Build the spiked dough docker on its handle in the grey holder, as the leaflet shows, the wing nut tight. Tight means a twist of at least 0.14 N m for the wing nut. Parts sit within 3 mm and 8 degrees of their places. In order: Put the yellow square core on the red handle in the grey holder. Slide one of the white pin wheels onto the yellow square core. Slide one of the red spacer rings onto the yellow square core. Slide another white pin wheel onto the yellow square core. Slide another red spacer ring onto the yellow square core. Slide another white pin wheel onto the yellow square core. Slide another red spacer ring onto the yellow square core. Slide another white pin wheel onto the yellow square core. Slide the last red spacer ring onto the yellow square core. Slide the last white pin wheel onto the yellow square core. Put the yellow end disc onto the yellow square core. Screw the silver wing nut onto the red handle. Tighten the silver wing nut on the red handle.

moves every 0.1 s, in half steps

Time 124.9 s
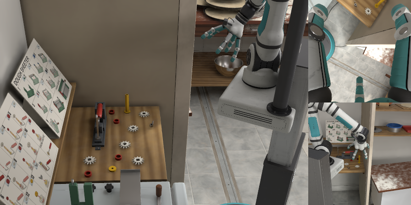C532 R578694687442581493515519597158t500410647i585472647m553573647r447573647l415472647e612588606

Rt500497499i503499499m499499500r501499500l502501500
Rt500487493i512496493m497495501r503495501l506502501
Rm489485505r511485505l517506505
Rm489485505r511485505l518506505
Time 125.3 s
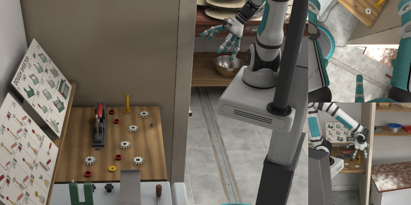C532 R578694687442581493515519597157t500399641i595469641m546564650r454564650l425476650e612588606

Rm489485504r511485504l518506504
Rm489485502r511485502l518506502
Rm489485501r511485501l518506501
Rm489485500r511485500l518506500
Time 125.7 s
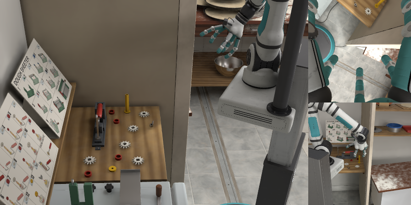C532 R578694687442581493516519597127t500397640i597468640m533545653r467545653l447483653e612588606

Rm489485499r511485499l518506499
Rm490487498r511485498l515505498
Rm493490497r511485496l511503497
Rm495493497r510486496l508502497
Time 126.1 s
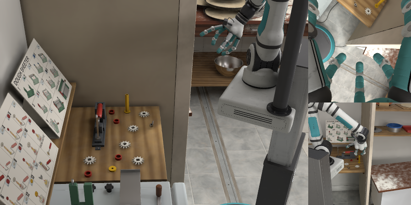C532 R578694687442581493516519597100t500397640i597468640m522530650r480527650l465488650e612588606

Rt500498499m496495497r510486494l506502497
Rt500497499m497495497r510487493l505502497
Rt500497499r510487493 B500505500
Rr509488492 B500516500
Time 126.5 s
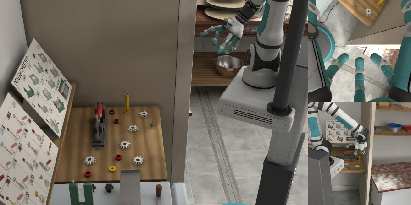C532 R577694686442581493515519597085t500394638i597468640m519525647r492511642l470490647e612588605

Rr509488491 B500527500
R495498491r508488490 B500531500
Rr508489489 B500525500
Rr507490489
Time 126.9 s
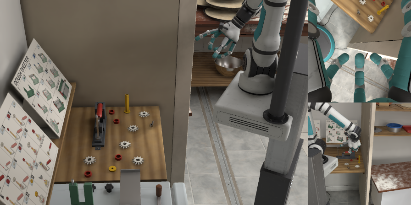C532 R571694674442582494515519597077t500394638i597468640m519525647r501499632l470491647e606588594

Rr507491488
Rr506491487
Rr506492487
Rr505493486
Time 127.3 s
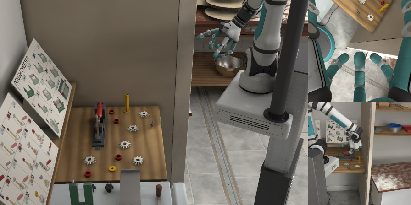C532 R572694676442581493516519597085t500394638i597468640m519525647r509488617l471491647e606588595

Rr504494487
Rr503496489
Rr501498491
Rr500500493
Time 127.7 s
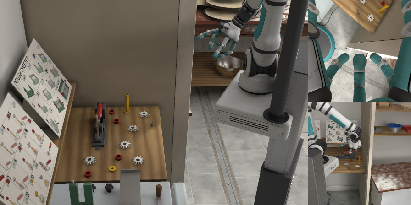C532 R572694675442581493516519597090t500394638i597468640m519525647r513482601l471491647e606588594

Rr500500494
R496502500r500501494
R479508501r500501495
R461518501
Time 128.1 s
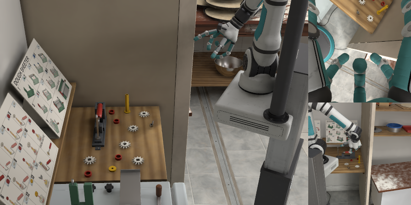C532 R568695675442581493515519597090t500394638i597468640m519525647r513483594l471491647e607588595

R436530499
R417538502
R407540501
R404542500
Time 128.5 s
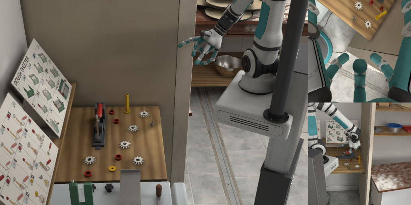C532 R550704675443582493515519597089t500394638i597468640m519525647r513483593l471491647e608587604

R404542500
R408540500503498501500
R423534500514486496500
R440526502527474490500
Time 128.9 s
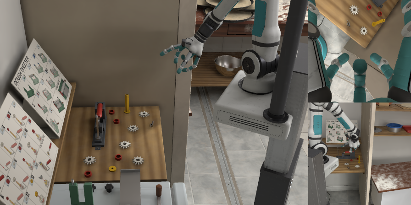C532 R533712675445583494511515598089t500394638i597468640m519525647r513483593l471491647e603587617

R455516499533466485500
R466512498534458484500
R468512498533454482500
R469510500532452480500
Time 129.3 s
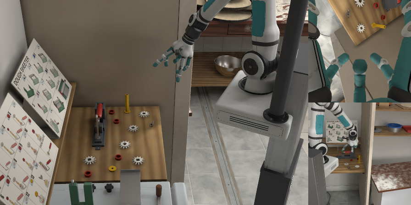C532 R523716674458591502476487596089t500394638i597468640m519525647r513483593l471491647e598588619

R471510499529452482500
R472510501526452482500
R472510501525450483500
R472512501522448482500
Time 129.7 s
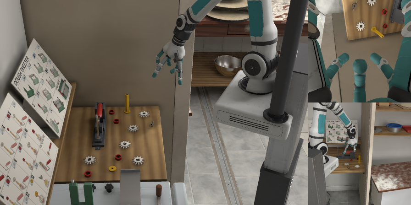C532 R517719674468595507444476579089t500394638i597468640m519525647r513483593l471491647e592589622

R474512500522446482500
R474510500520446483500
R476510499516446483500
R476510499514446484500
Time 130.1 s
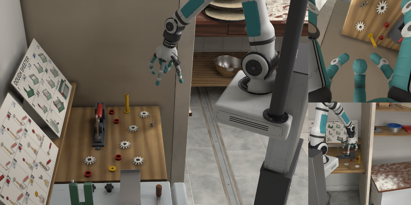C532 R511722674479597510411477539089t500394638i597468640m519525647r513483593l471491647e585591625

R474510500515444486500
R477510500515444486500
R477510500513444487500
R477510500512444488500
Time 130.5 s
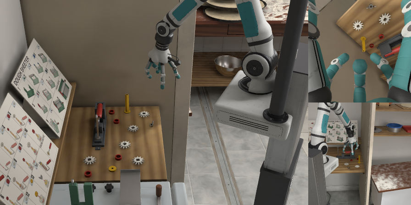C532 R505725674484598513401485495089t500394638i597468640m519525647r513483593l471491647e579593627

R477510500512444488500
R477510500514444489500
R477510497514442489500
R477510497514444489500
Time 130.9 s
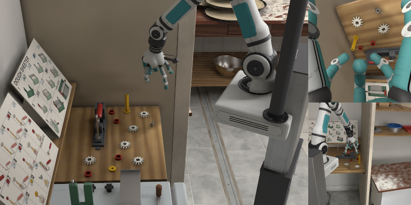C532 R499727674487598517413497451089t500394638i597468640m519525647r513483593l471491647e573595628

R477510500514444489500
R477510500516444488500
R476510499519444488500
R476510499519446488500
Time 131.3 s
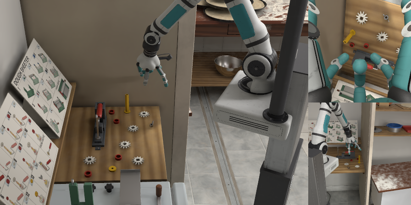C532 R493730674487596524442512420089t500394638i597468640m519525647r513483593l471491647e568598628

R478510499519448486500
R478510499523448484500
R476512499525448483500
R476512499525450483500
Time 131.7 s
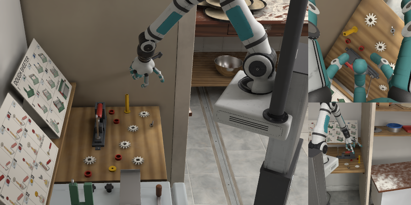C532 R487733673488593536481533408089t500394638i597468640m519525647r513483593l471491647e562601627

R476510499525450480500
R476510499527452479500
R476512499529456475500
R476512499530456472500
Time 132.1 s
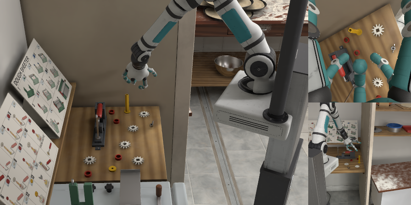C532 R482735673488587548516550415089t500394638i597468640m519525647r513483593l471491647e555605624

R473512498530458472500
R474514500532460471500
R474512500531464470500
R476512499527470472500
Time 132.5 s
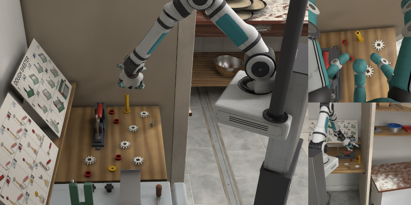C532 R474738673490574566556559442089t500394638i597468640m519525647r513483593l471491647e546612621

R483508499520478479500
R491504501512488485500
R497502499506494494500
R500500500502498499500
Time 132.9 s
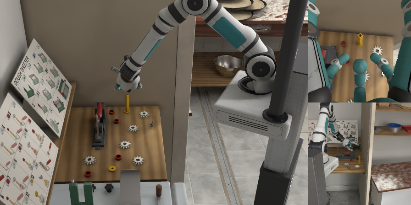C532 R472740673490570571566558452089t500394638i597468640m519525647r513483593l471491647e541616619

hold
hold
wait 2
R506496501
R507496503
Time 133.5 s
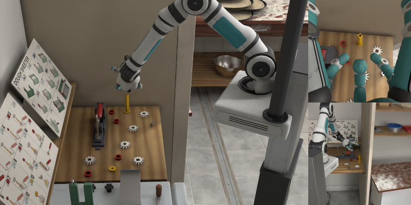C532 R472739673490570571566558452089t500394638i597468640m519525647r513483593l471491647e541616619

hold
hold
Rt500504503i499500501
Rt500518508i487505506
Rt500532513i483506508
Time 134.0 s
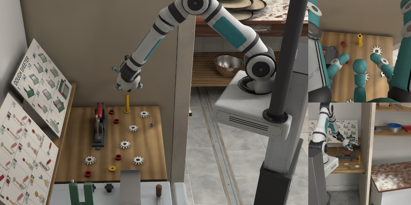C532 R472739673490570571566558452085t500400642i595469642m519525647r513483593l471491647e541616619

Rt500533511i483506507
Rt500533506i483505506
Rt500525502i482506505
Rt500519499i482506504
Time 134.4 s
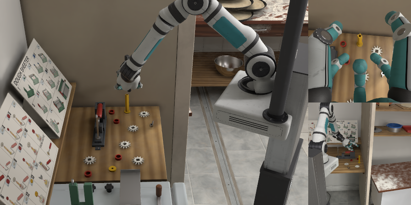C532 R472739673490570571566558452057t500442653i572477650m519525647r513483593l471491647e541616619

Rt500514497i482506502
Rt500512496i482506501
Rt500511495i484505500
Ri487504499
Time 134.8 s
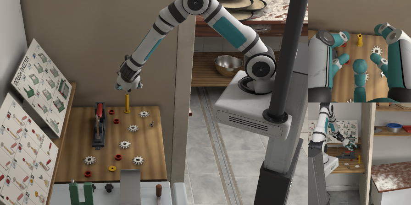C532 R472739673490570571566558452046t500459649i551484652m519525647r513483593l471491647e541616619

Rt500504498i491503498
Ri493502498
R504500502i494502498
R508514505500494500500i495502498
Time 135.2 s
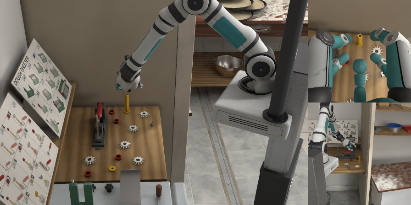C532 R472740673490570571566558452043t500463647i541487650m519525647r513483593l471491647e541616620

R511530510501486502500i495501497
R514550519503476501500i496501497
R517566525503468501500
R519570523501464502500
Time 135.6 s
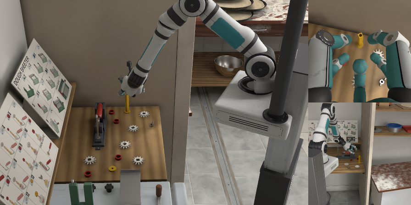C532 R474750677479568570573559465043t500463647i535488647m519525647r513483593l471491647e539620623

R518566522501462502500
R518566522501462502500
R518566522502464503500
R517558520501470502500
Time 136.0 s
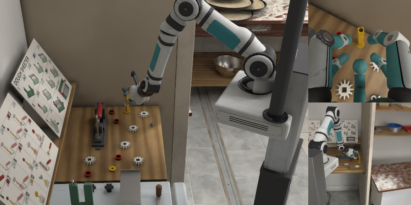C532 R477765682460567562579559487043t500463647i535488646m519525647r513483593l471491647e536627633

R513540513501480502500
R509522506499490503500
R506510501
hold
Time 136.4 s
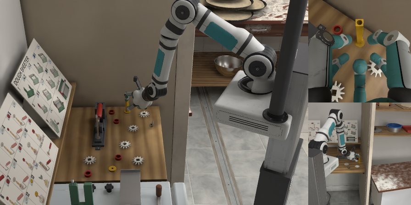C532 R478772683453567558580560495043t500463647i535488646m519525647r513483593l471491647e534632637

R502498503
hold
R499502506
R491512515500498500500
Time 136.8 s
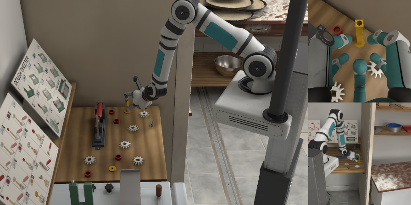C532 R478772684453567558580560495043t500463647i535488646m519525647r513483593l471491647e534632638

R483522527
R477532535
R474534535
R480530529
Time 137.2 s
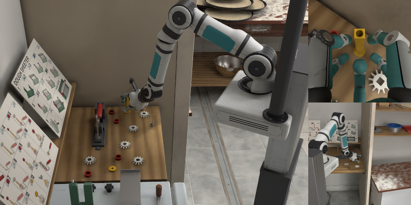C532 R472779691453567557580560495043t500463647i535488646m519525647r513483593l471491647e532640642

R488524519
R495514510
R499506506
hold
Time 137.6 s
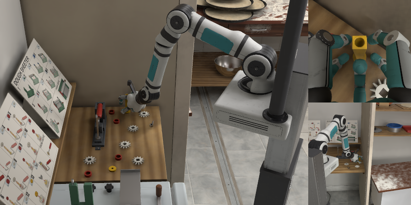C532 R470783694453567557580560495043t500463647i535488646m519525647r513483593l471491647e531645644

R503500501
hold
hold
Rm495494501l507502501
hold
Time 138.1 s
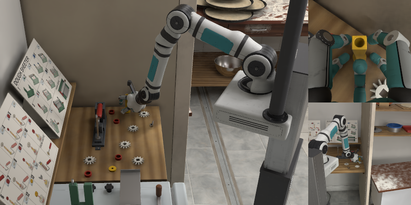C532 R470783694453567557580560495041t500463647i535488646m517522648r513483593l473491648e531645644

Rm495494501l507502501
Rm494492499l509503499
Rm493491497l511503497
Rm493490496l511504496
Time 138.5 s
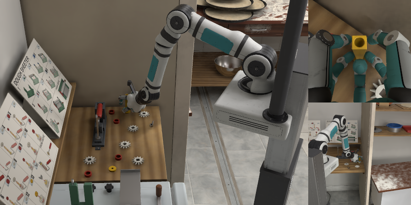C532 R470783694453567557580560495034t500463647i535488646m511515647r513483593l482494647e531645644

Rm493490495l511504496
Rm493490495l511504496
Rm492490494l511504495
Rl512505494
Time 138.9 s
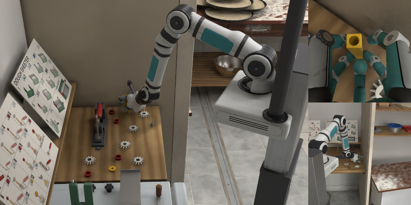C532 R470783694453567557580560495030t500463647i535488646m509509646r513483593l488494646e531645644

Rm491492494l511506494
Rm491493494
R503494501
R501480497
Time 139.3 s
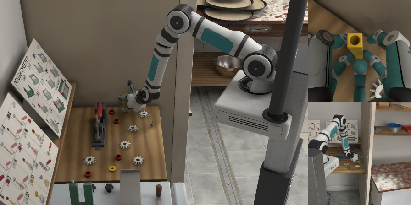C532 R470782694453567557580560495030t500463647i535488646m509508646r513483593l488494647e531645644

R500464488
R497454464
R493452439
R490452419
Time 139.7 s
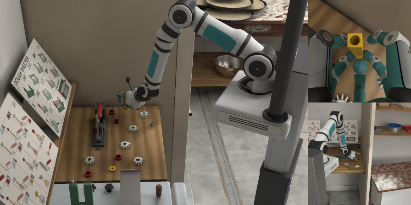C532 R469773684453567557580560495030t500463647i535488646m509508646r513483593l488494647e532636638

R488454409
R489454406
R489452406
R489452406
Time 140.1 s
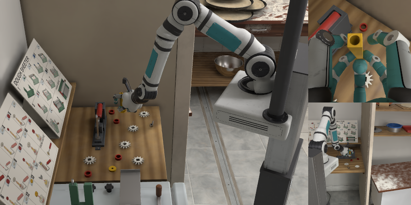C532 R466762662453567557580560495030t500463647i535488646m509508646r513483593l488494647e533627622

R487454407
R487454407
R487452407
R489452406
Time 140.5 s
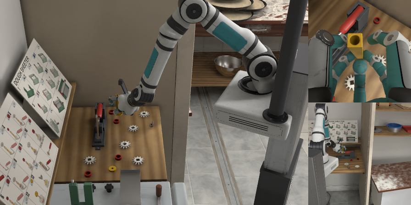C532 R463752641453567557580560495030t500463647i535488646m509508646r513483593l488494647e537620608

R489454406
R488454404500502500500
R487452407
R487456414
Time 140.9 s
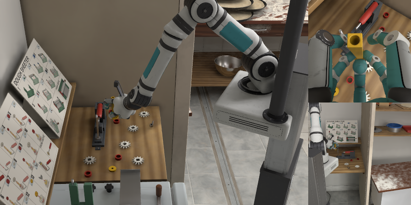C532 R461744622453567558580560495030t500463647i535488646m509508646r513483593l488494647e543615597

R492462425
R494472445
R497480464
R499488484500500500500
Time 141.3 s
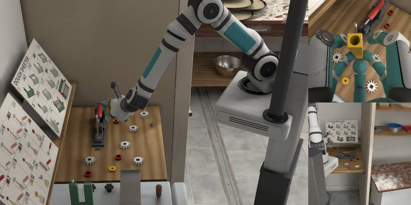C532 R459737608453567558580560495030t500463647i535488646m509508646r513483593l488494647e546613591

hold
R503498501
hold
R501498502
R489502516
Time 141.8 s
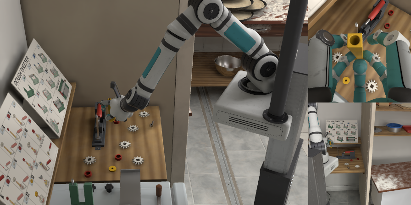C532 R458737608453567558580560495030t500463647i535488646m509508646r513483593l488494647e546613590

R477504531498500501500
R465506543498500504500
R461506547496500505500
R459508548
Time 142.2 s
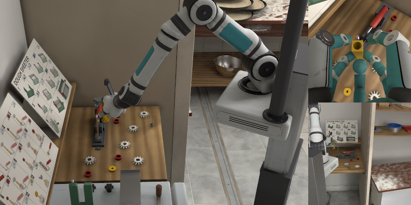C532 R450739618452567557579561493030t500463647i535488646m509508646r513483593l488494647e542616595

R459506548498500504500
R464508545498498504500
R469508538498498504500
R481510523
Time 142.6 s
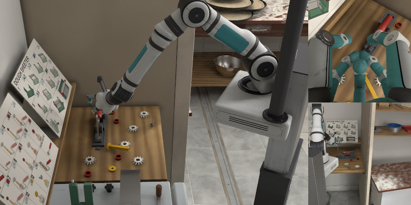C532 R441742626451567555578563493026t500463647i535488646m504505643r513483593l494498643e538620600

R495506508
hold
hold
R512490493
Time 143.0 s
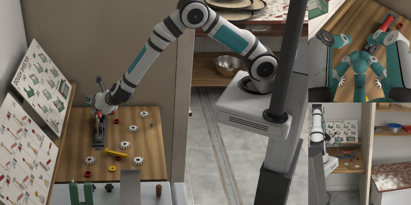C532 R441742626451567555577563493026t500463647i535488646m504505643r513483593l494498643e537621601

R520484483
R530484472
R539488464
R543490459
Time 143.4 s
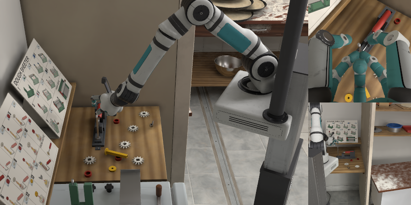C532 R448739620450567555577563493026t500463647i535488646m504505643r513483593l494498643e540617598

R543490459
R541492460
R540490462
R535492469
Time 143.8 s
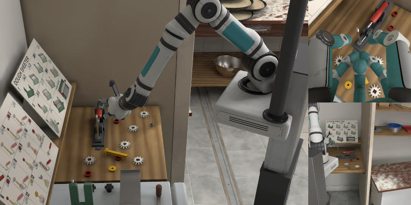C532 R457738611450567555577563493026t500463647i535488646m504505643r513483593l494498643e545613593

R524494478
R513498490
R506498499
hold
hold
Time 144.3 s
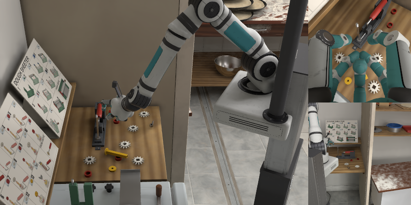C532 R459737609450567555577563493026t500463647i535488646m504505643r513483593l494498643e547612591

Rt500488500i511497500m504506501l493498501
hold
R503498501i510497500m504507501l493498501
Rm506508502l492497501
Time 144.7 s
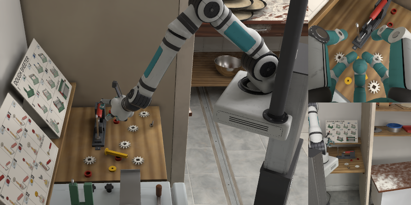C532 R459737609450567555577563493039t500452647i545485647m508511643r513483593l487496644e547612591

Rm506509503l491497502
Rm507509503l490497502
Rl492498502
Rm503504501
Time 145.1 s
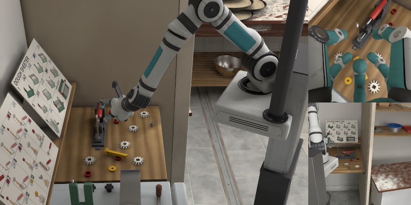C532 R459737609450567555577563493047t500451647i547485647m515520647r513483593l477493646e547612591

hold
hold
R513514494500496500500
R527536486499488498500
R540558478499478498500
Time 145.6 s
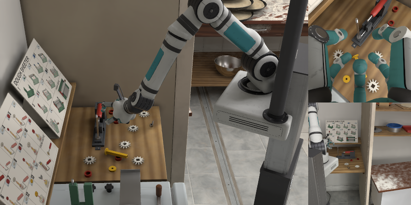C532 R461742607449567553578562496048t500451647i547485647m516521647r513483593l476492647e546613591

R550572471500472496500
R556582468501466494500
R556586468501462494500
R554582469500464496500
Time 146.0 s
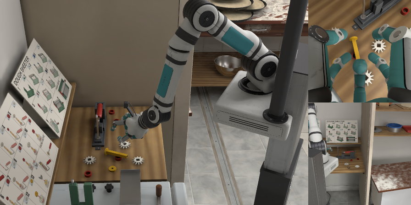C532 R472760600440569540579559517048t500451647i547485647m516521647r513483593l476492647e541620586

R550574471500470496500
R539556479500478496500
R525534487499488498500
R516516495498494501500
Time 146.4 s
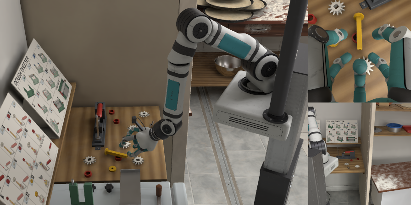C532 R480773595436571529576557530048t500451647i547485647m516521647r513483593l476492647e537628583

hold
R501498502500500500500
hold
hold
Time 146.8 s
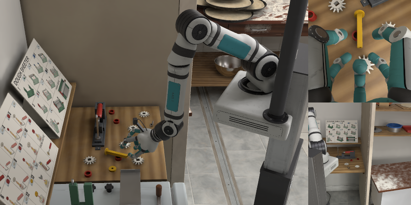C532 R481774595435571529576557530048t500451647i547485647m516521647r513483593l476492647e536629583

hold
hold
R493508504
R485520509500498500500
R480530513
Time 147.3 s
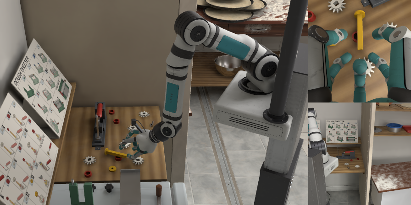C532 R479776595435571528576557531048t500451647i547485647m516521647r513483593l476492647e534631583

R478532514500498500500
R481528512
R486522508
R491514505
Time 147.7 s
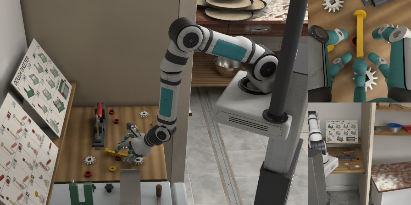C532 R474783598435571528576557531048t500451647i547485647m516521647r513483593l476492647e530638585

R496508505
R499502503
R501498502
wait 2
Rm495494500l507502500
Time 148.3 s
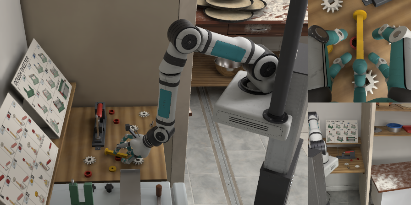C532 R473784598435571528576557531048t500451647i547485647m516521647r513483593l476492647e529639586

Rl508502500
Rm495493499l509503499
Rm494491497l510503497
Rm494491497l511504496
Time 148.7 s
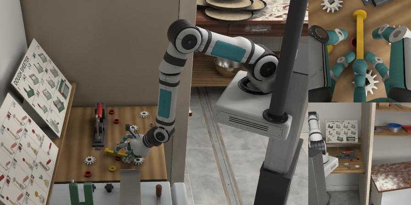C532 R473784598435571528576557531041t500451647i547485647m510514646r513483593l485495646e529639586

Rm494491496l511504495
Rm493491495l511504495
Rm491491494l511505494
hold
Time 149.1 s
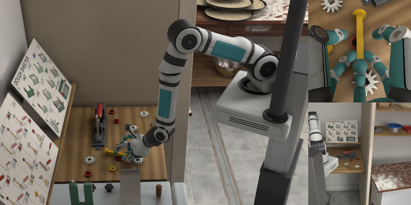C532 R473784598435571528576557531039t500452647i547485647m509510646r513483593l489495646e529639586

hold
R503478501
R503458501l510506494
R503444501
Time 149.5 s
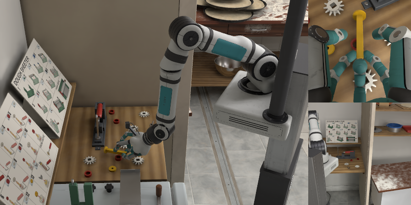C532 R473779598435571528576557532039t500452647i547485647m509510646r513483593l489495646e531635586

R503436501
R501432502
R501436502499502498500
R499444503496510490500
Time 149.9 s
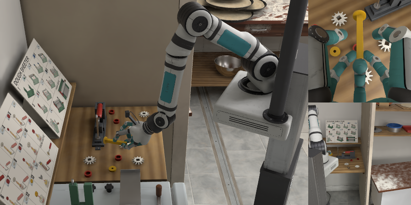C532 R473765598436571528576557531039t500452647i547485647m509510646r513483593l489495646e539622589

R497454502491520482500
R493468497488522481500
R491480496488520481500
R492488498490518483500
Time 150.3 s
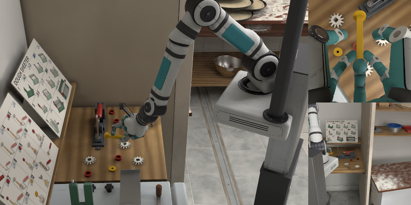C532 R472759598451581531587547515039t500452647i547485647m509510646r513483593l489495646e544615591

R491488501488518484500
R491490501488520484500
R490494499485520483500
R491496496485520483500
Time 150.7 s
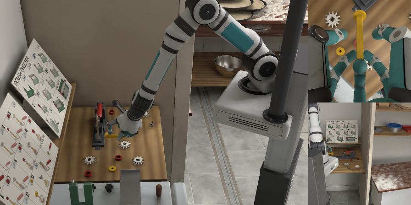C532 R469757597466589529593537498039t500452647i547485647m509510646r513483593l489495646e544615593

R489496497485520483500
R487498498482522483500
R486498499477526481500
R486498499474528481500
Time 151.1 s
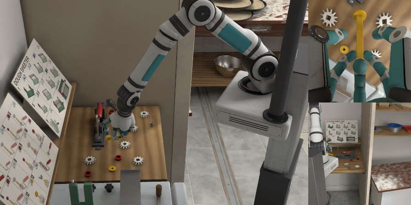C532 R466757596483596520595522477039t500452647i547485647m509510646r513483593l489495646e540618597

R483500499470532478500
R480500498463538478500
R477500497460540480500
R478500499457540484500
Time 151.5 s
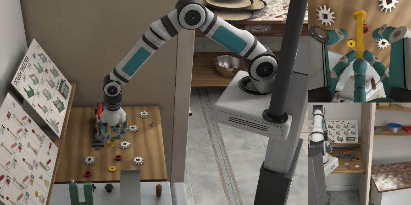C532 R461758595501600497586497450039t500452647i547485647m509510646r513483593l489495646e534624604

R480502498458540488500
R479502501457542491500
R479502501455542495500
R478502499454540498500
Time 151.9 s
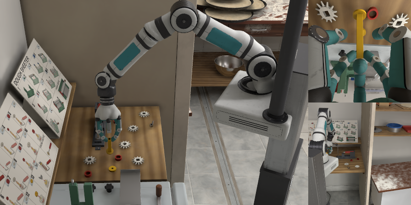C532 R456758594503593464566471431039t500452647i547485647m509510646r513483593l489495646e530631613

R480504498455538499500
R480504498460536503500
R486504499470530504500
R491502501479520504500
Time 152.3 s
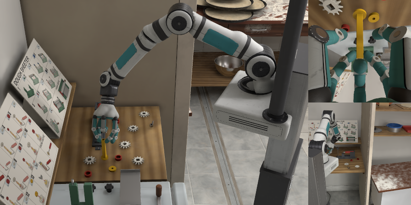C532 R451759593491580441549452428039t500452647i547485647m509510646r513483593l489495646e528636621

R497500499489510502500
R503500501496504500500
hold
hold
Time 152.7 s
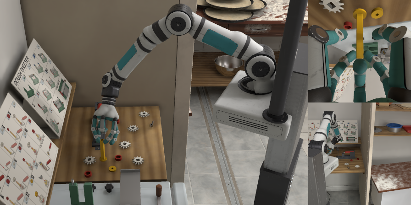C532 R450759592486575436545447428039t500452647i547485647m509510646r513483593l489495646e527637622

R503512501
R503526501
R503526501
R503518501
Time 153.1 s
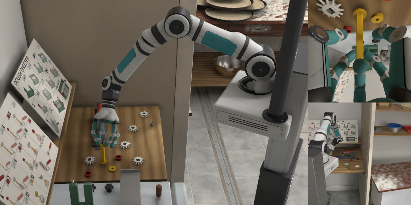C532 R450763592486575436545447428039t500452647i547485647m509510646r513483593l489495646e526641622

R504512500
R503506501
R503504501
R503506501
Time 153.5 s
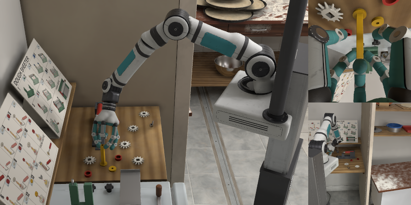C532 R450766592486575436545447428039t500452647i547485647m509510646r513483593l489495646e525642622

hold
hold
Rm503505500l494498500
Rm504506500l493498500
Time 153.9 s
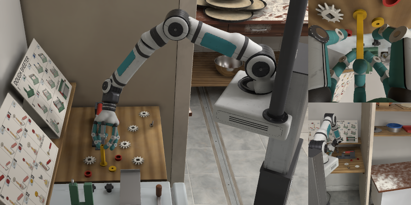C532 R450767592486575436545447428040t500452647i547485647m510512646r513483593l487495646e525643622

Rm505506500l493498500
Rm505506500l493498500
Rm505507501l492498500
Rm503505501l493498501
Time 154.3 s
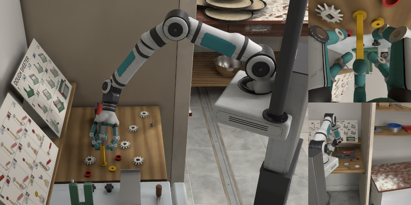C532 R450767592486575436545447428047t500451647i547485647m515519646r513483593l478492645e525643622

Rm501503501l495499501
Rl498500501
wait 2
Rt500476500i517494500m502504500l496499500
Rt500479500
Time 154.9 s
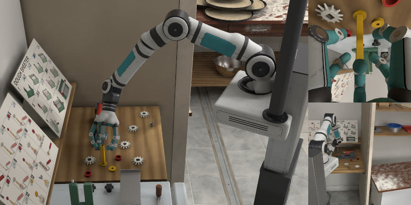C532 R450767592486575436545447428052t500446648i550484647m516522647r513483593l474491647e525643622

Rt500477498i517494500
Rt500484498i517495498
Rt500487499i516495497
Rt500491499i514496497
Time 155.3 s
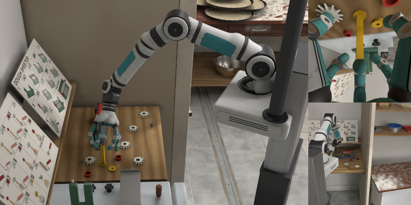C532 R450767592486575436545447428071t500421646i570477646m518525647r513483593l471490647e525643622

Rt500491499i510497498
Rt500491498i507498499
Rt500492498i505498499
Rt500492498i505498499
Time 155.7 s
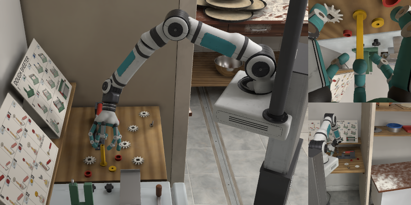C532 R450767592486575436545447428079t500408644i583473644m518525647r513483593l471490647e525643622

Rt500493498i505498499
Rt500493498i505498500
R504494502t500493497i504499499
R505480509t500492496i505499499
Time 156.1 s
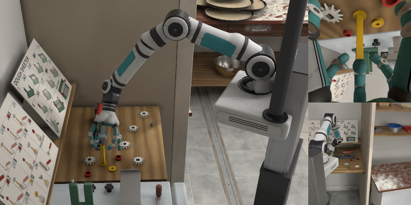C532 R450767592486575436545447428086t500399641i590471643m518525647r513483593l471490647e525643622

R506462517i506498498
R509446523502498499500
R514442522506494499500i504498498
R515454509520482497500
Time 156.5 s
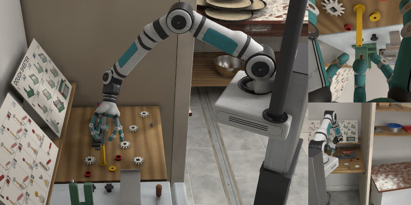C532 R451757596488577437546448428089t500393638i596469641m518525647r513483593l471490647e529635624

R517472494533468496500
R517484482540458497500
R519492477542456500500i501500500
R520498476544456503500
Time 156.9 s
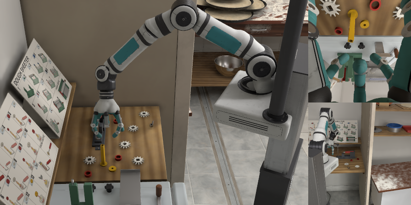C532 R455753595502590456563465430089t500393638i597468640m518525647r513483593l471490647e531629615

R521504477545456508500
R518508480542456512500
R516514483542456514500
R513518487542456519500
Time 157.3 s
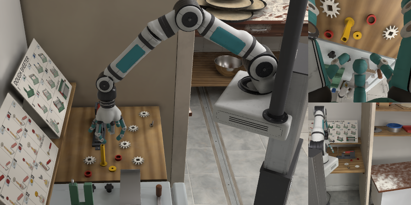C532 R459756591503600493587494451089t500393638i598468640m518525647r513483593l471490647e534625603

R513520490539456521500
R512520493535458523500
R510518494531462523500
R509516495525468522500
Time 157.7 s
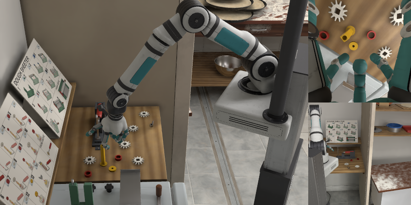C532 R460760590484597517597519483089t500393638i598468640m518525647r513483593l471491647e537623594

R507514496519474519500
R508512498516476518500
R506512499513478518500
R506510499513480518500
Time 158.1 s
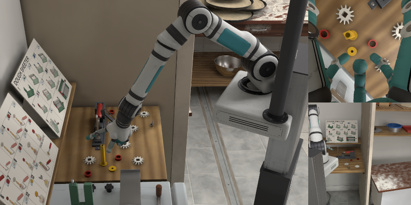C532 R461764589466591524594534504089t500393638i598468640m518525647r513483593l471491647e538623590

R507510500512480516500
R506510499510480517500
R506510499509482518500
R506510499509482518500
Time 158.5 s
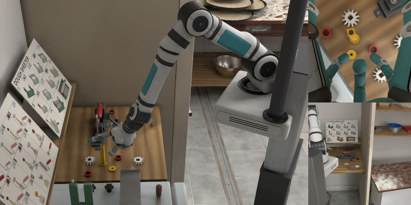C532 R461766589452584525587544521089t500393638i598468640m518525647r513483593l471491647e538624588

R506512499509480518500
R506514499508478521500
R506514499509476523500
R508514498506478522500
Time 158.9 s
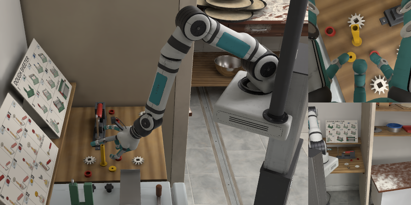C532 R462769588438575522577553535089t500393638i598468640m518525647r513483593l471491647e536627586

R506512499504480518500
R504510500503486512500
hold
hold
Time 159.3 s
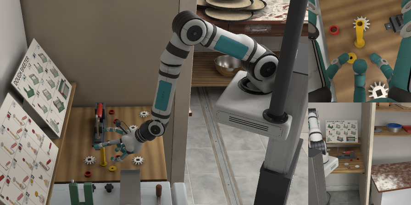C532 R462772588428567516566560546089t500393638i598468640m518525647r513483593l471491647e533631586

hold
hold
hold
R490508504
R477520505500502500500
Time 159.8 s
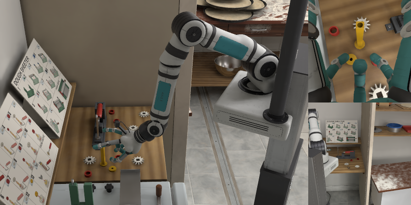C532 R461772588428567516566560546089t500393638i598468640m518525647r513483593l471491647e533632586

R466530509
R460534511500502500500
R467532511
R476526507
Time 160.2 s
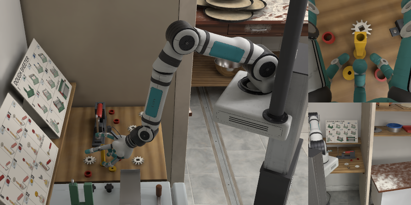C532 R452781590428567517567559545089t500393638i598468640m518525647r513483593l471491647e528641588

R487518506
R495510503
R498502501
hold
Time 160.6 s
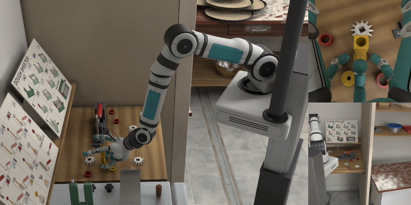C532 R450783590428567517566560545089t500393638i598468640m518525647r513483593l471491647e526644588

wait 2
Rm496494501l507502501
hold
Rm496494501l507502501
Rm494492498l509503499
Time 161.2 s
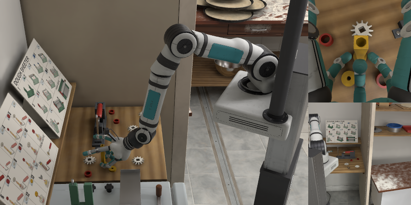C532 R450783590428567517566560545085t500393638i598468640m514520648r513483593l477492648e526644588

Rm493491497l510504498
Rm493490496l511504496
Rm493490496l512504496
Rm493491496l512504495
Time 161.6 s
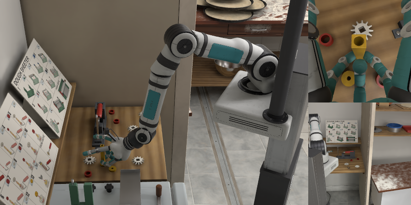C532 R450783590428567517566560545078t500393638i598468640m508511646r513483593l487495646e526644588

Rm492491495l512504494
Rm491491494l512505493
Rl511506493
hold
R503496501
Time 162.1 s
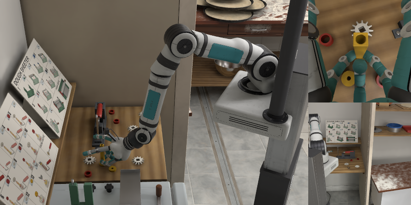C532 R450783590428567517566560545077t500393638i598468640m509509646r513483593l488494646e526644588

R502480503
R501460506501502502500
R501442513500506500500
R498430520498510501500
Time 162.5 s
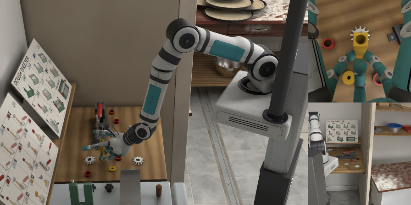C532 R450775591428567518567560544077t500393638i598468640m509509646r513483593l488494646e529638589

R494416529498514501500
R494406536500516500500
R492402537502516499500
R492404537502518499500
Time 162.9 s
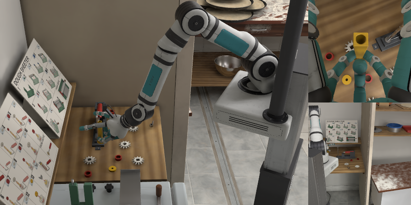C532 R448756599431567526571560536077t500393638i598468640m509509646r513483593l488494646e537623593

R493410535500516500500
R496422531500514500500
R497440525501510502500
R498460515501506502500
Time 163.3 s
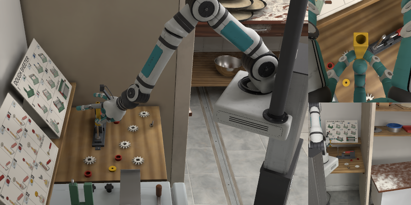C532 R446739606433567533574560528077t500393638i598468640m509509646r513483593l488494646e545613597

R501480509
hold
hold
hold
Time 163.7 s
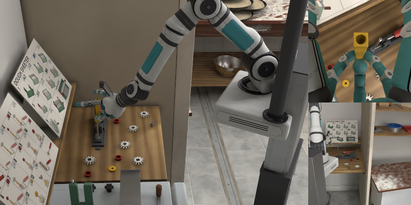C532 R446737607434567534575560528077t500393638i598468640m509509646r513483593l488494646e546612597

R499500517
R496504535502500499500
R493508549
R491508555
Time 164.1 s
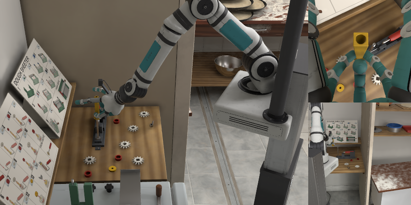C532 R444739615434567535575560528077t500393638i598468640m509509646r513483593l488494646e544613601

R491508557
R491508555502500499500
R493508546
R497510533
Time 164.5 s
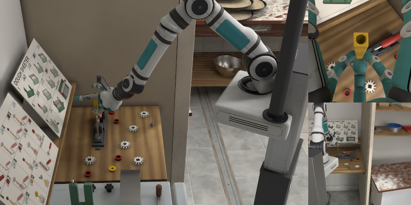C532 R441741626435567535576559529077t500393638i598468640m509509646r513483593l488494646e542615606

R499510517
R501510506
R503510501
R503510501
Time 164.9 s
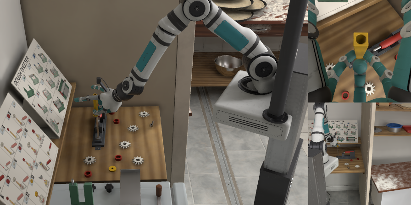C532 R441743627435567535576559528077t500393638i598468640m509509646r513483593l488494646e540617607

R503510501
R504508502
hold
hold
hold
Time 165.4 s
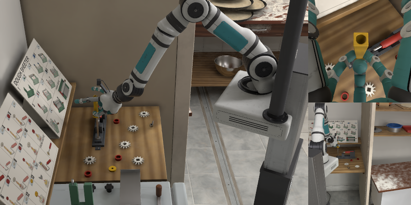C532 R441746627435567535576559529077t500393638i598468640m509509646r513483593l488494646e539618607

R504516500
R503536501
R502548499
R503552501
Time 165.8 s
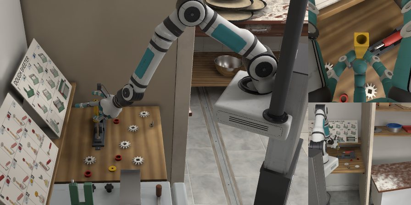C532 R441753627435567535576559528077t500393638i598468640m509509646r513483593l489494646e535623607

R503554501
R503554501
R503554501
R503554501
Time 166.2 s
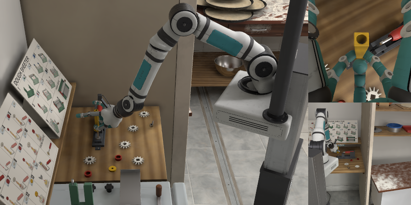C532 R441765627435567535576559528077t500393638i598468640m509509646r513483593l489494646e529633607

R503548501
R504540500
R503524501
R504512502
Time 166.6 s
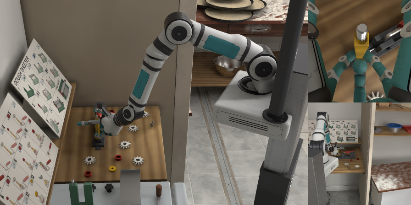C532 R441775627435567535576559528077t500393638i598468640m509509646r513483593l489494646e525640607

R504504502
R503500501
hold
hold
Rm504506500l493498500
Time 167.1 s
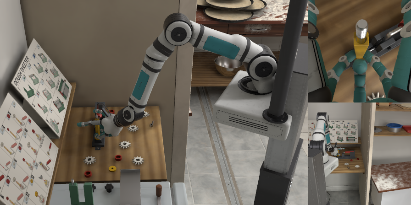C532 R441776627435567535576559529077t500393638i598468640m509509646r513483593l489494646e525641607

hold
Rm504506500l493498500
Rm504506500l493498500
Rm504507499l492499499
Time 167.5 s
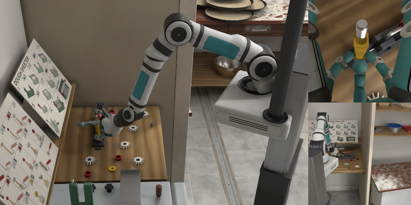C532 R441776627435567535576559529082t500393638i598468640m513515646r513483593l481492646e525641607

Rm503507499l491499500
Rm505509501l490498501
Rm505509502l491498502
hold
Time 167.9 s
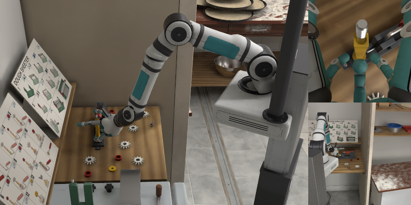C532 R441776627435567535576559529089t500393638i598468640m518524646r513483593l471490646e525641607

hold
R517486494t500519509i486505507m505507500r494508521l492498500
R531476486t500522509i483506507r469541551
R541470479499502498500t500521506i482506505r464549549
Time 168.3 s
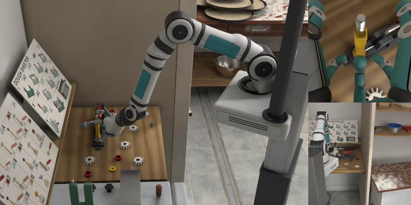C532 R443774626434567535576559529084t500403644i591470644m522530647r510487605l465489647e526638606

R544470476498506497500t500514501i486504502
R546480472494518490500t500511500i489503500
R547492469488528481500t500511500i490503500
R544500468485530479500t500511500i490503500
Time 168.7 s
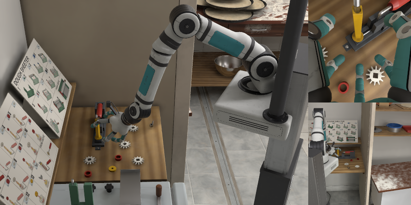C532 R453769620442572538581555519088t500424647i572476647m524533647r477532646l461488647e531630600

R541504470483532480500t500511500i490504500
R537506473481534481500t500510500i489504500
R536506471480534482500t500510500i489504500
R538506470478534483500t500511500i489503500
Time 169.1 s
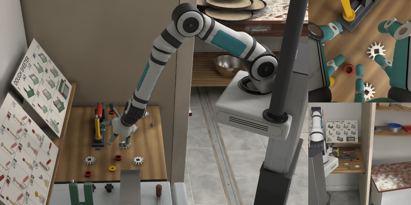C532 R463771613466585539590542487079t500439647i558481647m524533647r476533647l461488647e533628597

R539506471475536482500t500511500i489503500
R541508470473540483500t500511500i489503500
R544508468470542486500t500511500i489504500
R549508465467544488500t500502499i498501499m498498499r501498499l503500499
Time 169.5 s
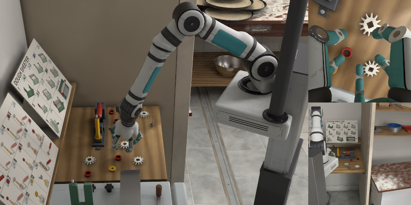C532 R471773607485594530587527459071t500451647i547484647m524533647r476533647l461488647e533627597

R552510466465544489500t500510497i487505496m491488495r509488495l514504495
R553510468467542492500t500503500i498501500m501500500r500501500l500499500
R549510470471536494500t500503501i497501501m503503501l496499501
R537508477479526496500
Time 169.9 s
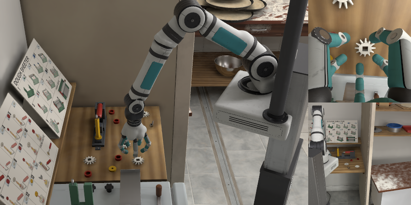C532 R484776598499600507568505427062t500459646i540487646m522530646r478531646l464488646e534625600

R526504484486518499500m502503501
R515500493
hold
hold
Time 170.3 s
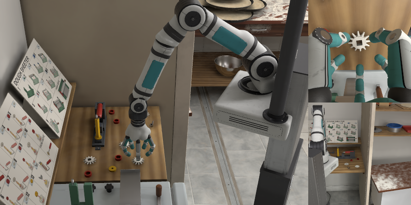C532 R487777595500600500562501421066t500459647i539487647m524533646r476533646l461488646e535624601

R503518501
R500536500
R500542500
R503540501
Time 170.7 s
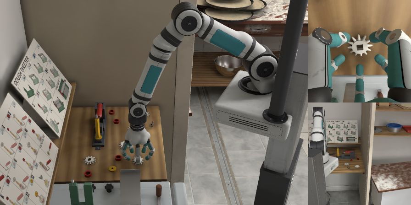C532 R486784595500600500562500421066t500459647i539487647m524533646r476533646l461488646e531629601

R503528501500498500500
R503514501
R503504501
hold
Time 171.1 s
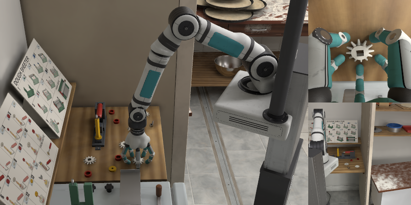C532 R486788595500600500562500422066t500459647i539487647m524533646r476533646l461488646e529632600

hold
R503498501
R503496501r499500501
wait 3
Rt500504500i497501500m498497500r503497500l502501501
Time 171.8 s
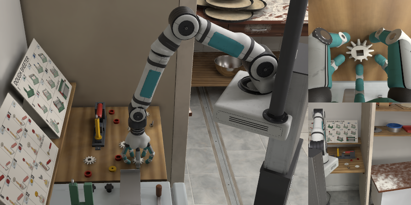C532 R486787595500600500562500422066t500459647i539487647m524533646r476533647l461488646e530632600

Rt500507500i493502500m496495500r505494499l506502500
Rt500510500i490503500m494492500r506491499l509503500
Rt500511500i489503500m493491500r507491500l511503500
Rt500511500i489503500m493491500r507490500l511503500
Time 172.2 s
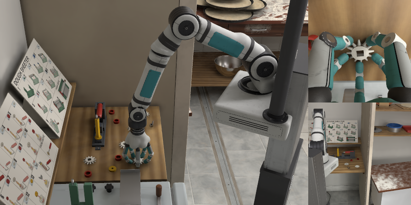C532 R486787595500600500562500422050t500468648i530490647m520527648r480526648l471491647e530632600

Rt500503499i498501499m498498499r502498499l501500499
Rt500505497i495501497m495494496r505495496l502501498
Rt500507496i495500497m494493495r506496496l502500498
Rt500509497i492501497m493492496r506494497l506502498
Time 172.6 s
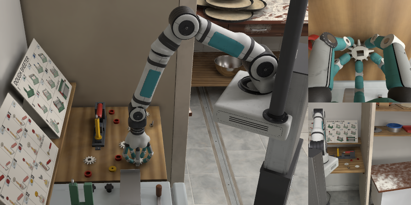C532 R486787595500600500562500422045t500469647i527492646m519524646r482523646l473492646e530632600

hold
hold
Ri493500497m493493497r506495497l506500498
Rt500508497i492500497m492492496r506496497l507500497
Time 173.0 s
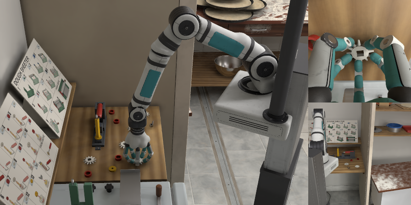C532 R486787595500600500562500422041t500470647i525494645m519524646r482520645l475494645e530632600

R503490501t500509497i491501497m492491496r507495497l508500497
R501472502t500510496i490501496m491490495r508494496
R496450505498504501500
R490434511500510500500
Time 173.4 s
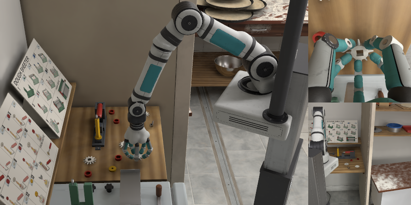C532 R486781596500600500561500421039t500473646i525494646m519523646r482519645l475494645e532628601

R479420515500516500500
R472408519500520500500
R467402523499524498500
R464402522499524498500
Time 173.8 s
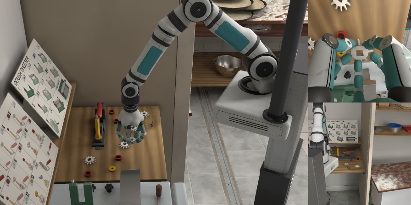C532 R478759600500600500547500412039t500473646i525494646m519523646r482519645l475494645e540617605

R457410526500526500500
R448418534500526500500
R436432541500526500500
R424448549500526500500
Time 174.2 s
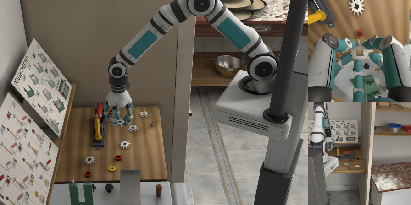C532 R465743608500600500528500404038t500473646i525494646m519523646r482519645l475494645e543613608

R418466550500526500500
R415482552500526500500
R418492553500522500500
R426496548501518502500
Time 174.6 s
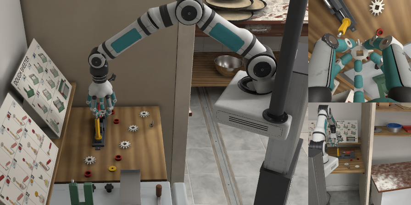C532 R448739617501600499512499401038t500473646i525494646m519523646r482519645l475494645e535623614

R441498538501514502500
R460498527501510502500
R477498516
R493498507
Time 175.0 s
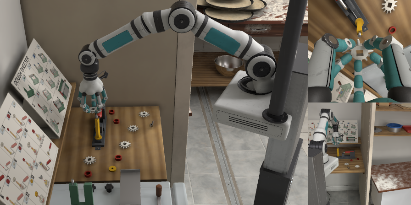C532 R437739624500600500504500400038t500473646i525494646m519523646r482519645l475494645e529632616

hold
hold
R511510510503498498500
R517524520504494495500
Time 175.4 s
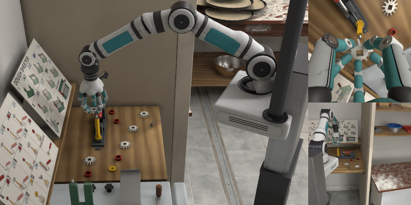C532 R438741625501600501505501400038t500473646i525494646m519523646r482519645l475494645e529633616

R517532520504494495500
R511534514503496498500
R509534506
R506536501
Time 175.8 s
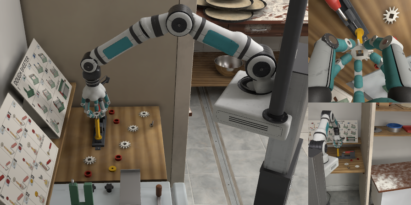C532 R440748628503600503508503400038t500473646i525494646m519523646r482519645l475494645e527636617

R503530501
R503524501500498500500
R503520501500488500500
R503520501500478500500
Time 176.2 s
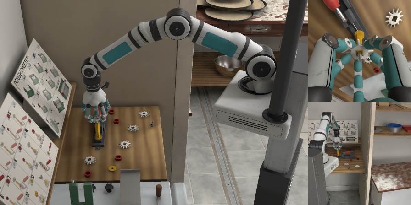C532 R440755628503600503514503401038t500473646i525494646m519523646r482519645l475494645e526640618

R503522501501470502500
R503526501501466502500
R503526501500464500500
R503526501500464500500
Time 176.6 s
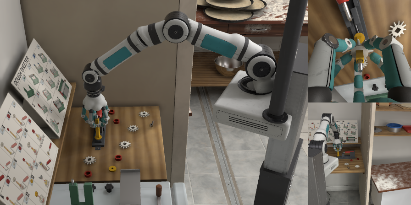C532 R440761628502600504536503407038t500473646i525494646m519523646r482519645l475494645e524643617

R503526501498464501500
R503526501498468501500
R503534501501480502500
R503540501501490502500
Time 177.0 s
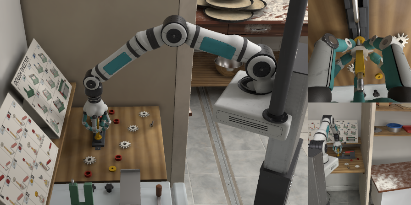C532 R440768628501600505556503417038t500473646i525494646m519523646r482519645l475494645e523647617

R503530501
R504516502
R503504501
hold
R503498501
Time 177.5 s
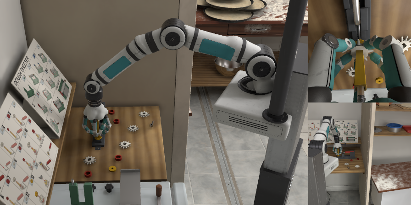C532 R440773628501600505558503418038t500473646i525494646m519523646r482519645l475494645e522650617

hold
Rl508501496
Rt500502499i496499498m495496498r504499499l503499498
R504496500t500493500i506496500m501504500r498508501l493496500
R504494500t500486501i513494501m505510501r494514502l487494501
R503490501t500485502i515494501m506512501r493515502l486494502
R503478501t500491501i511496501r495511501l490496501
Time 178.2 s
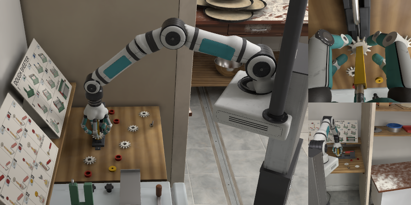C532 R440772628501600505558503418059t500461647i535489647m522530646r478530647l465489646e522649617

R503464501t500497500i504498500m502504500r498504500l496498500
R503448501m500501500
R503438501t500501500
R503432501m500499500
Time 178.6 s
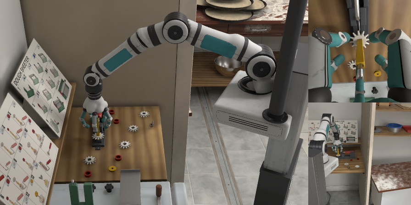C532 R440762628500600505558504418067t500458647i539487647m524534647r476534647l461487646e525642617

R503434501
R504434502508496498500
R506434506518492498500
R517434520531490500500
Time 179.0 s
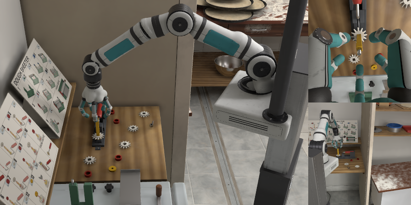C532 R440750628501600509559507420066t500459647i539487647m524533646r476534647l461487646e528634615

R527438537543486502500
R542460557551482504500
R551488572554482504500
R552506576553482505500
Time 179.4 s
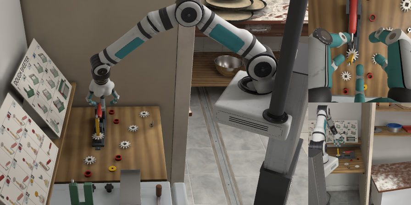C532 R447739639495591541567533434066t500459647i539487647m524533646r476534647l461487646e535624611

R549516573550482509500
R546540563543484509500
R540566553535486507500
R530588541522492505500
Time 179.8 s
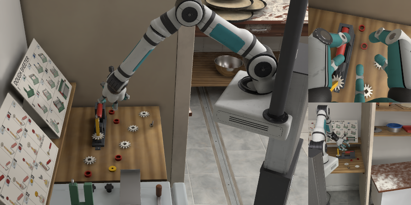C532 R456747656482570569571558460066t500459647i539487647m524533646r476534647l461487646e533625611

R518600526
R513600518
R513592513
R511570510
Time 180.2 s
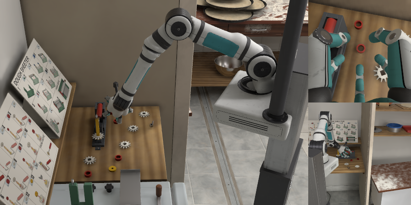C532 R459766660481567572571560463066t500459647i539487647m524533646r476534647l461487646e525640613

R509548506
R507524503
hold
R504498502
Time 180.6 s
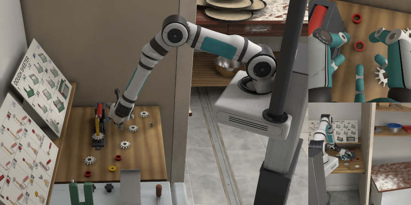C532 R460776661481567572571560463066t500459647i539487647m524533646r476534647l461487646e523645614

hold
Rt500494500i506499500m497497500r502497500l504502500
Rt500492500i508498500m494492500r504494502l509503501
Rr505492501
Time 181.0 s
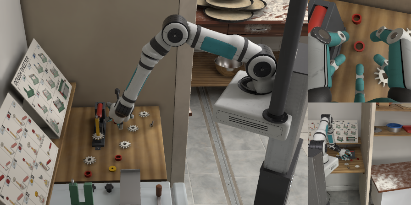C532 R460776662481567572571560463065t500454647i543486647m522530647r477531647l464488647e523645614

Ri503499500r510487495l507502500
Rr510487494
Rr510487493
Rr509488492
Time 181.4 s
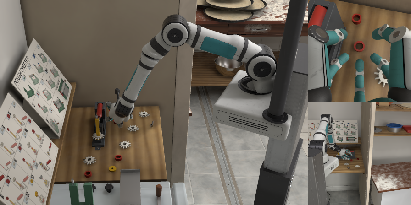C532 R460776662481567572571560463051t500451647i546485647m518525646r488517642l471490647e523645614

Rr508488491
Rr508489491
Rr508489490
Rr507490489
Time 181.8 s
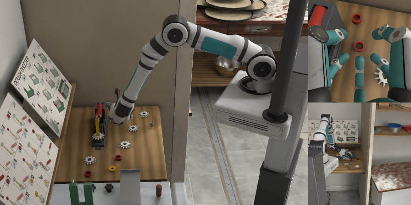C532 R460776662481567572571560463039t500451647i546485647m518525646r498503631l471490647e523645614

Rr507491488
Rr506491488
Rr506492487
R501506506r505493487
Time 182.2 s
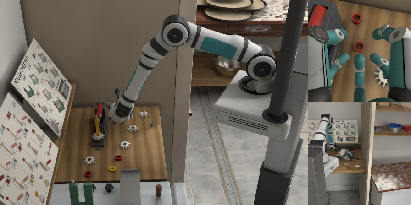C532 R460776662481567572571560463044t500451647i546485647m518525646r506492617l471490647e523645614

R498516515r505494487
R496526524r504494486
R493532530r503495486
R496532528r502497488
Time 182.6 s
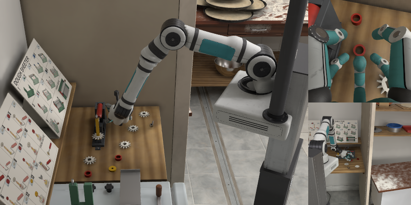C532 R458781666481567572571560463050t500451647i546485647m518525646r511484600l471490647e522651617

R497524523
R498516515
R501510509r500500499
R500504504
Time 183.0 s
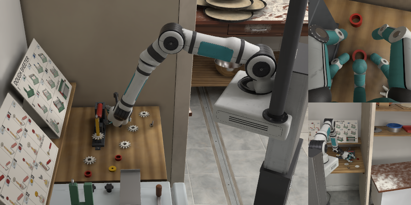C532 R457786670481567572571560463051t500451647i546485647m518525646r512483593l471491647e521655619

Rl499500500
Rl498500500
Rl497500500
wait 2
Rl497499501
Rl498499501
Rl498498501
Rl499498501
hold
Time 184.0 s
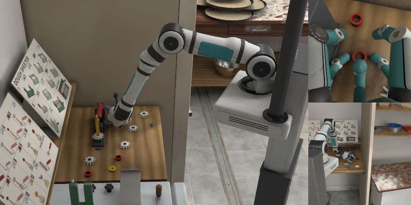C532 R457786670480567571571560463051t500451647i546485647m518525646r512483593l472491647e521656620

Rl500499500
hold
Rl500500499
hold
Rl499500499
Rl498500500
Rl496500501
R504490495l495499502
R507476484l494499502
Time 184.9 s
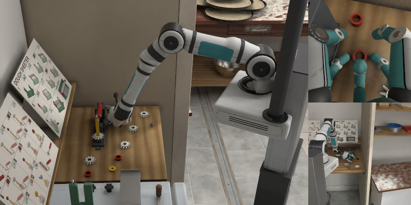C532 R457786670480567571571560463051t500451647i546485647m518525646r512483593l471491646e521655619

R509464473l497499501
R511458468l501500500
R511462472
R509470480
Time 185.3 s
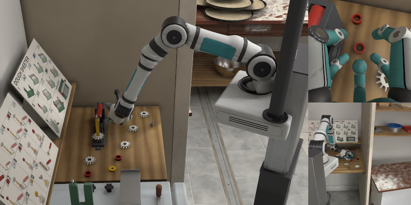C532 R459778663480567571571560463051t500451647i546485647m518525646r512483593l470491647e523647615

R507482489
Rl501500500
hold
hold
R499508510
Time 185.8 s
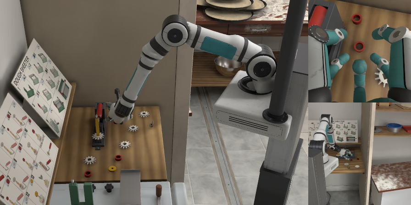C532 R460776662481567572571560463051t500451647i546485647m518525646r512483593l471491647e523645614

R497520518
R495530526
R494532529
R497528525
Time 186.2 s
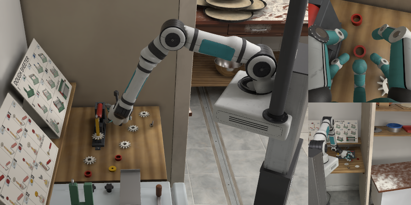C532 R458782667481567572571560463051t500451647i546485647m518525646r512483593l471491647e521652618

R498522520
R498514513
R501508509
hold
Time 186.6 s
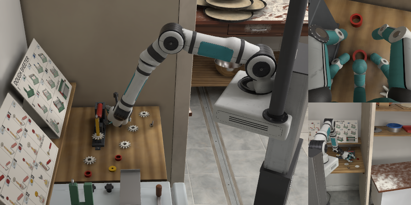C532 R457786670481567572571560463051t500451647i546485647m518525646r512483593l471491647e521655620

Rl499499499
Rl499498499
Rl498498499
Rm495494501l498498500
Rl507502501
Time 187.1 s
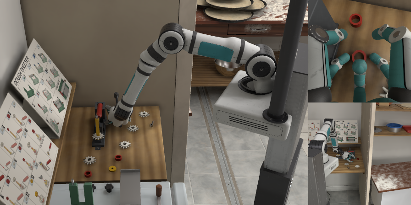C532 R458786670480567571571560463049t500451647i546485647m516523647r512483593l472491646e521656620

R500498500m496494501
Rm496494500
Rm496494500
Rm495494500
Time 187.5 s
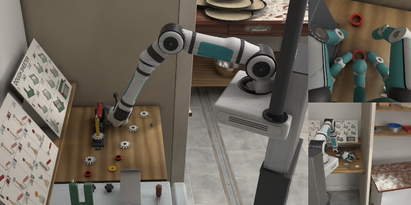C532 R457786670481567572571560463044t500451647i546485647m513517648r512483593l478492647e521656620

Rm495494500l503501500
Rm495494500l504502500
Rm494494499l505502499
Rm492493497l506503499
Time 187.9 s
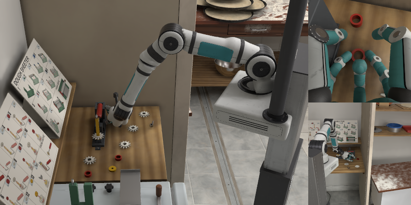C532 R457786670481567572571560463042t500451647i546485647m512514651r512483593l478491649e521656620

hold
hold
R502480499
R501460497500498500500
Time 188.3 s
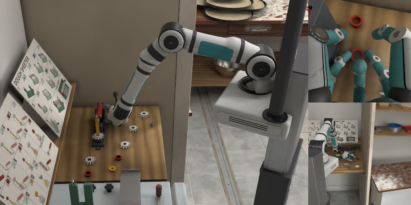C532 R457783670480567572571560463041t500451647i546485647m511513651r512483593l477490650e521654620

R499440491500494500500
R497426483500490500500
R493412476500484500500
R490404469500480500500
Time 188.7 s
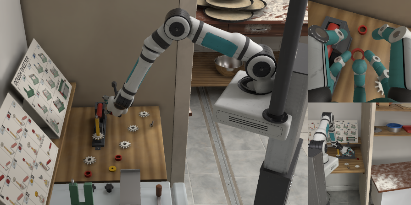C532 R456769666475567570574560469041t500451647i546485647m511513651r512483593l477490650e525640618

R487402463500478500500
R486406457500480500500
R479420443500482500500
R472434428500486500500
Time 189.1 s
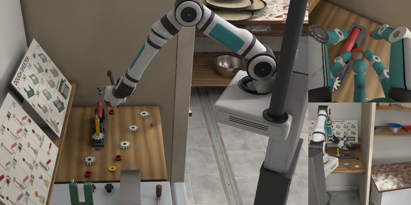C532 R451749656464567565578560481041t500451647i546485647m511513651r512483593l477490650e534624613

R469454418
R464470412
R466486413500500500500
R470496425
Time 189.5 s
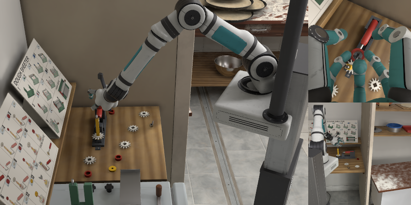C532 R443742634462567564578560484041t500451647i546485647m511513651r512483593l477490650e535624603

R480498444
R487496463
R495498484
hold
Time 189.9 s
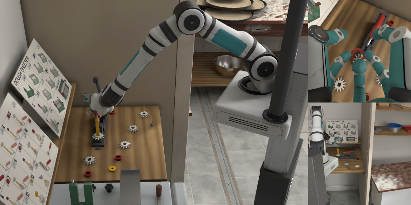C532 R440742627462567564578560484041t500451647i546485647m511513651r512483593l477490650e534626598

hold
hold
R508510502
R511524503
R508534505
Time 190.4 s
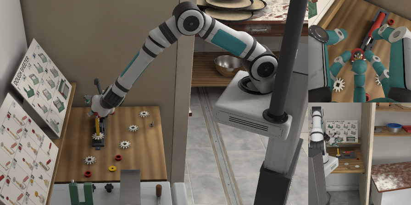C532 R441745627462567564578560484041t500451647i546485647m511513651r512483593l477490650e533628598

R504536502
R503532501
R504526500
R504530500
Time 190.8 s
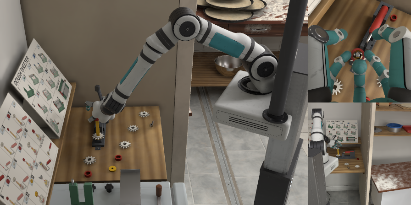C532 R441753628462567564578560483041t500451647i546485647m511513651r512483593l477490650e530632598

R503540501
R501556502
R504566502
R504564502
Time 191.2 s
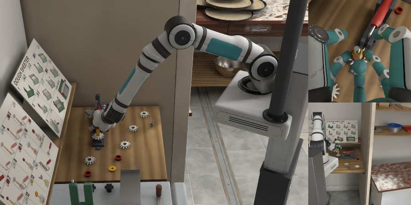C532 R441765628462567564578560483041t500451647i546485647m511513651r512483593l477490650e526641597

R503554501
R504536500
R504518500
R503506501
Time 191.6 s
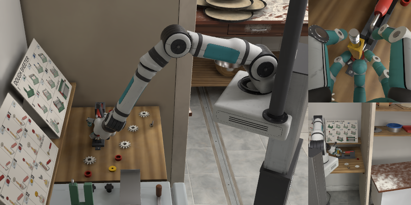C532 R441774628462567564578560484041t500451647i546485647m511513651r512483593l477490650e523648597

hold
hold
R503498501m505507500l491497500
Rm504506500l493499499
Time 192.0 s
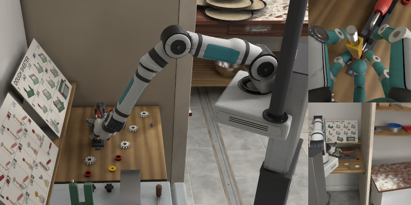C532 R441774628462567564578560484041t500451647i546485647m511513651r512483593l477490650e523649597

Rm504506500l492499499
Rm504506500l492499499
Rm504506500l495499499
Rm504506499l497500499
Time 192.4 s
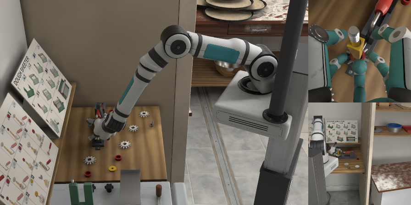C532 R441775628462567564578560484047t500451647i546485647m516521650r512483593l467489648e523649597

Rm504506499l499500499
Rm504506499
Rm504506499l499500499
Rm502504498
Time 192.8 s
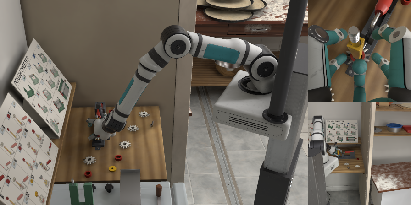C532 R441775628462567564578560484054t500451647i546485647m521528649r512483593l466488647e523649597

Rm501501498
hold
R504496500t500502500i498500500m503504499r494508521l496499500
R510488489t500505500i495501500r470542551
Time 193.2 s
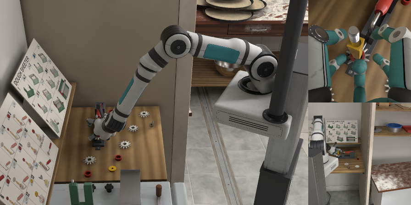C532 R441774628462567564578560484054t500452647i546485647m522530647r511484597l464488647e523649597

R518478475t500505500r464549549
R519470462497500499500t500505500i495502500r470541530
R518470456493504497500
R504484453479512489500t500502500
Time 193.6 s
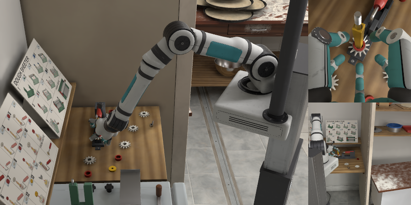C532 R445769620463569563579559481065t500458647i540487647m524533647r478531646l461487647e526643593

R490498452465518481500
R477506455458520481500i499500500
R476512461455520481500
R474514462452520483500
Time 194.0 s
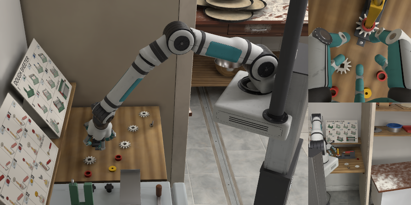C532 R441771609483588544581538456067t500458647i539487647m524534647r476533646l461487647e525645595

R473514460450522484500
R474516462451520485500
R476516461454518491500
R481512469464516494500
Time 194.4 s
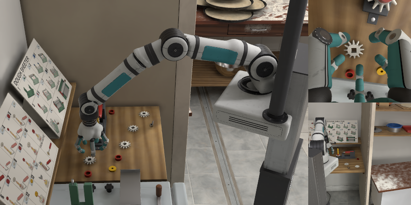C532 R436775599498599512575510435067t500458647i539487647m524534647r476533646l461487647e521654600

R486508478475510497500
R493504488485506498500
hold
hold
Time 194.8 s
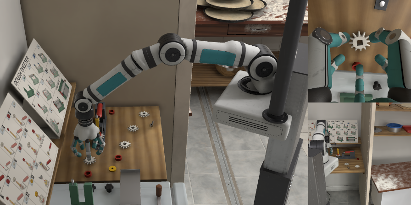C532 R434777595500600500572500431067t500458647i539487647m524534647r476533646l461487647e520659602

hold
R504516502
R504534502
R503540501
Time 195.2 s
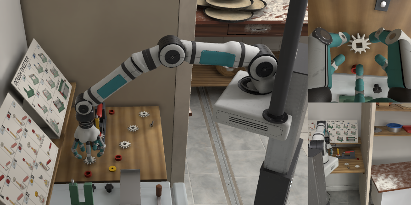C532 R434781595501600500572500431067t500458647i539487647m524534647r476533646l461487647e519662603

R501536502
R503524501
R503512501
R503504501
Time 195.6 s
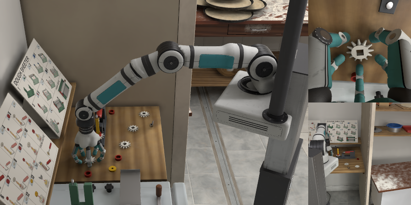C532 R434787595500600500572500431067t500458647i539487647m524534647r476533646l461487647e518667603

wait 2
Rt500502500i498501500m499499500r501499500l502500500
Rt500506500i495502500m497496500r503496500l505502500
Rt500509500i492503500m495493500r505493500l508503500
Rt500510500i490503500m494491500r506492500l510503500
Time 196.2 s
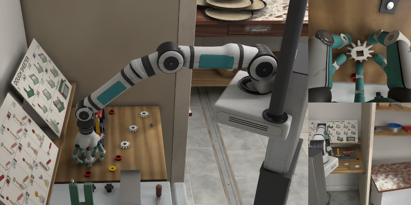C532 R434787595500600500572500431057t500464647i535489647m522530647r478530647l465489647e518668603

Rt500511500i489503500m493491500r507491500l511503500
Rt500500499i489503500m500501500r500500499l510503500
Rt500504498i496501498m496496498r503496498l503501498
Rt500507496i494501495m494493495r505494496l505500496
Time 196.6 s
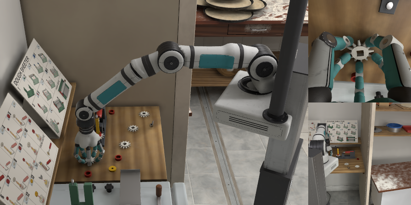C532 R434787595500600500572500431049t500468647i528492648m520527647r480526646l473493647e518667603

Ri497499496m494493496l503499497
Rt500507498i495501498m495494498r505495498l505500498
Rt500505499i494501499m494494498r506495498l506501498
Rt500505499i493501498m494494497r507494497l507501497
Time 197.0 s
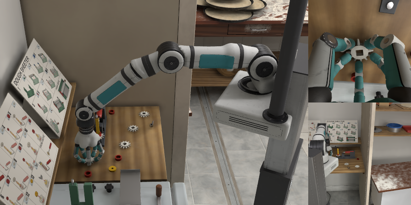C532 R433787595500600500572500431042t500472645i526493645m519523646r481523646l475493645e518667603

Rt500506498i492502496m493493496r507493496l508502496
R504498500t500507498i491502496m492492496r508492496l509502496
R506482501
R505462504
R502436508
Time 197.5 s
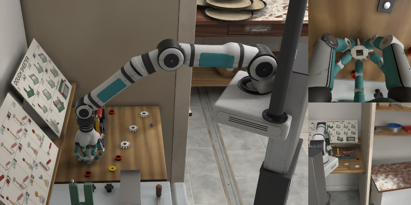C532 R434783596500600500572500431042t500472646i525493646m519523646r481523646l475493646e519664603

R506420513500504500500
R508406516500506500500
R508398521500508500500
R507394524500508500500
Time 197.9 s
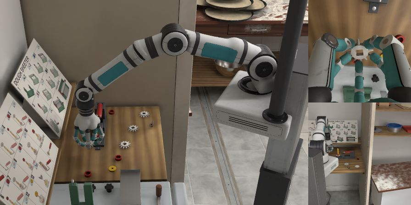C532 R434764599500600500569500428042t500472646i525493646m519523646r481523646l475493646e522648605

R509396530500508500500
R514406545500508500500
R518420564500508500500
R521446576501508497500
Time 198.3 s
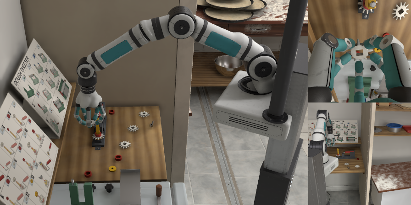C532 R437743609499600500564501423042t500472646i525493646m519523646r481523646l475493646e528633610

R521468576501506497500
R516486561500504500500
R512494542500502500500
R508498521
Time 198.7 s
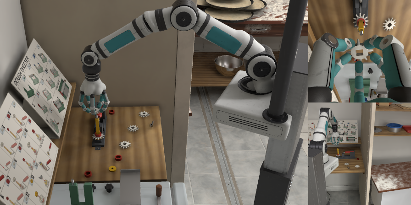C532 R439739623500600500562500421042t500472646i525493646m519523646r481523646l475493646e531630616

hold
hold
R506510513
R506524525
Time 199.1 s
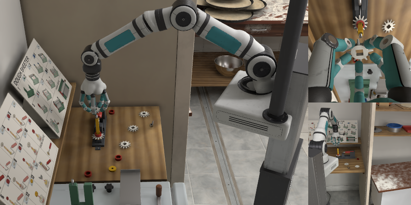C532 R440740624500600500562500421042t500472646i525493646m519523646r481523646l475493646e530630616

R505532523500502500500
R504532514
R504532507
R504534502
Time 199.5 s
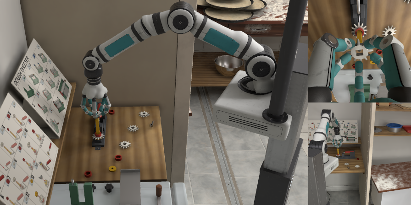C532 R440748628500600500561500421042t500472646i525493646m519523646r481523646l475493646e528634618

R503528501
R503524501
R503526501501502502500
R503536501501506502500
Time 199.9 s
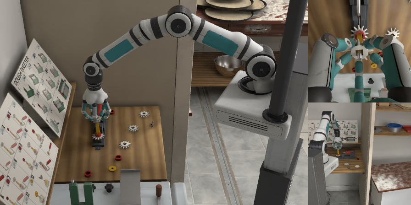C532 R440755628500600500561500420042t500472646i525493646m519523646r481523646l475493646e527638618

R504550500500510500500
R503560501498512501500
R503556501498508501500
R503546501500504500500
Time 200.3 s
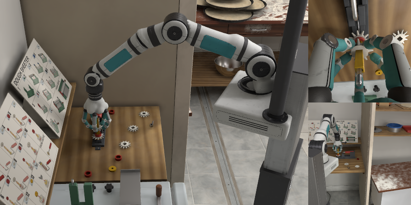C532 R440766628500600500555500416042t500472646i525493646m519523646r481523646l475493646e523646619

R503530501
R503514501
R503504501
hold
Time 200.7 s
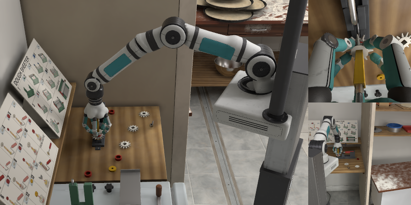C532 R440772628500600500554500416042t500472646i525493646m519523646r481523646l475493646e522649619

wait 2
Ri492502496
R503496501t500502499i497500498m496496498r505496498l503500498
R503494501t500493500i506497500m501504500r499504500l494497500
R503492501t500487501i513495501m505509501r495510501l487495501
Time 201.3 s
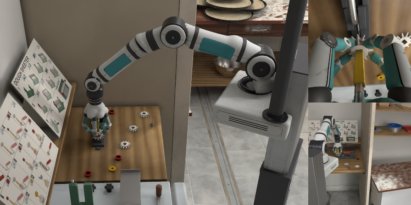C532 R440772628500600500554500416045t500469646i528491645m519524646r481524646l472491645e522649619

R503480501t500486501i514495501m506511501r494511501l486495501
R506464501t500492501i509497501
R506448501t500498500m502503500r498503500l496498500
R503438501
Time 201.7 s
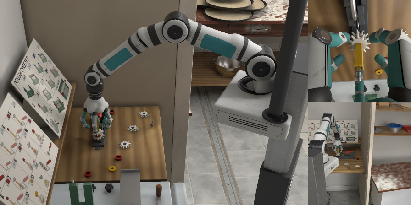C532 R440763628500600500554500416066t500459647i539488647m524533647r476533647l461487646e524644619

R501436502
R503436501
R509436495504496500500
R514438484512490500500
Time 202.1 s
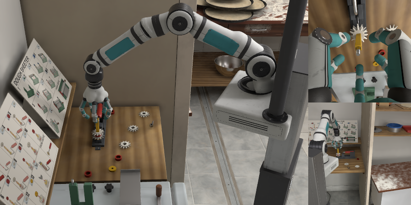C532 R441749627500600503556502417066t500459646i539488647m524533647r476533647l461487646e528635618

R528442466519484500500
R545450447523480500500
R557462432529476501500
R564476425534472502500
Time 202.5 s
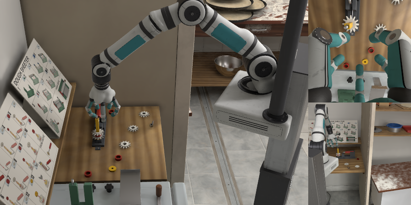C532 R449741617497598519567516427066t500459646i539488647m524533647r476533647l461487646e536622608

R566500424535470504500
R563524426535470507500
R551556441536470509500
R538580458535470511500
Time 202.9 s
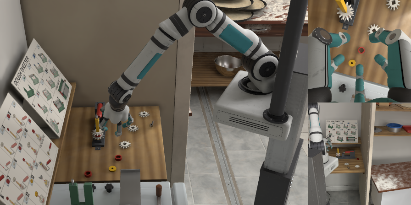C532 R462746602484589543579537452066t500459646i539488647m524533647r476533647l461487646e541617593

R532594468532470513500
R529594471530470514500
R526588474526474515500
R523578476521478515500
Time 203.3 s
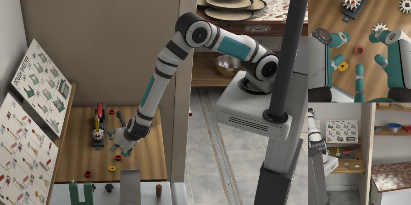C532 R468768595463573557582555483066t500459646i539488647m524533647r476533647l461487646e536630580

R518558484516486511500
R513538490509492506500
R507516496502496503500
R504502502501498502500
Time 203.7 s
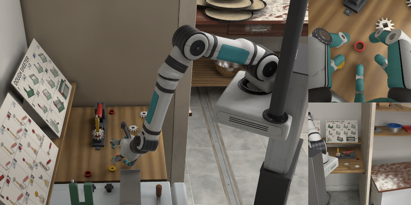C532 R470776593456568559580559491066t500459646i539488647m524533647r476533647l461487646e534639574

hold
hold
R503498501t500492500i508497500m494492500r506492500l509503501
Rr504494502
Ri506498500m495493500r508489497l509503500
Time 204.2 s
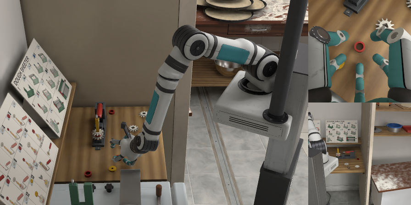C532 R470776593456568559580559491062t500453647i544486647m520528647r479529647l466489647e534639574

Rr510487494
Rr510487494
Rr509488492
Rr508488492
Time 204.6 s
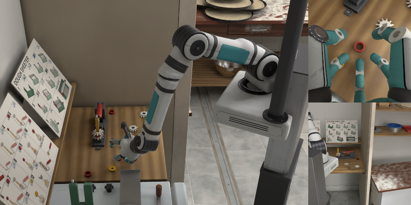C532 R470776593456568559580559491049t500451646i546485647m518525647r490514641l471490647e534639574

Rr508488491
Rr508489490
Rr508490489
Rr507490489
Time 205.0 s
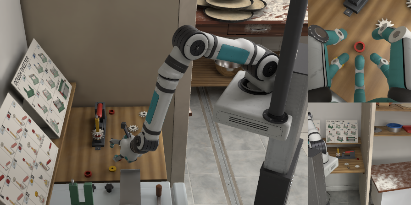C532 R470776593456568559580559491037t500451646i546485647m518525647r500501629l471490647e534639574

Rr506491488
R501500502r506492488
R496514512r506493487
R488530522r505493487
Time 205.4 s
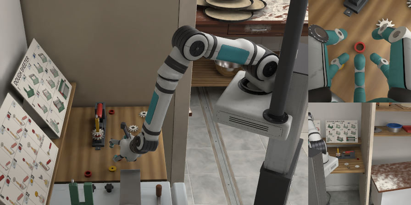C532 R469776593456568559580559491044t500451646i546485647m518525647r506491616l471490647e533641575

R483538527r504494486
R483538527r504495486
R489528521r502497488
R496514512r501498491
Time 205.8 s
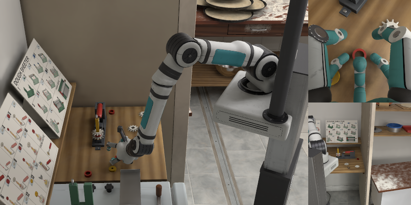C532 R465785599456568559580559491050t500451646i546485647m518525647r512484598l471490647e528648577

R500504504r500499495
R501500502
hold
hold
Rm495494501l507503501
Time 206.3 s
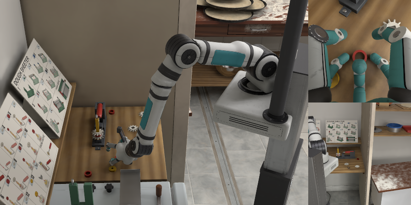C532 R465786600456568559580559491051t500451646i546485647m518525647r512483593l471490647e528649578

hold
Rm495494501l507503501
Rm496494500l507502500
Rm496494500l507502500
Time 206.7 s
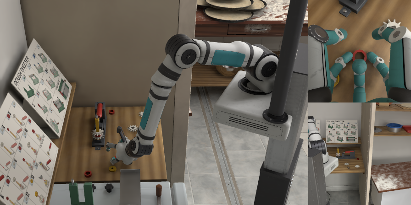C532 R464786600456568559580559491045t500451646i546485647m513518648r512483593l479493649e528649578

Rm496494500l507502500
Rm495494500l507503500
Rm494495500l507504500
Rm492494498l508506498
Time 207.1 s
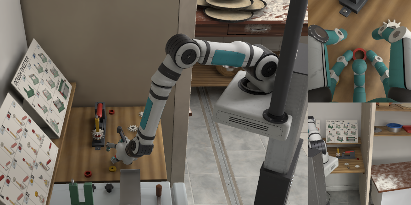C532 R464786600456568559580559491045t500451646i546485647m514516651r512483593l480492652e528649578

Rm491494497l509507497
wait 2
R502480503
R500458504
R496436509
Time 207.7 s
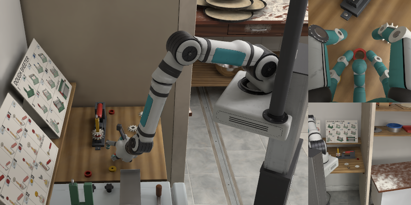C532 R464782600456568559580559491045t500451646i546485647m513517652r512483593l480493652e529645578

R492420514
R486404520500498500500
R482396525
R477398531500498500500
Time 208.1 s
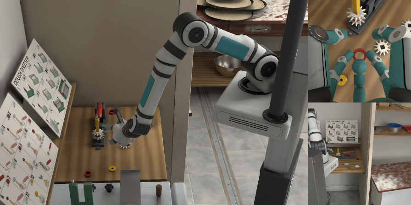C532 R461762604455568558580559492045t500451646i546485647m513517652r512483593l480493652e535629584

R469406540
R456420555
R446438566500498500500
R442462571
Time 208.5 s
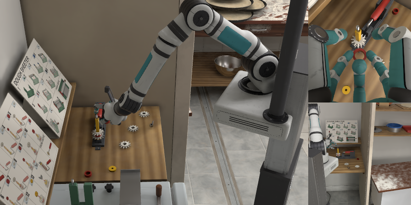C532 R451745615455568557580559493045t500451646i546485647m513517652r512483593l480493652e539620594

R446482566
R460492550
R474496535
R489496516
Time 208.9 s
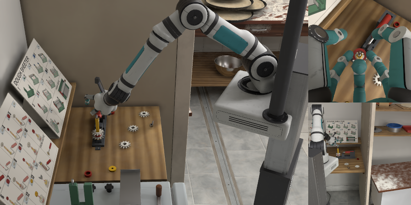C532 R441743626455569557581559493045t500451646i546485647m513517652r512483593l480493652e536622600

hold
hold
hold
R504510502500498500500
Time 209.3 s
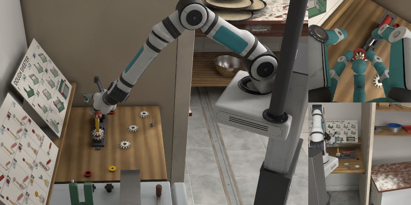C532 R440742627454568557580559493045t500451646i546485647m513517652r512483593l480493652e536623600

R504524502
R503532501
R503534501
R503528501
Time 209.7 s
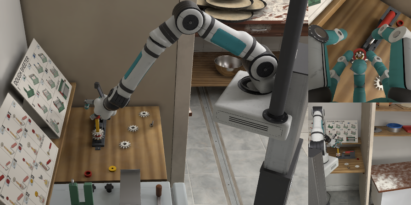C532 R440750627454568557581559494045t500451646i546485647m513517652r512483593l480493652e533627600

R503522501
R503522501
R504528500
R503540501
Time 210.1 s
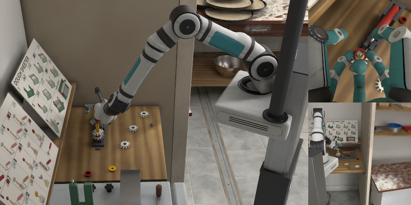C532 R440755627454568557581559494045t500451646i546485647m513517652r512483593l480493652e530631600

R503552501
R503552501
R503544501
R503528501
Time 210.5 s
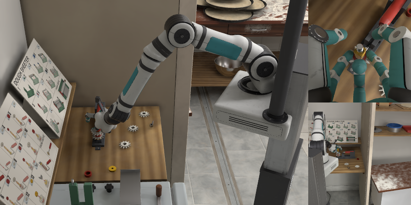C532 R440768627454568557581559494045t500451646i546485647m513517652r512483593l480493652e526639599

R503514501
R503504501
hold
hold
Rm504506500l493498500
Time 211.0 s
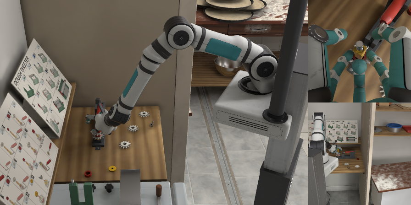C532 R440769627454568557580559494045t500451646i546485647m513517652r512483593l480493652e525641599

hold
Rm504507500l492499500
Rm504506500l493498500
Rm504506499l493498499
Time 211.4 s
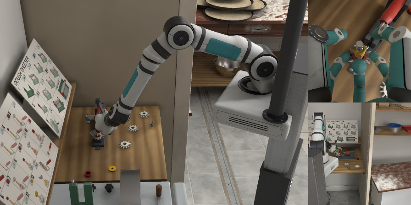C532 R440769627454568557580559494051t500451646i546485647m518524652r512483593l472491652e525641599

Rm504506499l493497499
Rm504506499l493498499
Rm504506499l493498499
Rm503504498l495498498
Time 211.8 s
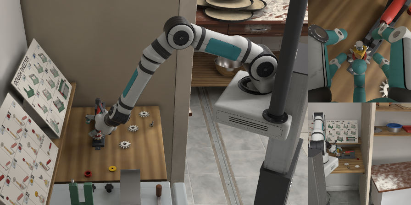C532 R440769627454568557580559494056t500451646i546485647m522531650r512483593l464488650e525641599

Rm501501498l498499498
Rm499499498l501500498
Rm499498498l502501498
R504496500t500501500i498501500m502502498r494509521l498499498
R513486487t500505500i495502500m502503499r470542551
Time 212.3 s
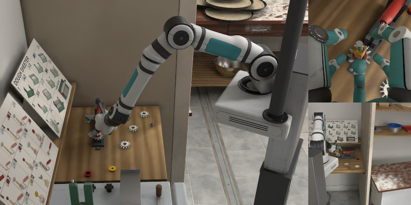C532 R440769627454568557580559494055t500451646i546485647m522530647r511484597l464488647e525641599

R524474474r465549549
R533464466t500505500i495501500l498500500
R535462462499502498500t500501500i499500500m499499500r485520509l501501500
R544474468489508493500t500503499i495502498m496495498r498503500l506502498
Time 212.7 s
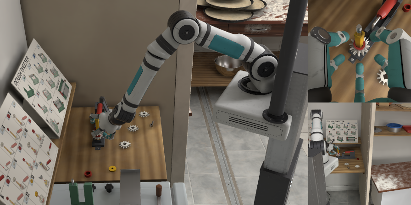C532 R446762620454569557581559493065t500456647i541487647m524533647r478530646l461487647e530633595

R550492481478516483500t500502500i498501500m500501500r498503501l499500500
R547510500468520478500m501502500l498499500
R543524513462522476500r498503501
R539528518460524477500
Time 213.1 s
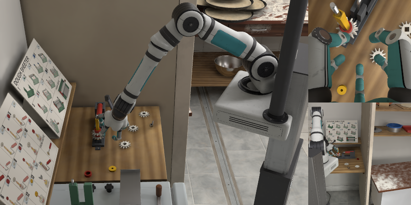C532 R457764618473585545586542471065t500458646i539488647m523533646r476533647l462487646e533628599

R535530516460524480500
R534528517458522481500
R535530519457522484500
R538532519458522486500
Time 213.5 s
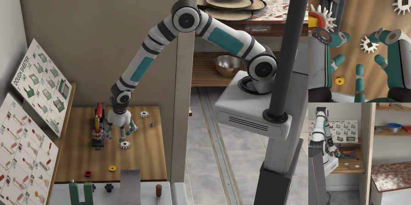C532 R465772621492598520583517447066t500458646i539488647m524533646r476533647l461487646e531629609

R534526517465518489500
R526520512472514493500
R517512508485508498500
hold
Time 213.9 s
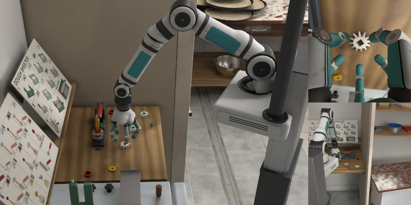C532 R470777624499600500577501436066t500458646i539488647m524533646r476533647l461487646e530631618

hold
R503516501
R503534501
R503540501499502498500
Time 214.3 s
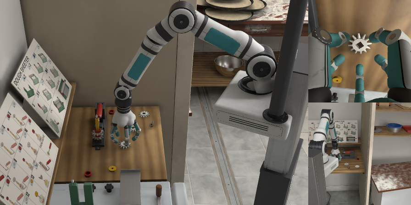C532 R470781624499600500577500436066t500458646i539488647m524533646r476533647l461487646e528634618

R503536501
R503526501
R504514500
R503504501
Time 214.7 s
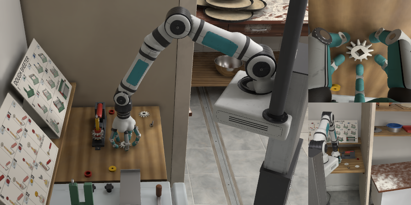C532 R470787623501600499577499436066t500458646i539488647m524533646r476533647l461487646e526639618

hold
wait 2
Rt500503500i496501500m499497500r502497500l502501500
Rt500507500i493502500m496494500r504494500l506502500
Rt500510500i490503500m495492500r506492500l509503500
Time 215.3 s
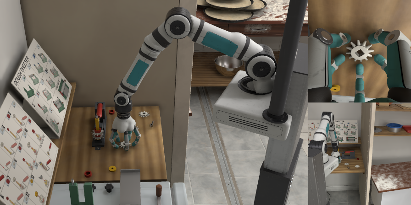C532 R470787623500600499577499436060t500462647i536488647m523531646r478531647l463488646e526639618

Rt500511500i489503500m493491500r507491500l511504500
Rt500511500i489503500m493491500r507490500l511504500
Rt500502499i498500499m499498499r502498499l503501500
Rt500504497i496501497m496495496r505494496l502500498
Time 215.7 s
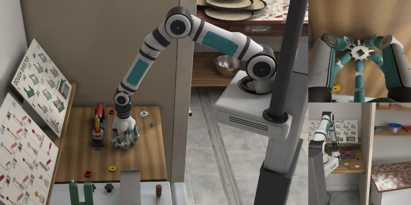C532 R470787624500600500577500436047t500468648i527492647m520526648r481524648l473492647e526639618

Rt500505497i495501497m495494496r505495496l503500497
Rt500507498i493502498m494493497r506494497l505501498
Ri494501498r506496498l505501498
Rt500506498
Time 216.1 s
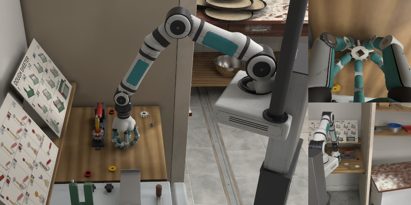C532 R470787624500600500577500436042t500470646i525493646m519524646r483519646l474494645e526639618

Rt500507497i494501497m493493497r506496497l506500498
Rt500508497i492501496m493492496l507500497
R503492501t500508497i491501496m492491496r508494496l508500497
R503474501
R498450501500506500500
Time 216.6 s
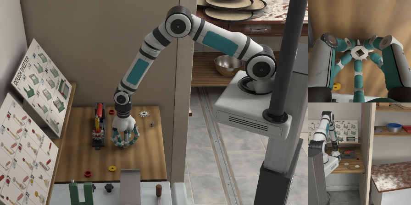C532 R470785624500600500577500436039t500473645i525493646m519523646r482519645l475493645e527637618

R494432501500514500500
R488420500500524500500
R484412501500532500500
R481410500500534500500
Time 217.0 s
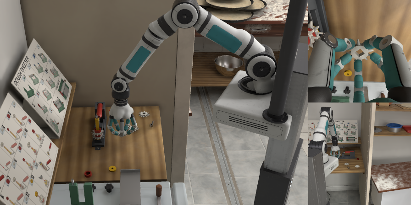C532 R467768624500600500564500423039t500473645i525493646m519523646r483519645l475493645e533627617

R479412501500534500500
R475418501500534500500
R465422500499536498500
R452432502499536498500
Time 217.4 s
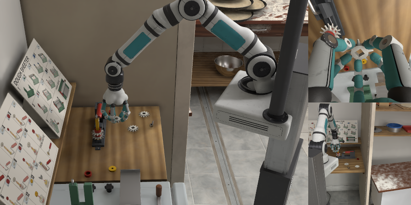C532 R462752623499600500545500411039t500473645i525493646m519523646r483518645l475493645e538620616

R437442501500534500500
R428456502502532499500
R424472502500530500500
R434486503500524500500
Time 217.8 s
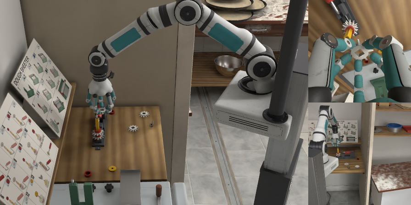C532 R445740623500600500517500401039t500473645i525493646m519523646r483518645l475493645e533626616

R453494503500516500500
R475496501499508503500
R493496500
hold
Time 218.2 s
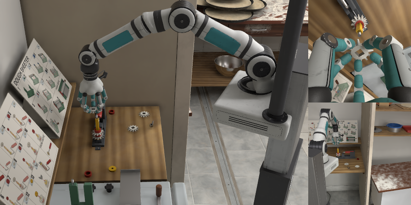C532 R437739623500600500509500400039t500473645i525493646m519523646r483518645l475493645e530632616

R503498501
hold
R507506507500502500500
R513518518500506500500
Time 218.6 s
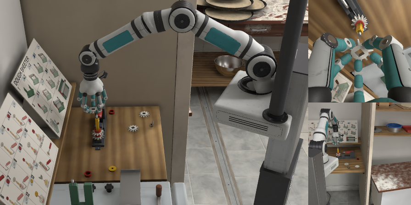C532 R438740624500600500509500400039t500473645i525493646m519523646r483518645l475493645e529632616

R516528523500508500500
R514532519500506500500
R509536511
R505538504
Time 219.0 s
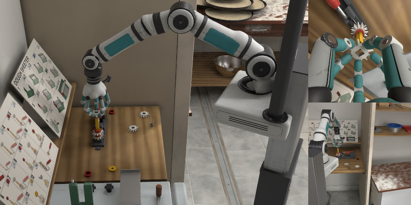C532 R440748628500600500505500400039t500473645i525493646m519523646r483518645l475493645e528634618

R503532501
R504526500
R504526500
R503536501
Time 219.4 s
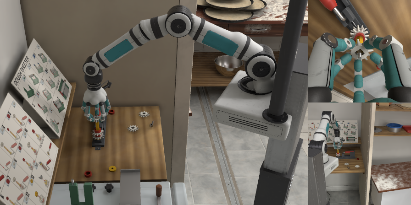C532 R440754627500600500505500400039t500473645i525493646m519523646r483518645l475493645e527638618

R503546501
R503550501
R503542501
R503524501
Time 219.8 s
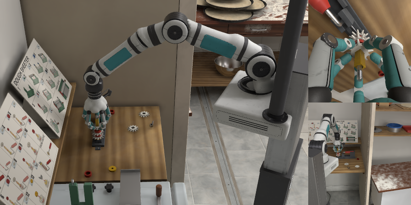C532 R440765627500600500505500400039t500473645i525493646m519523646r483518645l475493645e524645619

R504510502
hold
hold
hold
R503498501t500504498i492501496m493493496r507497496l506500497
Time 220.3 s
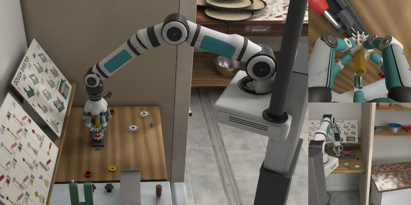C532 R440767628500600500505500400039t500473645i525493646m519523646r483518645l475493645e523646619

R503496501t500497500i501499498m498500498r501504499l498498499
Rt500489501i511496500m503507500r495512501l489495501
R503492501t500487502i514495501m505510501r493515502l486494502
R503478501t500488502i514495502m506510502r494514502l487494502
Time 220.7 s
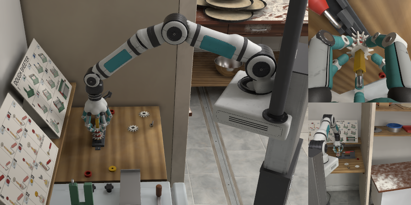C532 R440767628500600500505500400049t500466645i530491645m520526645r480525645l469491645e524645619

R503462501t500495501i507497501m504506501r497506501l494497501
R504448500m501502500l498499500
R504440500500502500500
R501436497498508501500
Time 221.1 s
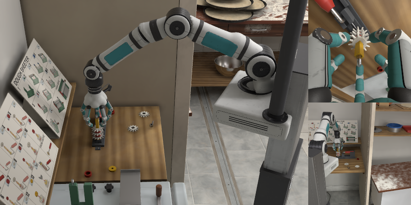C532 R440756628500600500504500400066t500459647i539487647m524533646r476533647l461487646e526639618

R502440492496516500500
R502448480491532501500
R502454468486548504500
R499464461483554503500
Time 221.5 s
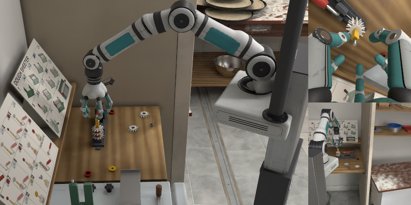C532 R440746624498600495485495401066t500459647i539487647m524533646r476533647l461487646e530631618

R502472457484554501500
R502480457483556499500
R501482455480556498500
R502488457479554496500
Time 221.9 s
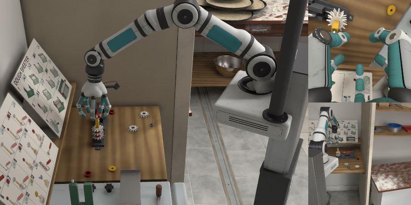C532 R439740612493598483441482421066t500459647i539487647m524533646r476533647l461487646e532627616

R502492457480554494500
R500494458480554494500
R501498460479552492500
R502504461478552490500
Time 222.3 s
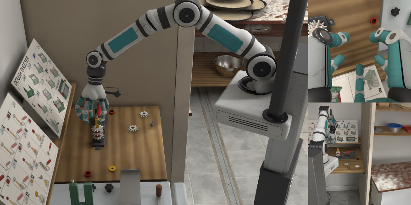C532 R439739602489595471414476455066t500459647i539487647m524533646r476533647l461487646e533626615

R502510461477552489500
R501518464476552487500
R500524469476550487500
R501530476474550485500
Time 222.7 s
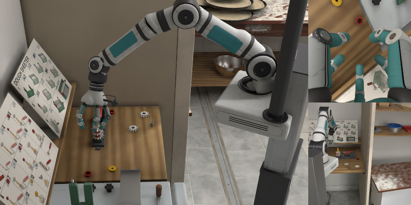C532 R438743594484590460402482497066t500459647i539487647m524533646r476533647l461487646e532628614

R505534481475550482500
R502538485475548482500
R502538485474546481500
R503540486473546479500
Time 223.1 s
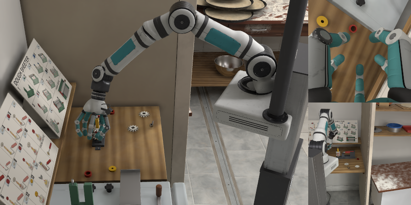C532 R438752589481584450407500536066t500459647i539487647m524533646r476533647l461487646e529633615

R503540486472546477500
R503542486472546477500
R503544486471544476500
R502546485472542473500
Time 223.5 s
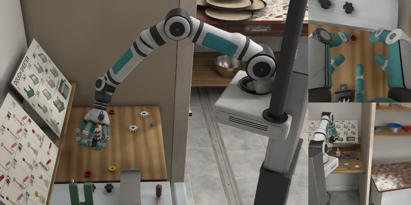C532 R438761586477578442424523561066t500459647i539487647m524533646r476533647l461487646e525641617

R501548483472540473500
R501548483473538475500
R502544485474534476500
R504534488480526482500
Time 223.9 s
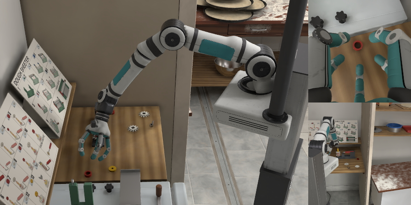C532 R438772582474569432456554572066t500459647i539487647m524533646r476533647l461487646e521652618

R505522492488516488500
R504510495494508494500
hold
hold
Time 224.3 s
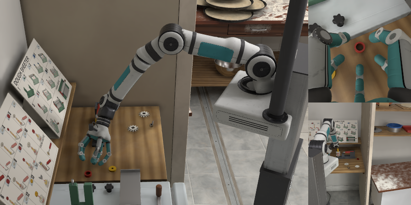C532 R438776580472566431465561572066t500459647i539487647m524533646r476533647l461487646e520655618

hold
Rt500511500i490503500m495492501r504494502l509503501
hold
Rm495493500r509486495l509503500
Rr510486494
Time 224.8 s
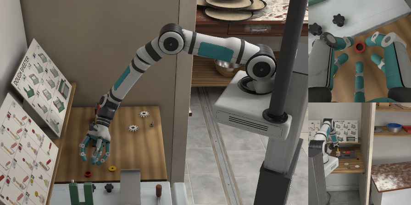C532 R438776580472566431465560572045t500469647i530490647m519526647r483523646l470490647e520655618

Rr510487494
Rr509488492
Rr509488492
Rr508488491
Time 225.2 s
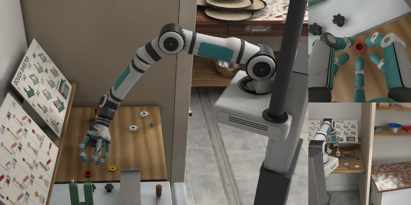C532 R438776580472566431465560572032t500469647i530490647m518525647r494508637l471490647e520655618

Rr508489490
Rr507490489
Rr507490489
Rr507491488
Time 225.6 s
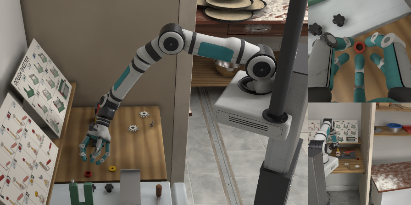C532 R438776580472566431465560572028t500469647i530490647m518525647r503496624l471490647e520655618

R502500499r506492488
R498514489r506493487
R494530478r505493487
R489538471r504494486
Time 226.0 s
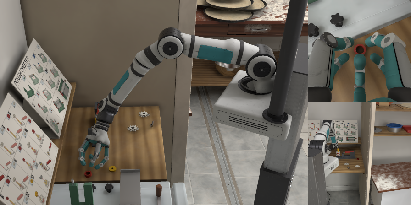C532 R437781577473566430465561572036t500470647i530490647m518525647r510487609l471490647e520659616

R489536471r504495486
R494526478r502497489
R498514489r501499491
R501504497
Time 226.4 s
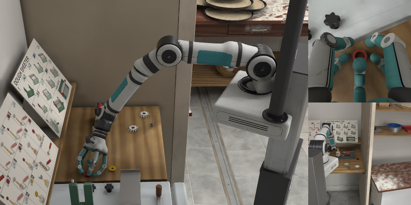C532 R435786573472566431465561572038t500470647i530490647m518525647r512483595l471490647e518666614

Rr500500497
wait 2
Rm498498501l507503501
Rm495494501
Rl507503501
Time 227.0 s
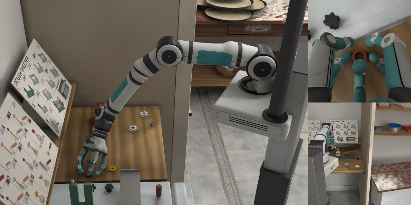C532 R435786573472566431465560572036t500470647i530490647m516522648r512483593l476492648e518666614

Rm495494501l507502500
Rm495494500l507502500
R503498501m495494500l507502500
Rm495494500l507503500
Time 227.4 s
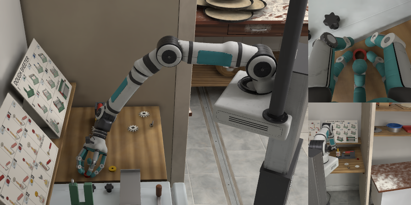C532 R435786573472566431465560572033t500470647i530490647m514517650r512483593l480492650e518666614

Rm494495500l507504500
Rm493495499l509507498
Rm491494497
hold
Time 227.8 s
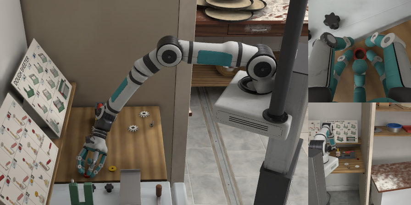C532 R435786573472566431465560572032t500470647i530490647m514516652r512483593l481492652e518666614

Rl508507496
R503496501
R503482501
R504464502
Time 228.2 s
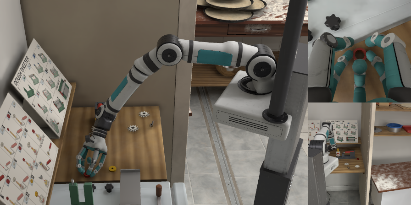C532 R435784573472566431465560572032t500470647i530490647m513517652r512483593l480493652e518665614

R505444511500504500500
R506430522500508500500
R507416531500510500500
R507408538500512500500
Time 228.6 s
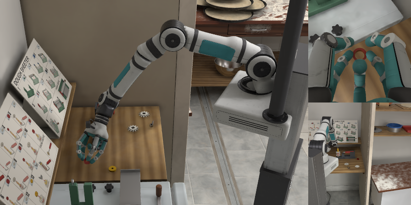C532 R436768578468566433470560574032t500470647i530490647m513517652r512483593l480493652e521651615

R508408544500516500500
R509410549500516500500
R511418559500516500500
R511430571500516500500
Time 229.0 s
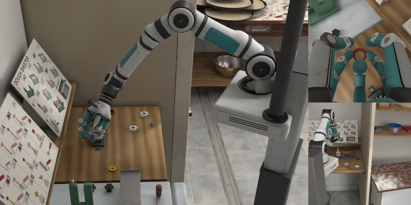C532 R437749591459566438480560577032t500470647i530490647m513517652r512483593l480493652e529633620

R512446582499518498500
R513462590499518498500
R515478597500516500500
R513490598500514500500
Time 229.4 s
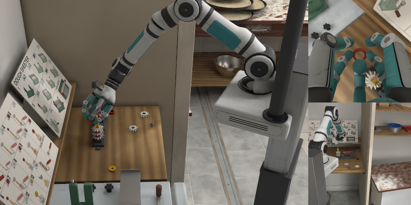C532 R439742611451566443490561579032t500470647i530490647m513517652r512483593l480493652e535626628

R513496590500512500500
R512498577500512500500
R510498558500508500500
R507498538500504500500
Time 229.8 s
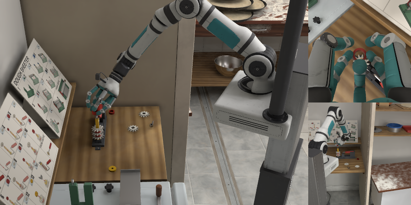C532 R440742627448566446496561579032t500470647i530490647m513517652r512483593l480493652e538626635

R504498518
hold
R503498501
hold
R503500501
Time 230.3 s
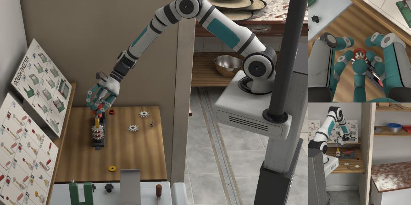C532 R440742628447566447496561579032t500470647i530490647m513517652r512483593l480493652e538626636

R506510501
R507522503
R504532502501502502500
R503534501
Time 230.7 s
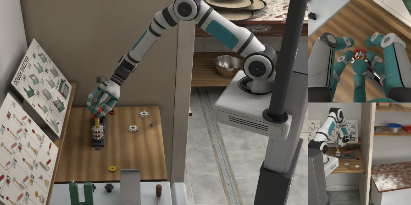C532 R440748628447566447497560580032t500470647i530490647m513517652r512483593l480493652e536629637

R504530500500500500500
R503524501
R504526502
R503530501
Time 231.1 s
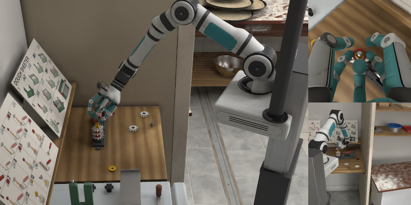C532 R440755628447566447496560580032t500470647i530490647m513517652r512483593l480493652e534633638

R503538501
R503540501
R504532500
R503516501
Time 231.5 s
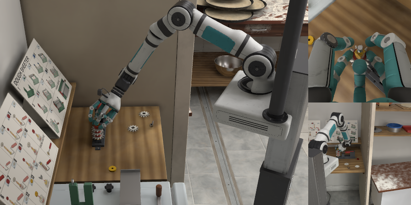C532 R440763628447566447497561579032t500470647i530490647m513517652r512483593l480493652e531639639

R503504501
hold
hold
hold
Rm504506500l493498500
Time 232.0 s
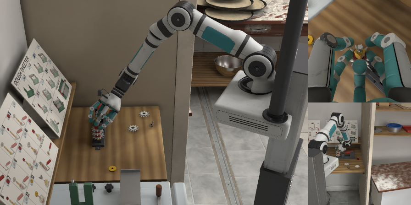C532 R441763628447566447496560580032t500470647i530490647m513517652r512483593l480493652e531640639

hold
Rm504506500l492498500
Rm504506500l493498500
Rm505506499l493498499
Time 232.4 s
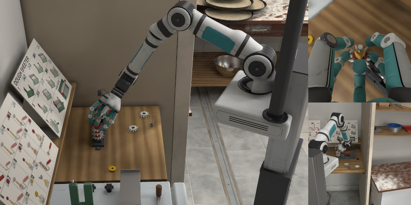C532 R441763628447566447497560580038t500470647i530490647m518524651r512483593l471490652e531640639

Rm505506499l493498499
Rm504506499l493498499
Rm504506499l493498499
Rm502503498l495499498
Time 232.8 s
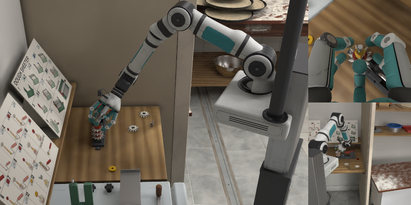C532 R441763628447566447497560580044t500469647i530490647m523531650r512483593l464488650e531640639

Rm501501498l498500498
Rm499499498l501500498
Rm499498498l502501498
R505496504t500499500i501500500m496495499r494509524l507502498
R515488512t500495500i504499500m499498499r468544553l503501499
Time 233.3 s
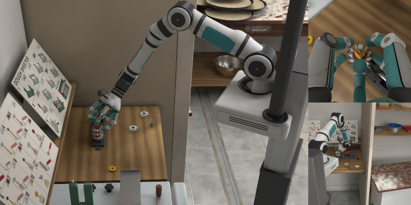C532 R441763628447566447497560580041t500469647i530490647m521529647r512484598l465489647e531640639

R525476522t500492499i507498500m501502499r467544547l498499499
R533470531502498499500t500491500i509497500m504505500r472538527l494498500
R540472539502496496500t500494500r485521508l494498500
R548486551509490492500m502503500
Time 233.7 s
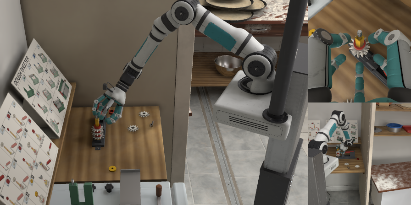C532 R447758635448568447496560580060t500460647i538488647m523532647r479529646l463488647e535634643

R555504560517484485500
R560516567522478479500
R563524572526474477500
R565528575530472477500
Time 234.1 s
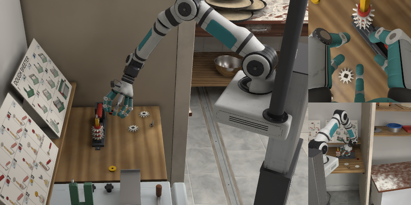C532 R460762650466581453490547588066t500459647i540487647m524533647r476533647l461487647e539632648

R567528574533472477500
R566528572537472480500
R566528572538470481500
R565528571539470483500
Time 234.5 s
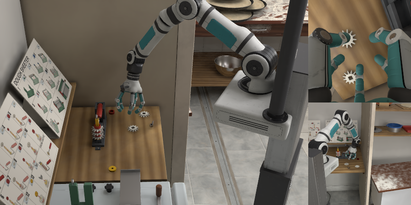C532 R475769667487595471475525594066t500459647i540487647m524533647r476533647l461487647e540632650

R565528571537472484500
R562528567533476489500
R557526562528480492500
R544518546520486495500
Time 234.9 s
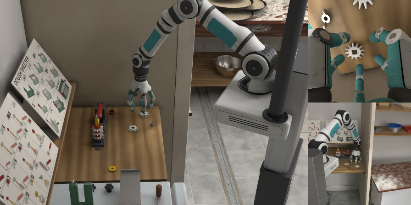C532 R488775683498600494460505591066t500459647i540487647m524533647r476533647l461487647e542632652

R529510529514492496500
R516506514508496498500
hold
hold
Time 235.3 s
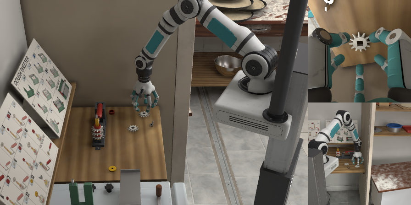C532 R492777687500600500456500590066t500459647i540487647m524533647r476533647l461487647e542632653

hold
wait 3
R500498500
hold
R502498499
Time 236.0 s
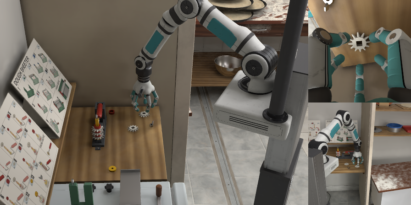C532 R491777687500600500456500590066t500459647i540487647m524533647r476533647l461487647e542632653

hold
hold
R503516501
R504534502500498500500
R504540502
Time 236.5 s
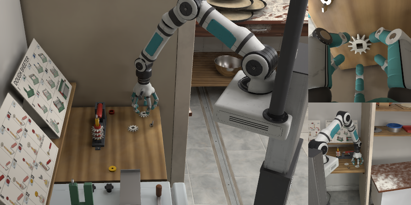C532 R491781687500600500455500589066t500459647i540487647m524533647r476533647l461487647e541635654

R503536501
R503526501
R503514501
R502504499
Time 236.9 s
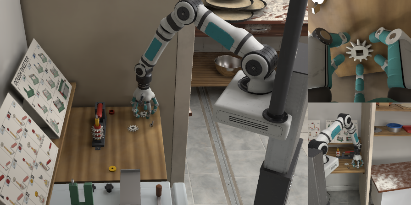C532 R491787687500600500455500589066t500459647i540487647m524533647r476533647l461487647e539640655

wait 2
R503498501
Rt500502500i498501500m499499500r501497500l502501500
Rt500506500i495502500m497496500r503495500l506502500
Rt500509500i492503500m495493500r505492500l509503500
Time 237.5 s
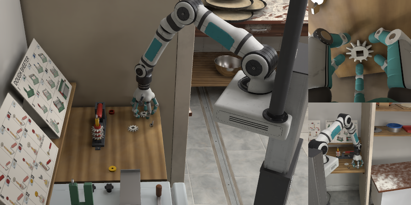C532 R491787687500600500455500589062t500461647i538488647m523532647r477531647l463488647e539640655

Rt500510500i490503500m494491500r507491500l510503500
Rt500511500i489503500m493491500r507490500l511504500
Rt500500499i489503500m500500499r501499499l506502500
Rt500504498i498500499m497497498r504496497l503500498
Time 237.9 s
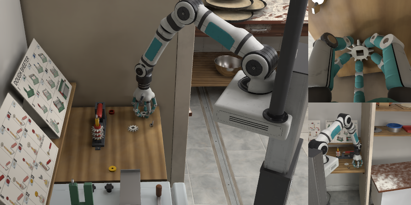C532 R491787687500600500455500589048t500468648i528491647m520527648r481525649l472492648e539640655

Rt500508496i497500497m494492495r507494495l505500496
Rr507494497l505500497
Ri495501497r506493497l506501497
Rt500505499i494502498m494494498r507493497l507501498
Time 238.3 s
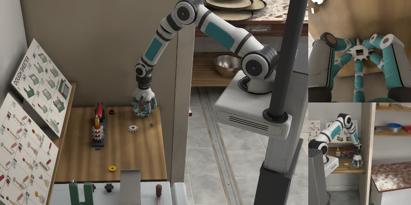C532 R491787687500600500455500589041t500472646i526492646m519523646r482522646l475493645e539640655

Rt500506498i493502497m493493497r508492496l508502497
Rt500507498i492502496m492492496r508491495l509502496
R502500499
R501486497
R496468493
R483456480
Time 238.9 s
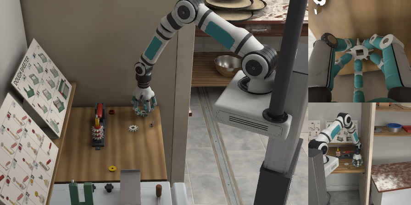C532 R491784686500600500455500589039t500472646i526492646m519524646r483519645l475493645e540637654

R469452465500498500500
R455450450500496500500
R446450442500496500500
R442450440500496500500
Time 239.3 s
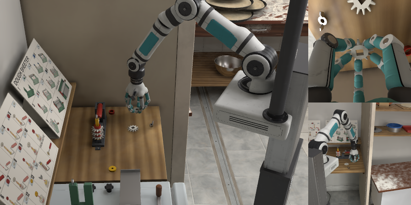C532 R481773676500600500453500588039t500472646i526492646m519524646r483519645l475493645e538631646

R442450440498496501500
R443450438498496501500
R443448438500496500500
R443448438500496500500
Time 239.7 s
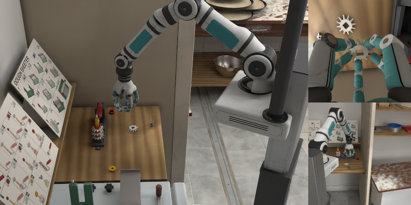C532 R468762662500600501450500587039t500472646i526492646m519524646r483519645l475493645e536628636

R443450438498496501500
R443450438498496501500
R443450438500496500500
R445450440500496500500
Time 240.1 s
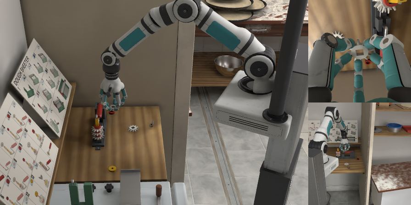C532 R455751647500600501448500585039t500472646i526492646m519524646r483519645l475493645e534627628

R445450440498496501500
R450454446498496501500
R457462453
R470472467500498500500
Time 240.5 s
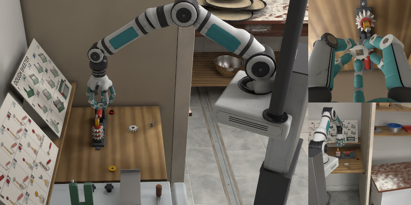C532 R445742636500600500446500584039t500472646i526492646m519524646r483519645l475493645e532629621

R480480479
R492488491
hold
hold
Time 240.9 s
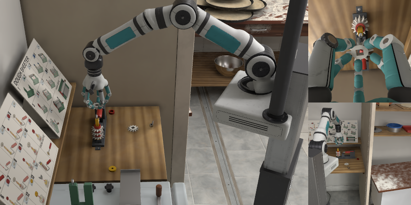C532 R441739632500600500445500584039t500472646i526492646m519524646r483519645l475493645e531630620

hold
R500512488
R498528478498502501500
R499536479
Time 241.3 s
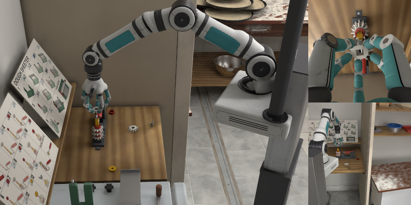C532 R440744629500600500446500584039t500472646i526492646m519524646r483519645l475493645e530632619

R501534490
R503536498
R503534501
R503530501
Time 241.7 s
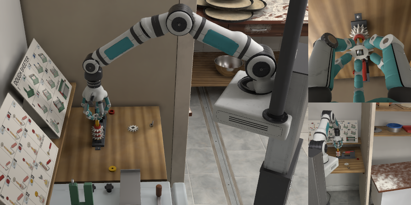C532 R440752628500600500446500584039t500472646i526492646m519524646r483519645l475493645e528636618

R503526501
R503530501
R503538501
R503530501
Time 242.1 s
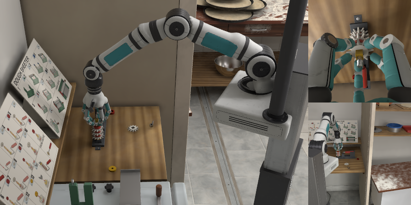C532 R440759628500600500446500584039t500472646i526492646m519524646r483519645l475493645e525641619

R503518501
hold
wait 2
Ri492502496
R503496501t500502499i497501498m495496498r504499498l503500498
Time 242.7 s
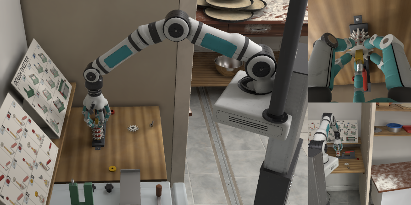C532 R440761628500600500446500584039t500472646i526492646m519524646r483519645l475493645e525642619

Rt500493500i506498500m501504500r498508500l493497500
R504492502t500487501i512496501m505509501r493514501l487494501
R504478502t500486501i513495501m506510501r492515502l486494502
R503464501t500492501i509497501
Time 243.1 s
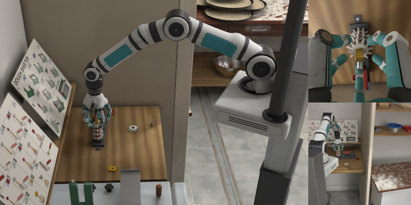C532 R440760628500600500446500584055t500463646i533490646m521529646r479527646l467489646e525641619

R504450502t500498500r498504500
R507442507500504500500r500501500
R512450530493518500500
R519466554485532502500
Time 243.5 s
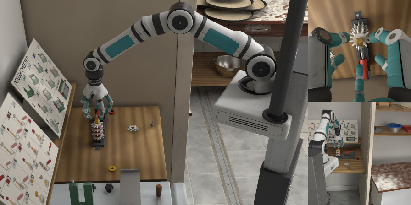C532 R441748630499600498451502587067t500459646i539487647m525534646r476533646l461487647e529634620

R525484571480544505500
R528492577476550507500
R527498575476552510500
R527498570480552513500
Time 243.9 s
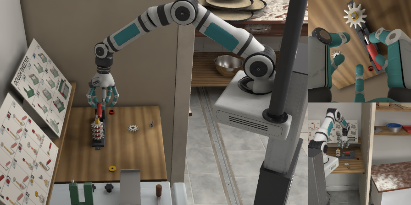C532 R445746646490598482485516598067t500459646i539487647m525534646r476533647l461487647e534630632

R526504566481552514500
R525506564482552516500
R525512564483552518500
R523518561485552521500
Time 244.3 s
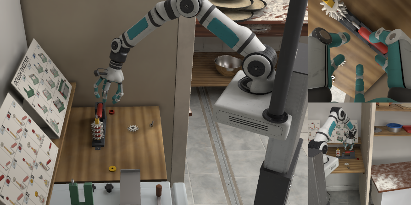C532 R449748661471593476522531593067t500459646i539487647m525534646r476533647l461487647e540626642

R523526556488552522500
R522530552490550522500
R520530544494542520500
R516528534496536517500
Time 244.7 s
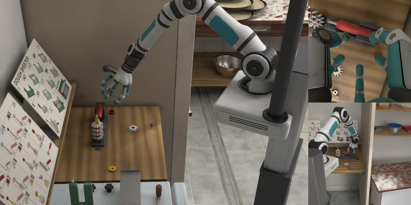C532 R453755673449584484547544577067t500459646i539487647m525534646r476533647l461487647e544626648

R514528527498534515500
R513528525499532514500
R510528524498528513500
R508528521498526513500
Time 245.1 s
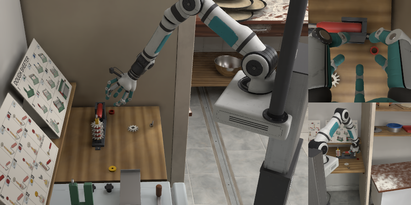C532 R455761679438578496559551563067t500459646i539487647m525534646r476533647l461487647e543628650

R510530520501526513500
R510532520501528513500
R509536523502530515500
R509538523504530514500
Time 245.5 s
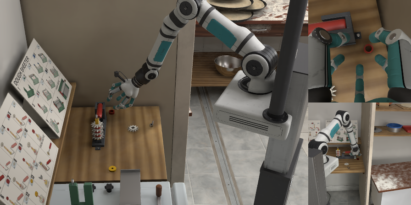C532 R456769684431571510566557550067t500459646i539487647m525534646r476533647l461487647e540634652

R509536523505526511500
R509530518504520510500
R507516512501512506500
R503504505502506503500
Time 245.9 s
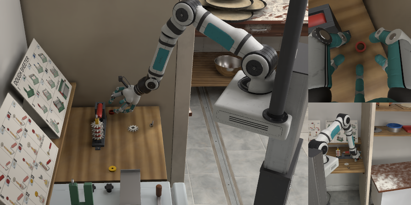C532 R457776688428567521568561541067t500459646i539487647m525534646r476533647l461487647e537640653

hold
hold
Rt500502500i496501500m497497500r503496500l504501500
Rt500511500i490503500m494492500r504494502l510503500
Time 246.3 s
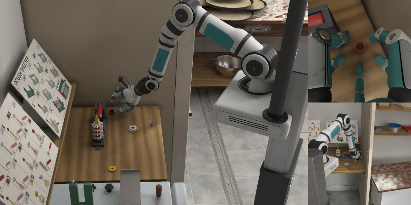C532 R457776688428566523569561540065t500459646i539488647m524533646r476533647l461487647e537641653

Rr505492500
Rt500507500m496494500r510487494
Rr510487494l503501500
Rr509487493
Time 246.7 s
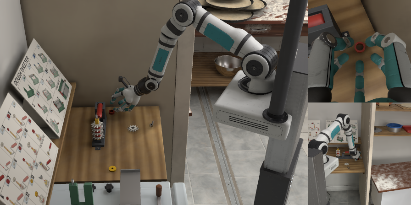C532 R457776688428566523569561540042t500469646i530490647m519526646r486520643l470490647e537641653

Rr509488492
R503498501r508488491
Rr508489490
Rr508490490
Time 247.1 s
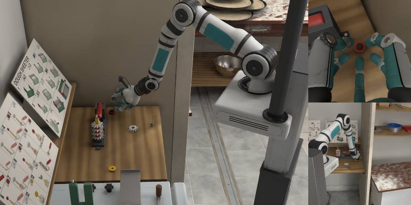C532 R457776688428566523569561540030t500469646i529491647m518525646r496506633l471490647e537641653

Rr507490489
Rr507491488
R501500502r506491488
R495508503r505492487
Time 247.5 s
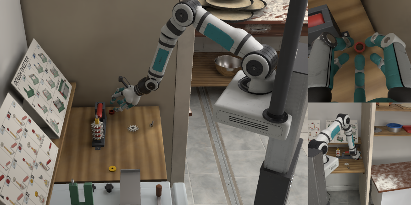C532 R457776688428566523569561540030t500469646i529491647m518525646r504494619l471490647e537641653

R487518506r505493487
R476528507r505494487
R473534510r504495486
R477530509r503495486
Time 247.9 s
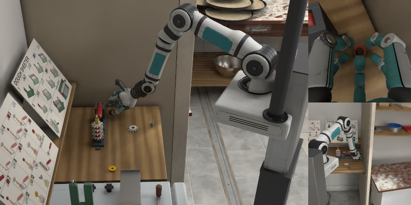C532 R452782690428566523569561540036t500469646i529491647m518525646r510486604l471490647e534648653

R484520505r502497490
R490512504
R497508502
R498502501
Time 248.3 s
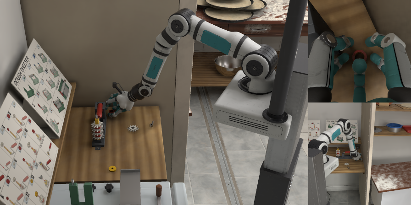C532 R449786691428566523569561540039t500469646i529491647m518525646r512483594l471490647e533653654

Rr500500499
hold
hold
Rm496494501l507503501
hold
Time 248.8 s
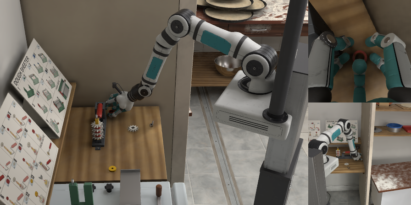C532 R449786691428566523569561540037t500469646i529491647m517523647r512483593l473491648e533653654

Rm496494501l507503501
Rm495494500l507502500
Rm495494500l507502500
Rm495494500l507502500
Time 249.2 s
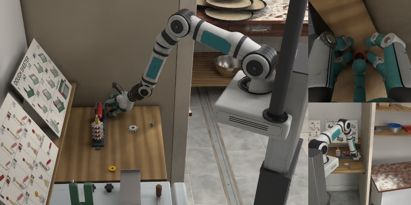C532 R449786691428566523569561540033t500469646i529491647m513517649r512483593l479493649e533653654

Rm495494500l507503500
hold
Rm493494499l509506498
Rm491494497l509506497
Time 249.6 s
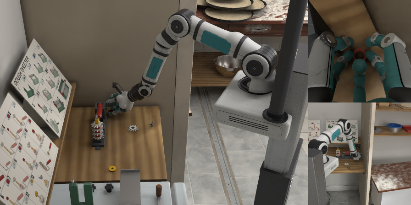C532 R449786691428566523569561540032t500469646i529491647m514516652r512483593l481492652e533653654

hold
Rm491494496
R503496501
R503482501
R502464499
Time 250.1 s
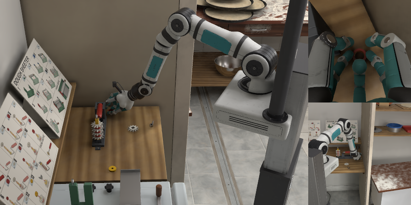C532 R449784691428566523569561540032t500469646i529491647m513517652r512483593l480493652e533652654

R501450497498498501500
R500444493
R498434485500494500500
R497426472500488500500
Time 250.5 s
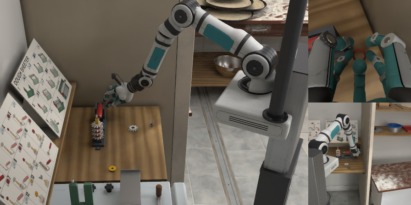C532 R449770688427566520567561543032t500469646i529491647m513517652r512483593l480493652e536641651

R497418460500484500500
R495414454500482500500
R494414445499480498500
R492420437499478498500
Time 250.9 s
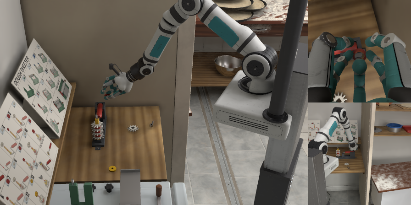C532 R447752676426566509561560552032t500469646i529491647m513517652r512483593l480493652e542626645

R489434425498478501500
R488450416498478501500
R486466408500478500500
R487480402500478500500
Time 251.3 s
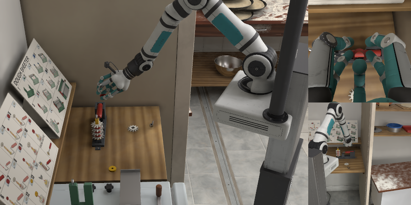C532 R444742656425566497551560561032t500469646i529491647m513517652r512483593l480493652e545618637

R486490401498478501500
R487496402498480501500
R488498411500482500500
R491498424500486500500
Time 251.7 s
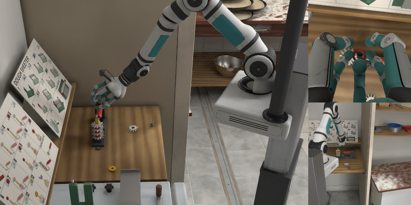C532 R441742635427566487542560568032t500469646i529490647m513517652r512483593l480493652e543616629

R493498443498490501500
R498498462498494501500
R500498481
hold
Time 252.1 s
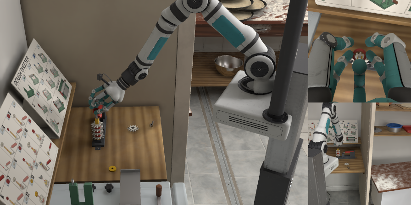C532 R440742628427566484539561569032t500469646i529490647m513517652r512483593l480493652e542616625

hold
R504498502500498500500
hold
R503504501
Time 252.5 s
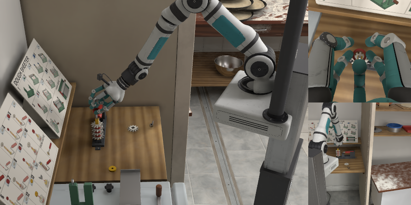C532 R440742628427566483539561569032t500469646i529490647m513517652r512483593l480493652e542616625

R503516501
R503528501
R502536503
R504534502
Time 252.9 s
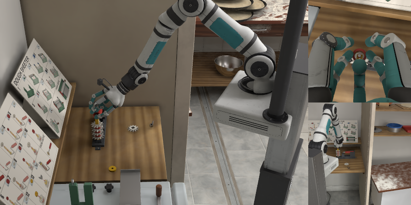C532 R440749628427566483539561569032t500469646i529490647m513517652r512483593l480493652e539620626

R503526501
R503524501
R503526501
R503524501
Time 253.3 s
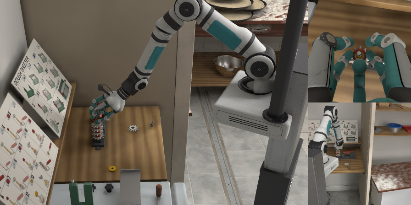C532 R440756628427566483539561569032t500469646i529490647m513517652r512483593l480493652e536625627

R503518501
R504510500
hold
R503498501
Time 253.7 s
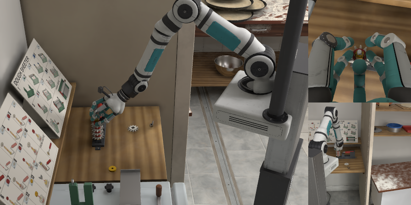C532 R440758628427566483539561569032t500469646i529490647m513517652r512483593l480493652e534627627

hold
hold
Rm504506500l493498500
hold
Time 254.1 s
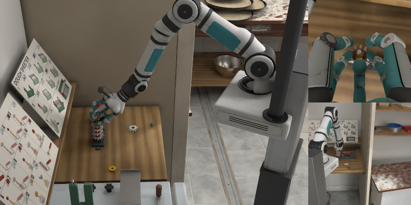C532 R440758628427566483539561569033t500469646i529490647m514518651r512483593l478492652e534627627

Rm504507500l492499500
Rm504506499l493498499
Rm504506499l493498499
Rm504506499l493498499
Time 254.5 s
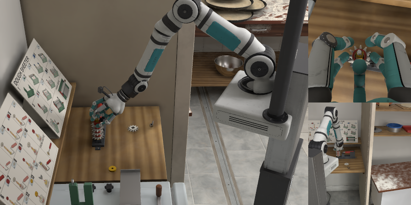C532 R440758628427566483539561569039t500469647i529490647m519526650r512483593l470490651e534627627

Rm504506499l493498499
Rm504506498l493498498
Rm502503498l496499498
Rm500500498l499500498
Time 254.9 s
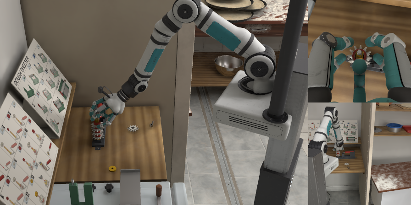C532 R440758628427566483539561569043t500469647i529490647m522530648r512483593l464488648e534627627

Rm499499498l502501498
hold
R506496501t500498500i502499500m498496499r494509523l505501499
R518488503t500495500i505498500m500499500r468544553l501500499
R533478508t500492500i508497500m502503500r468544547l497499499
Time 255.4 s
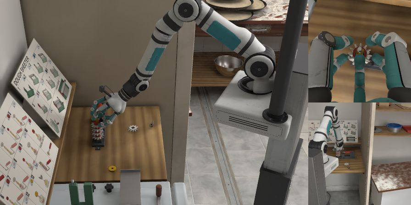C532 R442757628427566483539561569035t500467647i531490647m521528647r505493619l467489647e535626627

R543472513499500498500t500492500i508498500m504506500r472538527l494498500
R550474516500496496500r485521507
R548490520503488486500i503499500r493510503
R542510526506480480500
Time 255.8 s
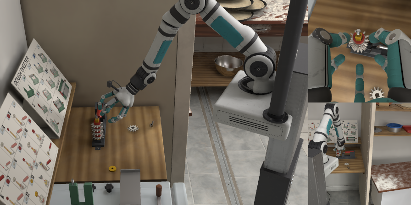C532 R453753632433572480539557573065t500459647i539488647m524533647r477532646l462487647e541619630

R537518529507478477500
R534522528509478476500
R530522526509478476500
R529522524510478478500
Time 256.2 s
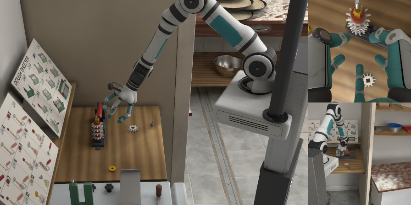C532 R459759638451583475534545582066t500459647i539487647m525534647r476533647l461487647e542620634

R529522524511478477500
R529524524513478476500
R529524524516476476500
R533526527518474475500
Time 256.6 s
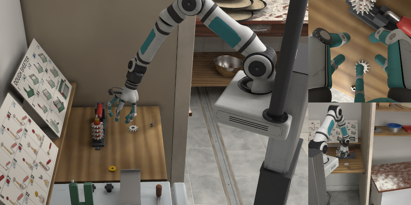C532 R465764643468592477527532591066t500459647i539487647m525534647r476533647l461487647e540623636

R537530529521470473500
R541534533524468471500
R544536537525468473500
R543536535526472477500
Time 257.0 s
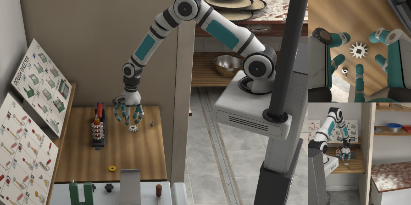C532 R475773652494599492507509599066t500459647i539487647m525534647r476533647l461487647e536628636

R533528527521478485500
R524518516513486490500
R514508508
R506500501502498499500
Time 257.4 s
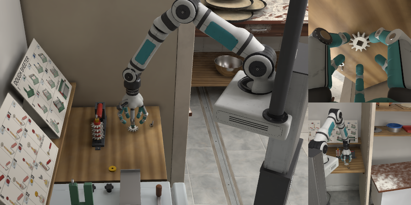C532 R479777655500600499498501600066t500459647i539487647m525534647r476533647l461487647e535631636

R503498501
hold
R503504501
R503520501500498500500
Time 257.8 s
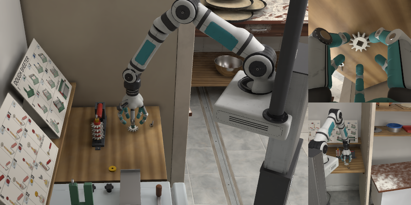C532 R479778655500600500498500600066t500459647i539487647m525534647r476533647l461487647e534631636

R501534502500496500500
R501538502500496500500
R503534501
R503524501
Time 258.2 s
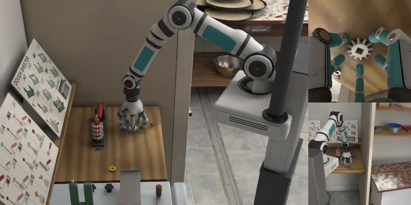C532 R479785656501600500496500600066t500459647i539487647m525534647r476533647l461487647e531637637

R503512501
hold
hold
R503498501t500501500i499500500m499499500r501499500l501500500
Rt500504500i496501500m497497500r503496500l504501500
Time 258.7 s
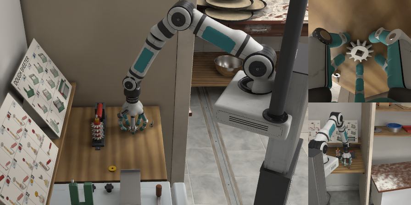C532 R479787656500600500496500600065t500460647i539487647m524533647r477533647l462487647e531639637

Rt500507500i493503500m495494500r505493500l508503500
Rt500510500i490503500m494492500r506492500l510503500
Rt500511500i489504500m494491500r506491500l511504500
Rt500506500i489504500m497496500r503496500l511504500
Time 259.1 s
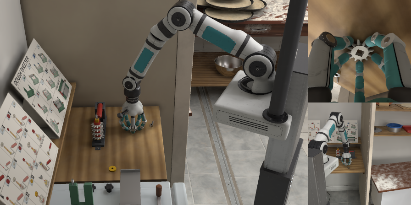C532 R479787656500600500496500600050t500467647i530490647m520528647r481526648l471491647e531639637

Rt500503499i498500499m498496498r503496498l502501499
Rt500506496i497500497m494492495r506493495l503500497
hold
Rt500508497i494502497m494492497r506493497l507501497
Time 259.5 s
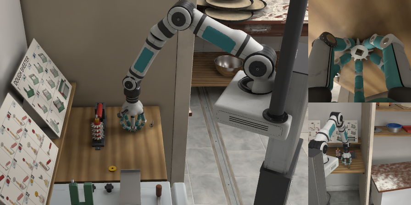C532 R479787656500600500496500600042t500471645i526492645m518523645r482522646l475492645e531638637

Rt500506499i493502498m494493498r507493497l507502498
Ri492503497m493492497r508492496l508502497
Rt500507498i491503496m492491496r509491495l509503496
hold
R502488499
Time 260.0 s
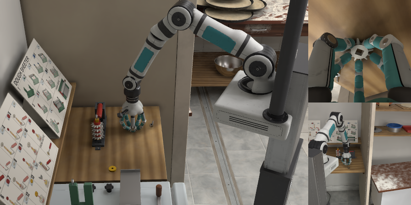C532 R479787656500600500496500600041t500472646i526492646m518523646r482522646l475493646e531638637

R502470499500498500500
R495446496501490502500
R489428493500478500500
R485420491500470500500
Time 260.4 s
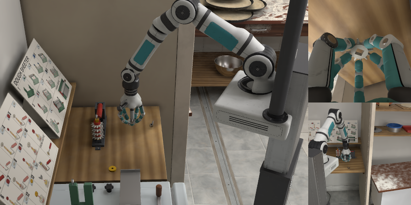C532 R476774654500600500484500599041t500472646i526491646m518523646r482521646l475492646e534631635

R481420488500466500500
R478422488500464500500
R478426488500464500500
R477430489499464498500
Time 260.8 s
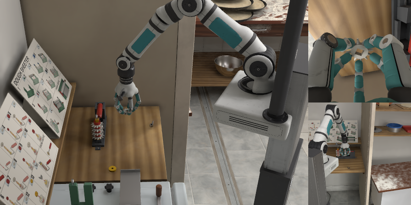C532 R471757651500600500457500591041t500472646i526491646m518523646r482521646l475492646e539622631

R473434486499464498500
R467440480500464500500
R462444476500464500500
R455454473500464500500
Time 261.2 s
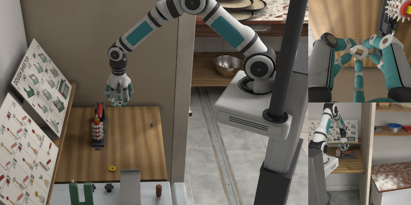C532 R463745646500600500434500575041t500472646i526491646m518523646r482521646l475492646e541618627

R449462470500464500500
R442472467500466500500
R438482463498466501500
R435488463498466501500
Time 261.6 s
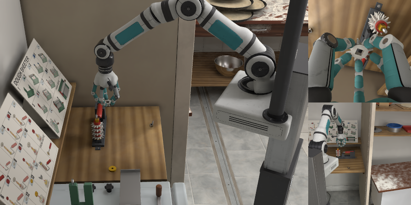C532 R449739638500600500416500554041t500472646i526491646m518523646r482521646l476492646e536623623

R435494463500468500500
R445498468500474500500
R460498477498482501500
R479496489499490503500
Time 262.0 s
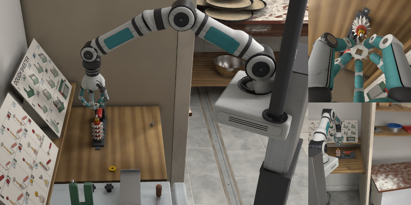C532 R439739632501600500408501540041t500472646i526491646m518523646r482521646l476492646e530632620

hold
hold
hold
R508514490500504500500
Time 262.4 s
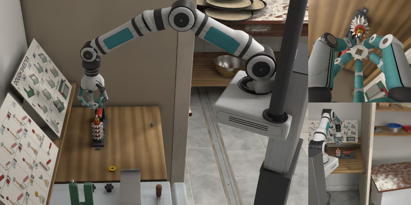C532 R438739631500600500408500539041t500472646i526491646m518523646r482521646l476492646e530632620

R512528481500506500500
R511532484
R508532490500502500500
R507534496
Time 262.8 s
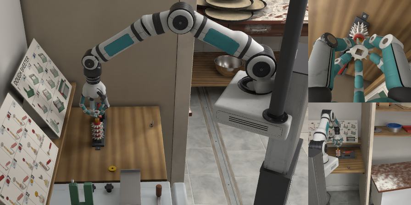C532 R439746628500600500409500541041t500472646i526491646m518523646r482521646l476492646e528634618

R504534500
R503530501
R503522501
R503512501498508501500
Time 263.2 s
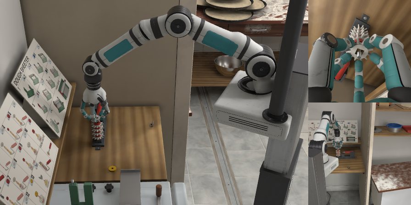C532 R439754628500600500409500542041t500472646i526491646m518523646r482521646l476492646e527638618

R504508502500514500500
R504506502501510502500
R503506501501504502500
R503502501500502500500
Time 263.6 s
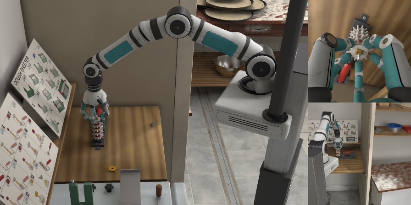C532 R440756628500600500412500548041t500472646i526491646m518523646r482521646l476492646e526639619

R503500501
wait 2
Rt500508497i490503495l510503495
R503496501t500503498i496502497m495496497r505496496l504501497
Rt500494500i506498500m501504500r499505500l494497500
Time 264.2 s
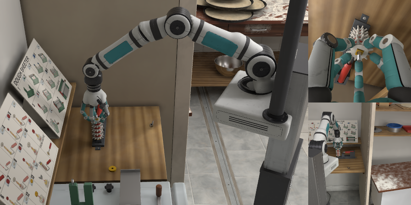C532 R439756628500600500412500548041t500472646i526491646m518523646r482521646l475492646e526639619

R503492501t500488501i513496501m505510501r494511501l486495501
R504478500t500487501i514496501m506511501r493513501l485495501
R505464497t500492501i509497501r495509501l490497501
R509452485500496500500m502503500r498504500
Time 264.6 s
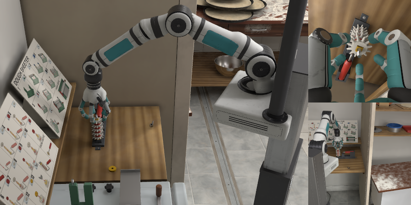C532 R440752628500600500412500548065t500459646i538488647m524533646r476533647l462488646e527636618

R517446471500492500500
R526448447500486500500
R536456424500480500500
R539470410500476500500t500501500
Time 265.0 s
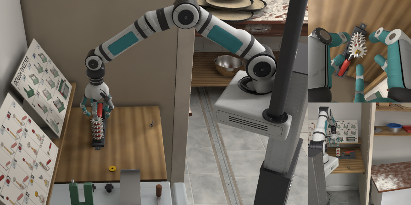C532 R445741616499600500408499538067t500458647i539487647m524533646r476534647l461487647e533626613

R542486408499474498500
R540510412499474498500
R537534419500474500500
R530562435500472500500
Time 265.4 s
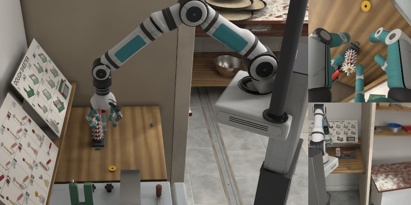C532 R453743596500600501402500519066t500459647i539487647m524533646r476534647l461487647e537621604

R523582453497472499500
R519590465497474499500
R517590466498476501500
R517586466499478503500
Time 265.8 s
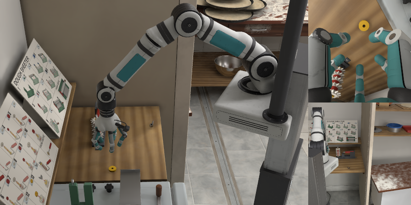C532 R457760588500600500400500501066t500459647i539487647m524533646r476534647l461487647e531630598

R515578472500480500500
R512556481500486500500
R509536488
R506516494498498501500
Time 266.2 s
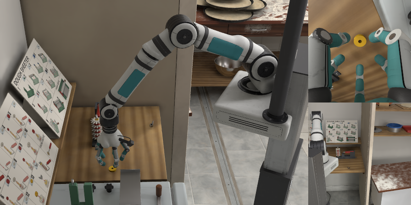C532 R459776582500600500401500488066t500459647i539487647m524533646r476534647l461487647e527638595

hold
hold
R503496501
hold
hold
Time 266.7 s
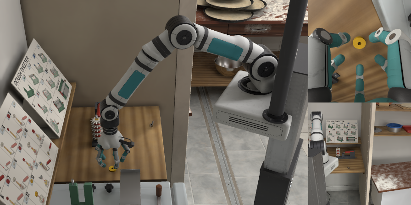C532 R460777582500600500401500488066t500459647i539487647m524533646r476534647l461487647e527639595

R503516501t500504500i496501500m499498501r502497500l503501500
R503534501t500507500i493503500m497495501r504494500l507502500
R503540501t500505500i490503500m495492500r506492500l510503500
R503536501501500502500t500505500i495502500m497495500r503495500l505501500
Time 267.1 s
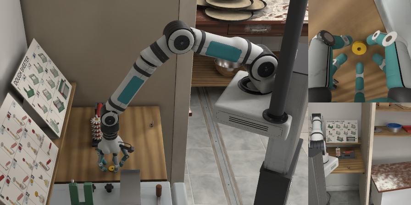C532 R460785582500600500401500488053t500465647i532490647m521528647r480528647l468490647e525643594

R504526502t500505500i495502500m496495500r503495500l505502500
R503512501t500505499i494502498m496495498r503495498l506502498
Rt500513495i481506492m488484492r511484492l519506492
Rt500502499i497501499m498498499r501498499l502501499
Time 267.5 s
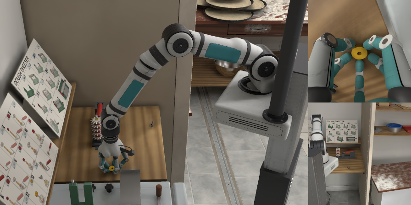C532 R460788582500600500401500488029t500475644i520493643m513518643r487518643l479493643e524646594

Rt500497501i505498502m502503502r498504502l495499502
Rt500494503i509497504m506508504r495508504l491497504
Rm503504502r497504502
Rt500502501i498501501m499498501r501498501l502500501
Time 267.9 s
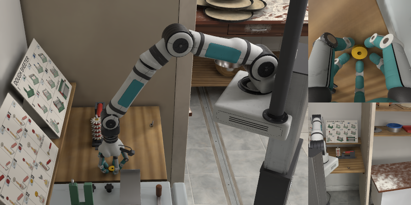C532 R460788582500600500401500488043t500471646i527491646m517524646r483524646l472491646e524646594

R503500501t500506500i494502500m496494500r504494500l506502500
Rt500509500i490503500m494492500r506492500l510503500
Rt500505500i495502500m497496500r503496500l505502500
Rt500505500i495502500m497496500r503496500l505502500
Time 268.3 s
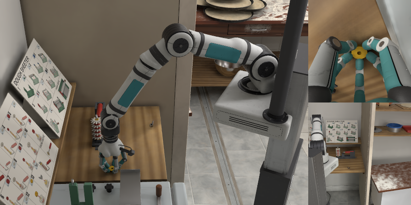C532 R460787582500600500401500488027t500479647i521493647m513517647r487518647l478493647e524646594

Rt500502499i496501498m498498498r502497498l504501498
Rt500505497i492503496m495494496r505493496l508502496
Ri491502495
Ri492502496m496495497
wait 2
R504482502500498500500
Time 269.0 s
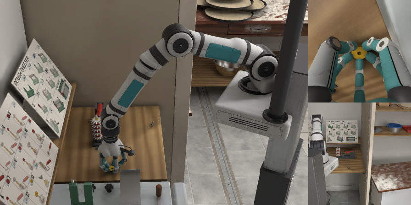C532 R460788582500600500401500488026t500479646i520494646m512516646r487517646l479493646e524646594

R501460506500496500500
R497436511500490500500
R495422519500480500500
R492410526500472500500
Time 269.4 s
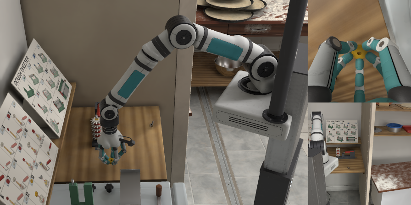C532 R459775584500600500402500479026t500479646i520494646m512516646r487517646l479493646e528637596

R490404530500466500500
R488406531500464500500
R489410532500464500500
R487418541501464497500
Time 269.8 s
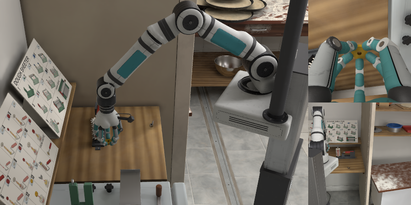C532 R456755591499600500411499454026t500479646i520494646m512516646r487517646l479493646e534626601

R483426548501464497500
R477438561500464500500
R473448571500464500500
R469462580500464500500
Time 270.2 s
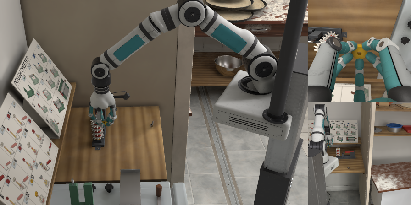C532 R450741604500600500428500431026t500479646i520494646m512516646r487517646l479493646e536622607

R468476585500466500500
R468488585501470502500
R471496579501474502500
R478498560500480500500
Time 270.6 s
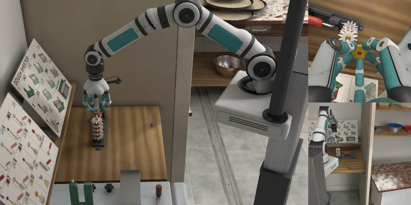C532 R442738622500600500446500416026t500479646i520494646m512516646r487517646l479493646e532627615

R487498541500488500500
R495498519503494501500
hold
hold
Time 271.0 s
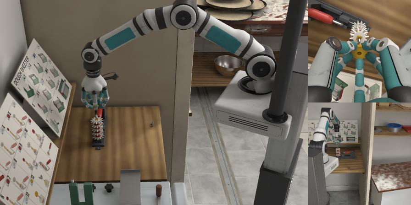C532 R440738627500600500452500412026t500479646i520494646m512516646r487517646l479493646e531630618

hold
R503516501
R501534502
R501538502
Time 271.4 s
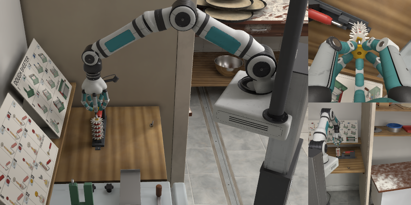C532 R440742627500600501452501413026t500479646i520494646m512516646r487517646l479493646e530632618

R503528501498500501500
R504520500
R506514501
R503510501i492501496m497496498r505494496l508501496
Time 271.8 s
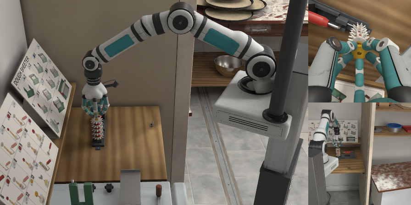C532 R440747627500600500452500412026t500479646i520494646m512516646r487517646l479493646e528634618

R503508501
hold
hold
R503498501
hold
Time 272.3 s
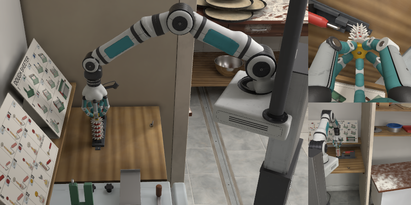C532 R440749627500600500452500413025t500479646i520493646m512516646r488517646l480493646e528635618

R503500501
R503510501
R504518502
R504518502
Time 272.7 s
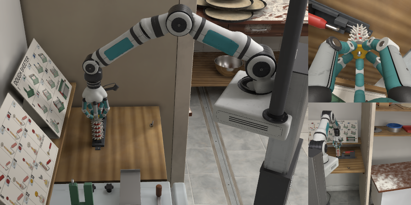C532 R440752627500600500452500413025t500479646i520493646m513516646r488517646l480493646e527636618

R503512501
R503504501
hold
hold
hold
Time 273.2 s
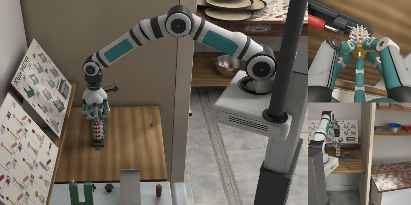C532 R440753627500600500452500413025t500479646i520493646m513516646r488517646l480493646e527637618

Rt500502499i496501498m498498499r502497499l504500499
R503496501t500499500i499500500m500499500r500499500l501500500
Ri501500500m500501500r500501500l499500500
R503492501m501501500r500501500
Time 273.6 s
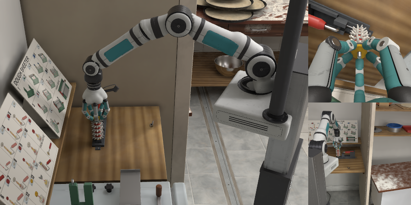C532 R440753627500600500452500413027t500477646i522493647m513517646r487517647l478493647e527637618

R506480501t500499500i501500500l499500500
R513466506m501501500r499501500l499499500
R531456516500498500500t500495500i505498500m503504500r497504500l496498500
R553454529500494500500t500492500i508497500m505508500r495507500l492497500
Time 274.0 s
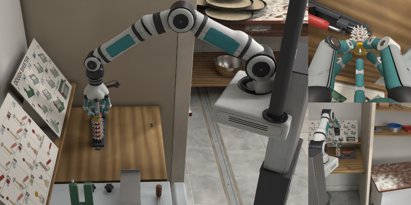C532 R443747629500600500452500412031t500476646i523492647m514518646r486519646l477492646e530631619

R572458538500490500500t500492500i508497500m505508500r495507500l492498500
R584466545500488500500r496505500
R589476549500486500500t500497500
R591484549500486500500
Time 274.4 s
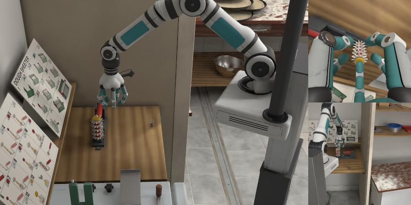C532 R460740639499600500460499408048t500468646i531490647m519526646r481526646l469490647e541617623

R593494548501486497500
R590504548501484497500
R587522545500484500500
R580542542500484500500
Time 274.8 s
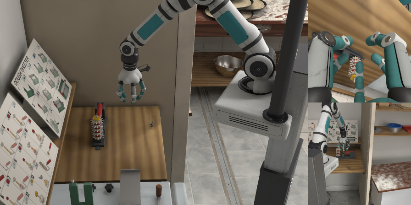C532 R479742650499600500471500404049t500467646i531490647m519526646r481526646l469490647e550609627

R570562537502486499500
R558576533502486499500
R550584528500486500500
R548586525500486500500
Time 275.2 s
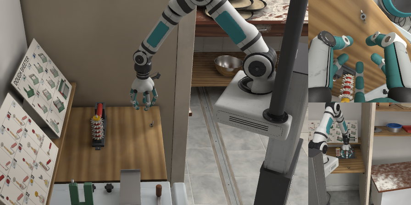C532 R492758657500600500482500402049t500467646i531490647m519526646r481526646l469490647e548613634

R544580522500488500500
R540570520500490500500
R530552514
R520534509501496502500
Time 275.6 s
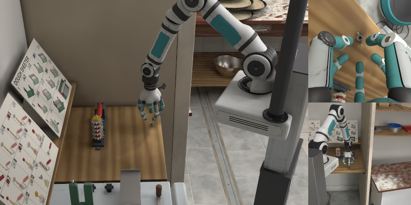C532 R500774661500600499490499401049t500467646i531490647m519526646r481526646l469490647e543621641

R512514504
hold
R503498501
hold
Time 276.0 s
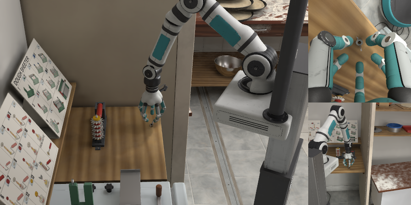C532 R501776662499600500491500400049t500467646i531490647m519526646r481526646l469490647e543623642

R503502501
R503518501500506500500
R502534503500510500500
R502542503
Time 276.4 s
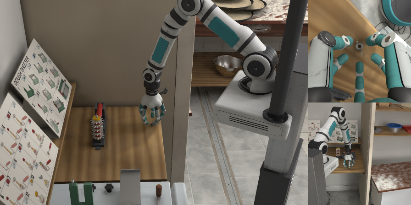C532 R501782662500600500487500401049t500467646i531490647m519526646r481526646l469490647e541626643

R503542501500502500500
R503530501
R501514502
R503504501
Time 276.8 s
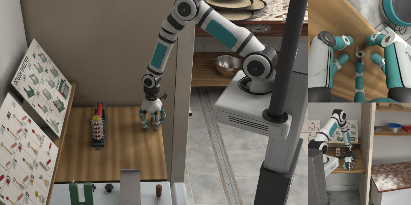C532 R501788663500600500486500401049t500467646i531490647m519526646r481526646l469490647e538631644

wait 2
Rt500503500i497502500m498498500r502497500l503501500
Rt500504500i495502500m497497500r503496500l505501500
Rt500504500m497497500
Rt500504500i495502500m497496500r503496500l505501500
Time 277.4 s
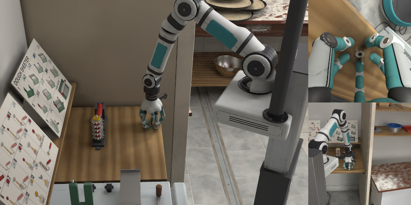C532 R501787663500600500486500401042t500470646i527491647m517524646r483523647l473491647e538631644

Rt500504500i495502500m497496500r503496500l505502500
R503500501t500504500i495502500m497496500r503496500l505502500
Rt500504500i495502500m497496500r503496500l505502500
Rt500504500i495501500m497496500r503496500l505502500
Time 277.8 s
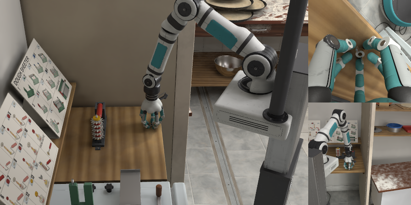C532 R501788663500600500486500401032t500475646i522493647m514519647r486519647l478493647e538631644

Rt500504500i495501500m497496500r503496500l505502500
Rt500504500i495501500m497496500r503496500l505502500
Rt500504500i495502500m497496500r503496500l505502500
Rt500505500i495502500m497495500r503495500l505502500
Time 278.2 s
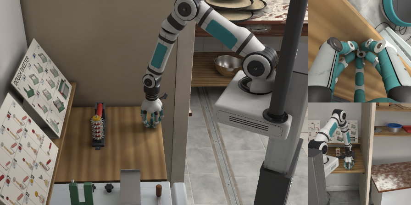C532 R501787663500600500486500401023t500479647i517494647m511516647r489515647l483495647e538631644

Rt500499500m500500499r504495500l506502500
Ri500500499r504495499l506501499
Rt500499500r505494499l506502500
Rt500503499i495502497m498497498r503496497l503501498
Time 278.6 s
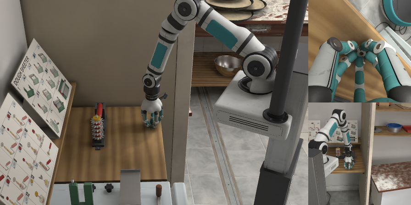C532 R501787662500600500486500401020t500479647i517494648m511516647r491511648l489496648e538631644

Rt500506497i489504495m495492496r505493495l507502495
R504502500t500509496i484505493m492489494r508490492l511504492
Ri484506492m492489494r509489492l512505492
hold
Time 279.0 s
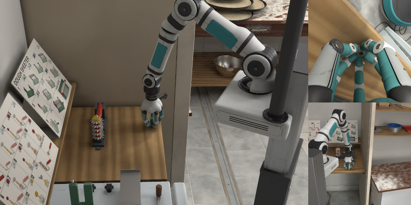C532 R501787662500600500486500401013t500486644i516494647m509514646r492509646l490496646e538631644

hold
hold
R500482500
R492464495500498500500
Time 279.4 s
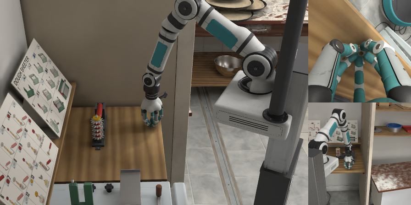C532 R501786662500600500486500401013t500486644i516494648m509514646r492509646l490495646e538630644

R477454486500488500500t500504498r508491493
R460450477500476500500l511505493
R447452471500470500500m494489494
R443456469500468500500
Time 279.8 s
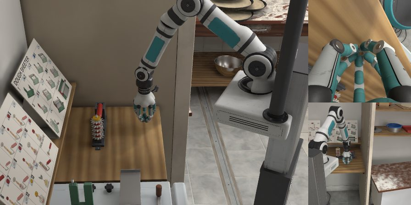C532 R491775657500600500505500400013t500486644i516494648m509514646r492509646l490495646e539625638

R445458468500466500500
R449458470500464500500
R450460472498464501500
R451462474498466501500
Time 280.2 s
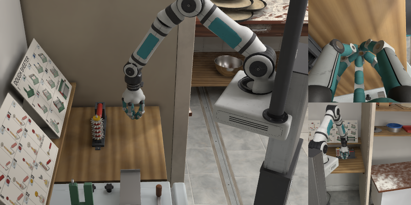C532 R479766650500600500532500405013t500486644i516494648m509514646r492509646l490495646e539623632

R453462473500466500500
R454462474500464500500
R454462474498464501500
R454464474498466501500
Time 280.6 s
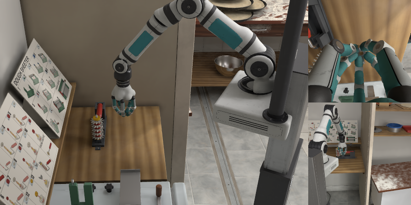C532 R468758643500600500556500417013t500486644i516494648m509514646r492509646l490495646e538622627

R454464474500466500500
R453462473500466500500
R453460473498466501500
R453462473498466501500
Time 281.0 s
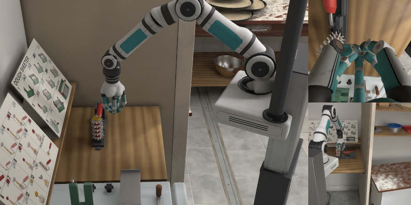C532 R457750637500600500576500435013t500486644i516494648m509514646r492509646l490495646e536623623

R449460470500464500500
R446458470500466500500
R446456470499468503500
R450460472499470503500
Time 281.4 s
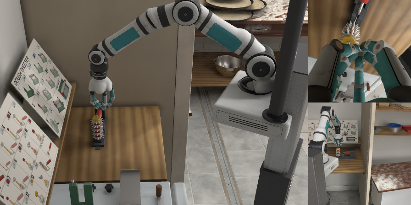C532 R445741630500600500590500457013t500486644i516494648m509514646r492509646l490495646e533626619

R460466477500478500500
R474476485500486500500
R489488493
hold
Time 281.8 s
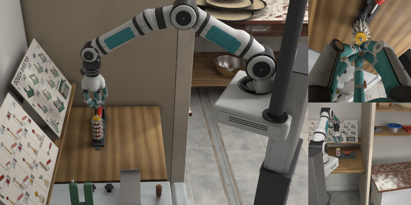C532 R439737627500600500594500465013t500486644i516494648m509514646r492509646l490495646e531629617

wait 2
Ri485508491m493489493r508492494
R503500501
R503516501
R504534502l510506494
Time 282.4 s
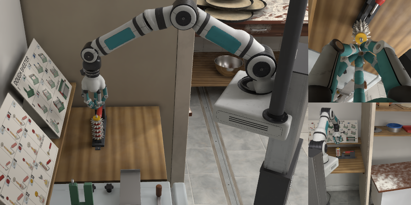C532 R439739627500600500594500465013t500486644i516494648m509514646r492509646l490495646e531630617

R504538502i484507491
R504530502
R503522501
R504516500
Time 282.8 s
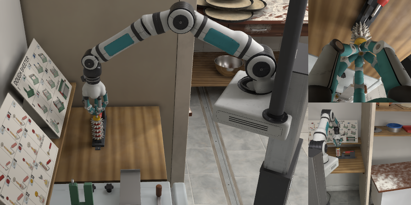C532 R439746627500600500594500465013t500486644i516494648m509514646r492509647l490496646e529634618

R504512500
R503510501m493488493
R503510501
R503508501
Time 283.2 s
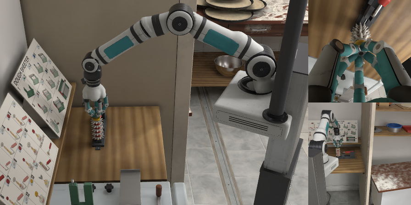C532 R439749627500600500594500465013t500486644i516494648m509514646r492509647l490496646e528635618

hold
Rl511505493
hold
hold
R503500501500514500500
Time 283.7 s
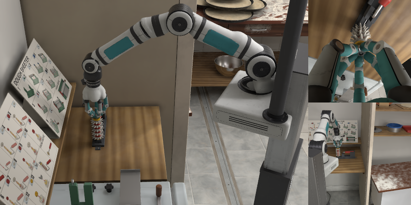C532 R439750627500600500594500465013t500486644i516494648m509514646r491509647l490496646e528636618

R503500501500532500500
R502498503498562501500
R502498503498592501500
R502500503500604500500
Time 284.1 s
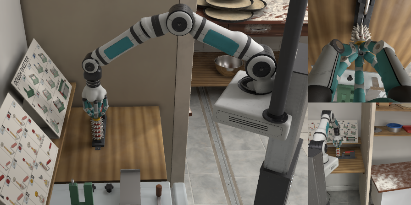C532 R439750627500600500568500427013t500486644i516494648m509514646r492509647l490496646e528636618

R500500504500604500500
R502498503500604500500
R502498503500604500500
R502498503500604500500
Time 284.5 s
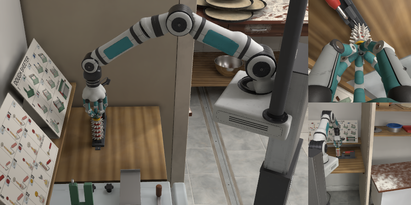C532 R439750628500600500495500400013t500486644i516494648m509514646r492509647l490496646e527636618

R503498505500606500500
R505500504500606500500
R505500504501604502500
R507498503501604502500
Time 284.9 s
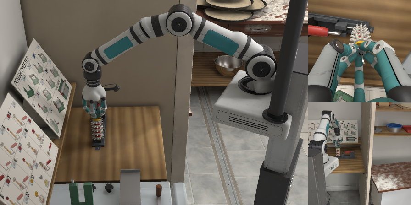C532 R439750628500600500425500434013t500486644i516494648m509514646r492509647l490496646e527636618

R506498501500604500500
R506500501500604500500t500503498i485509491m493488492
R506500501500604500500
R506498501500604500500
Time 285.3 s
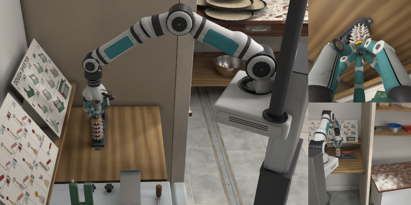C532 R440750628500600500400500498013t500486644i516494648m509514646r492509647l490496646e528636619

R506498501501602502500
R507498500501600502500
R506498499500600500500
R504498500500600500500
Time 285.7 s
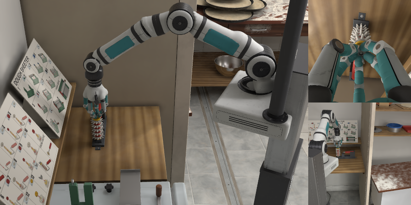C532 R440750628500600500435500576013t500486644i516494648m509514646r492509647l490496646e528635619

R503500498500600500500
R503498498500600500500
R503498498500600500500
R503500498500600500500
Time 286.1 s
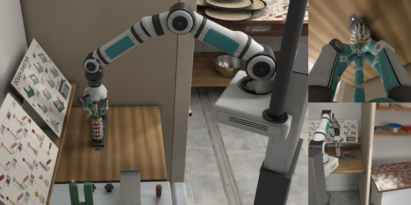C532 R440750627500600500506500600013t500486644i516494648m509514646r492509647l490495646e528635618

R503498498500600500500
R502498499500600500500
R502498499500600500500
R502498499500600500500
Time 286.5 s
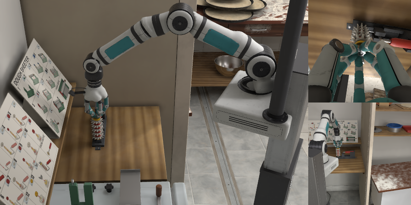C532 R440750627500600500574500567013t500486644i516494648m509514646r492509647l490495646e528635618

R502498499500594500500
R500498500500578500500
R500498500500558500500
R502498499500530500500
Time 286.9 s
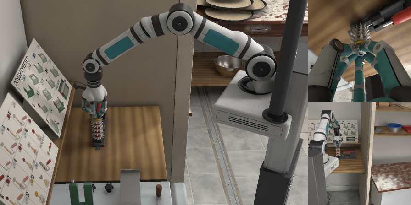C532 R440750627500600500599500514013t500486644i516494648m509514646r492509647l490495646e528635618

hold
hold
Rt500502499i489505494m496491495r506494496l507504496
R503496501t500501500i497502499m499497499r502498499l502501499
R503490501t500499500i501500500m500501500r500501500l499500500
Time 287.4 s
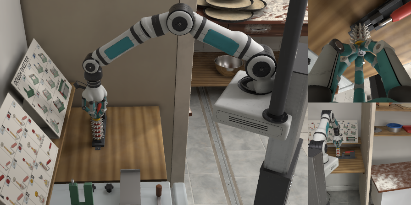C532 R440750627500600500599500511014t500485645i517494648m510514646r491510647l489495647e528635618

R503482501
R503472501500498500500t500499499i500500499m500500499r500501499
R504470502t500499500i500500499m501500500r499501500l499500500
R504480502500496500500t500496500i503499500m502503500r497503500l496499500
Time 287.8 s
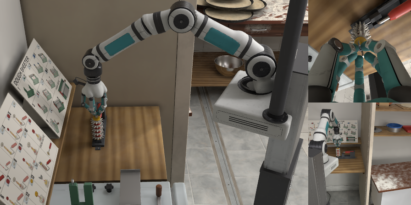C532 R440745627500600500599500512016t500484644i517494647m510515646r491511647l488495647e529633618

R503492501499492498500t500495501i505499500m503503500r496506500l493498500
R503496501500474500500t500495502r496507500l491498500
R504494502500450500500i502500499m502501501r498505500
R504494502500426500500m501501501
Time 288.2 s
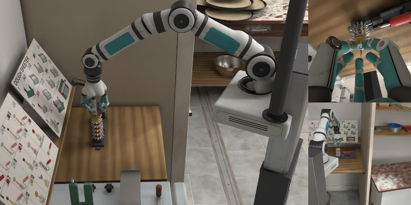C532 R440744627500600500595500532027t500479646i521493647m513517646r487517647l481493646e529632618

R504496502498408501500
R504498502498400501500
R504498502500398500500
R504498502500398500500
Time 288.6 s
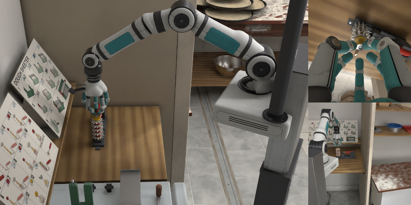C532 R440744627500600500539500592028t500478646i521493646m513518647r487518647l479493647e529632618

R504498502500398500500
R504496502498398501500
R503496501498398501500
R502498503500398500500
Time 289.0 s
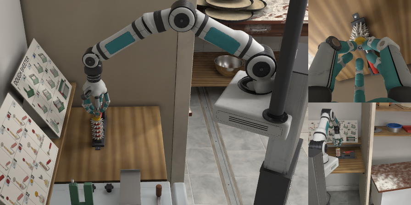C532 R440744627500600500472500596028t500478646i521493646m513518647r487518647l479493647e530632618

R503498501500398500500
R503498501500398500500
R503498501500398500500
R503498501500398500500
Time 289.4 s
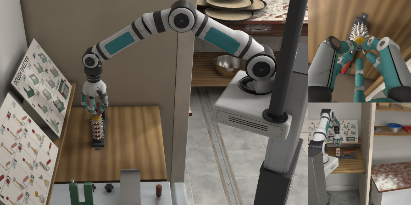C532 R440744627500600500412500547028t500478646i521493646m513518647r487518647l479493647e529632618

R503498501498398501500
R503496501498398501500
R506496501500398500500
R506498501500398500500
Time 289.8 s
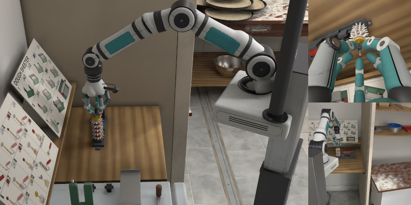C532 R440744627500600500404500471028t500478646i521493646m513518647r487518647l479493647e530632618

R503498501500398500500
R504498502500398500500
R504498502500398500500
R504498502500398500500
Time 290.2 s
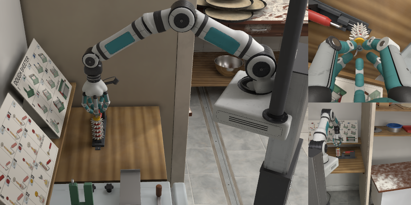C532 R440744628501600500462500408028t500478646i521493646m513518647r487518647l479493647e529632618

R504498502498398501500
R504496502498398501500
R502496503500400500500
R502498503501400502500
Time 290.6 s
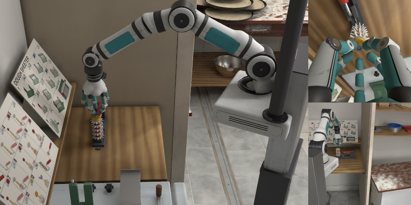C532 R440744628501600500538500407028t500478646i521493646m513518647r487518647l479493647e529632618

R502498503498398501500
R502496503500410500500
R502498503500430500500
R503506501500456500500
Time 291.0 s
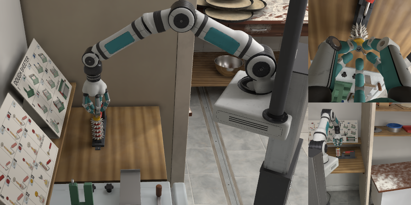C532 R440744629501600500584499446028t500478646i521493646m513518647r487518647l479493647e529633619

R503516501500482500500
R503522501
R503520501
R503512501
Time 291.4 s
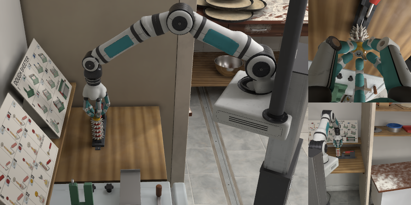C532 R440749629501600500586499450028t500478646i521493646m513518647r487518647l479493647e528635619

R504504500
hold
hold
R504498502
R504498502499502503500t500503500i497501500m498497500r502497500l503501500
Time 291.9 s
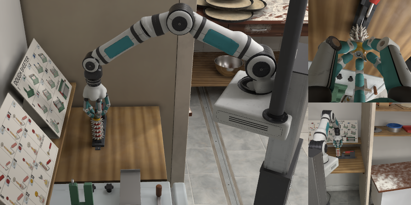C532 R440749628501600500586499450028t500478646i521493646m513518647r487518647l479493647e528635619

R503498501499506503500t500504500i496502500m497496500r503496500l505502500
R503496501500508500500t500504500i495502500m497496500r503496500
R503496501500510500500t500501500i497501499m498497499r502498499l503501499
R503498501500528500500t500504498i494502496m496494496r504494496l507502496
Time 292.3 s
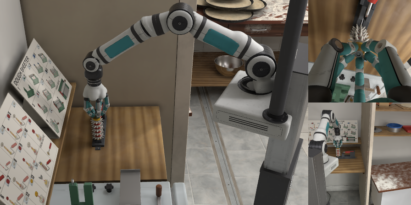C532 R440749628500600500583500445020t500482646i517495646m511514647r489515647l482494647e528635619

R506498501500550500500t500504497i493502496m495493495r505493495l508503495
R506498501500574500500t500505497i494502496m494494495r505493495l509503495
R504496500500592500500i496501498r505493496
R504496500500600500500i496501498m493495496r505492495l509503495
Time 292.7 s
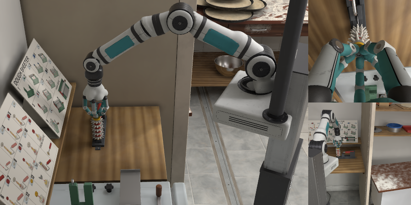C532 R440750628500600500543500410014t500485644i511496643m511510644r491514645l484495646e528635619

R505496497500602500500t500503499l510503495
R505496497500602500500i496502498
R503496498500602500500r505492495
R503496498500602500500t500503498
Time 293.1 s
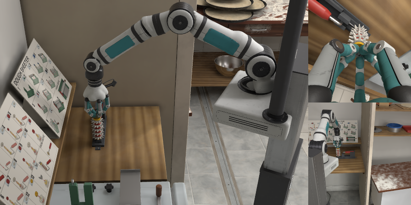C532 R441750628500600500467500406014t500485644i511496643m511509644r491513645l484494646e528634618

R502496496500602500500
R501496497500602500500
R501498497500602500500
R501498497500602500500
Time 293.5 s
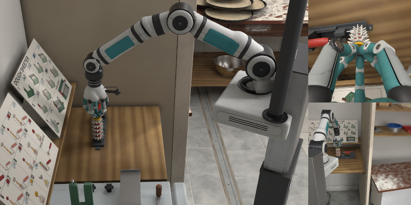C532 R440750627500600500410500457014t500486644i511496643m511509644r491513645l484494646e528635618

R500496500500602500500m493497496l509504494
R500496500500602500500
R500496500500602500500
R500496500498602501500
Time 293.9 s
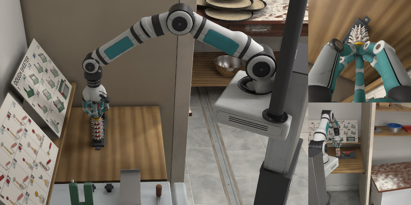C532 R440750627500600500406500533013t500486644i511496643m510510644r491513645l484495645e528635618

R500496500498602501500r504491495
R499496503500602500500
R499496503500602500500l509503495
R501496502500602500500
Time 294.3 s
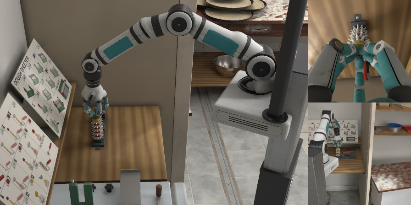C532 R439750627500600500457501590013t500486644i511496643m510510644r491513645l484495645e527636618

R502496503500602500500
R502496503501602502500r505492495
R502496503501602502500
R503496505500602500500m493497497
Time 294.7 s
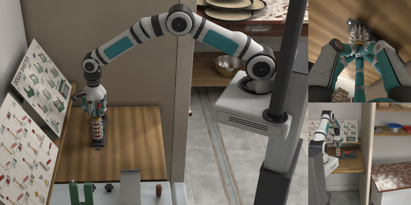C532 R439750627500600500524500597013t500486644i511496643m510510644r491513645l484495645e527636618

R503496505500602500500
R505496504500602500500l509504495
R505496504500602500500
R505496504500590500500
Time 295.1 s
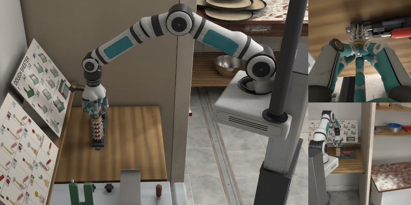C532 R439750628500600500590500544013t500486644i511496643m510510644r491513645l484495645e528636619

R507498503500570500500
R506498501500544500500
R503496501500518500500t500502499i498501499m494499497r504493496l507503496
Rt500501500i500501500m495500498r503495497l506502497
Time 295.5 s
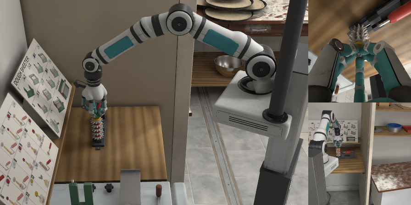C532 R439750628500600499600500509013t500486644i511496643m510510644r491513645l484495645e528636619

hold
hold
Rr503494497
R504496502l506503497
hold
R504496502
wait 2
Rm496500499r502496498l504502498
R504494502t500501500i499500500m499500500r501499499l501501499
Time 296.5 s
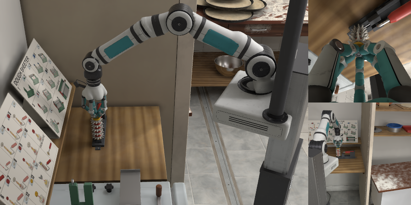C532 R439750629500600499600500509015t500486644i511496643m511510645r490514646l483495646e528636619

R504488502t500499500i501500500m500501500r500501500l499500500
R503480501m500501500
R504476500500498500500t500498500i502500500m501501500r499501500l499499500
R504478500500496500500t500498500m501501500l499499500
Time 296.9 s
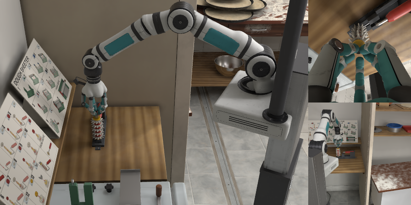C532 R440746629500600500599500510017t500484644i512496643m511512645r490515646l482494646e529634619

R503486501500496500500t500496500i505498501m502503500r498503500l497499500
R503494501500492500500t500495501i506498502m502505501r498503500
R503494501500474500500t500496502i506498503r498503501l498499501
R502492499500454500500t500497502i505499502m501504502
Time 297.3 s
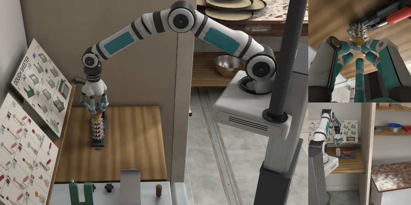C532 R439744629500600500597500525026t500479646i518494645m513516646r488518646l479493646e529633619

R502494499500428500500r499501501
R503498498500408500500i502499501l499500500
R503498498500402500500m500501500
R502496499500400500500
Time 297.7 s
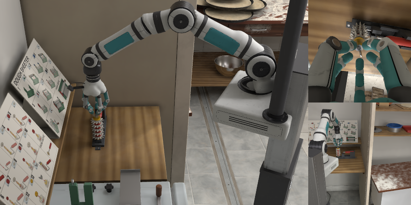C532 R439744628501600500558499581028t500478647i521493647m513518647r487518647l479493646e529633618

R502496499498398501500
R503498498498398501500
R504498500500400500500
R504498500500400500500
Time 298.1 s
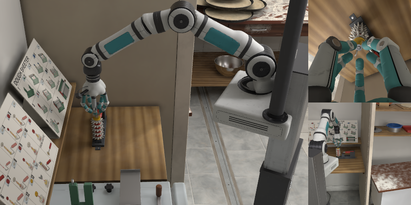C532 R439744628500600500484500599028t500478647i521493647m513518647r487518647l478493646e529633618

R504498500498400501500
R504498500498400501500
R503498501500398500500
R503498501500398500500
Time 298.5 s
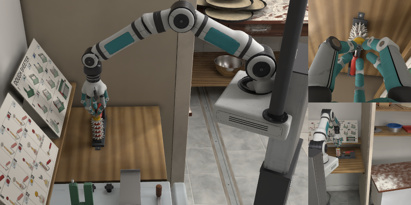C532 R440744628500600500426500567028t500478647i521493647m513518647r487518647l478493646e529633618

R504498500500400500500
R506496501500400500500
R503496501500398500500
R503498501500400500500
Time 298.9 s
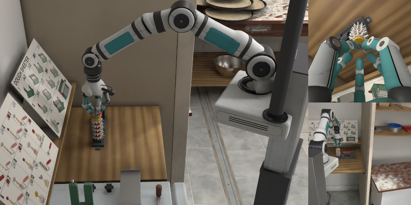C532 R440744628500600500401500486028t500478647i521493647m513518647r487518647l478493646e529633618

R503498501500400500500
R503498501498398501500
R503498501498398501500
R503498501500400500500
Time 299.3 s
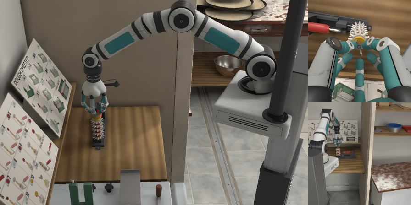C532 R440744627500600500440500420028t500478647i521493647m513518647r487518647l478493646e529633618

R503496498500400500500
R503496498500400500500
R504498500501400502500
R504498500501398502500
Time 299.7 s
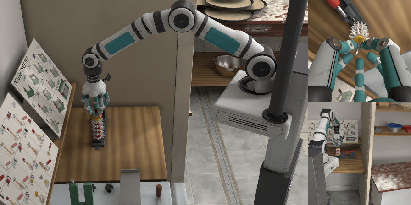C532 R440744627500600500503500400028t500478647i521493647m513518647r487518647l478493646e529632618

R504498500500398500500
R504498500500400500500
R504498500500400500500
R504496500500414500500
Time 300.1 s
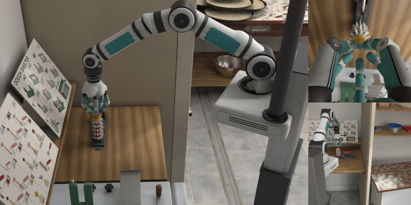C532 R440744627500600500572500431028t500478647i521493647m513518647r487518647l478493646e529632618

R506496501498434501500
R506504501498460501500
R506516501500486500500
R503522501
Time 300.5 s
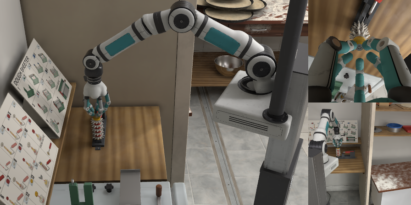C532 R441747627500600500591500458028t500478647i521493647m513518647r487518647l478493646e529633618

R503522501
R503514501
hold
hold
R503496501500502500500t500501500i499500500r500499500
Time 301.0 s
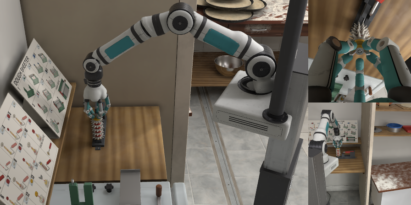C532 R440749627500600500591500458028t500478647i521493647m513518647r487518647l478493646e528635618

R503498501500506500500t500504500i496502500m498497500r502497500l504501500
R503498501500508500500t500505500i495502500m497496500r503496500
R503498501500510500500t500504500m497496500r503496500l505501500
R503498501500526500500t500502499i497501499m498498499r502498499l503501499
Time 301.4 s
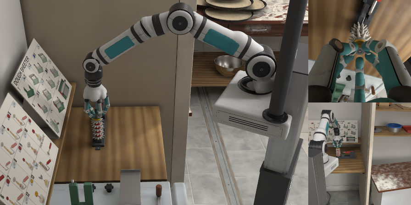C532 R440749627500600500588500452020t500482647i518494647m511515647r489515647l481494647e528635618

R502498499500546500500t500504497i493502495m497495496r504495496l507501496
R500498500500572500500t500507496i488504493m494492494r506492494l511502494
R500498500500592500500t500507496i488504493l511501494
R500496500501600502500i489503494r503495497l509499496
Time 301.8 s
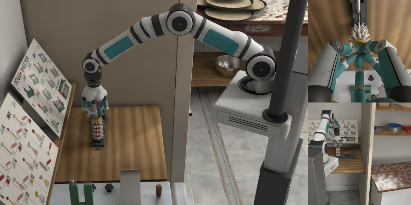C532 R440750627500600500552500415010t500484645i516496645m507511643r494509642l485498644e528635618

R501496502501600502500t500503498i494501497m500499500r500500501l503496499
R501498502500600500500t500503499
R499498503500600500500
R500498504500600500500i495502498l504496499
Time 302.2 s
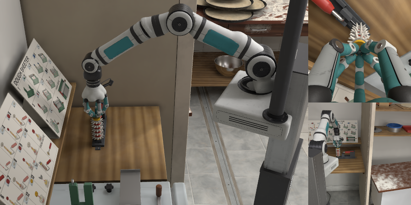C532 R439749627500600500478500402011t500484645i515495645m507511644r493509643l484497645e528636618

R500498504500602500500
R500498504500602500500
R503498505501600502500
R503498505501600502500
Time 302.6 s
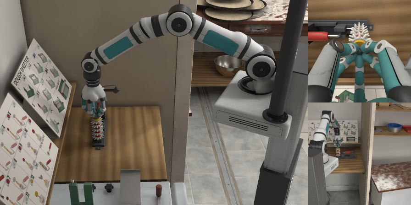C532 R439749627500600500422501438011t500484645i516496646m507511644r493509643l485497645e527636618

R503498505498600501500
R505498504498600501500l504495499
R506498506500602500500
R505498504500602500500
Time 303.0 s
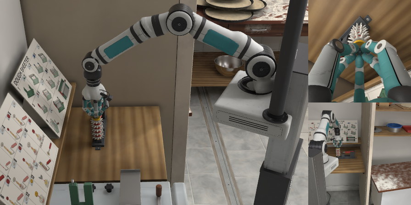C532 R439749628500600500402500520011t500484645i516496646m508511644r493509644l485496645e528636619

R507498503500600500500
R507498503500600500500
R506498501500600500500t500504498i494502497m500498499r500500499
R507498500502600499500
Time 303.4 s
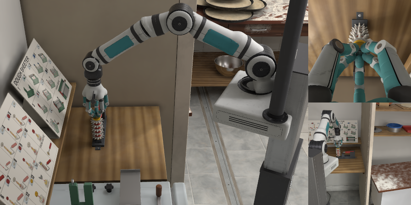C532 R440749629500600499444501583011t500484645i515496646m507511644r493509643l485496645e528635619

R507500500502600499500
R507500500501602502500
R506498499501602502500
R506498499500600500500
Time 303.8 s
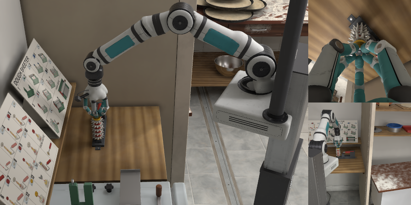C532 R441749628500600500518500598011t500484645i515496646m507511644r493509643l485496645e528634619

R505498497500600500500
R505498497500600500500
R503498498500600500500
R502498496500600500500i494501497m500497498
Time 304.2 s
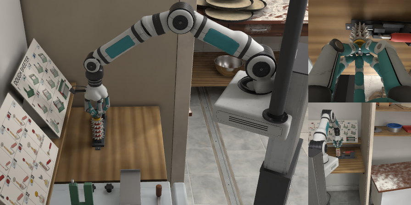C532 R441749628500600500581500558011t500484645i515496646m507511644r493509643l485496645e528634618

R502498496500586500500
R503498498500566500500
R504498500500540500500
hold
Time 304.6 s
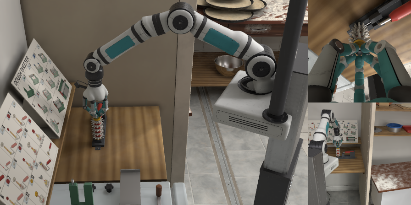C532 R441750627500600500599500511011t500484645i515496646m507511643r493509643l485496645e528634618

R503498501500502500500
hold
Rm501497499l503497498
Rt500502499i498500499m500499500l501498499
R503496501t500499500i501500500m500501500l500500501
R503490501r500501500l499500500
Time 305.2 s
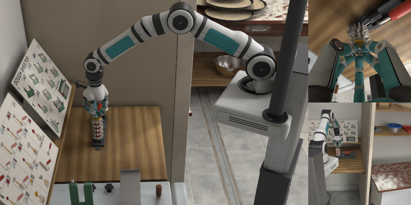C532 R441749627500600500600500510012t500483646i516495646m507512643r493509643l484496646e528634618

R503482501t500499500i501500500m501501500r499501500l499499500
R506478501t500499500i501500500m501501500r499502500
R506478501500498500500t500498500i502499500m502502500r498502500l498499500
R503486501500496500500t500497500i503499500m502503501r498504501l497499500
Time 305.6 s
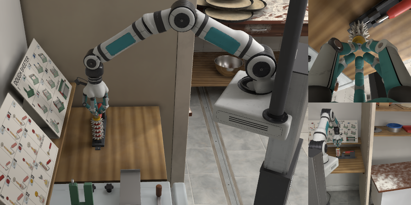C532 R441745627500600500599500511016t500482646i518495646m509513643r491511643l482496645e530632618

R501492502500494500500t500496501i503498501m503503502r497505503l497498501
R501494502500480500500m503503502r497505503l497498501
R502494503500460500500i502499500m503503502r497504502
R502494503500434500500r498503501
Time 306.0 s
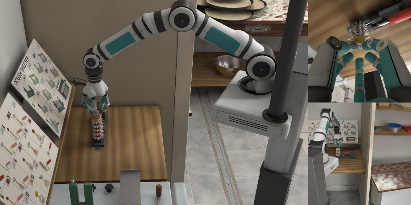C532 R441745628500600500594500534025t500478646i520493646m512517646r488516646l479494646e530632618

R502496503500412500500t500499500i501500500
R502496503500404500500m501501501r499501501
R502498503500400500500
R501498502500398500500
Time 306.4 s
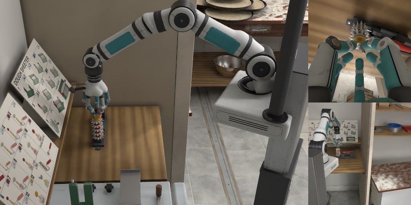C532 R440744628500600501546500589028t500478646i521493646m513518647r487518647l479494646e530632618

R501498502498400501500
R501498502497400499500
R501498502500400500500
R502498499500398500500
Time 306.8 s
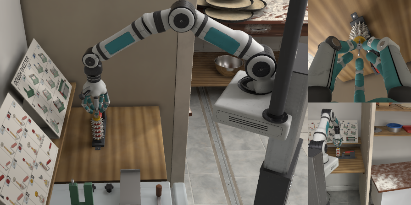C532 R440744628500600500480500598029t500478646i521493646m513518647r487518647l479494646e529633618

R502496499500398500500
R503496501500400500500
R503498501500400500500
R503498501500400500500
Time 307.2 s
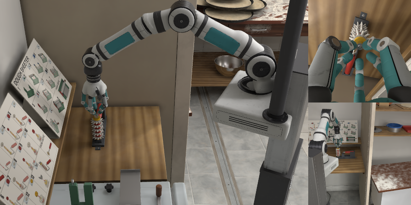C532 R440744628500600500412500548029t500478646i521493646m513518647r487518647l479494646e529633618

R503498501500400500500
R504498500498398501500
R504498500498398501500
R503496501500400500500
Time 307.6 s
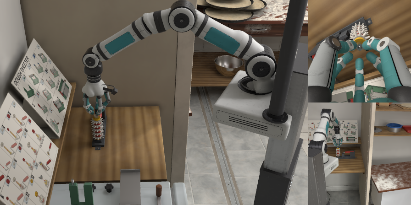C532 R440744628500600500404500472029t500478646i521493646m513518647r487518647l479494646e529632618

R503498501500400500500
R504498502500398500500
R504498502500398500500
R502496503500400500500
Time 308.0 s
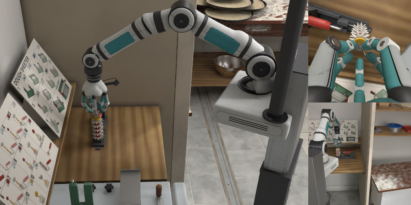C532 R440744628500600500451500413029t500478646i521493646m513518647r487518647l479494646e529633618

R501498502500400500500
R501498502500400500500
R501498502500400500500
R501498502498398501500
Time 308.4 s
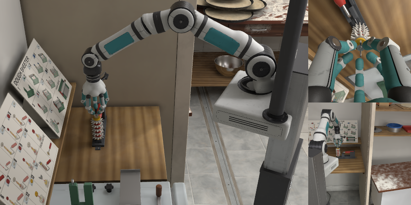C532 R439744628501600500526500404029t500478646i521493646m513518647r487518647l479494646e529633618

R503498501498398501500
R500496500501400502500
R500496500501410502500
R502498499500428500500
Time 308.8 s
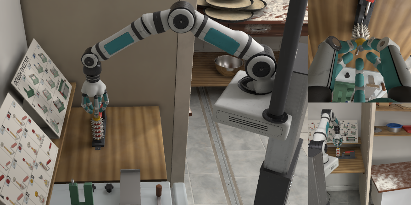C532 R439744628500600500583500445029t500478646i521493646m513518647r487518647l479494646e529633618

R503504501500452500500
R503512501500478500500
R503520501
R503522501
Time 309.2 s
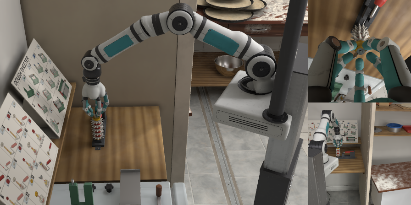C532 R439748628500600500591500458029t500478646i521493646m513518647r487518647l479494646e528635618

R503516501
hold
R503498501
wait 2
R503498501498502501500t500503500i497501500m498497500r502497500l502500500
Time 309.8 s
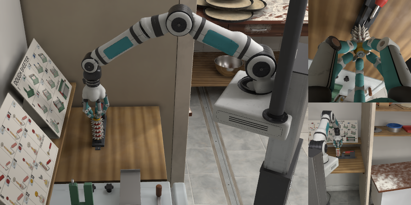C532 R439750628500600500591500458029t500478646i521493646m513518647r487518647l479494646e527636618

R503498501498506501500t500505500i495501500m497496500r503496500l504501500
R504496502500508500500m497496500r503496500
R504496502500510500500t500503500i496501500l504501500
R503498501500526500500t500502498i496502497m497496497r503496497l503501498
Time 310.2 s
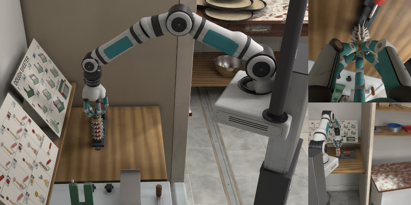C532 R439750628500600500588500453020t500482646i517494647m511515647r489515647l483494646e527636619

R504498502500548500500t500504497i492503495m495492495r506492495l507502496
R504498502500572500500t500506496i490505493m493490493r508490493l509503494
R507496503501590502500
R507496503501598502500t500503499
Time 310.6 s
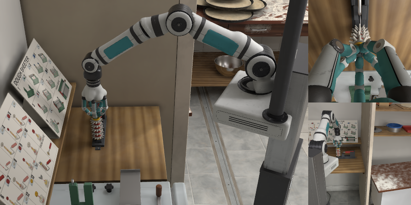C532 R439750628500600500553500415014t500487643i513493644m510512645r490513646l487494644e528636619

R507496503500602500500
R507498503499602498500i494505496l505503497
R506498501500600500500
R507498500500600500500
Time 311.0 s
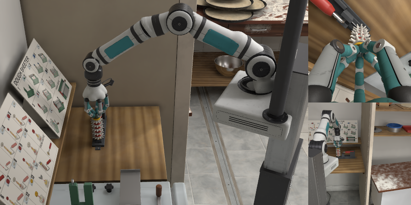C532 R440750628500600500479500402013t500487643i513493644m510512645r490513646l487495643e528635619

R507496500500600500500
R506496501500602500500
R506498499500602500500
R506498499500600500500
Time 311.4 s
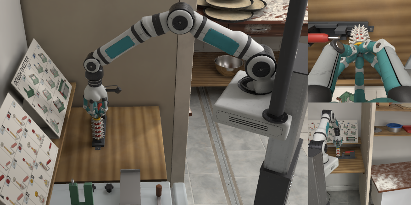C532 R441750628500600500416500446013t500487643i513493644m510512645r490513646l488495643e528634619

R503496498500600500500i494506496l504503498
R503496498499602498500
R503496498499602498500
R502498496500600500500
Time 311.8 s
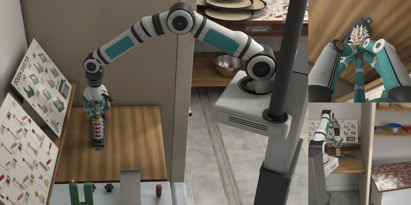C532 R441750628500600500402500520013t500487643i513493644m510512645r490513646l487495644e528635618

R502498496500600500500
R502496496500600500500m493493494
R501496497500600500500
R499496498500602500500
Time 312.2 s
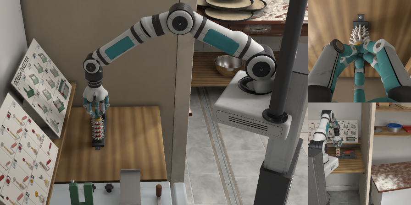C532 R440750627500600500444500583013t500487643i512493644m509512645r490513646l487495644e528635618

R499496498500602500500
R500496500500600500500m494493495
R500496500501600502500
R500496500501602502500t500501499i496506497m495494496r506492495l503502498
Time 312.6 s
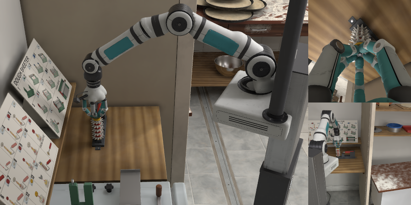C532 R440750627500600500518500598013t500487643i512493644m509512645r490513646l487495644e528636618

R500496500500600500500t500498501i499505499m497497498r504495497l500501500
R499496503498600501500
R500496504501602502500i498504499
R502498503500600500500r504495497l501502499
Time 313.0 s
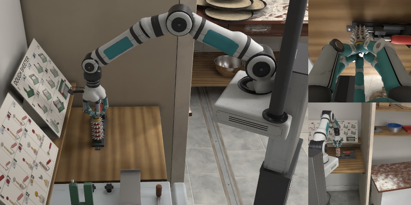C532 R439750627500600500582500557015t500486644i513493645m510512645r490513646l487494644e527636618

R501498502500586500500
R502496503500560500500
R504496502500528500500
hold
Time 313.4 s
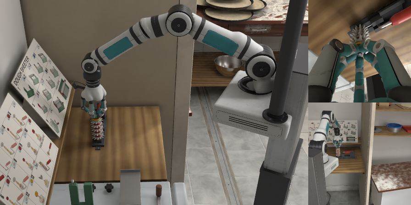C532 R439750627500600500599500516015t500486644i513492645m510512645r490513646l487495644e527637618

R503498501
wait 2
Rt500498501i500503499m498498499r502498498l499501500
R504494502t500495502i505502501m501503501r499502500l495500502
R506488501t500492502i508501501m503505501r497505500l492499502
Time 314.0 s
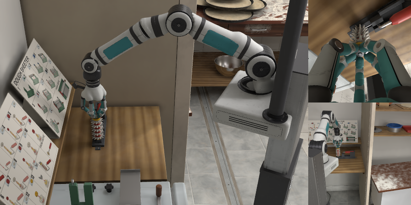C532 R439750627501600500599499515019t500482646i515493645m511514646r489515646l485495645e527637618

R503480501i508501502m503505501l492499502
R503476501501498502500i506500502
R503478501i502500501r499501501l498499501
R504486500500496500500
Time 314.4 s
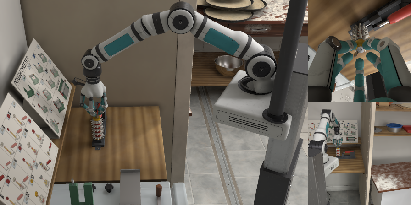C532 R439745627500600500599500516028t500478646i522493647m513518647r487518647l478493646e529634618

R503494501500492500500
R503496501500474500500
R504494500500452500500
R506492499498426501500
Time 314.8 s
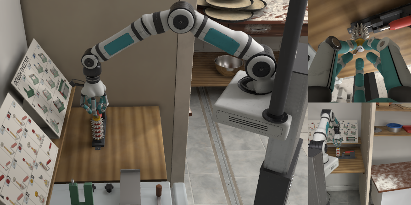C532 R439745627500600500590500543029t500478646i522493647m513518647r487518647l478493647e529633618

R506496499498408501500
R507498500500402500500
R506498501500400500500
R506498501500400500500
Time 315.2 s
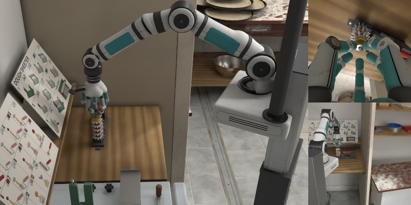C532 R440745627500600500536500593029t500478646i522493647m513518647r487518647l478493647e529633618

R507498503500400500500
R505498504500400500500
R503498505500400500500
R502498503500400500500
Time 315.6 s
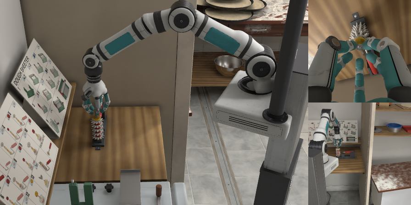C532 R440745628500600500470500595029t500478646i522493647m513518647r487518647l478493647e529632618

R502496503500400500500
R502496503500398500500
R499498503500398500500
R499498503500400500500
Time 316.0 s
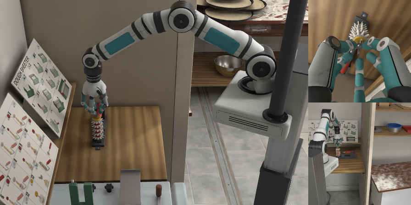C532 R440745628500600500407500538029t500478646i522493647m513518647r487518647l478493647e529633618

R500498500500400500500
R500498500500400500500
R502498499500400500500
R501496497500400500500
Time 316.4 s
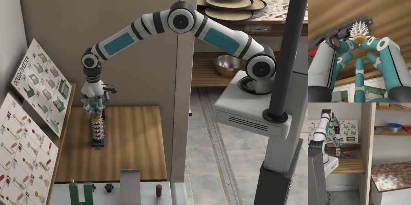C532 R439745628500600500407500463029t500478646i522493647m513518647r487518647l478493647e529633618

R501496497500408500500
R501498497500426500500
R502502499500452500500
R503512501500478500500
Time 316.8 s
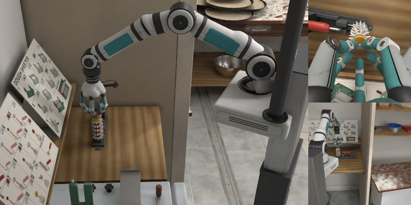C532 R439745627500600500435500424029t500478646i522493647m513518647r487518647l478493647e529634618

R503520501
R503522501
R503516501
R503506501
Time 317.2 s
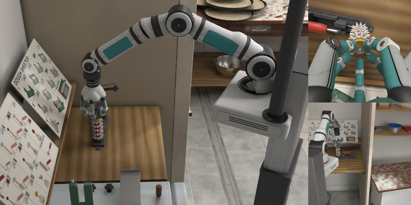C532 R439750627500600500436500423029t500478646i522493647m513518647r487518647l478493647e527637618

hold
hold
R504498500t500503500i496501500m498498500r502497500l503501500
R504498500498502501500t500505500i495501500m497496500r503495500l505502500
R503498501i495501500m497496500r503495500
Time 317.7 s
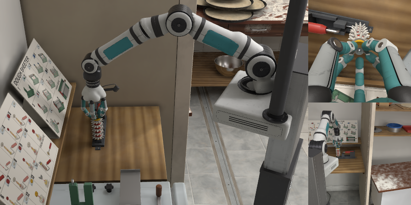C532 R439750627500600500435500424024t500480647i519494647m512516647r488516647l481494647e527636618

R501498502500504500500i494502500m497496500r504495500l505502500
Rt500499500i499500500m497496500r504495500l505501500
R503498501500504500500i499500499m497495500r504495500l506501500
R506500501500504500500m497495499r504495499l507501499
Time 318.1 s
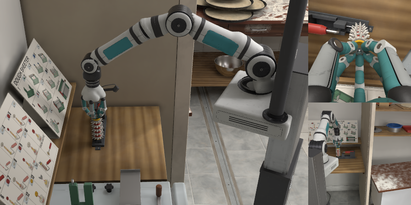C532 R439750627500600500433500426015t500480647i518494647m508512647r493510648l485496648e527637618

R504500502500508500500m496495499r504494499l507502499
R504498502501520502500m499499499r501498499l507502499
R504498502500538500500t500503499i495502498m497497498r503496497l505501497
R502498503500558500500t500507497i489504495m493492494r506491494l510502494
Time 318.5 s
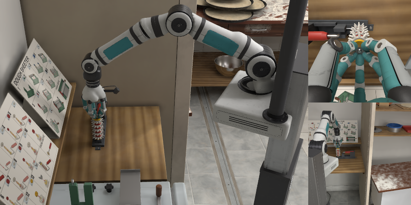C532 R439750627500600500422500438013t500480647i518493648m508510647r494509648l488497648e527637618

R502498503500576500500t500511495i484506491m490487491r509487490l515504490
R505498504500582500500t500511494i483506490m489486490r510486489l517504489
R505498504498584501500m490487490
R505496504501584502500
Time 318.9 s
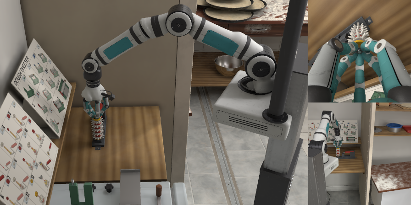C532 R439750628500600500400500502010t500482646i517494647m507509647r495508647l489497647e527637619

R505496504500582500500t500510495
R504498502500582500500i484507491
R507498503500584500500
R508496502500584500500
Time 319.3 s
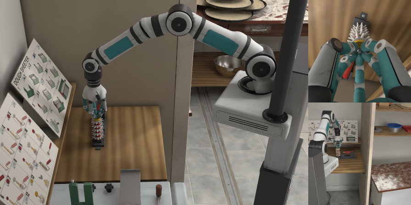C532 R440750629500600500421500561010t500482646i517494647m507509647r495508647l489497647e527636619

R507496500500582500500
R506498501500572500500
R506498501501562502500
R506496501501554502500l516503490
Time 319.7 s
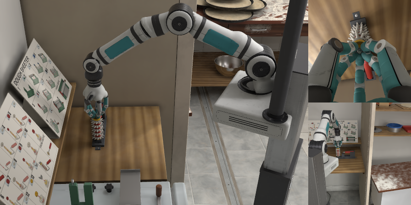C532 R440750629500600500463500593010t500482646i517494647m507509647r495508647l489497647e528635619

R504496500500548500500
R504498500500544500500
R504498500500544500500
R506496499500544500500
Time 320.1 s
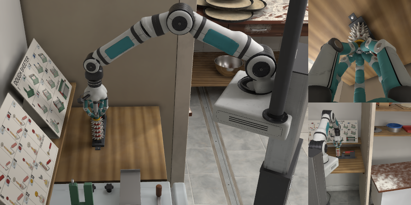C532 R440750629500600500497500600010t500482646i517493647m508509647r495508647l489498647e528635619

R504496500500544500500
R504496500500544500500i485509491l516501491
R504498500500544500500i485510490l516503490
R504498500500544500500
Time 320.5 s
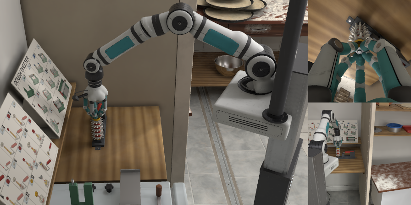C532 R441750628500600500530500595010t500482646i517492647m508509647r496508646l489499647e528635619

R506496499500546500500
R506496499500546500500t500509495i485512490
R504496500500544500500
R504496500500538500500i485514490l515499491
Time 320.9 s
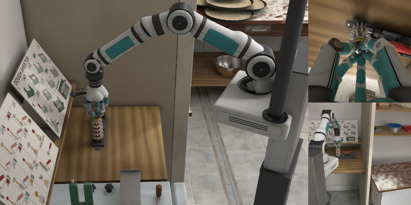C532 R441750628500600500559500581010t500482646i517489647m510507647r499509646l490502645e528635618

R504496500500530500500i486516490m487489490l515496492
R503496501500518500500i486518490l515494493
Ri486520489r503486492l514491493
Rl514490494
R506498501l514489494
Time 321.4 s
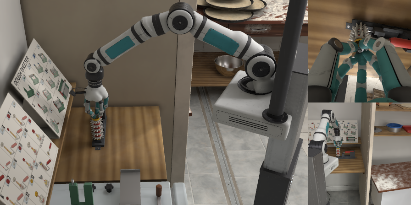C532 R441750628499600500567501575009t500482646i517488647m509507646r502508645l491503645e528634618

Rt500507497i487512492m490492493r503490494l510495495
R503496501500498500500t500502499i496505498m497497498r501497498l504497499
R503496501499492498500t500500499i500501500m500501500r499500500l499500500
R503496501501490497500t500500499i501500500m500501500r499501500
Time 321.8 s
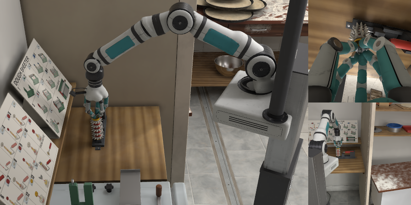C532 R441750628500600499563500578012t500480646i518486648m510508647r502509645l489504645e528635619

R503496501502490499500t500499500m500501500
R503496501500490500500i501501500r499500500l500499500
R503496501500490500500t500497500i503500499m500502499r498502499l498499499
R504496502500490500500t500494500i507501499m503507499r493506500l493495500
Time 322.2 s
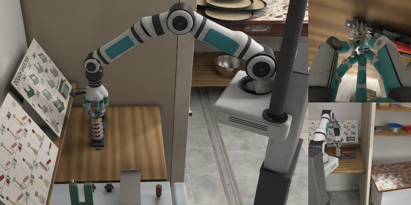C532 R441750628500600500557500582017t500478646i520486647m513510647r499511645l487503645e528635618

R503494501500490500500t500490500i509502499m505512499r487511501l486492500
R503482501500494500500t500489500i510502500m506514500r486514502l485490501
R503466501t500488501i510501500m506513501r486513502l485491502
R507454500499498503500t500491500i508500500m505510501r490510501l489493501
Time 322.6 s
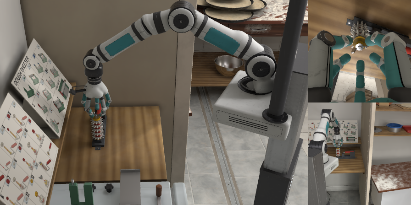C532 R441745628500600500553500585048t500464647i532489647m519525647r483525647l471492646e529633618

R514450501500500504500t500496500i504500500
R529448498501500509500
R544448494501500513500t500502500
R559448492502500518500r499500500
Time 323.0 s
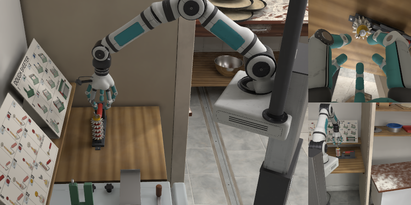C532 R448734627492600501553504585056t500463647i534489647m521529647r479529647l466489646e538620617

R567448491503500520500t500502500
R567450494503500520500
R560456494502500518500
R546468495501500513500
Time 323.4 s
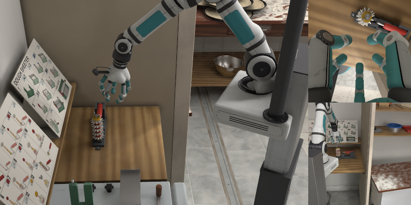C532 R461724626477597502552510585055t500464647i534489647m521529647r479529647l466489646e555603615

R531478497502500508500
hold
R506496501500500500500
hold
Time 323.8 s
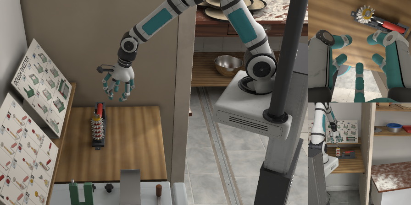C532 R463723625474597503552511585055t500464647i534489647m521529647r479529647l466489646e560600615

hold
hold
hold
hold
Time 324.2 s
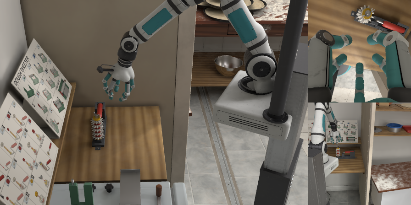C532 R463722625475597503552511585055t500464647i534489647m521529647r479529647l466489646e560600615

hold
hold
hold
hold
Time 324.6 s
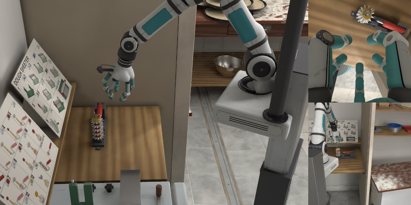C532 R463722625475597503552511585055t500464647i534489647m521529647r479529647l466489646e560600615

done
